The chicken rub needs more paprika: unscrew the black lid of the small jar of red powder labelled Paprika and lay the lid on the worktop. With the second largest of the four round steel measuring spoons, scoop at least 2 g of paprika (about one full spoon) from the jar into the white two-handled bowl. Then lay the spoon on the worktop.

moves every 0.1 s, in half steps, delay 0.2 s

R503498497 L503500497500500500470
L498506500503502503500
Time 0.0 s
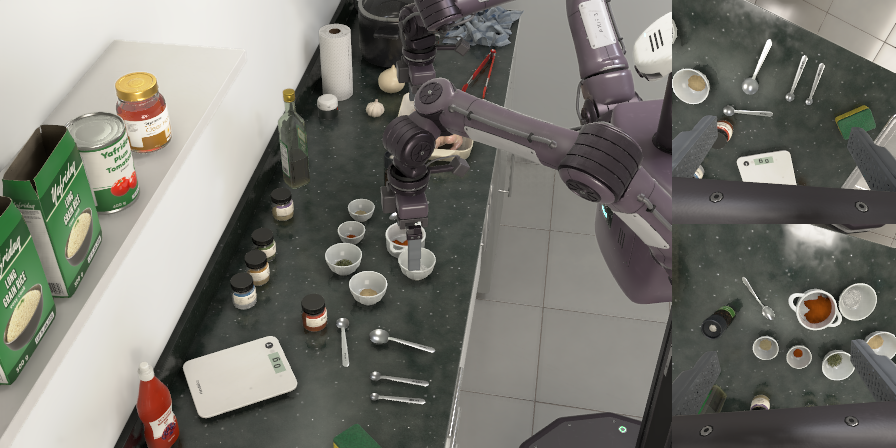C540 R531765657500600500509500400110e607690667 L519763549500600500509500400110e583691506

L491518506506506507500
L478538512510514514500
L465558517516522521500
L454574524519528528500e462556437
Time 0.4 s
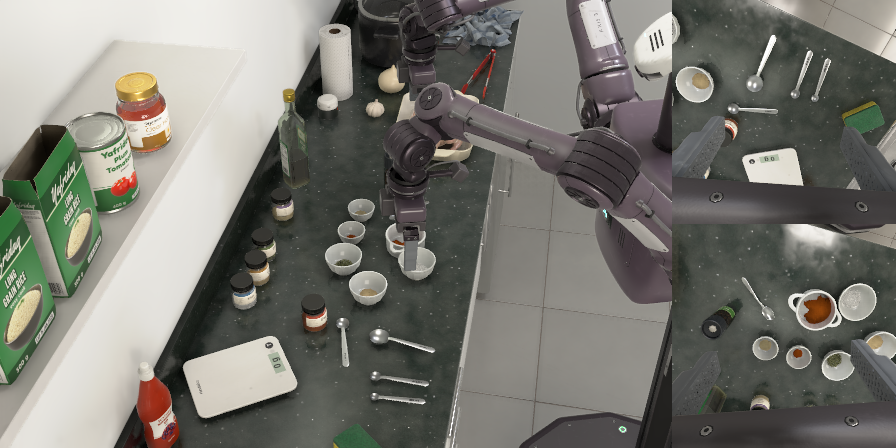C540 R531765657500600500509500400110e607690667 L516767551495600504503504400083e581693501

L444586531523532533500
L439594536524536539500
L439596538521536542500
L439596536519534545500e470570470
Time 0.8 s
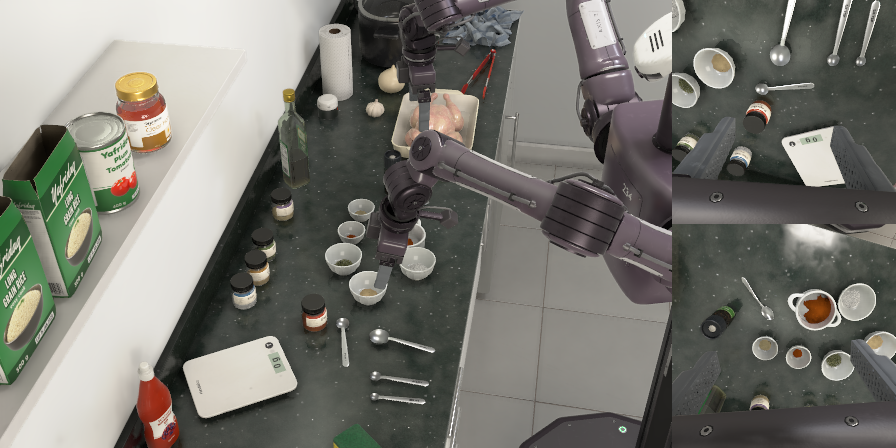C540 R531765656500600500509500400110e607690667 L505783557478595520481516403080e575702491

L439596536518532547500e470574479
L440594534517530549500e468582487
L440594534515530552500e469600491
L446586530510526549500e472614497
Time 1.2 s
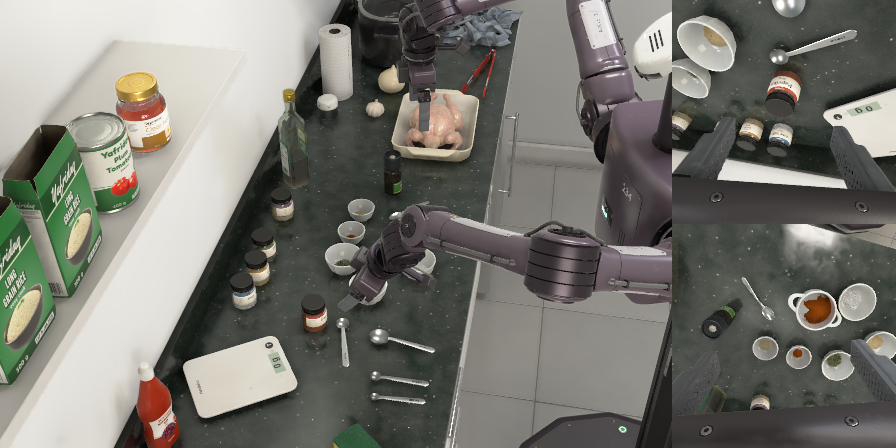C540 R531765657500600500509500400110e607690667 L490807567454577543449517416080e567722483

L453574524509520543500e480616501
L465552517506514533500e489590505
R504498499 L478536510504510524500e492560510
L489520507502506516500e495536514
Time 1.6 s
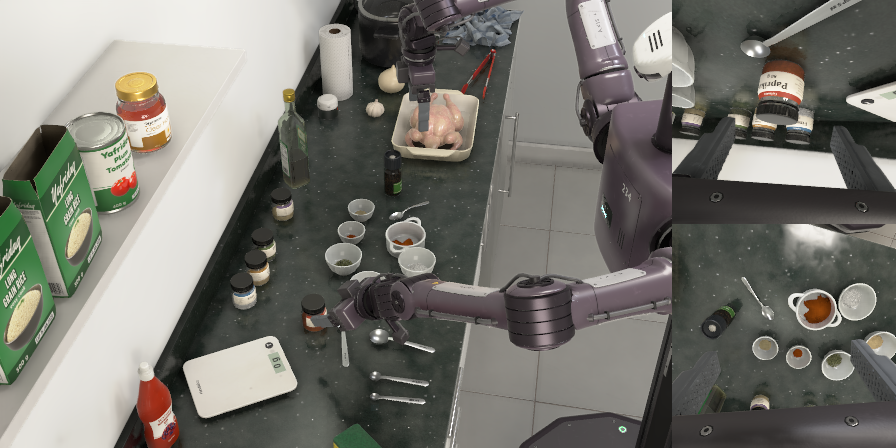C540 R531765656500600500509500400110e607690667 L479823572441558556433504426080e563744483

hold
hold
hold
hold
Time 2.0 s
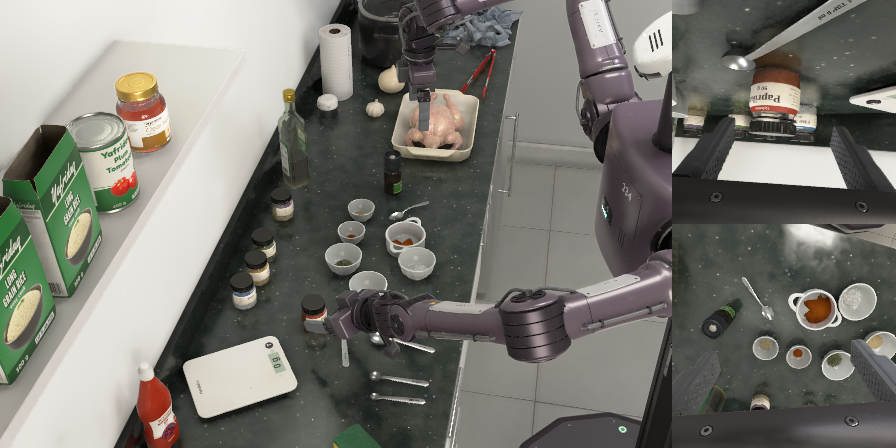C540 R531765657500600500509500400110e607690667 L478826573438553558431500428080e562748484

hold
hold
L503496497
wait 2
L502500500500500500492
L498510509
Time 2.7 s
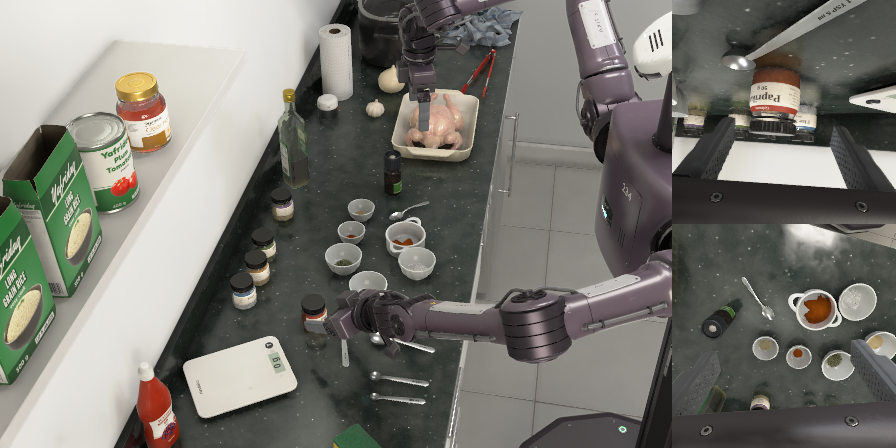C540 R531765657500600500509500400110e607690667 L478826573438553558431500428080e562747484

L493522520502500500500
L490530527
L488532528
L487528524
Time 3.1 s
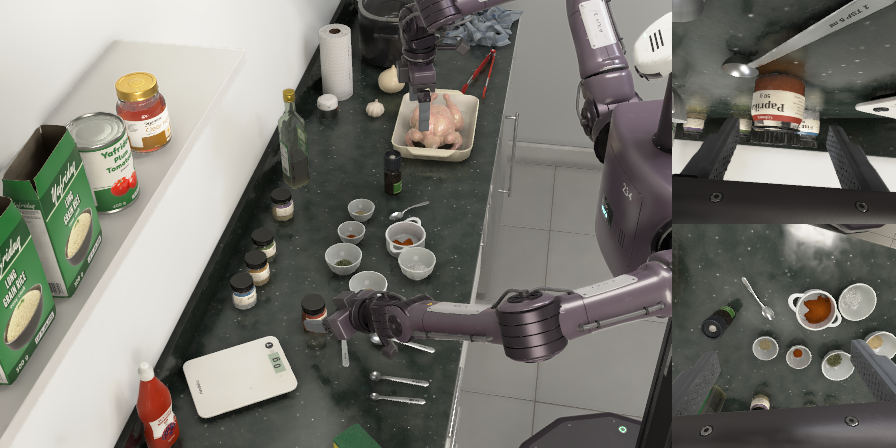C540 R531765657500600500509500400110e607690667 L476830577439553559431500428072e561752488

L486522518
L485518516
L487516514
L493508506
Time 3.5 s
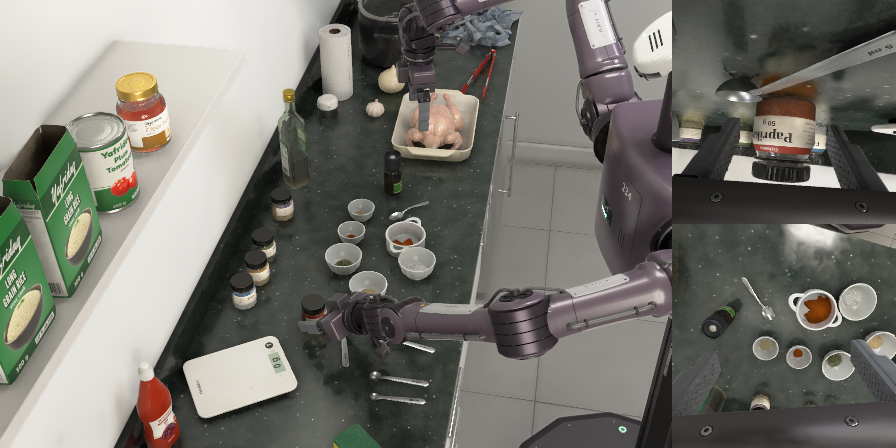C540 R531765657500600500509500400110e607690667 L472836582439553559431500428072e560758495

L500500500
hold
L501496498500500500460
L501498498500500500460
L502498500500500500460
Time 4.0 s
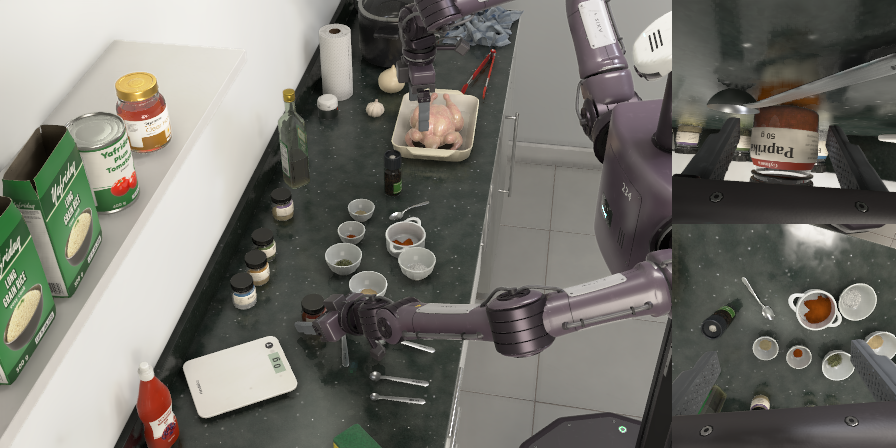C540 R531765657500600500509500400110e607690667 L471838583439553559431500428072e560760497

hold
L504498499500500500460
L504498499500500500460
L503498497500500500490
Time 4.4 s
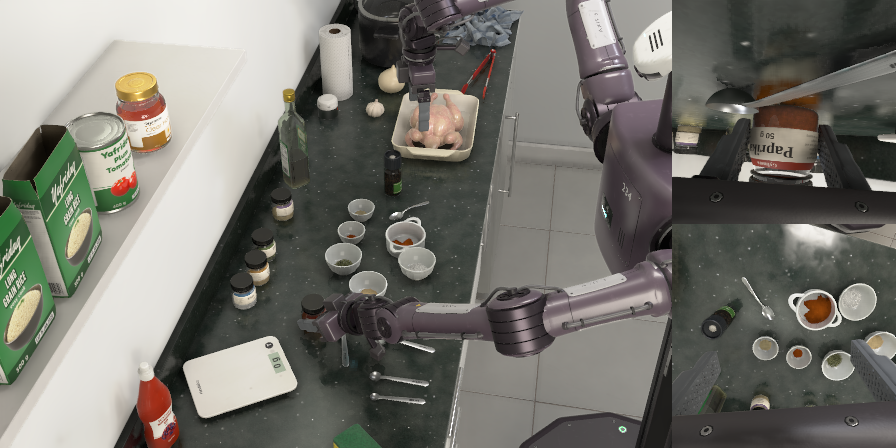C540 R531765657500600500509500400110e607690667 L471838583439553559431500428051e560760498

L501498498500500500490
L501498498500500500490
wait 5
R508510500500500506460 L504480499e497486503
R516526504499500513460e530520530 L504462499e497472497
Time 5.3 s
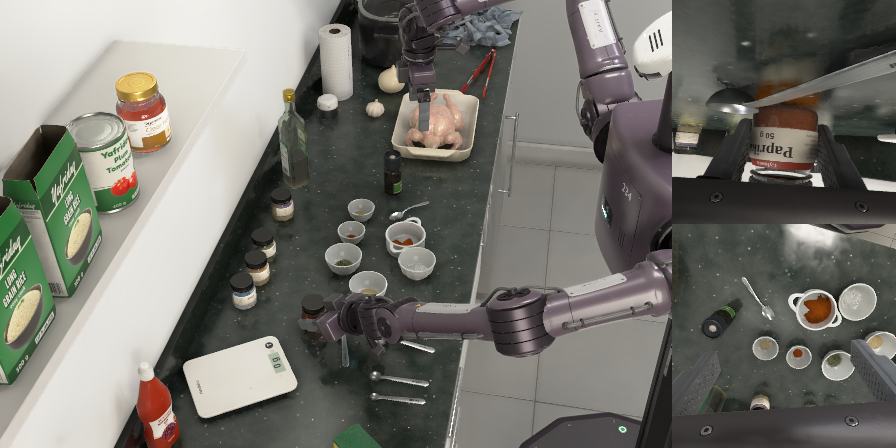C540 R531765657500600500509500400110e607690667 L471838583439553559431500428051e560760498

R527544510499500521460e557534547 L502440500e498462490
R533556510497500530500e574558564 L506430499e498460484
R533560508496500532500e578570563 L518440499e501464481
R533560506498500532460e574572549 L534458504e503472481
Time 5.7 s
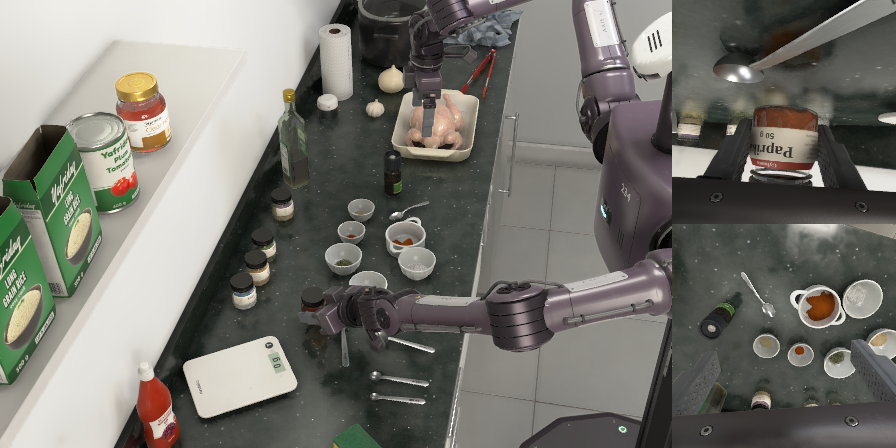C540 R535773658488599499509500400106e620699678 L471829583439553558431500427051e560751494

R530560505499500529472e579564534 L540470504500498502500e504476483
R531560507499500529500e583544510 L550478504500496500500e504480483
R533562508498500532500 L564486507e505484480
R535558508497500530500 L566488508502496501500e504488484
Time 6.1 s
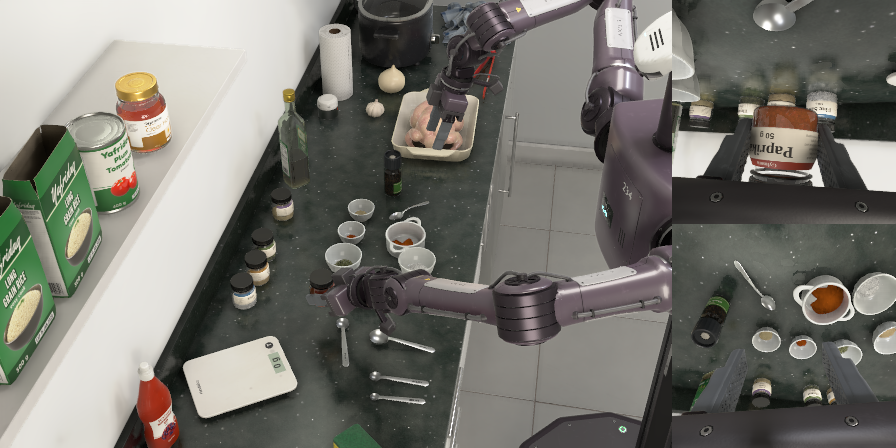C540 R541786660465594497510500400056e639712685 L478820584438553558432500427051e561745489

R526538504499500519500 L549494506e502498491
R513520501498500509500 L526498504
R506512499499500504500 L513500501
R506510499501500504500 L511500501
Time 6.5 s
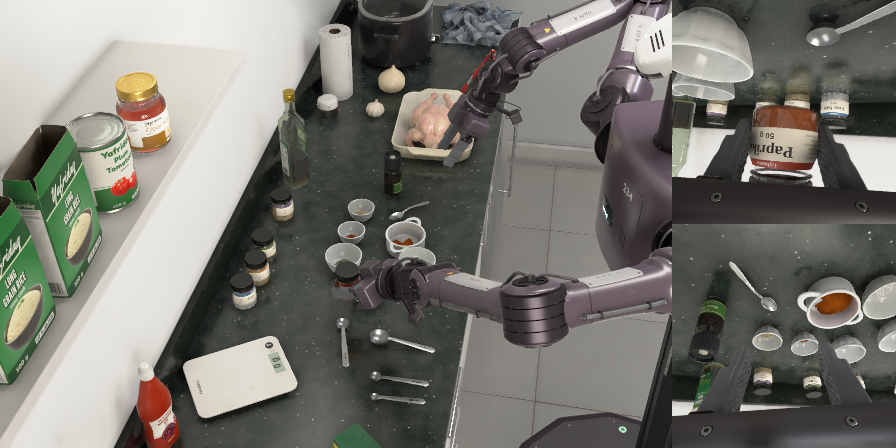C540 R546796661450586496510500400056e651714681 L490818586436552557434500425051e562743486

R510510498501500504500 L515496500
R510508498500500506500 L516496500500498500500
R507508496500498506500 L516496500
R508508498 L515498500
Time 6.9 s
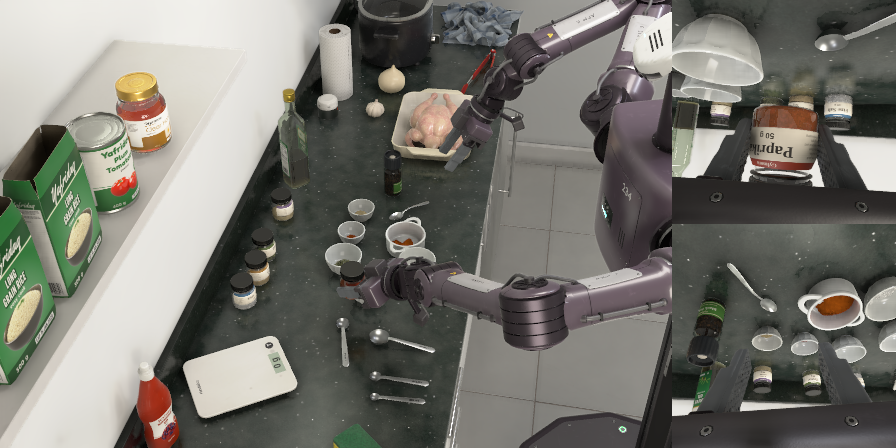C540 R547799661446584495510500400056e654714680 L492819587436553557434500425051e562743485

R508508500501500504500e510520506 L515498500
R506508499500500506500e517536508 L515498500
R507508496500500506500e517540508 L515496500
R508508500501500504500e519548512 L515496500
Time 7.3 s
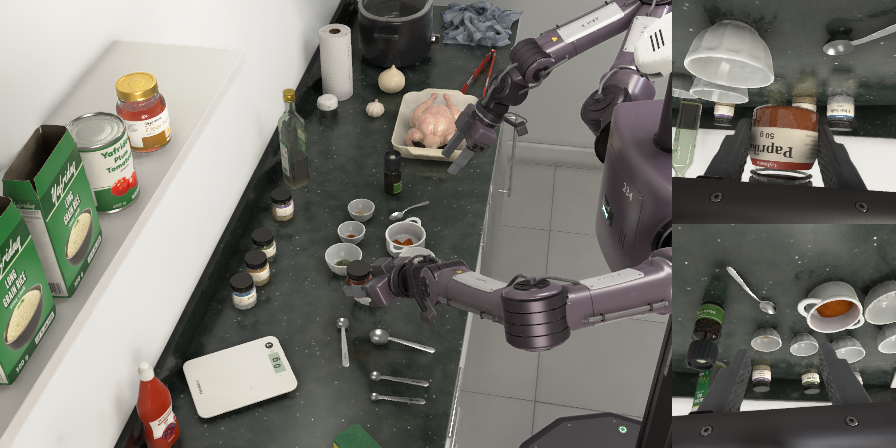C540 R548801661444583495510501401056e656716680 L495819587436553556434501425051e562743485

R511506510501504506500e529580509 L515498500500498500500
R511508510501504506500e533614508 L515498500
R510510498499500504500e522636507 L517498502
R501510481499494502500e501638506 L516498500
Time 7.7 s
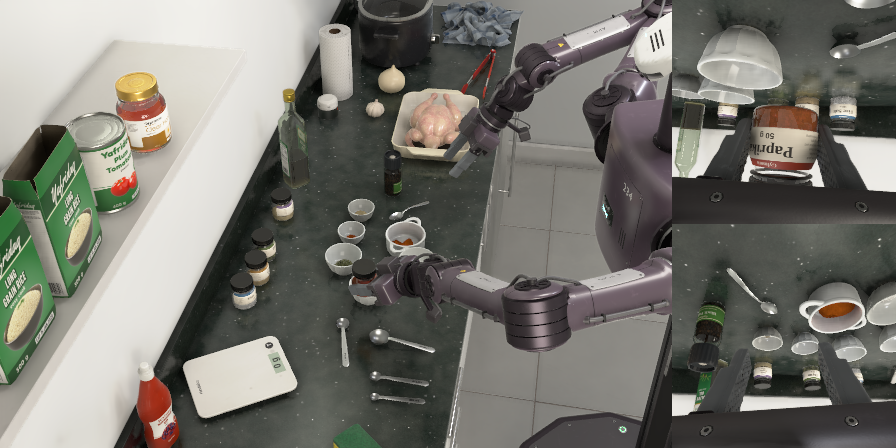C540 R549803662440580496509501400056e662729681 L498819587436553556435501424051e562743485

R495504472501494498500e468630512 L520500499
R490496469503494495500e442614515 L523500500500498500500
R491490471505494495500e434590515 L523500502
R494492475504496493500e430566516 L526500504
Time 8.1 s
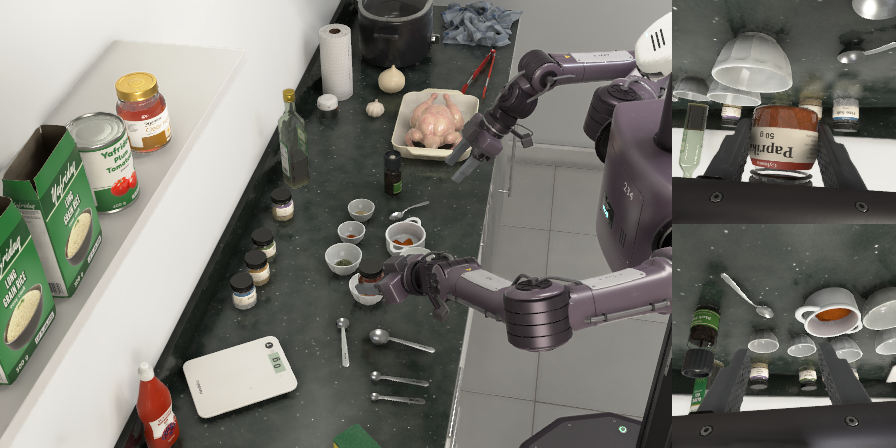C540 R550806660439579494511501401056e664758682 L501819588436553555435501424051e562743484

R494492477504496493500e428544516 L528500503
R492492475504496493500e438508524 L525500502500498502500
R492494475505496495500e451476527 L525500502
R494494475502496493500e457462527 L527500501500498500500
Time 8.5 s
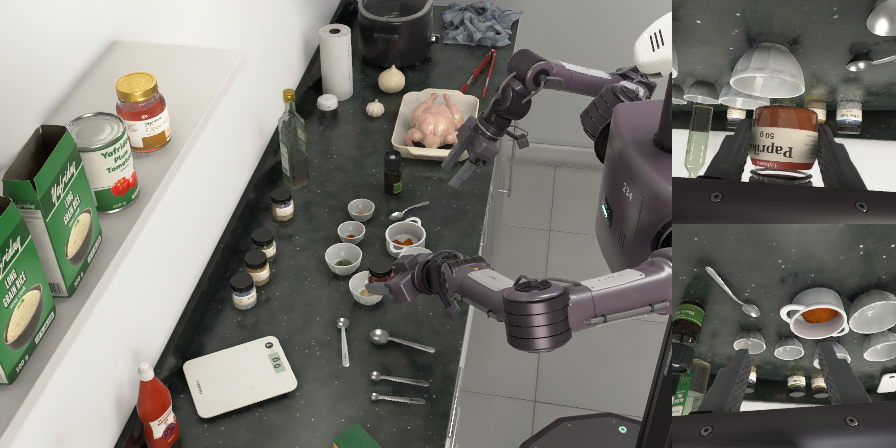C540 R547804653444582494516504401056e646774686 L507819589435553555436500423051e562743484

R490492459506492490500e431436536 L540502504e498500507
R483492434508488483500e385402541 L560508508500498500500e499506511
R477494417509484479500 L568516510500496500500e493514514
R474494412511482477500 L553532507e494524516
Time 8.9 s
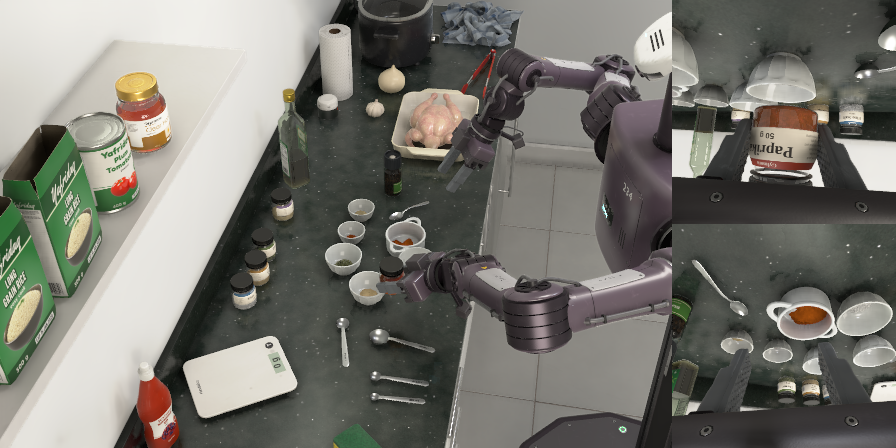C540 R545803646450586495521507403056e630760694 L514820590434553554437500422051e562743485

R473496410511482477500 L536546503500498500500e493526522
R470500404511480477500 L521552501e494526524
R468502397508478475500 L510554499e494526526
R469506392507476471500e369406399 L504546499e494528516
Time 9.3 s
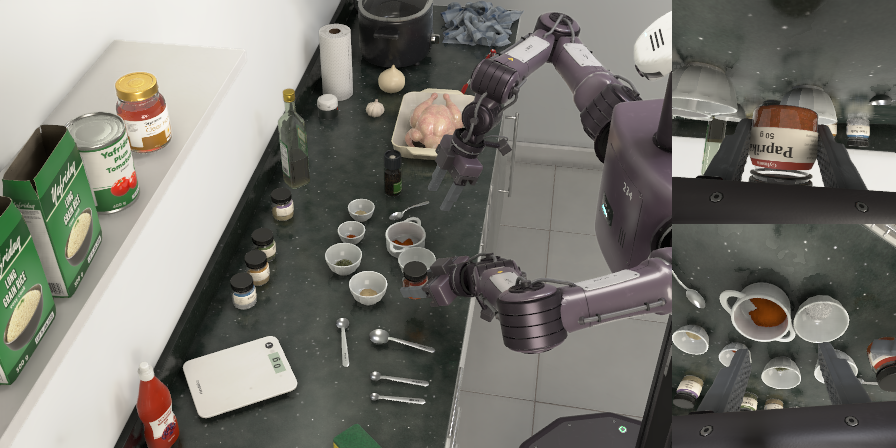C540 R538803627466594497535509407056e596734689 L524828592433553552439500421051e561748489

R469510392507476471500e388414382 L503530497e501528506
R471512400506478476500e409438383 L503514497e500520498
R476514411505480478500e426470395
R481512433502484483500e446492419
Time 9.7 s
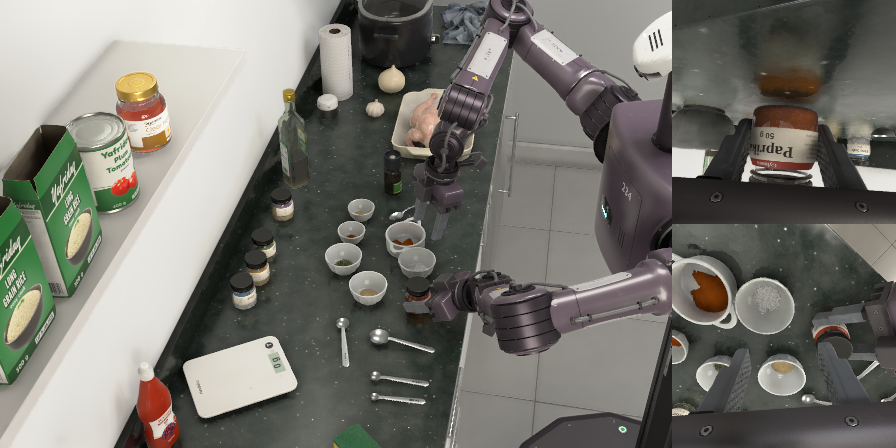C540 R530805604488599499552506415056e571716665 L525837592433553552439500421051e561754491

R488508453501488487500
R496504474
R499500490500498498500
hold
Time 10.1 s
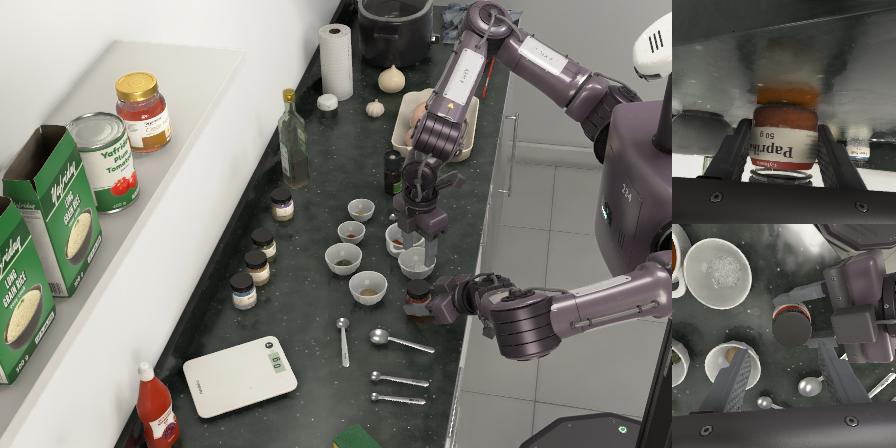C540 R526808592499600500560501420056e563715653 L525838592433553552439500421051e561754491

hold
hold
hold
hold
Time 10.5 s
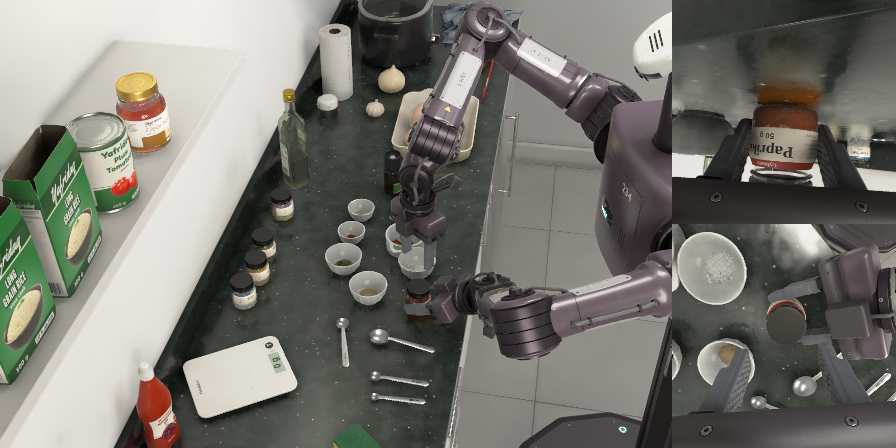C540 R526808591500600500561500421056e562715651 L525838592433553552439500421051e561754491

R504498499
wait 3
R504506499500506500500
R504518499500516500500
R503532497500528502500
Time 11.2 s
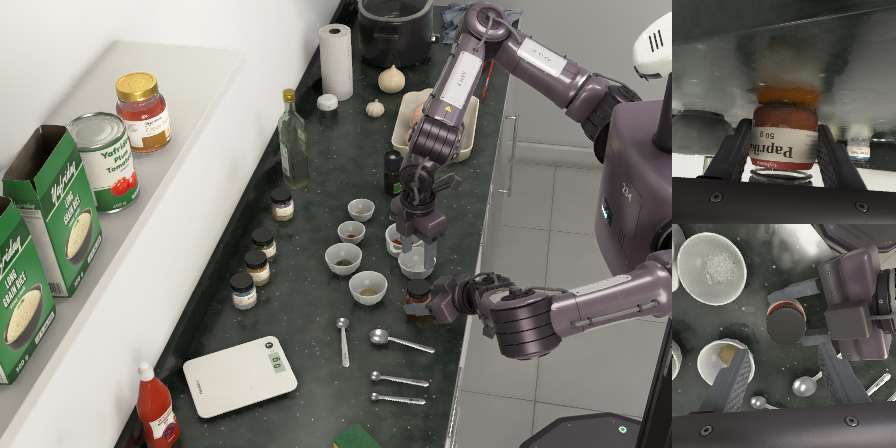C540 R526809591500600500560500420056e562716652 L525838592433553552439500421051e561754491

R503542497500538502500 L502500500
R505548497500542500500
R505548497500542500500
R503542497500532500500e488522493
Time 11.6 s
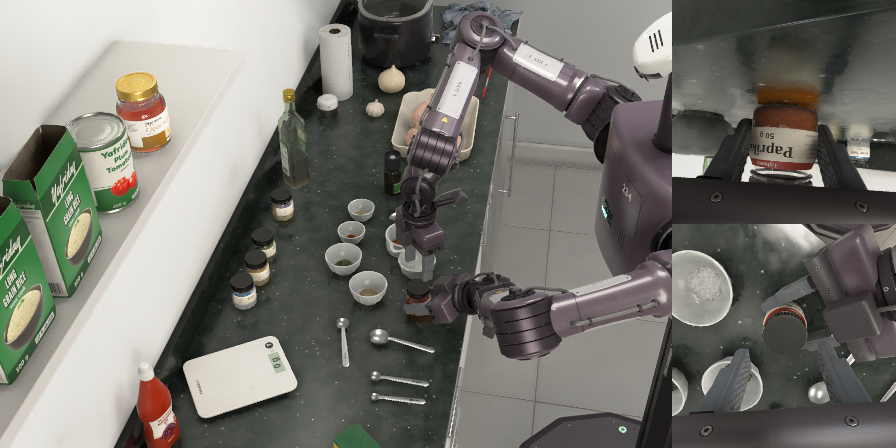C540 R527816590500600500541500409056e560720652 L525838592433553552439500421051e561754491

R503534497500520502500
R503528497500510502500
R504524499
R502512500
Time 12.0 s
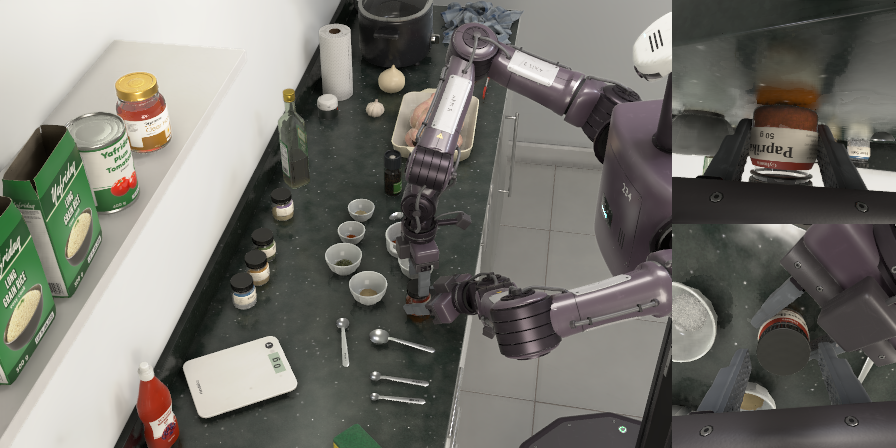C540 R527826590500600500520501402056e557726650 L525838592433553552439500421051e561754491

R502502500500500500460
R501498498500500500460
R502498500500500500460
hold
hold
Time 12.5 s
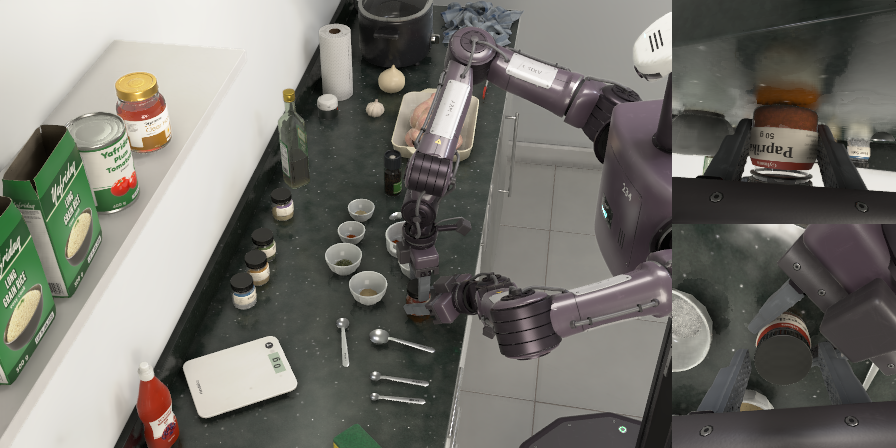C540 R527828590500600500520500402056e557727650 L525838592433553552439500421051e561754491

R501498498500500500460
R501498498500500500490
R503498497500500500490
R503498497500500500490
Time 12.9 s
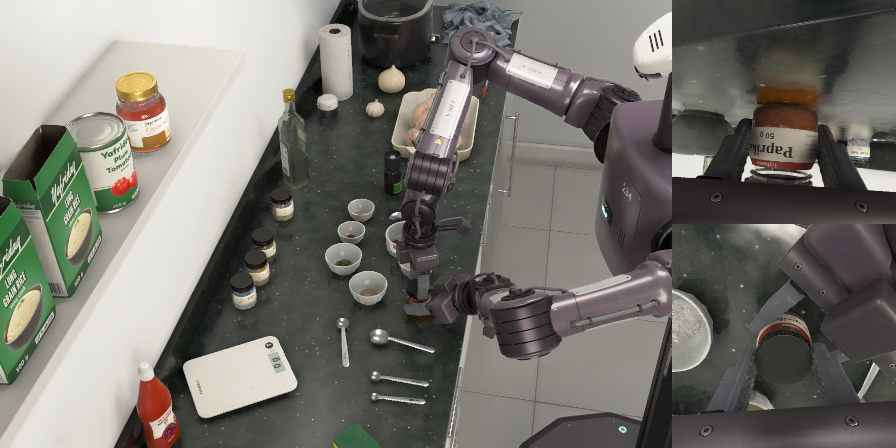C540 R527828590500600500520500402046e557727650 L525838592433553552439500421051e561754491

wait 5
R502498500498478500500
R502498500498452500500
R501498498500426500500e501480487
R501498498500406500500
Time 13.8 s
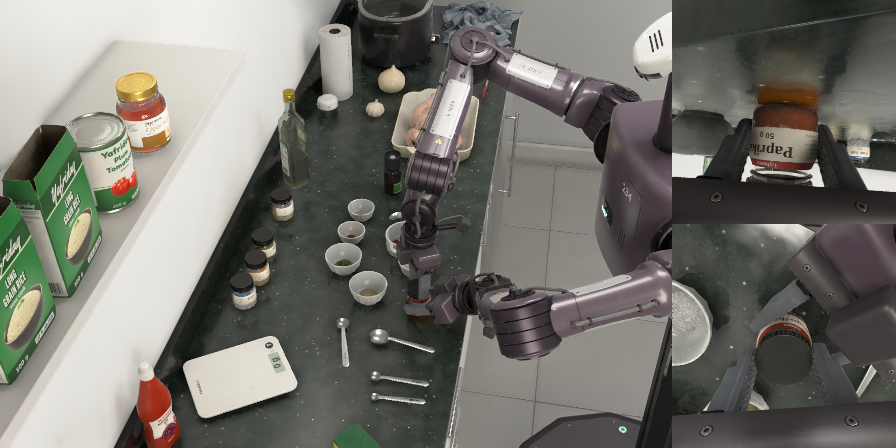C540 R527828590500600500536500407046e557727650 L525838592433553552439500421051e561754491

R503498497500396500500
R503498497500394500500
R503498497500394500500e499496494
R503498497500394500500
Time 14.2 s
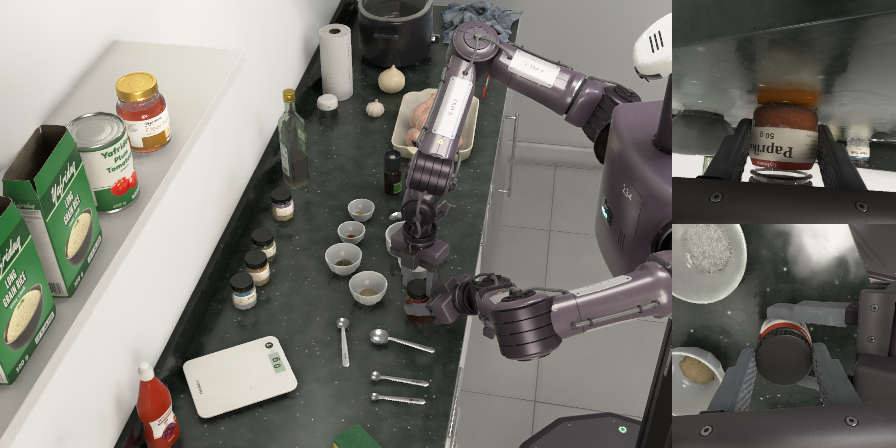C540 R527828590500600500585500448046e558723648 L525838591433553552439500421051e561754491

R503498497500394500500e498504499
R503498497500394500500
R503498497500394500500e498504499 L500498500500500500500
R503498497500396500500
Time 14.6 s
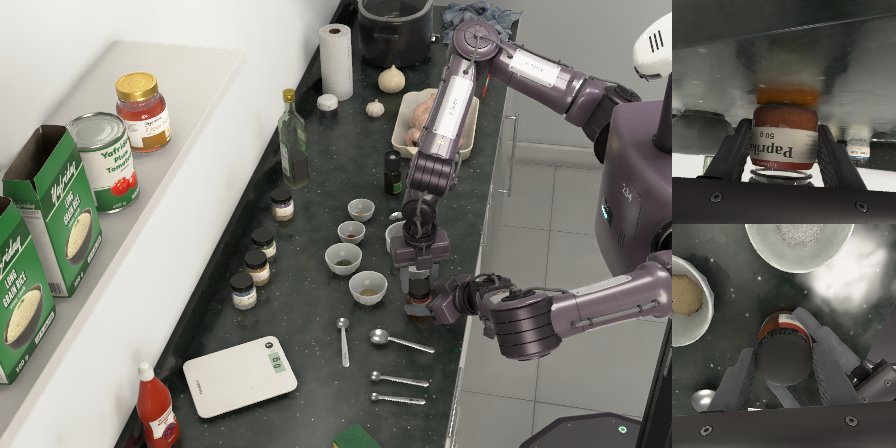C540 R527828590500600500594500535046e558722648 L525838592433553552439500421051e561754491

R503498497500396500500e498502499
R504498499500394500500
R504498499500394500500e499500496
R506498499500394500500e498508500
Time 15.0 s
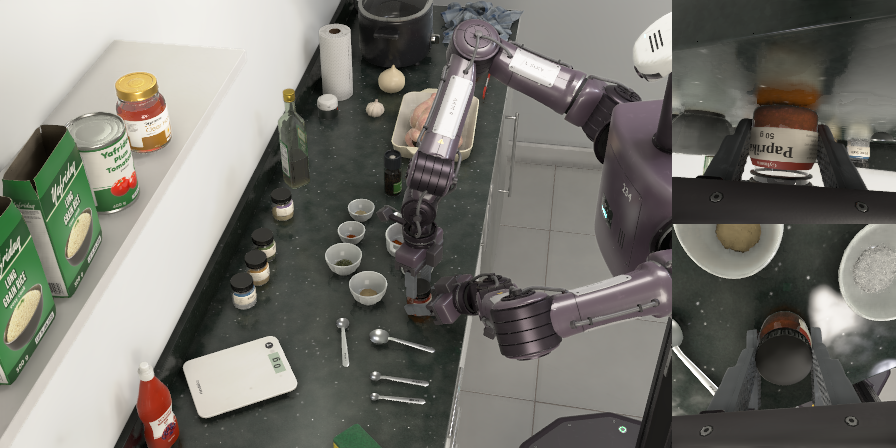C540 R527827590500600500550500587046e558722648 L525838591433553552439500421051e561754491

R506498499500394500500
R504498499500394500500e498506499
R504498499500394500500
R504498499500396500500e498506499
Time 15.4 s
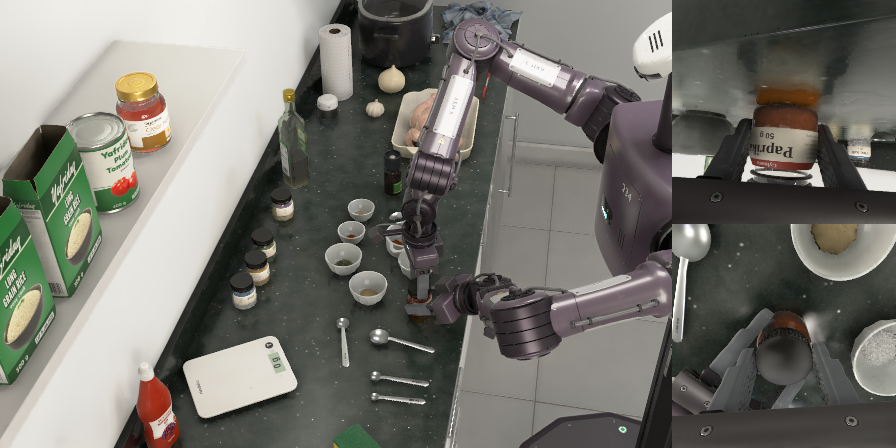C540 R527827590500600500462500593046e558722648 L525838592433553552438500421051e561754491

R504498499500396500500
R504498499500394500500e498504499
R504498501500394502500
R504500501500396500500e497502497
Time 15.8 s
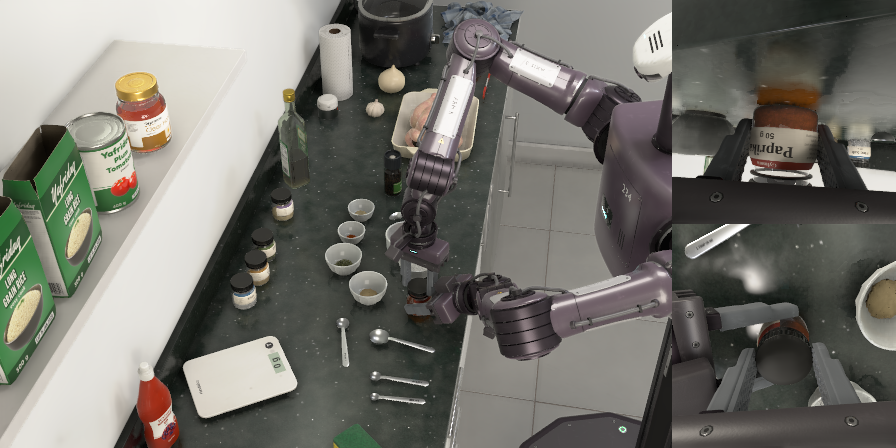C540 R527827590500600500412500547046e558721648 L525838592433553552438500421051e561754491

R502498501500396500500e496510499
R502498500500398500500
R502500500500416502500
R504498499500440502500
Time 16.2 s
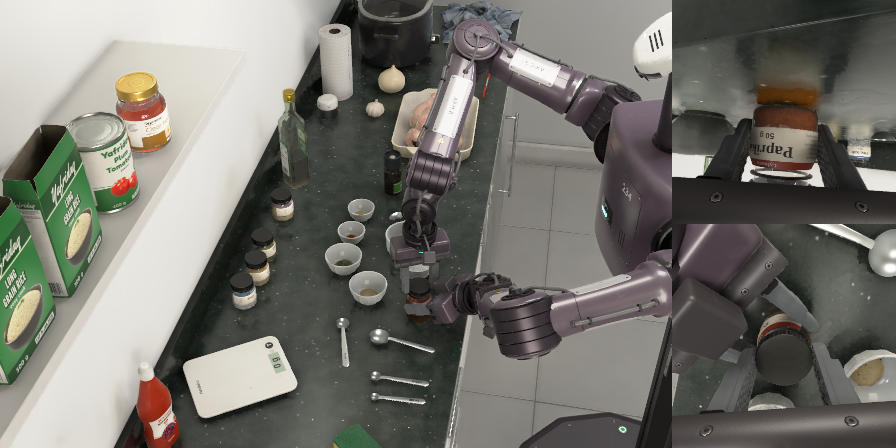C540 R527827590500600500408500461046e558721648 L525838592433553552439500421051e561754491

R504496501502468500500
R502494501
R502490500
R502488500
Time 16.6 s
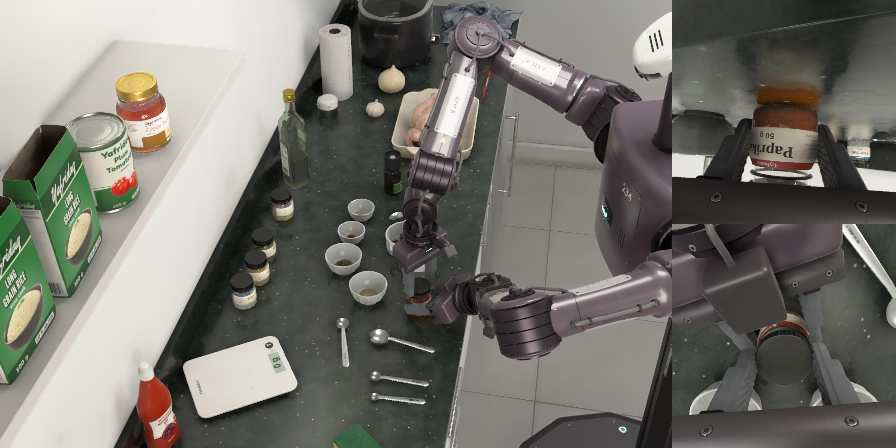C540 R527827590500600500423500437046e558719647 L525838592433553552439500421051e561754491

R502490500
hold
hold
hold
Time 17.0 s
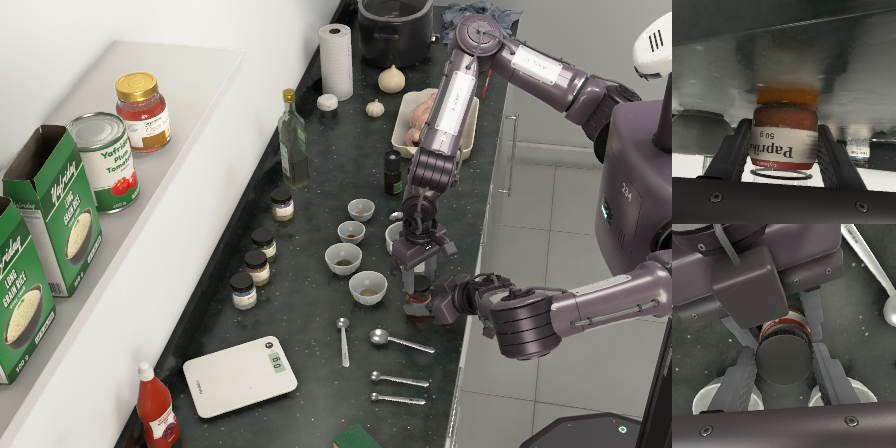C540 R527825590500600500422500437046e559719647 L525838592433553552439500421051e561754491

R504482499
R504468501500504500500
R511472512500522500500
R520486524500544500500
R529498534500562500500
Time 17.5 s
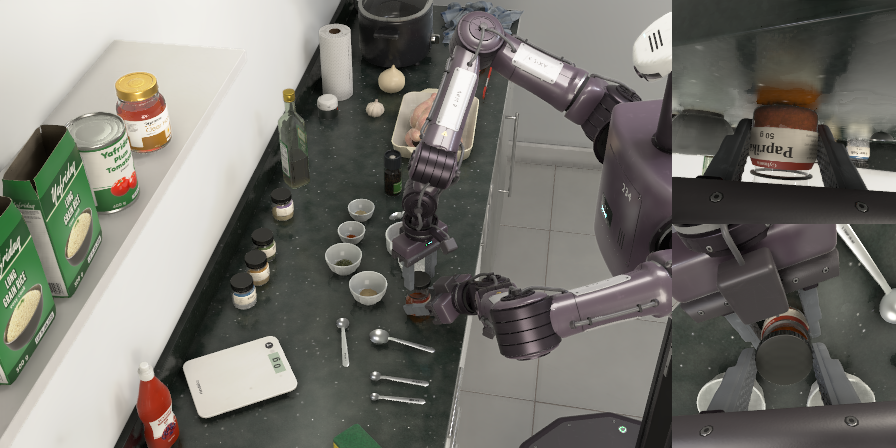C540 R527821591500600500420500440046e561717649 L525838592433553552439500421051e561754491

R533506541500572500500
R535510543500576500500e520518547
R535512541500576500500e521520544
R535512541500576500500e523520542
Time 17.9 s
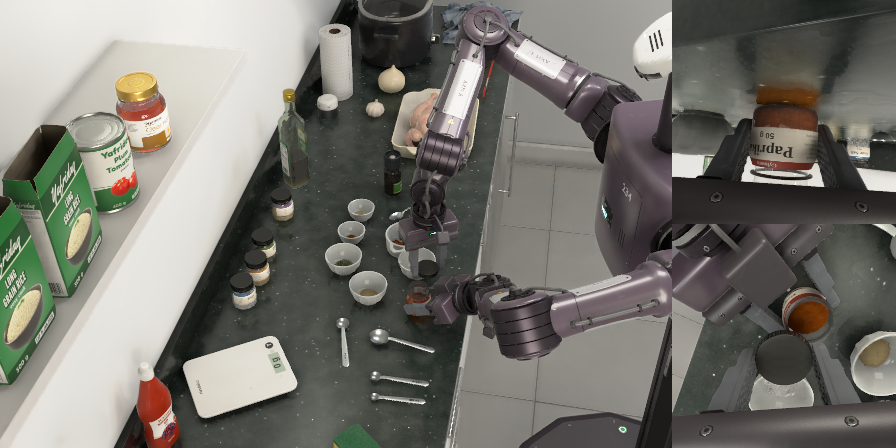C540 R533821599500600500401500484046e565720660 L525838592433553552439500421051e561754491

R535514541500578500500e525522541
R533516541500578500500e527522541
R535518543500576500500
R535518541500576500500
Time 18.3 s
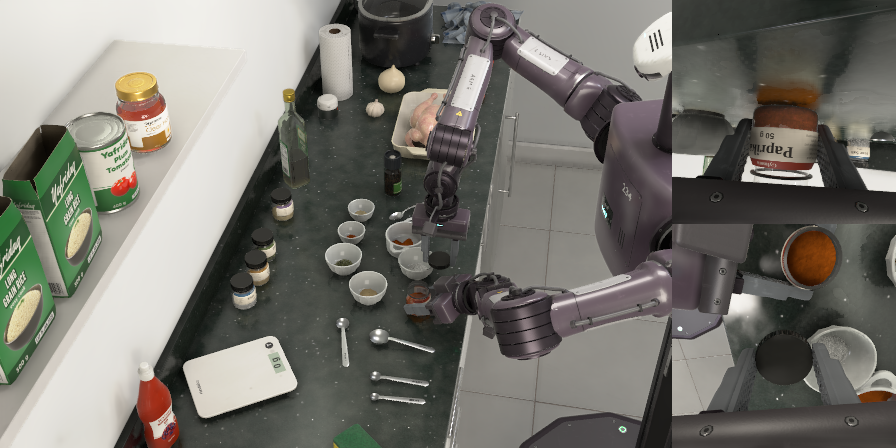C540 R541824608500600500409500541046e571725670 L525838592433553552439500421051e561754491

R533520539502576500500
R530526536502566500500
R526534529500552500500
R514544515500530500500e505536511
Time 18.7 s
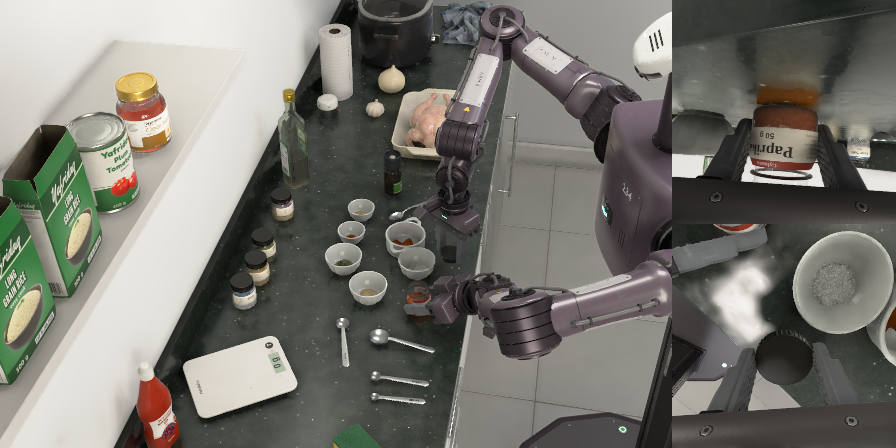C540 R548829617500600500446500584046e578731678 L525838592433553552439500421051e561754491

R505548505500512500500e492538500
R502540500e491532498
R501524498e496524499
R501510498e495510497
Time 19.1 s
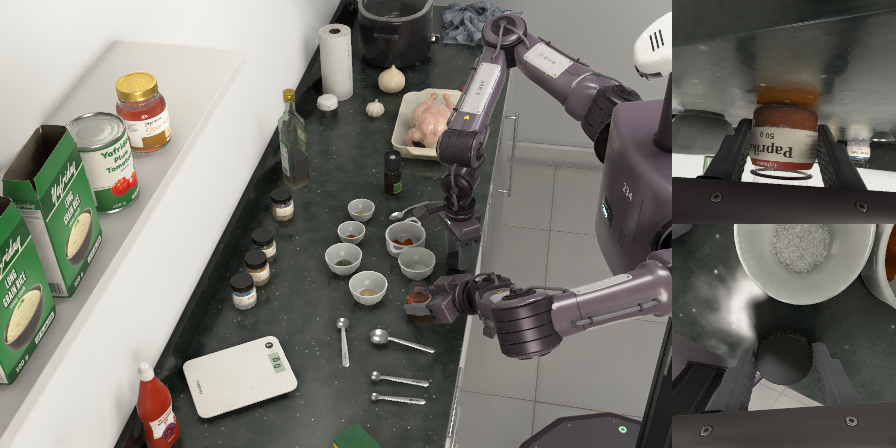C540 R550838621500600500463500593046e579737680 L525838592433553552439500421051e561754491

hold
hold
hold
R502498500
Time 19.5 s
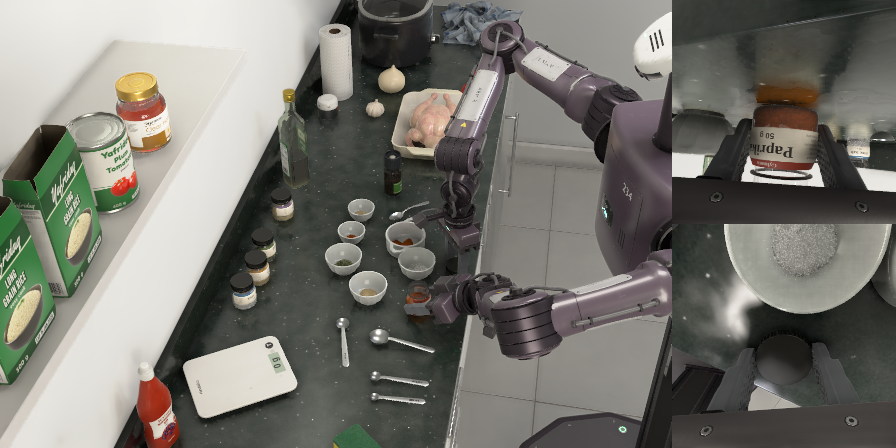C540 R550841620500600500463500593046e579740680 L525838592433553552439500421051e561754491

hold
hold
hold
R501498498500500500516 L501500498500500500525
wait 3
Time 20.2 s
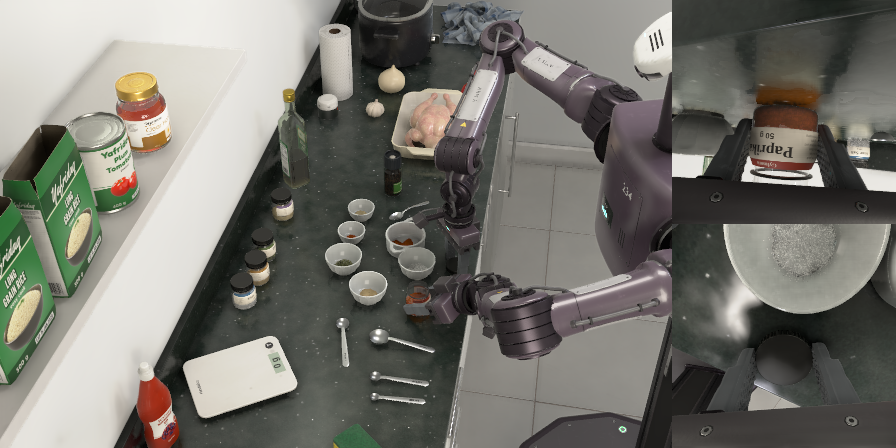C540 R550841620500600500463500593046e579740680 L525838592433553552439500421051e561754491

L502498500
hold
L504498499
R504486499 L511488493
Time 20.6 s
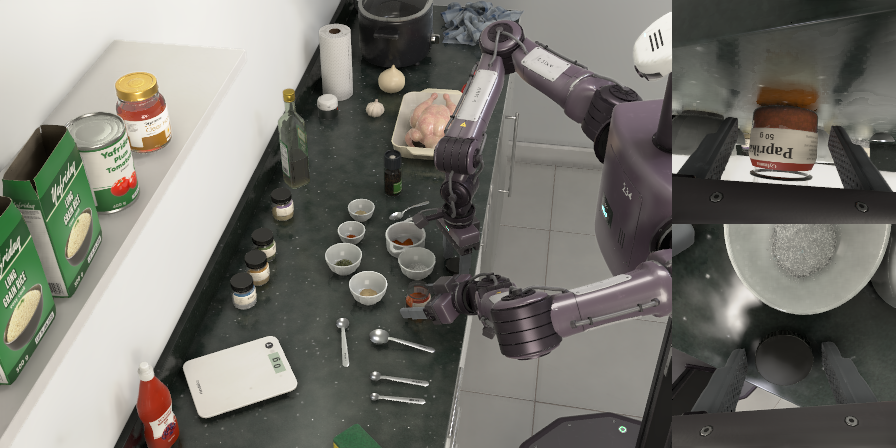C540 R550841620500600500463500593062e579740680 L525838592433553552439500421076e561754491

R504472499500500500482 L519476485
R496452491500496500500 L527462475
R482438480500488502500 L535450466500498502500e509470463
R463438460500476502500 L527448450500494500500e514466451
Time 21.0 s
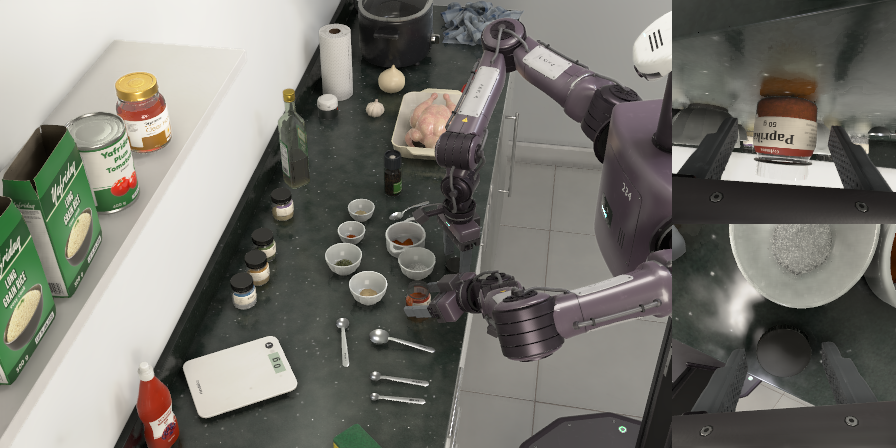C540 R549835620500600499462501593062e580738681 L528833589433553552439500421076e562751487

R444444442500466500500 L512454431500488498500
R429452431502460500500 L494458411500480498500e535474427
R426460426502458500500e436458417 L484460395500474498500e543474423
R425468424500456500500e444450409 L478458390500472498500e552478419
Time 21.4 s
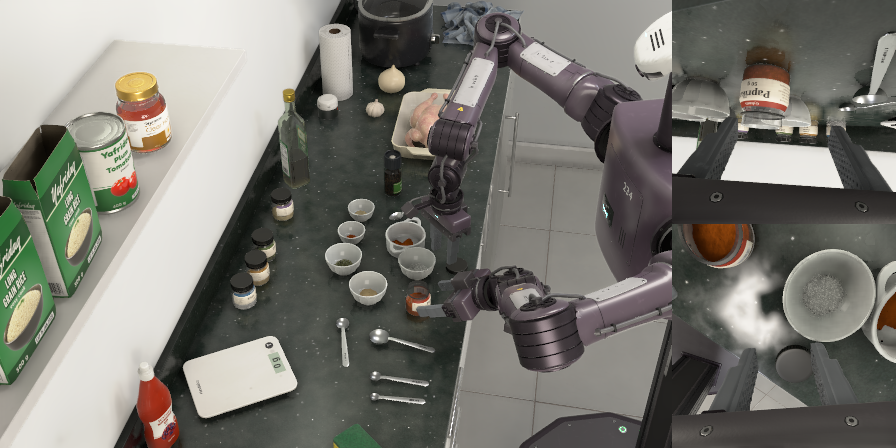C540 R538823609500600500442500581044e570731671 L531823574429554546446500416076e567744473

R423474424500454500500e449462406 L480460388500474498500e559482421
R423484423500454500500e453482403 L480460388500472500500e564484426
R423494423498454500500e456494400 L478460390500472500500e568488433
R421502423499454502500 L478460390498472500500e572488443
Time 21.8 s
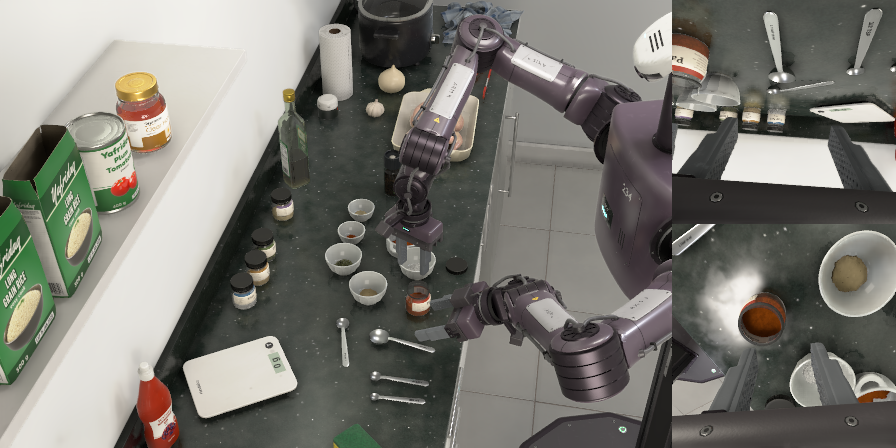C540 R520818592501600500418500557044e558723650 L526814550422555530464501407076e580740456

R419508425500454502500 L480460388498472500500e569490447
R422520427500454502500 L480460389500472500500e571492455
R425530430499456502500 L480460389500472502500e568496460
R435534438498462500500 L483462399499474502500e563500470
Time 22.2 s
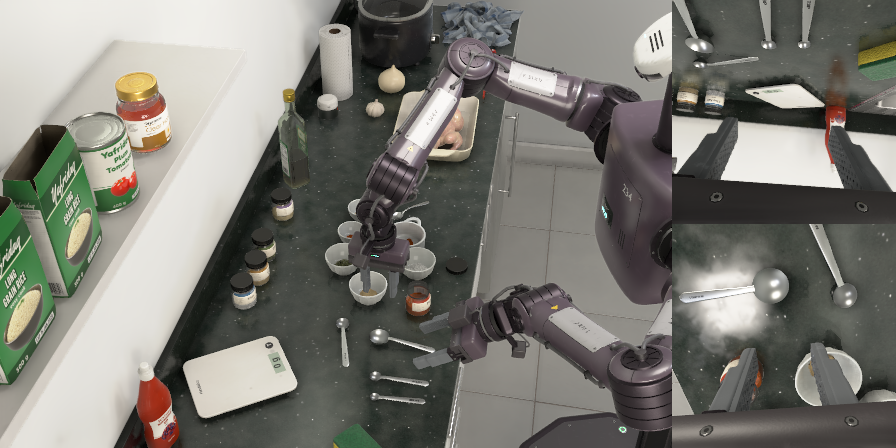C540 R502820575500600500403500524044e551724626 L521805525417555513485501401076e596737443

R444530450500468502500e498556393 L484466411499478502500e554502478
R458524463500476502500e503556415 L489474433500484502500e539500484
R474518478499484502500e507548438 L493482456500488502500
R485506491499492502500e504526466 L497488480
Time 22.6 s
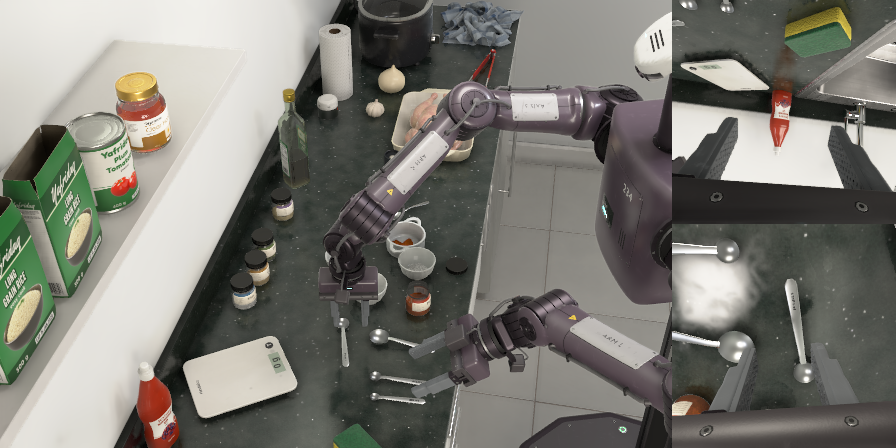C540 R490827563501600500400501500044e551735604 L518799505416554500501501400076e609738437

L501496496498498500500
R503500505500500500500
hold
hold
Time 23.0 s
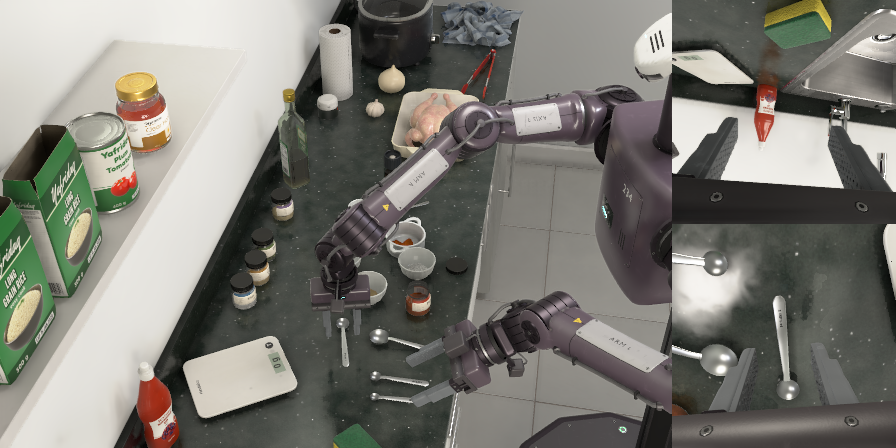C540 R487828561500600500400500496044e551737600 L517797502415553497504501400076e611738437

hold
hold
R505498505 L501498506
R506498507 L502498508
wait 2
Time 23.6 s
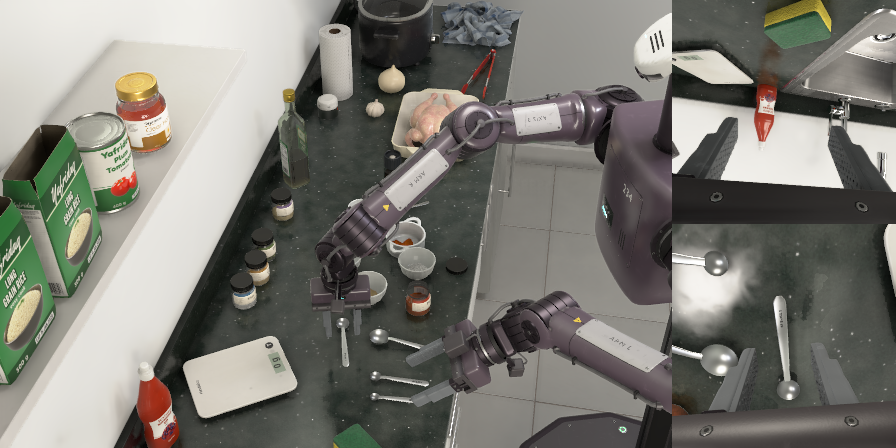C540 R488828561500600500400500496044e551737600 L517797503415553497504501400076e610737437

hold
R503512503500500500486
R503528503
R505540503500498500500e500540485
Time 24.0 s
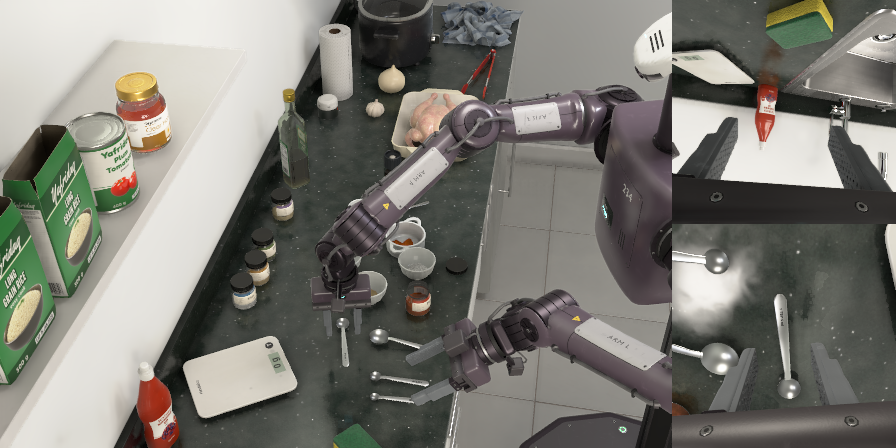C540 R488828562500600500400500496044e551738600 L517797503415553497504501400076e610737437

R505542503e502544485
R505538503e504538484
R505530503e502530485
R505522503
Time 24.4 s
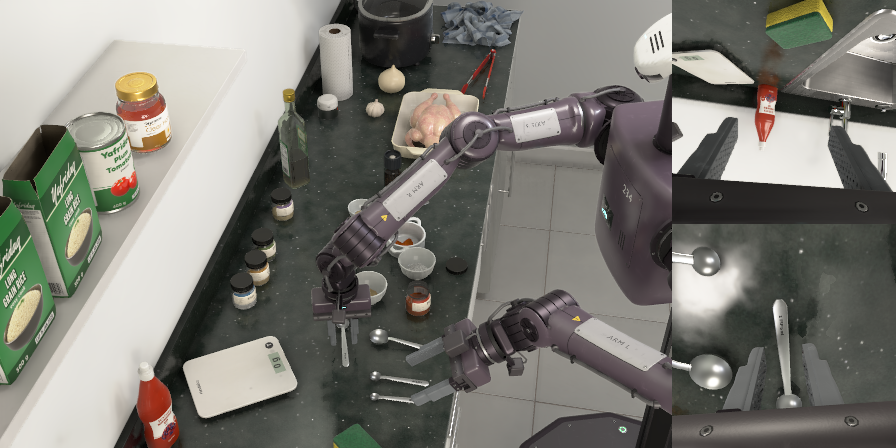C540 R488837561500600500400500495030e551745598 L517798503415553497504501400076e610738437

R505518503
R505510503
R505504503
hold
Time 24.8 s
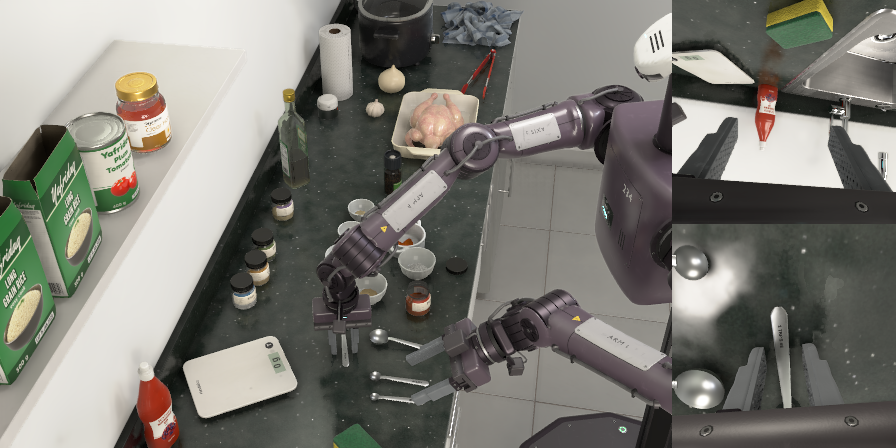C540 R488842561500600500400500495030e551748597 L517797503415553497504501400076e610737437

R505502503500500500470
hold
hold
hold
hold
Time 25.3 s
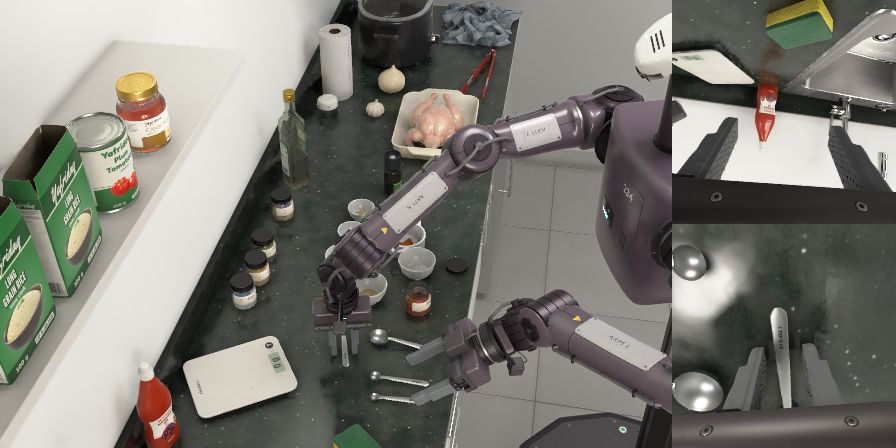C540 R488842561500600500400500495017e551748597 L517797503415553497504501400076e610737437

hold
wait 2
R505486503
R507470504498500500500
R513452511493506504500
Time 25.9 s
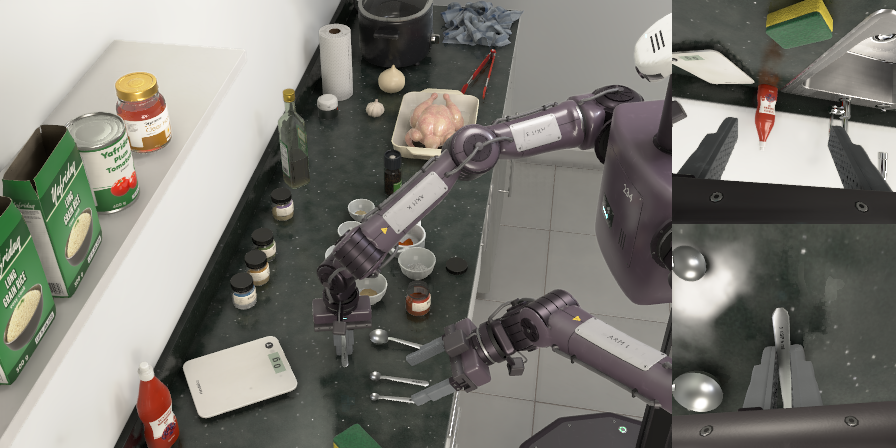C540 R488842561500600500400500495010e551748597 L517797503415553497504501400076e610737437

R523442517486512510500e481454612
R530440521477516514500e489472643
R534444522471520518500e503498652
R538448521468522518500e519520650
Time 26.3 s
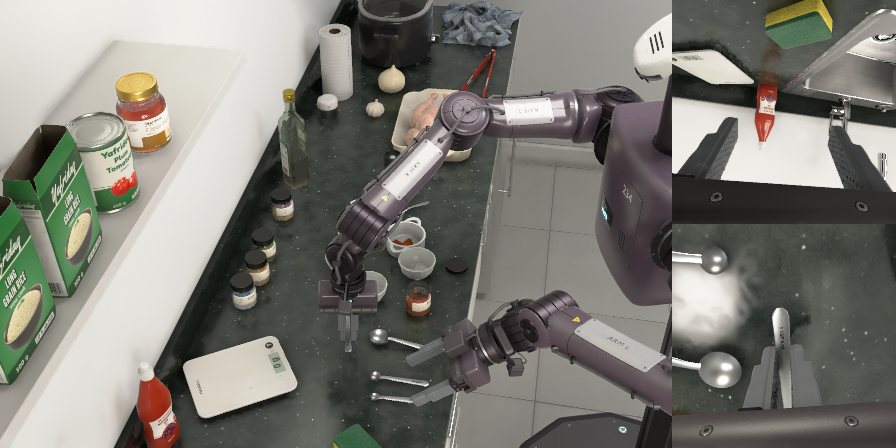C540 R491830564493599490400493503010e548738621 L517797503415553497504501400076e610738437

R543444524462524520500e540532657
R547440529456526521500e560534658
R554440536450528521500
R561442538443530520500
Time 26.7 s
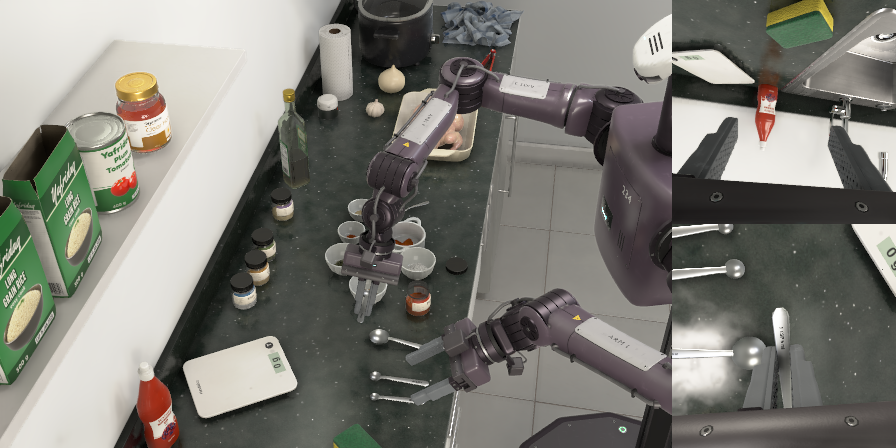C540 R498819568476592470404482522010e553742647 L517797503415553497504501400076e610738437

R564446540439528520500
R566452539434526517500
R563460538436522514500
R554470534445516512500
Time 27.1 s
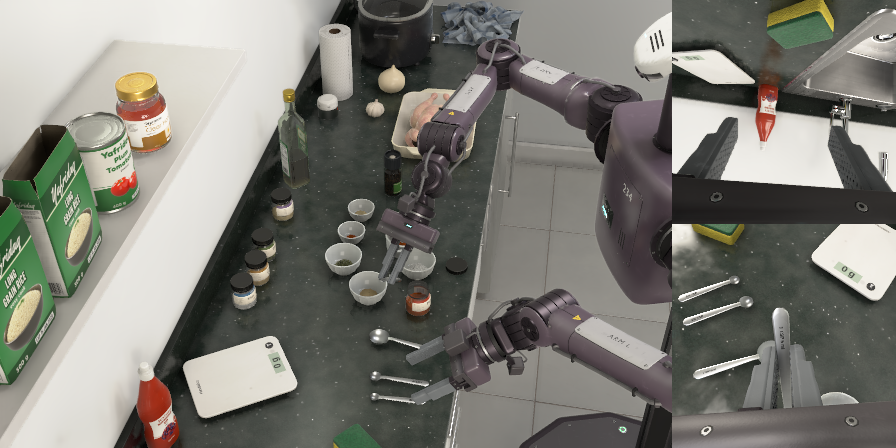C540 R511807577453567443415484551010e576749679 L517797503415553497504501400076e610738437

R539486525459510508500
R522510513477504506500
R509520504488502503500
R504514501
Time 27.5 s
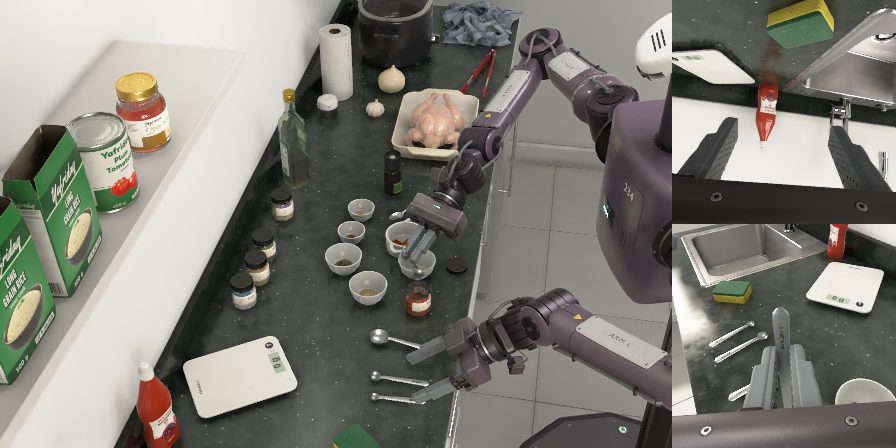C540 R521802584441540429423499564010e603751692 L517797503415553497504501400076e610738437

hold
hold
R504500499
hold
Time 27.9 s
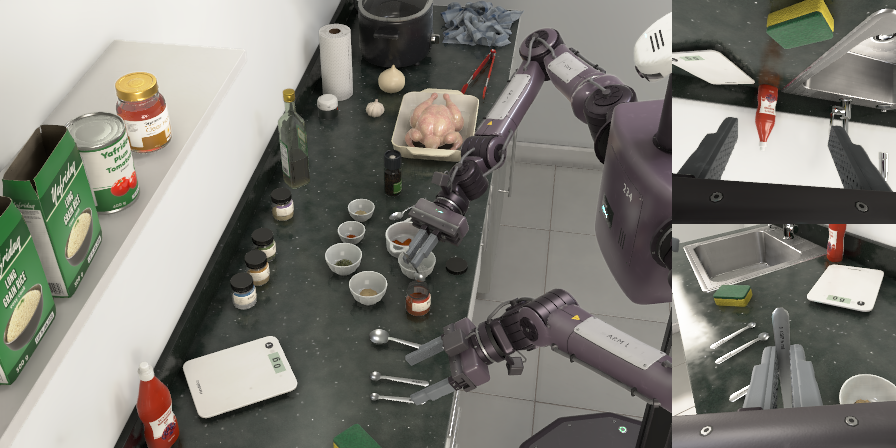C540 R522805584441537428423501564010e604752692 L517797503415553497504501400076e610738437

hold
R499500496
hold
hold
R501498498
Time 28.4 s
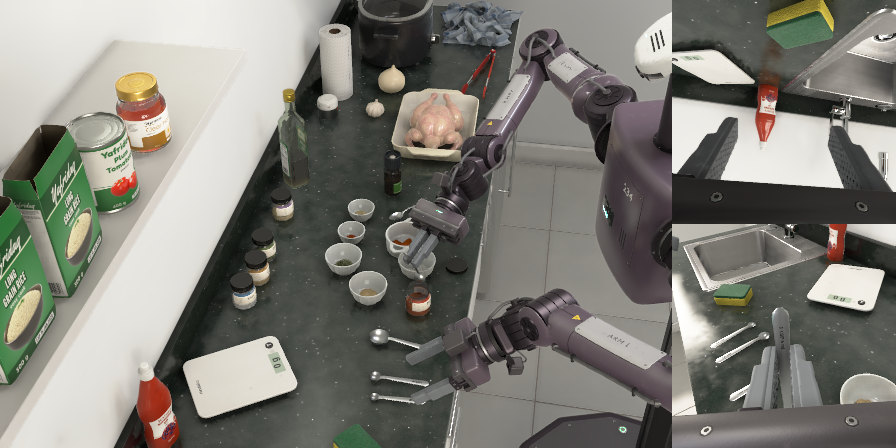C540 R521805583441537428423501564010e603752692 L517797503415553497504501400076e610738437

hold
hold
R502510501495500505500
R503522503490500509500
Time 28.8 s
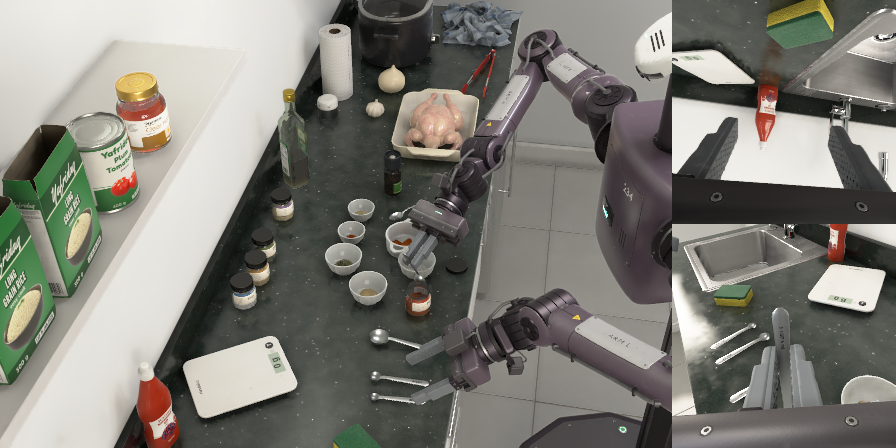C540 R521805583441537428423500564010e603753692 L517797503415553497504501400076e610738437

R503534505485500512500
R505542505485500514500
R505544505488500511500
R503542503
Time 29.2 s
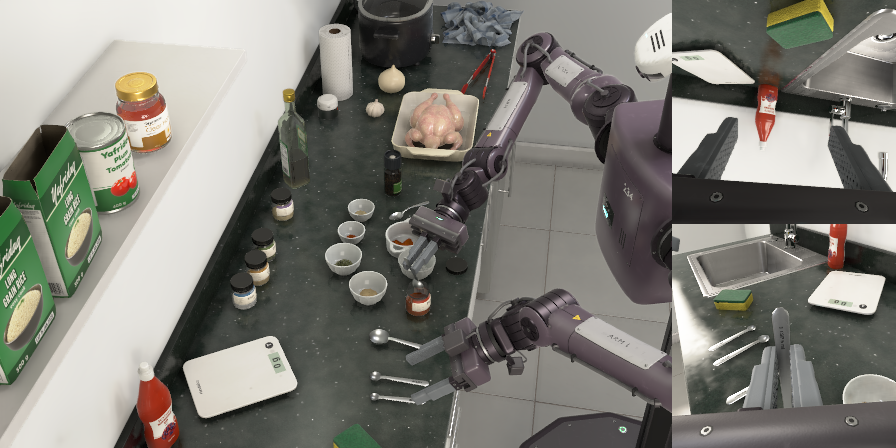C540 R522811584439527426423500564010e601757691 L517797503415553497504501400076e610738437

R502538500502500500500
R501534498507500496500
R502524500515502488500e489492497
R502516500524500480500
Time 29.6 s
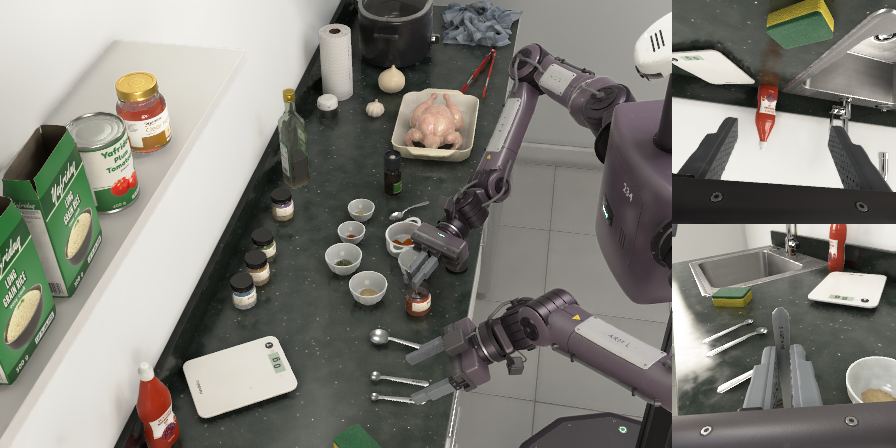C540 R522819584438523425423500564010e598760689 L517797503415553497504501400076e610738437

R500510500527500477500
R501506498527500477500
R496498493528500479500
R493492487528500479500
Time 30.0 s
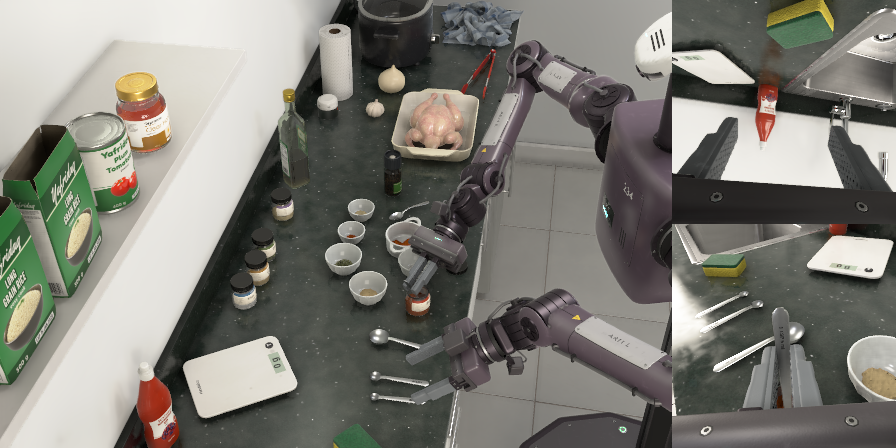C540 R522823584442541430423500564010e597757689 L517797503415553497504501400076e610737437

R490490486526500479500
R490490486522500482500
R490490484522500482500
R490488484524500480500
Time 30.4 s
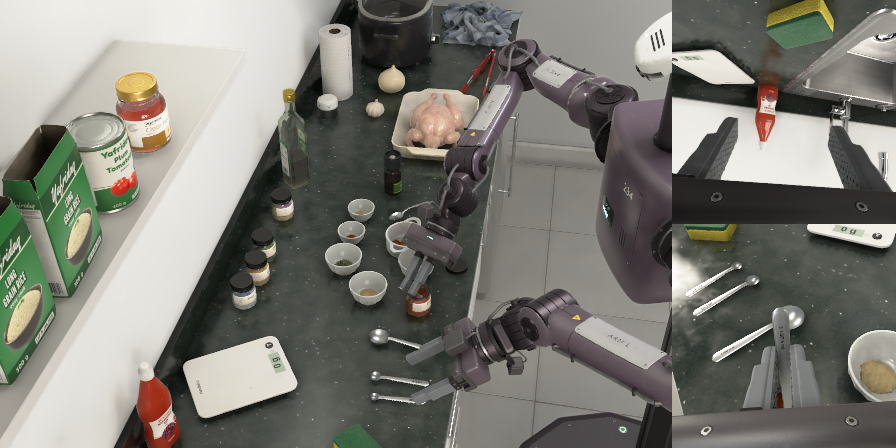C540 R519822581451565442423500564010e587754685 L517797503415553497504501400076e610737437

R488492486526500479500
R490494486528500479500
R493492489530500478500e426468436
R498488492527500477500
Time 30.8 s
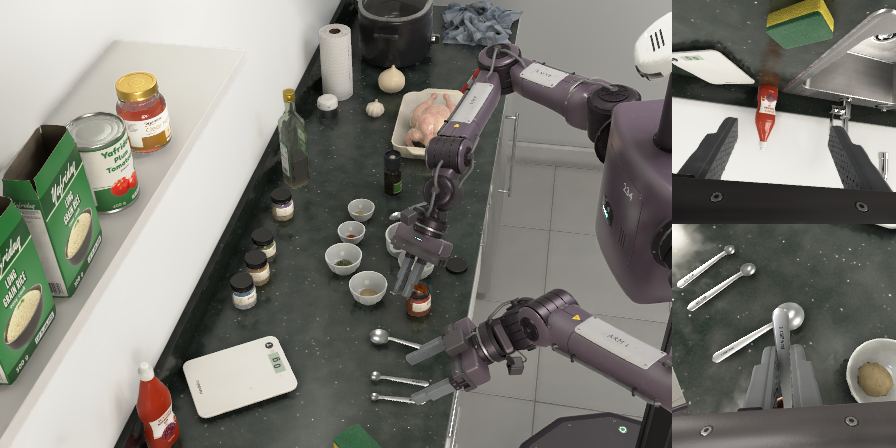C540 R517820578462581455423500564010e572751675 L517797503415553497504501400076e610737437

R499484496524500480500
R500484498519500485500
R502490501511500493500
hold
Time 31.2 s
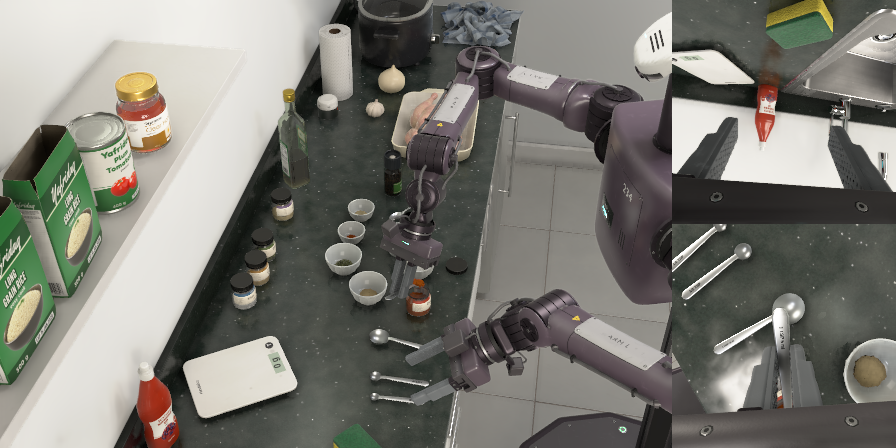C540 R515818576476593471423500564010e561744662 L517797503415553497504501400076e610738437

hold
hold
hold
hold
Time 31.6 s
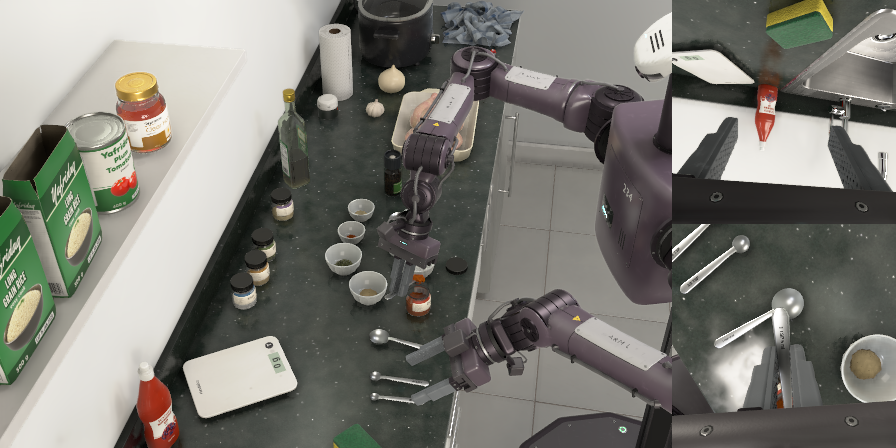C540 R515817576478594474423499564010e560744661 L517797503415553497504501400076e610738437

R500500508500504500500
R497500519500510498500
R494500533501514498500
R490500544501520498500
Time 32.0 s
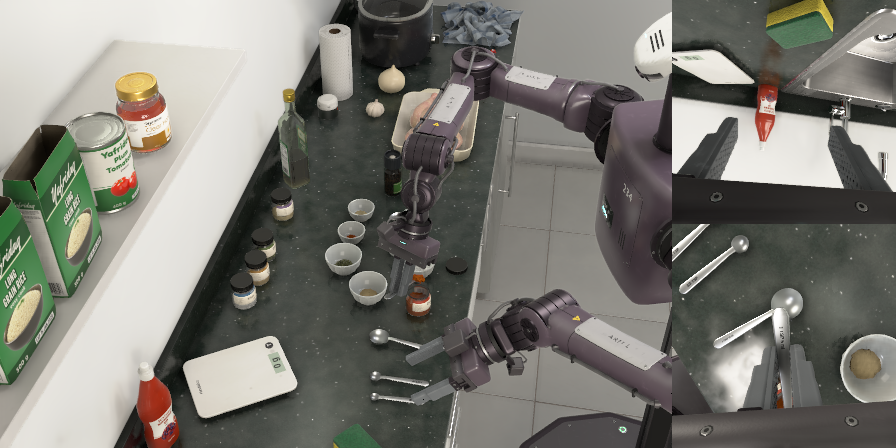C540 R515817577477594475425500566010e561744662 L517797503415553497504501400076e610738437

R487500557503526497500
R484500568503530497500
R484500574501534498500
R485500578501536498500
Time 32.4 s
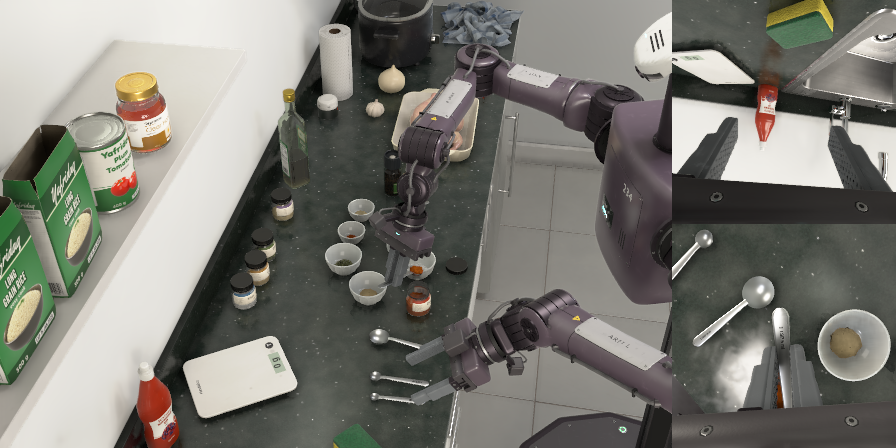C540 R512818588476595480437500577010e565744667 L517797503415553497504501400076e610738437

R485500580501538498500
R487500580502538500500
R489500579502536500500
R489500581500536500500e527496524
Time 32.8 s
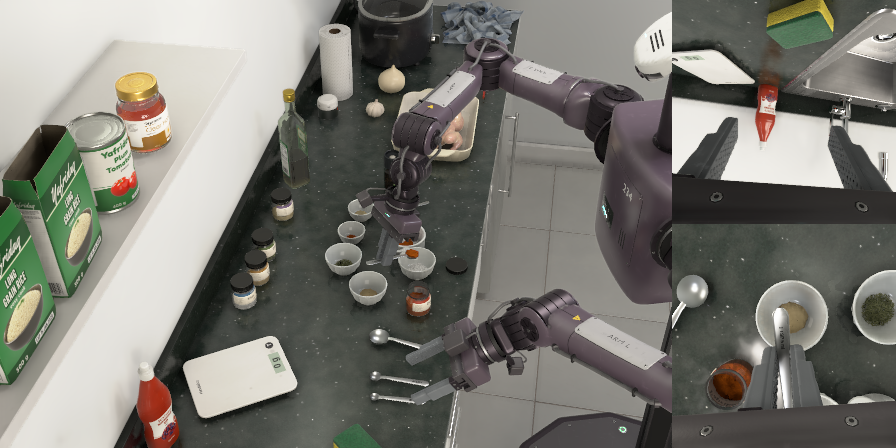C540 R509818603474596487457501590010e569744672 L517797503415553497504501400076e610738437

R491502581500536502500
R493502580501536504500
R495502578501534504500
R497500571501532504500
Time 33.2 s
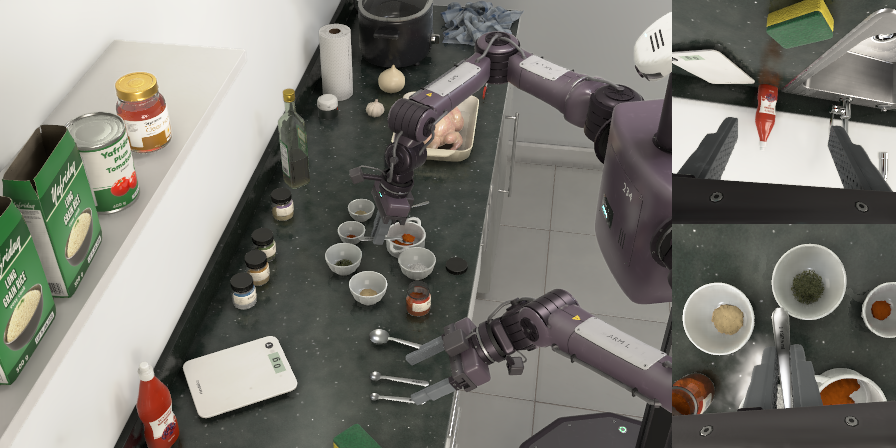C540 R506818623470595496487500599010e577745680 L517797503415553497504501400076e610738437

R499500560501526504500
R498500548501522504500
R499500535501516504500
R502498524500510502500
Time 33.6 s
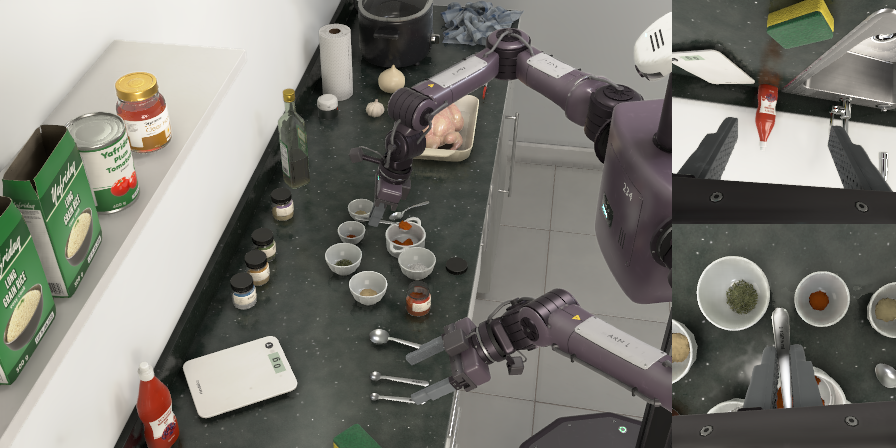C540 R505819638468595503510500600010e583745683 L517797503415553497504501400076e610737437

R503498512500506500500
hold
hold
hold
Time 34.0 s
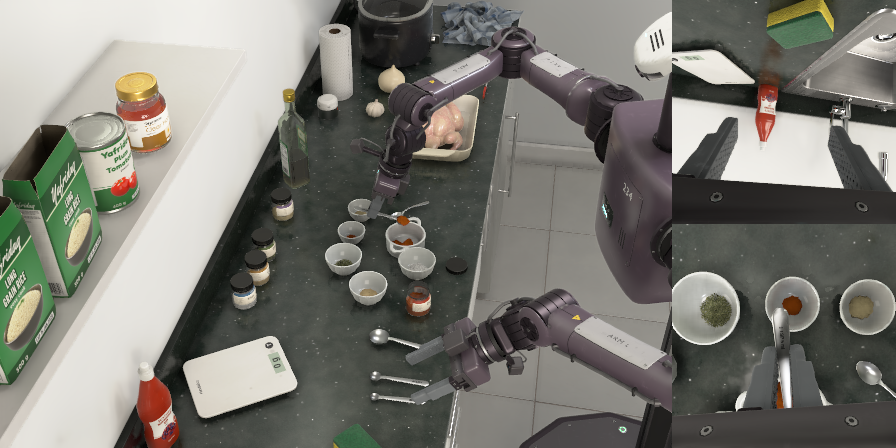C540 R505819642467594506517500599010e584746684 L517797503415553497504501400076e610737437

R502498500
hold
hold
R502496500
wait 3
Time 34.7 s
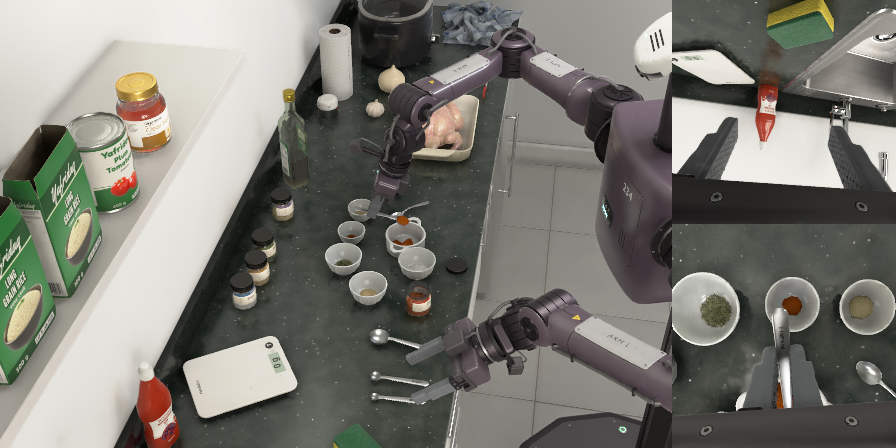C540 R505819642467594506517500599010e584746684 L517797503415553497504501400076e610737437

R506498499501500510500
R508498498503500522500
R510498498504500532500
R511498495506500540500
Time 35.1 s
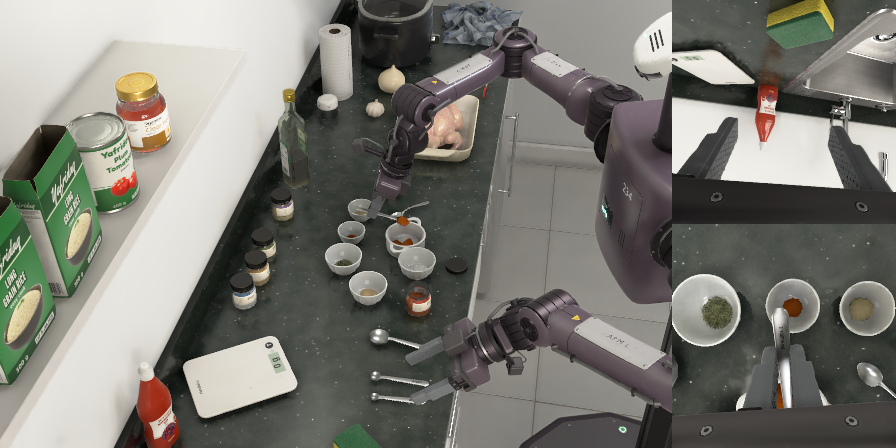C540 R505819642460591507517500599010e588746686 L517797503415553497504501400076e610738437

R516494496507500546500 L502498500
R517488494506500548500
R516488496506500540500
R514488497504500532500
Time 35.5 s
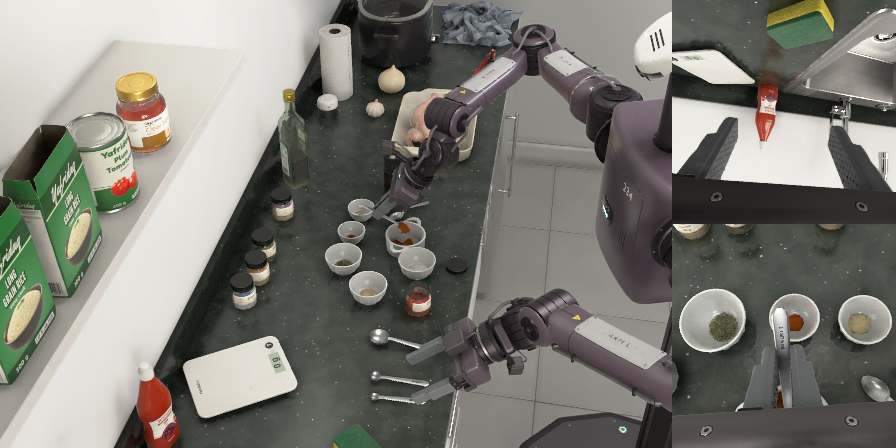C540 R508818641433573511517500599010e601748692 L517797503415553497504501400076e610737437

R511488495503498528500
R511488495505498528500
R512488497505500528500
R512488499502500526500
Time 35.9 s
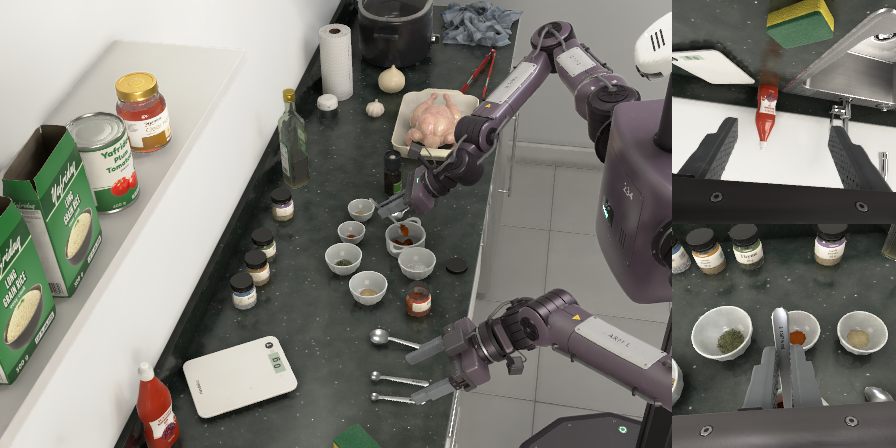C540 R510816640418556513516500599010e611749694 L517797503415553497504501400076e610737437

R510488498502500524500
R510488498504500524500
R510488499504500524500
R508490500503500522500
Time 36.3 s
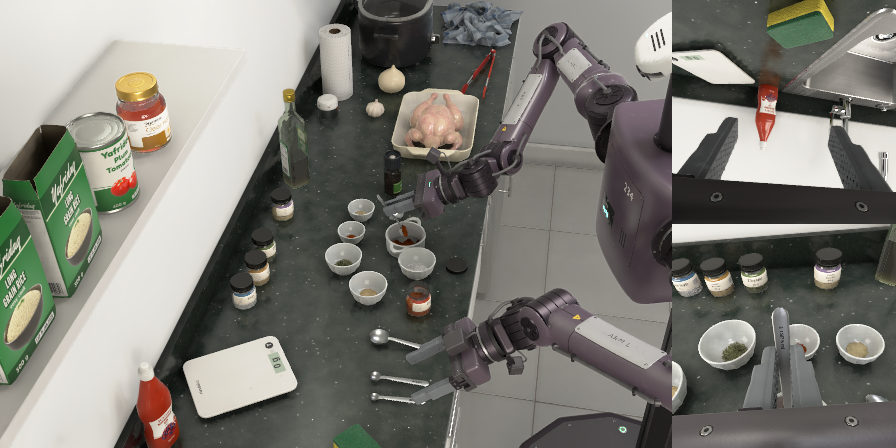C540 R513814640410541514516501599010e610751694 L517797503415553497504501400076e610737437

R508492498503502520500
R508492498502502518500
R508492500504500516500
R508492498503500514500
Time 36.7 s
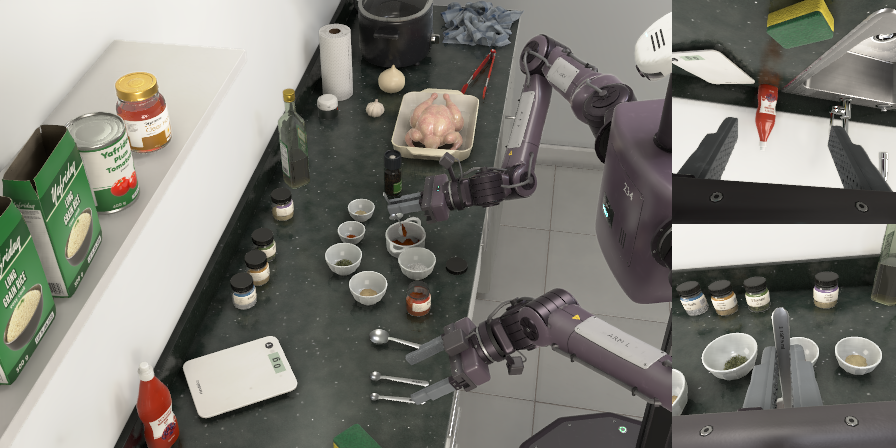C540 R515813640405528516517501599010e603757691 L517797503415553497504501400076e610737437

R510494498501502514500
R509494496502500516500e493538489
R509496496502500516500e515548494
R510496498501500514500e528548495
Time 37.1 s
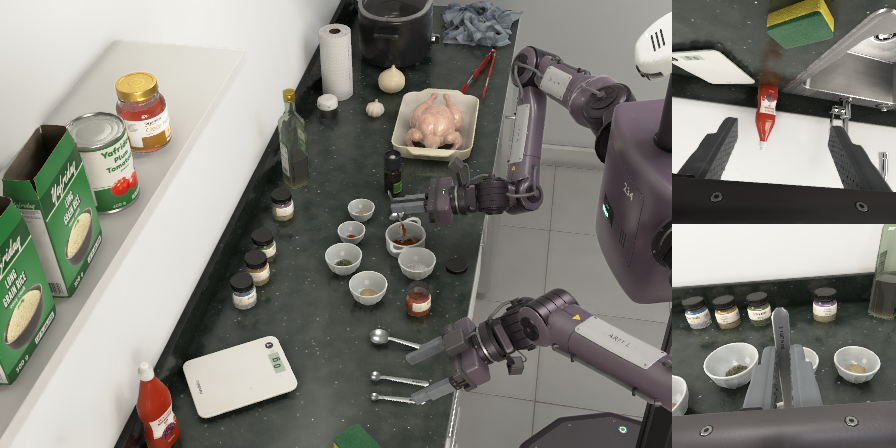C540 R516812639403519516517501599010e599760690 L517797503415553497504501400076e610737437

R510494498501500514500e536546495
R512494499502500516500e540546494
R513496501504500516500e537544491
R511496501504500516500e533538492
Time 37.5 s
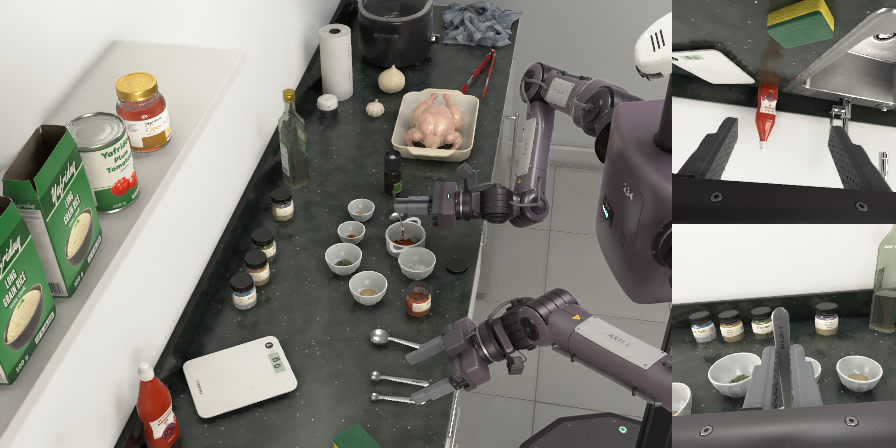C540 R518811639402508516516501599010e605770689 L517797503415553497504501400076e610738437

R510494499501500514500e528534489
R510494499501500514500e526532487
R512496499502500516500e525534485
R514494499503500520500e526538481
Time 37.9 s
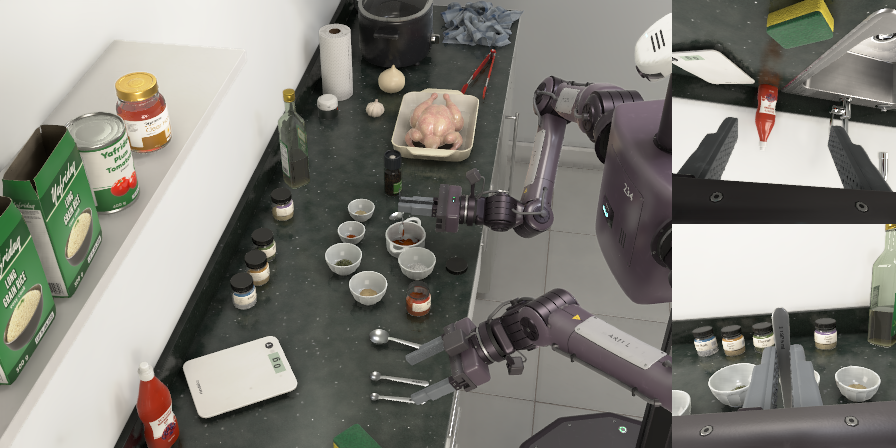C540 R520810639401495516516501599010e614780686 L517797503415553497504501400076e610738437

R514494499504502517500e525532483
Re512518491
hold
hold
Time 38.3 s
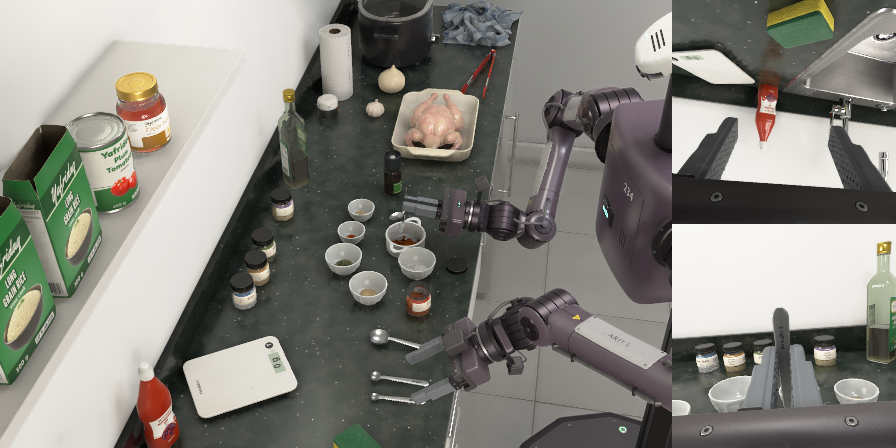C540 R522810639403484517517500599010e618786683 L517797503415553497504501400076e610738437

hold
hold
R502496500
R502484500e505494505
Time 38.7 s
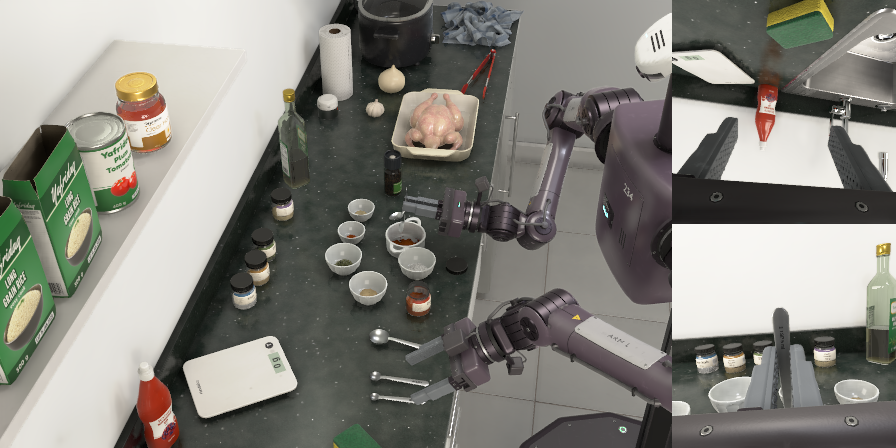C540 R522810639403484517517500599010e618786683 L517797503415553497504501400076e610738437

R503470503501500496500e513482511
R509476512502498477500e512444530
R516490521504498460500
R518504524507498453500
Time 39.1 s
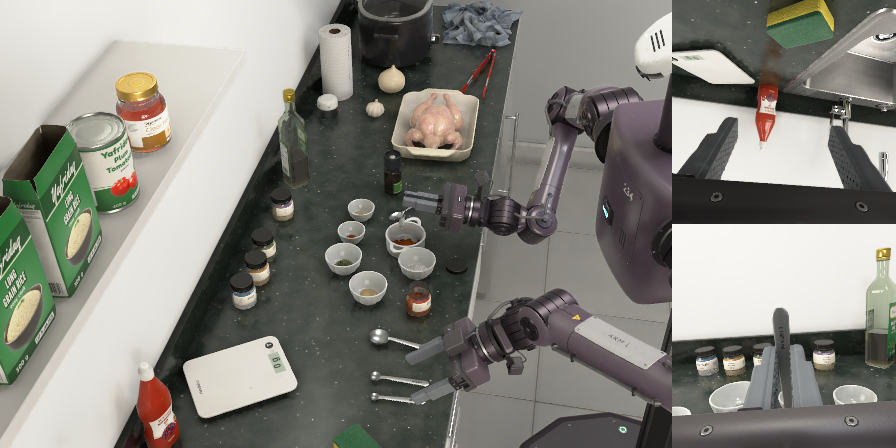C540 R523806640402492516517498599010e620780687 L517797503415553497504501400076e610738437

R518512522506498451500
R518516520506496451500
R517516518505496455500
R518518516504496460500e472324480
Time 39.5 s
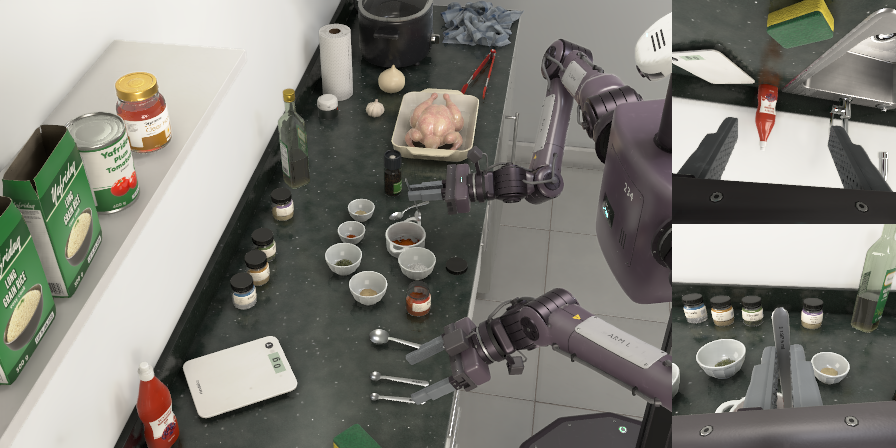C540 R526808645405527514512488599010e614750694 L517797503415553497504500400076e610738437

R519518518505494462500e490330459
R522518521505494462500e496344443
R524522521504494460500e493372438
R529532526504492450500e486392429
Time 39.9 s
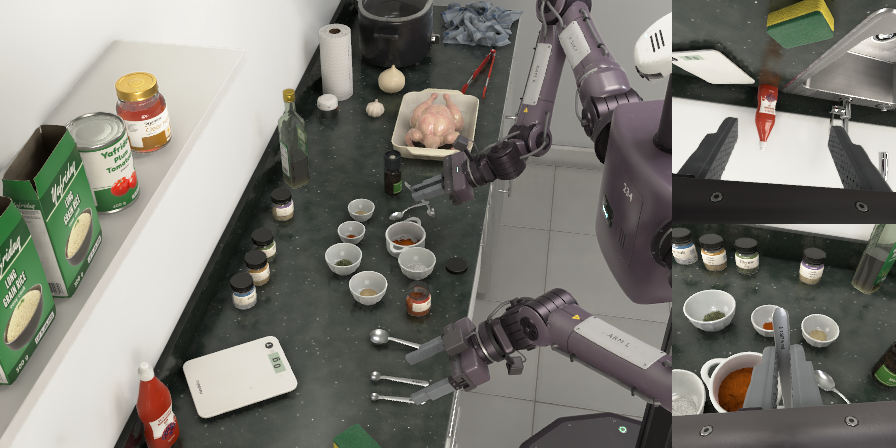C540 R529811648414549512504483598010e610722690 L517797503415553497504501400076e610738437

R537544534504488435500e489422439
R546552542503484423500e499476482
R549558547500482418500e484516510
R551562545496480419500e446528505
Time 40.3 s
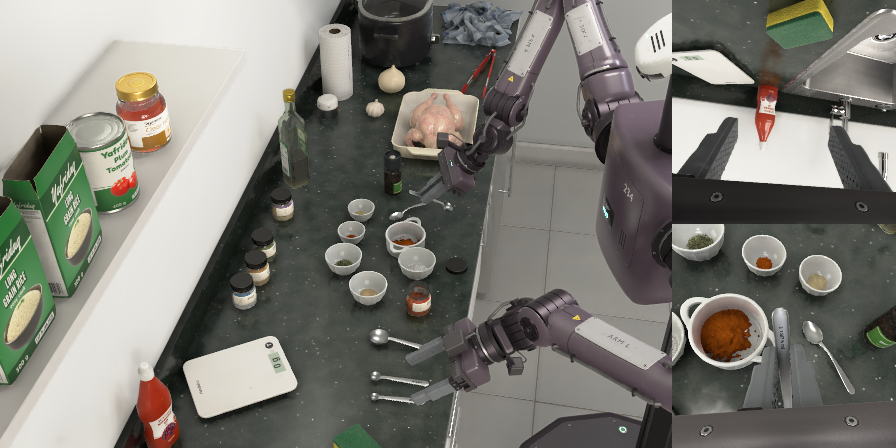C540 R535819654440580508488481597010e608699676 L517797503415553497504501400076e610738437

R546560536495480429500
R533556523495484448500
R521554509497492470500
R511548503499498488500
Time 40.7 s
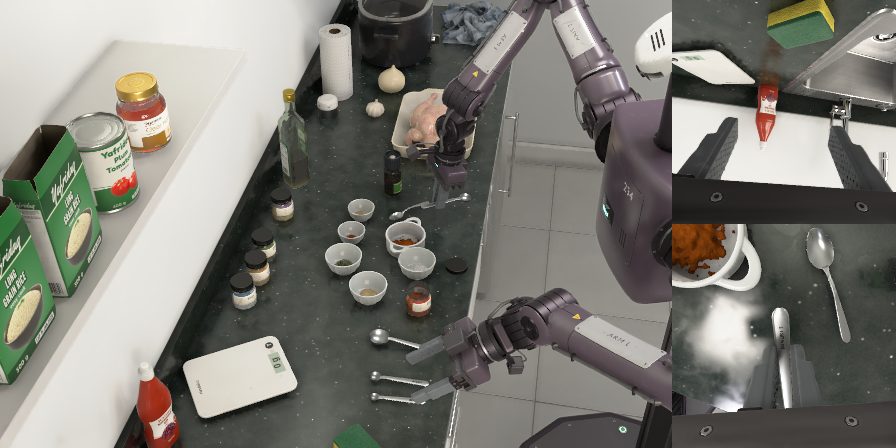C540 R545834663495600500466498594010e595705676 L517797503415553497504500400076e610738437

R506534500
R504520499
hold
hold
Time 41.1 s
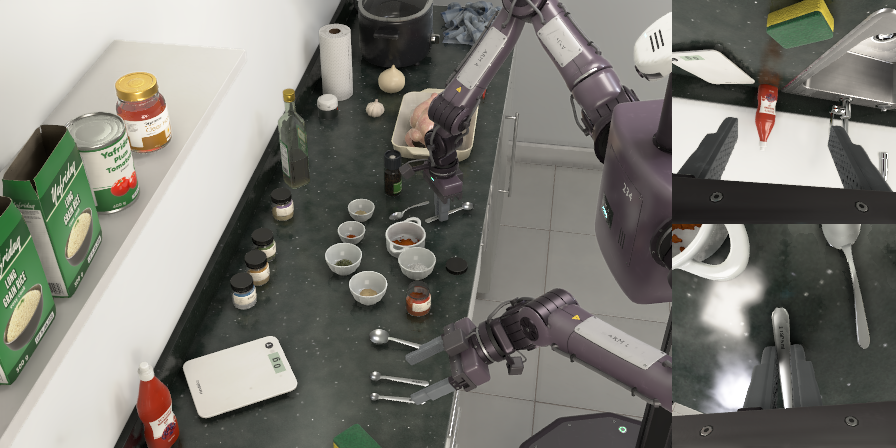C540 R546842664500600500465500594010e589711676 L517797503415553497504500400076e610738437

R500500500
hold
R502500501500500500520
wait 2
R502500500
hold
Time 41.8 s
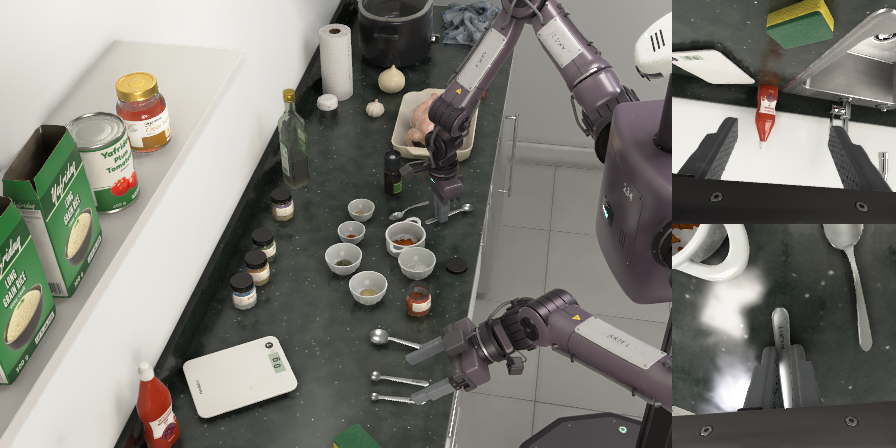C540 R546842664500600500465500594010e589711676 L517797503415553497504501400076e610738437

hold
hold
hold
R502494501 L503500505500500500504
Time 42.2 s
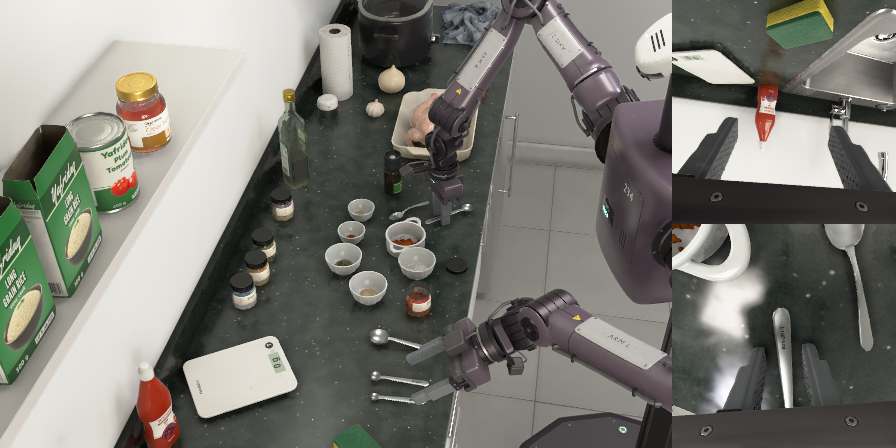C540 R546842664500600500465500594029e589711676 L517797503415553497504501400076e610738437

R502480501 L507506521500504500500
R502460500 L511514543500510500500
R502440500 L518524570500518498500
R502426500 L523530591500524498500e440496525
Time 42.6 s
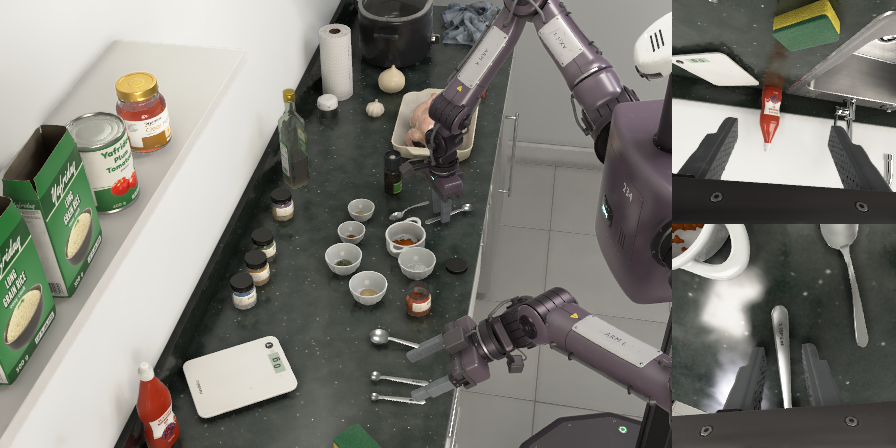C540 R546838664500600500465500594030e591708676 L518799508415553500500500400080e607738438

R504416499 L525534607500526498500e429496538
R504414499e553468497 L526538613500528498500e422504544
R502416500e555484507 L527540617500530498500e424508550
R502424500e546492509 L527540617500530500500e426512558
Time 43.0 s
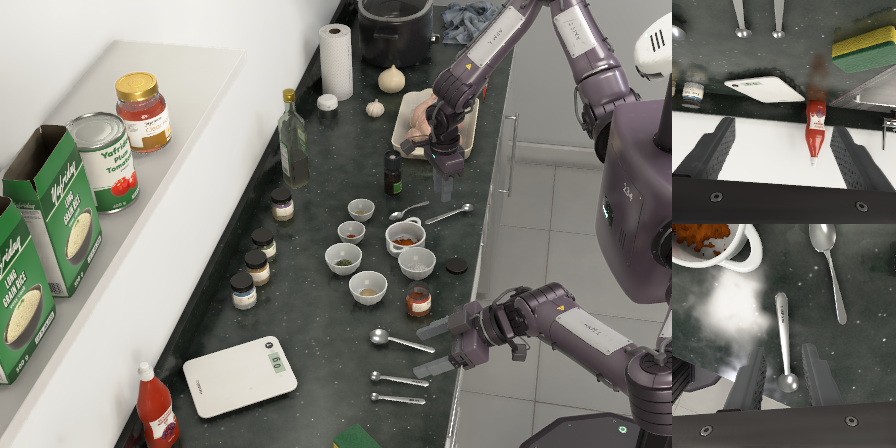C540 R546820664500600500465500594030e602699674 L523807530418555516481500402080e592738446

R502442500e527490501 L527538617500530500500e427514564
R501464498 L529538616502530500500e431514571
R501484498 L529538614502530501500e437516576
L527536609501528504500e442518581
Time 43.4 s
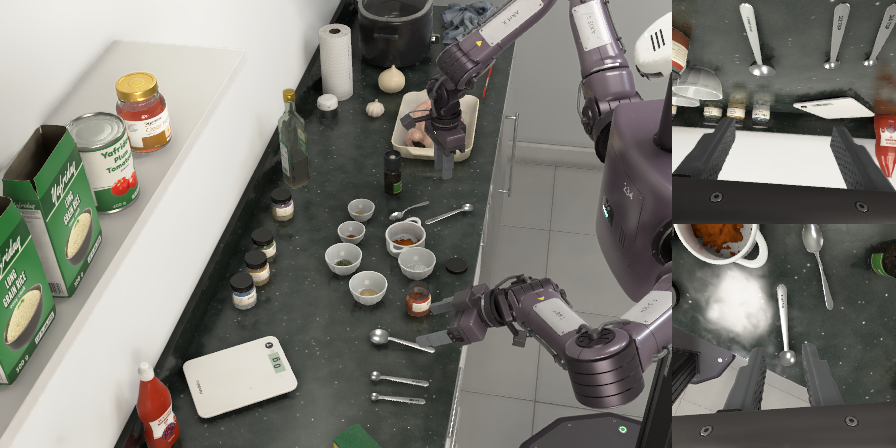C540 R546808664500600500465500594030e610696674 L529816557424555534459500409080e576741460

L526534603501526504500e450518581
L522528585500522502500e462516571
L517518560502516501500
L511510536502512501500
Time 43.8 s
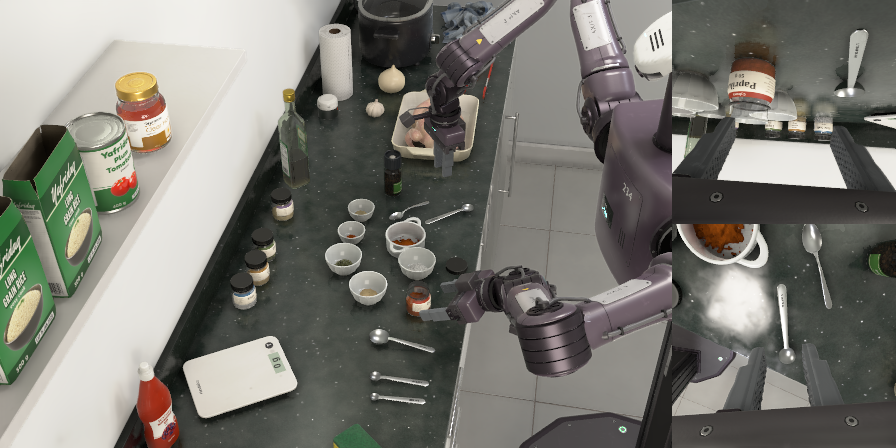C540 R546807664500600500465500594030e610696674 L534824579431554548443499418080e565745477

L505504513
L502500501
hold
hold
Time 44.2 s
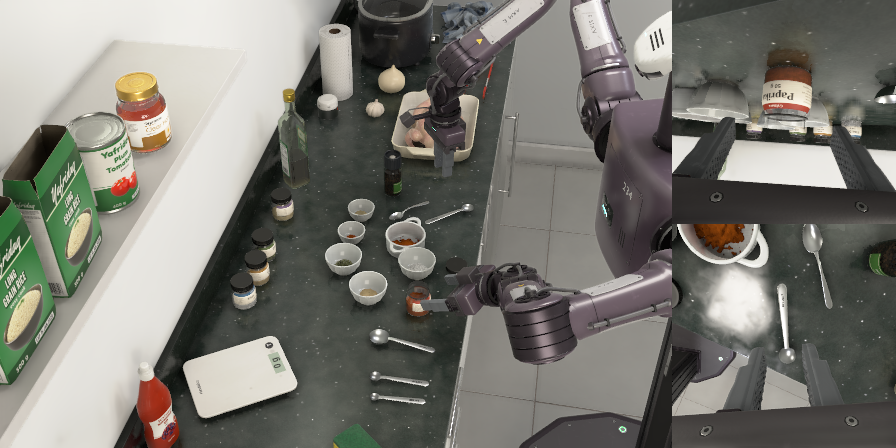C540 R546807664500600500465500594030e610696674 L535825584433553552439500421080e563746481

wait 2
L500498494
hold
L503500495
hold
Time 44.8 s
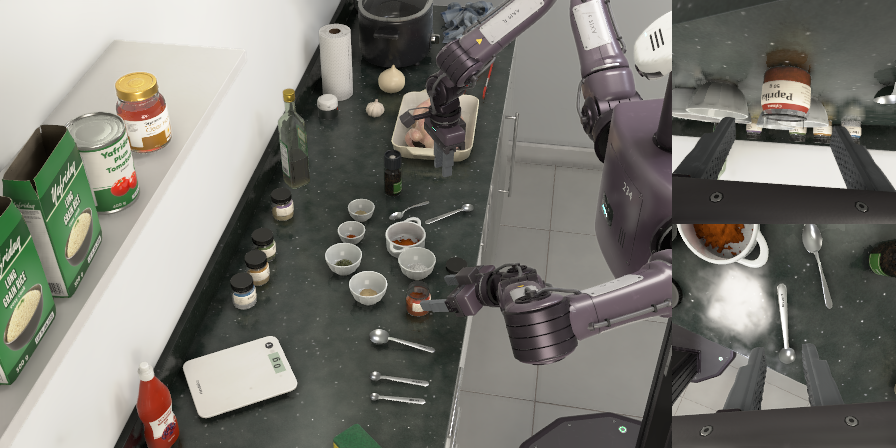C540 R546807664500600500465500594030e610696674 L535825584433553552439500421080e563746481

hold
L493512506500500500492
L486526512
L481534515
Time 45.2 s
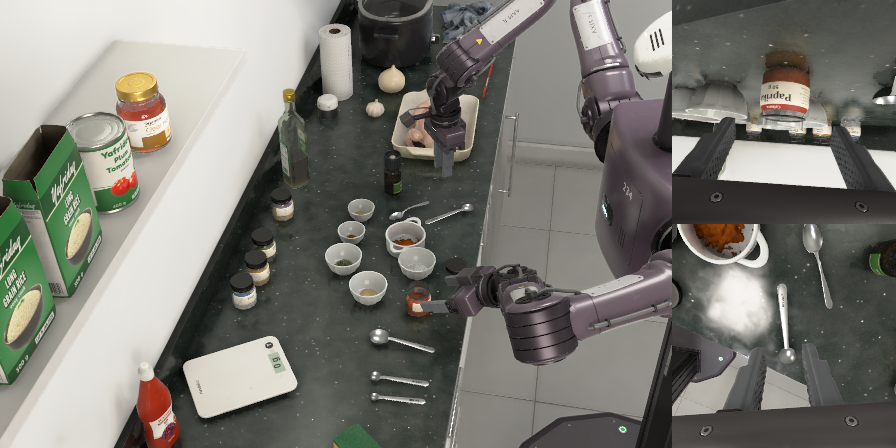C540 R546807664500600500465500594030e610696674 L534826584433553552439500421080e563746481

L480534518e492520527
L482530517500500498500e492518527
L481524515e494516524
L483520513
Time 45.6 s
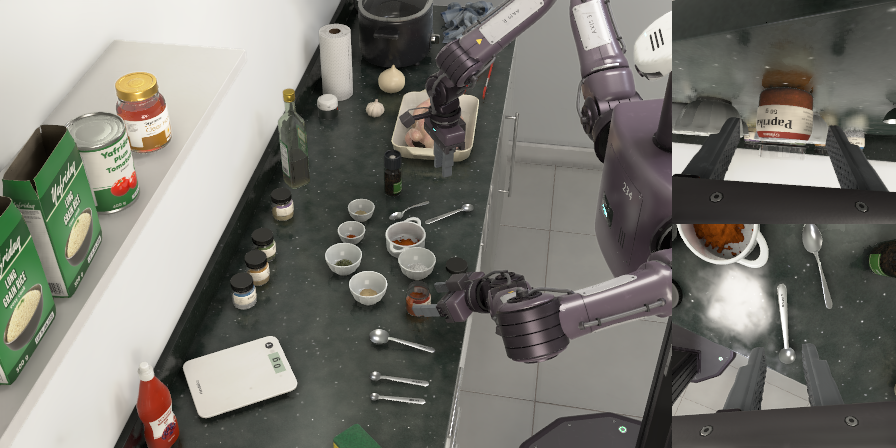C540 R546807664500600500465500594030e610696674 L529834588433553552439500421072e561751487

L486516510
L493508506
hold
hold
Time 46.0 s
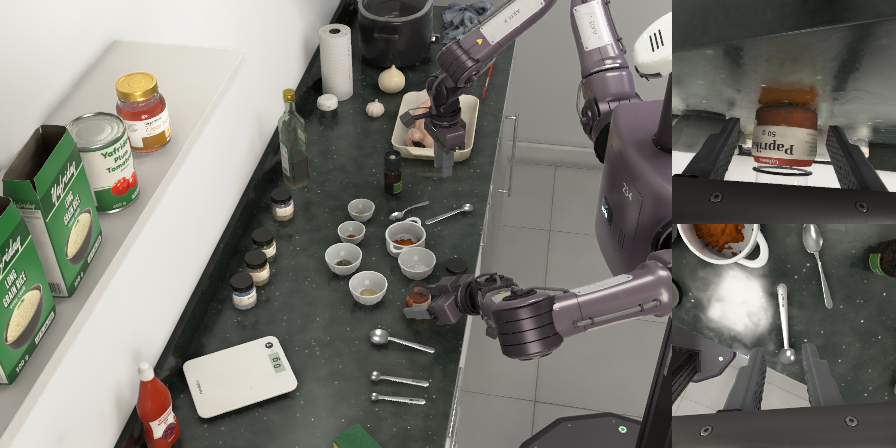C540 R546807664500600500465500594030e610696674 L526838591433554552439500421072e561754490

L501498498500500502460
L501498498500500502460
L501498498500500500460
hold
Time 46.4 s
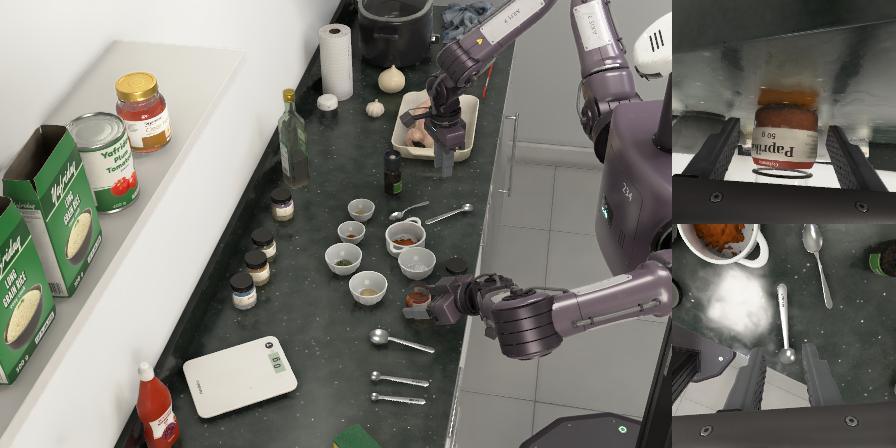C540 R546807664500600500465500594030e610696674 L526838591433553552439500421072e561754490

L502498500500500500460
L502500500500500500490
L501500498500500500490
L503500497500500500490
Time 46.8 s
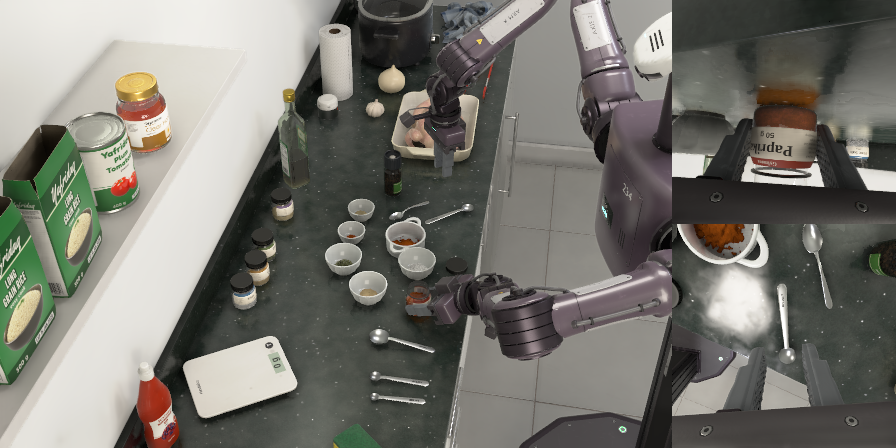C540 R546807664500600500465500594030e610696674 L526837591433553552439500421051e561754490

hold
hold
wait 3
L501480498
L501460498
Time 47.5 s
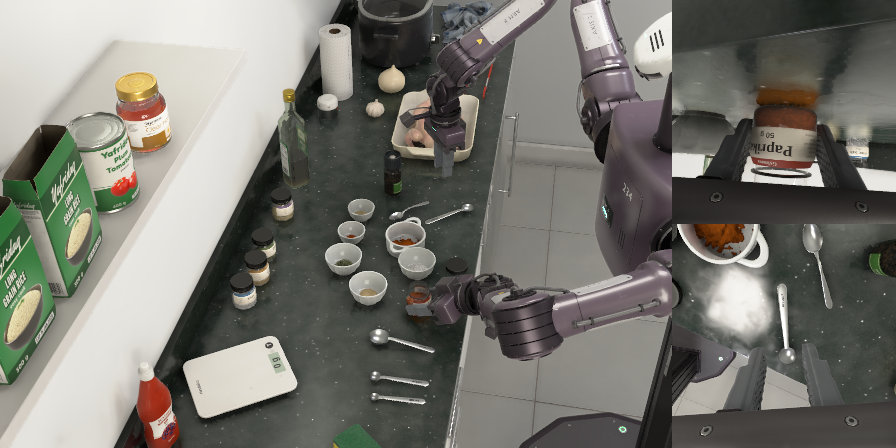C540 R546807664500600500465500594030e610696674 L526837591433553552439500421051e561754490

L500438500e503472481
L496428499e504470476
R504498499 L469436493500502500500e506470476
L439452488500504500500e505474480
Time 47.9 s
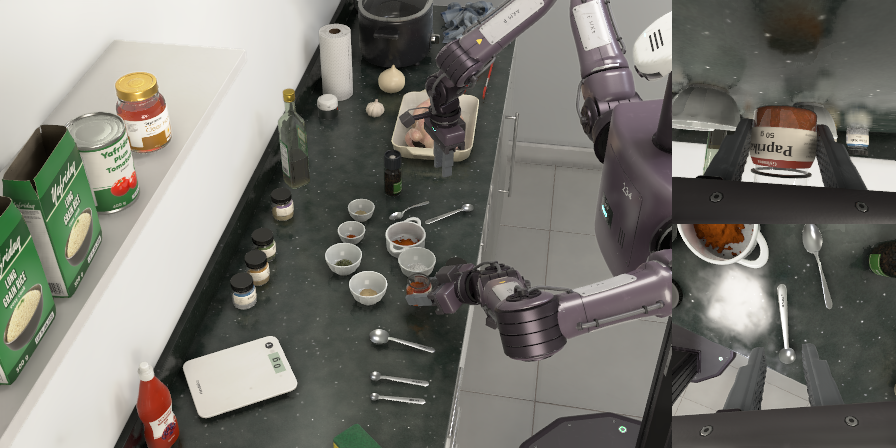C540 R546807664500600500465500594030e610696674 L526828591433553552439500421051e561750487

L414468485500504502500e502478491
L401484484500506502500e498490500
L397498483500506500500e498500507
L397506483502506500500e492512517
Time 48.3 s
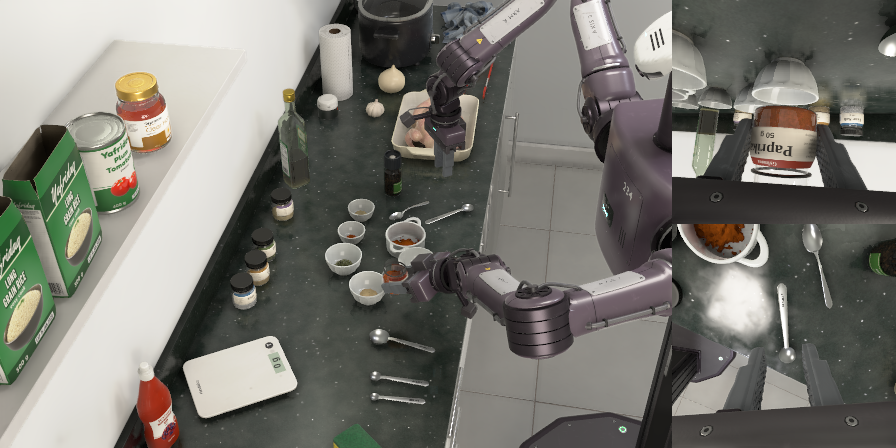C540 R546807664500600500465500594030e610696674 L508819588435553554436500423051e563744483

L401518482502506500500e489518523
Re496502499 L402528481500506502500e490528533
L407532484500504502500e490536542
L418540486500504500500e491542548
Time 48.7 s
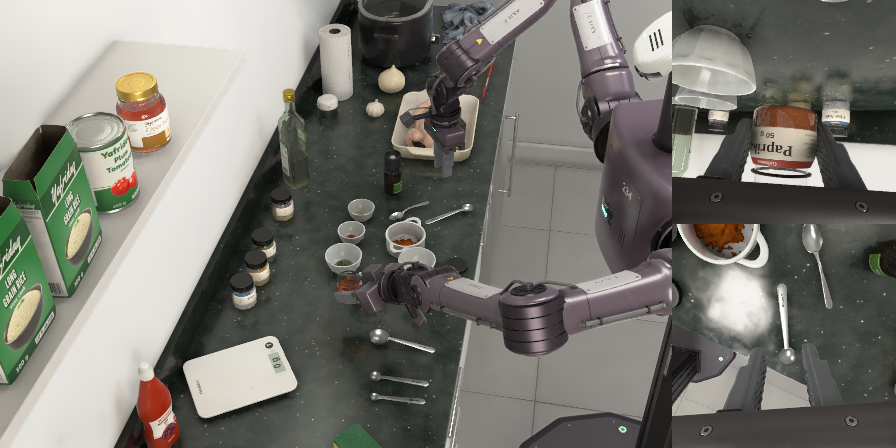C540 R546807664500600500465500594030e610696674 L485823585438553557432500426051e561747487

L446548489
L476554496
L498544499500500502500
L503526497
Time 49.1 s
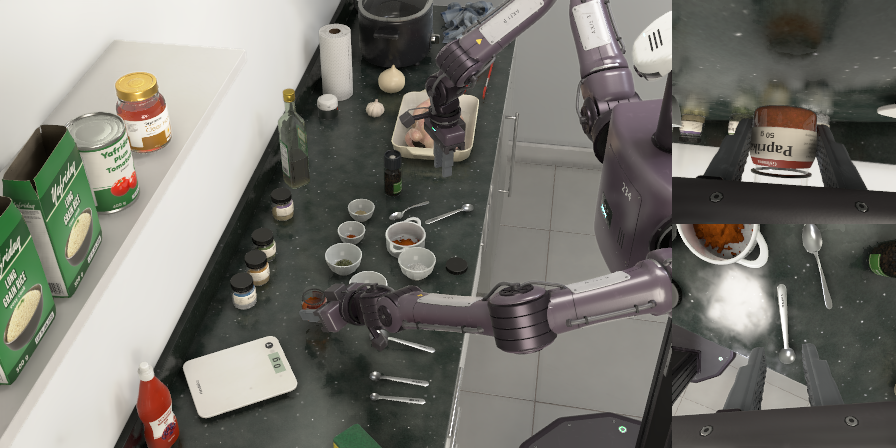C540 R546807664500600500465500594030e610696674 L471834583439554558431501428051e560757496

L503512497
L504502499
hold
hold
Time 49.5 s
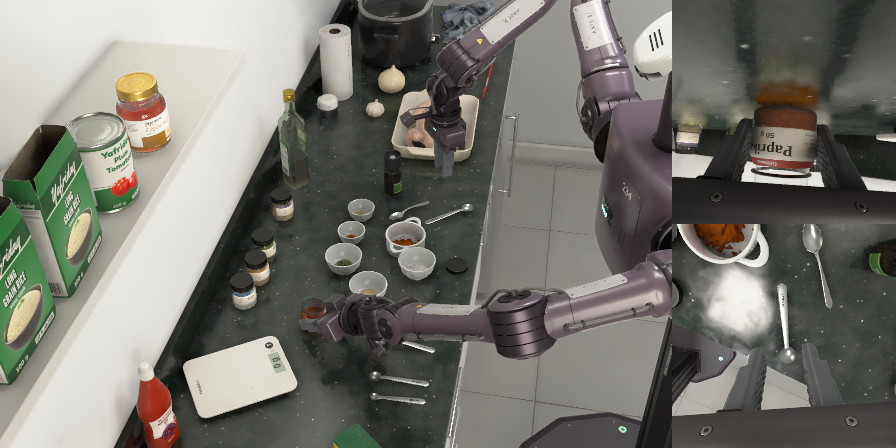C540 R546807664500600500465500594030e610696674 L471837583439553559431500428051e560760497

hold
L501500498500500500523
hold
hold
hold
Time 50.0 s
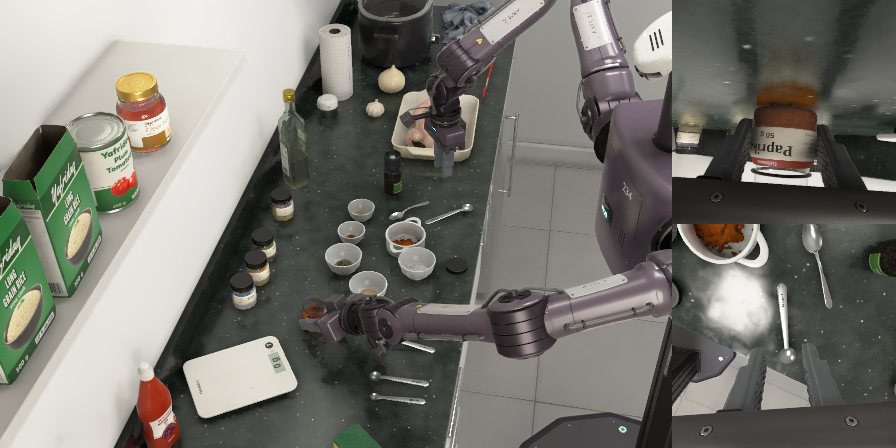C540 R546807664500600500465500594030e610696674 L471837583439553559431500428051e560760497

hold
hold
hold
L509488494
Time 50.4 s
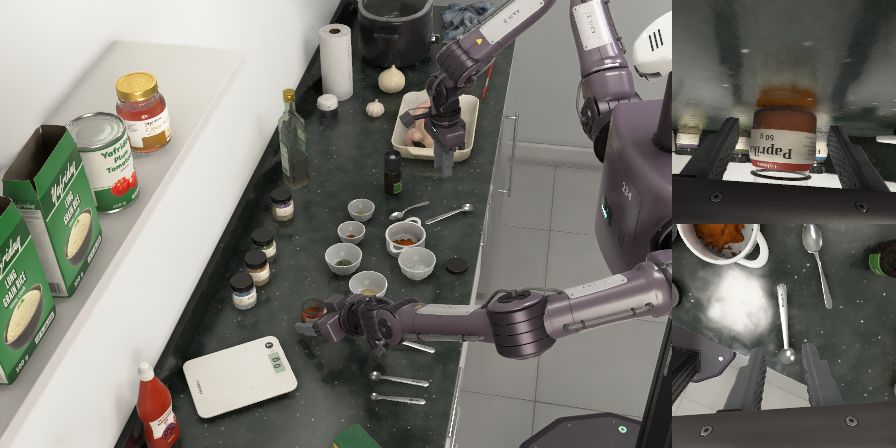C540 R546807664500600500465500594030e610696674 L471838583439553559431500428074e560760497

L515474486
L523458478
L532444471e505448455
L533432469
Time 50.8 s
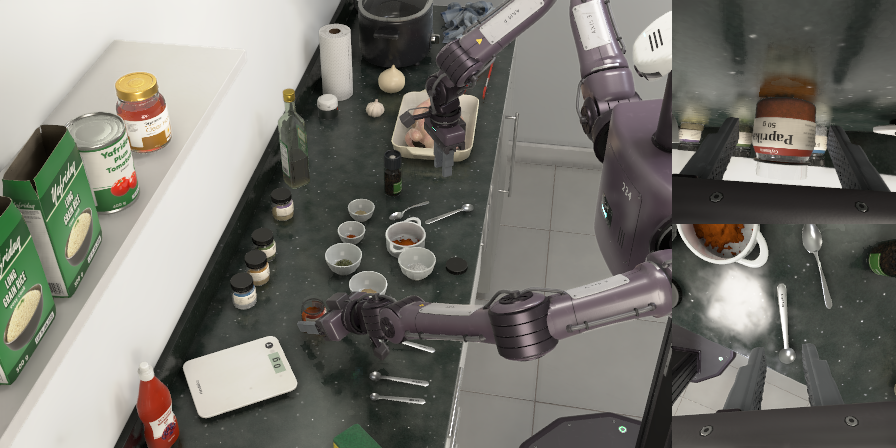C540 R546807664500600500465500594030e610696674 L473834581439553558431500428074e561758494

L530424472
L523430478
L516446483
L510468491
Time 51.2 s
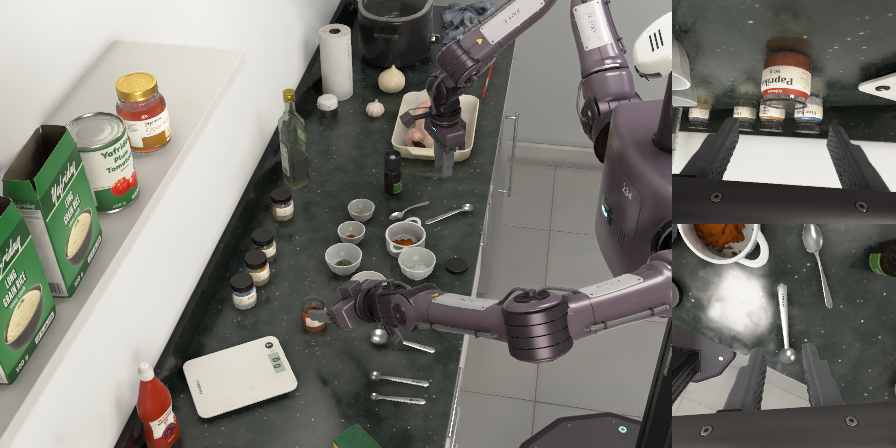C540 R546807664500600500465500594030e610696674 L480818574439553558431500428074e564744480

hold
hold
L501498498
hold
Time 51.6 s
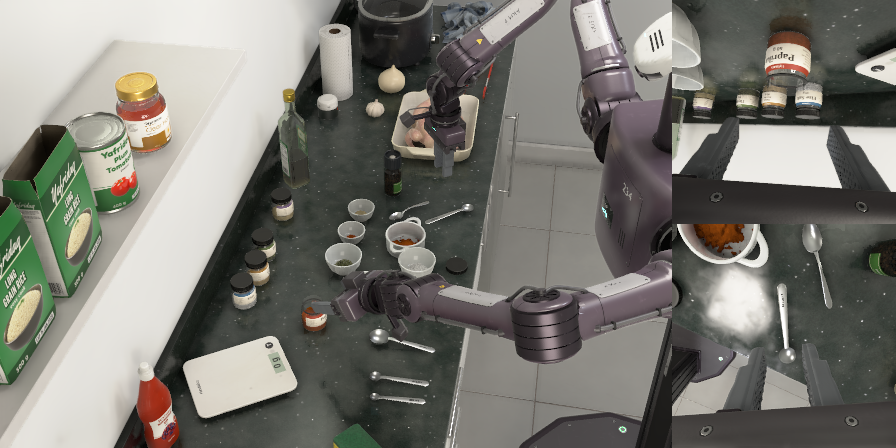C540 R546807664500600500465500594030e610696674 L481814574439553558431500428074e565742478

hold
hold
hold
hold
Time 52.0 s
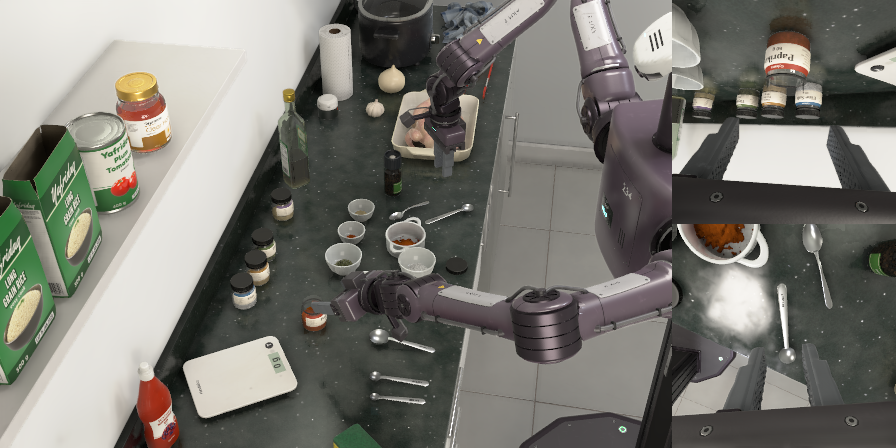C540 R546807664500600500465500594030e610696674 L481814573439553559431500428074e565742478

hold
hold
hold
hold
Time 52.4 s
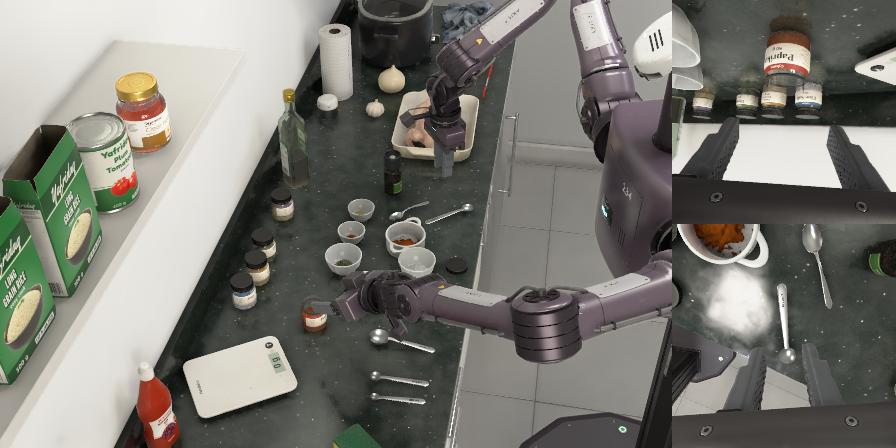C540 R546807664500600500465500594030e610696674 L481814573439553559431500428074e565742478

done
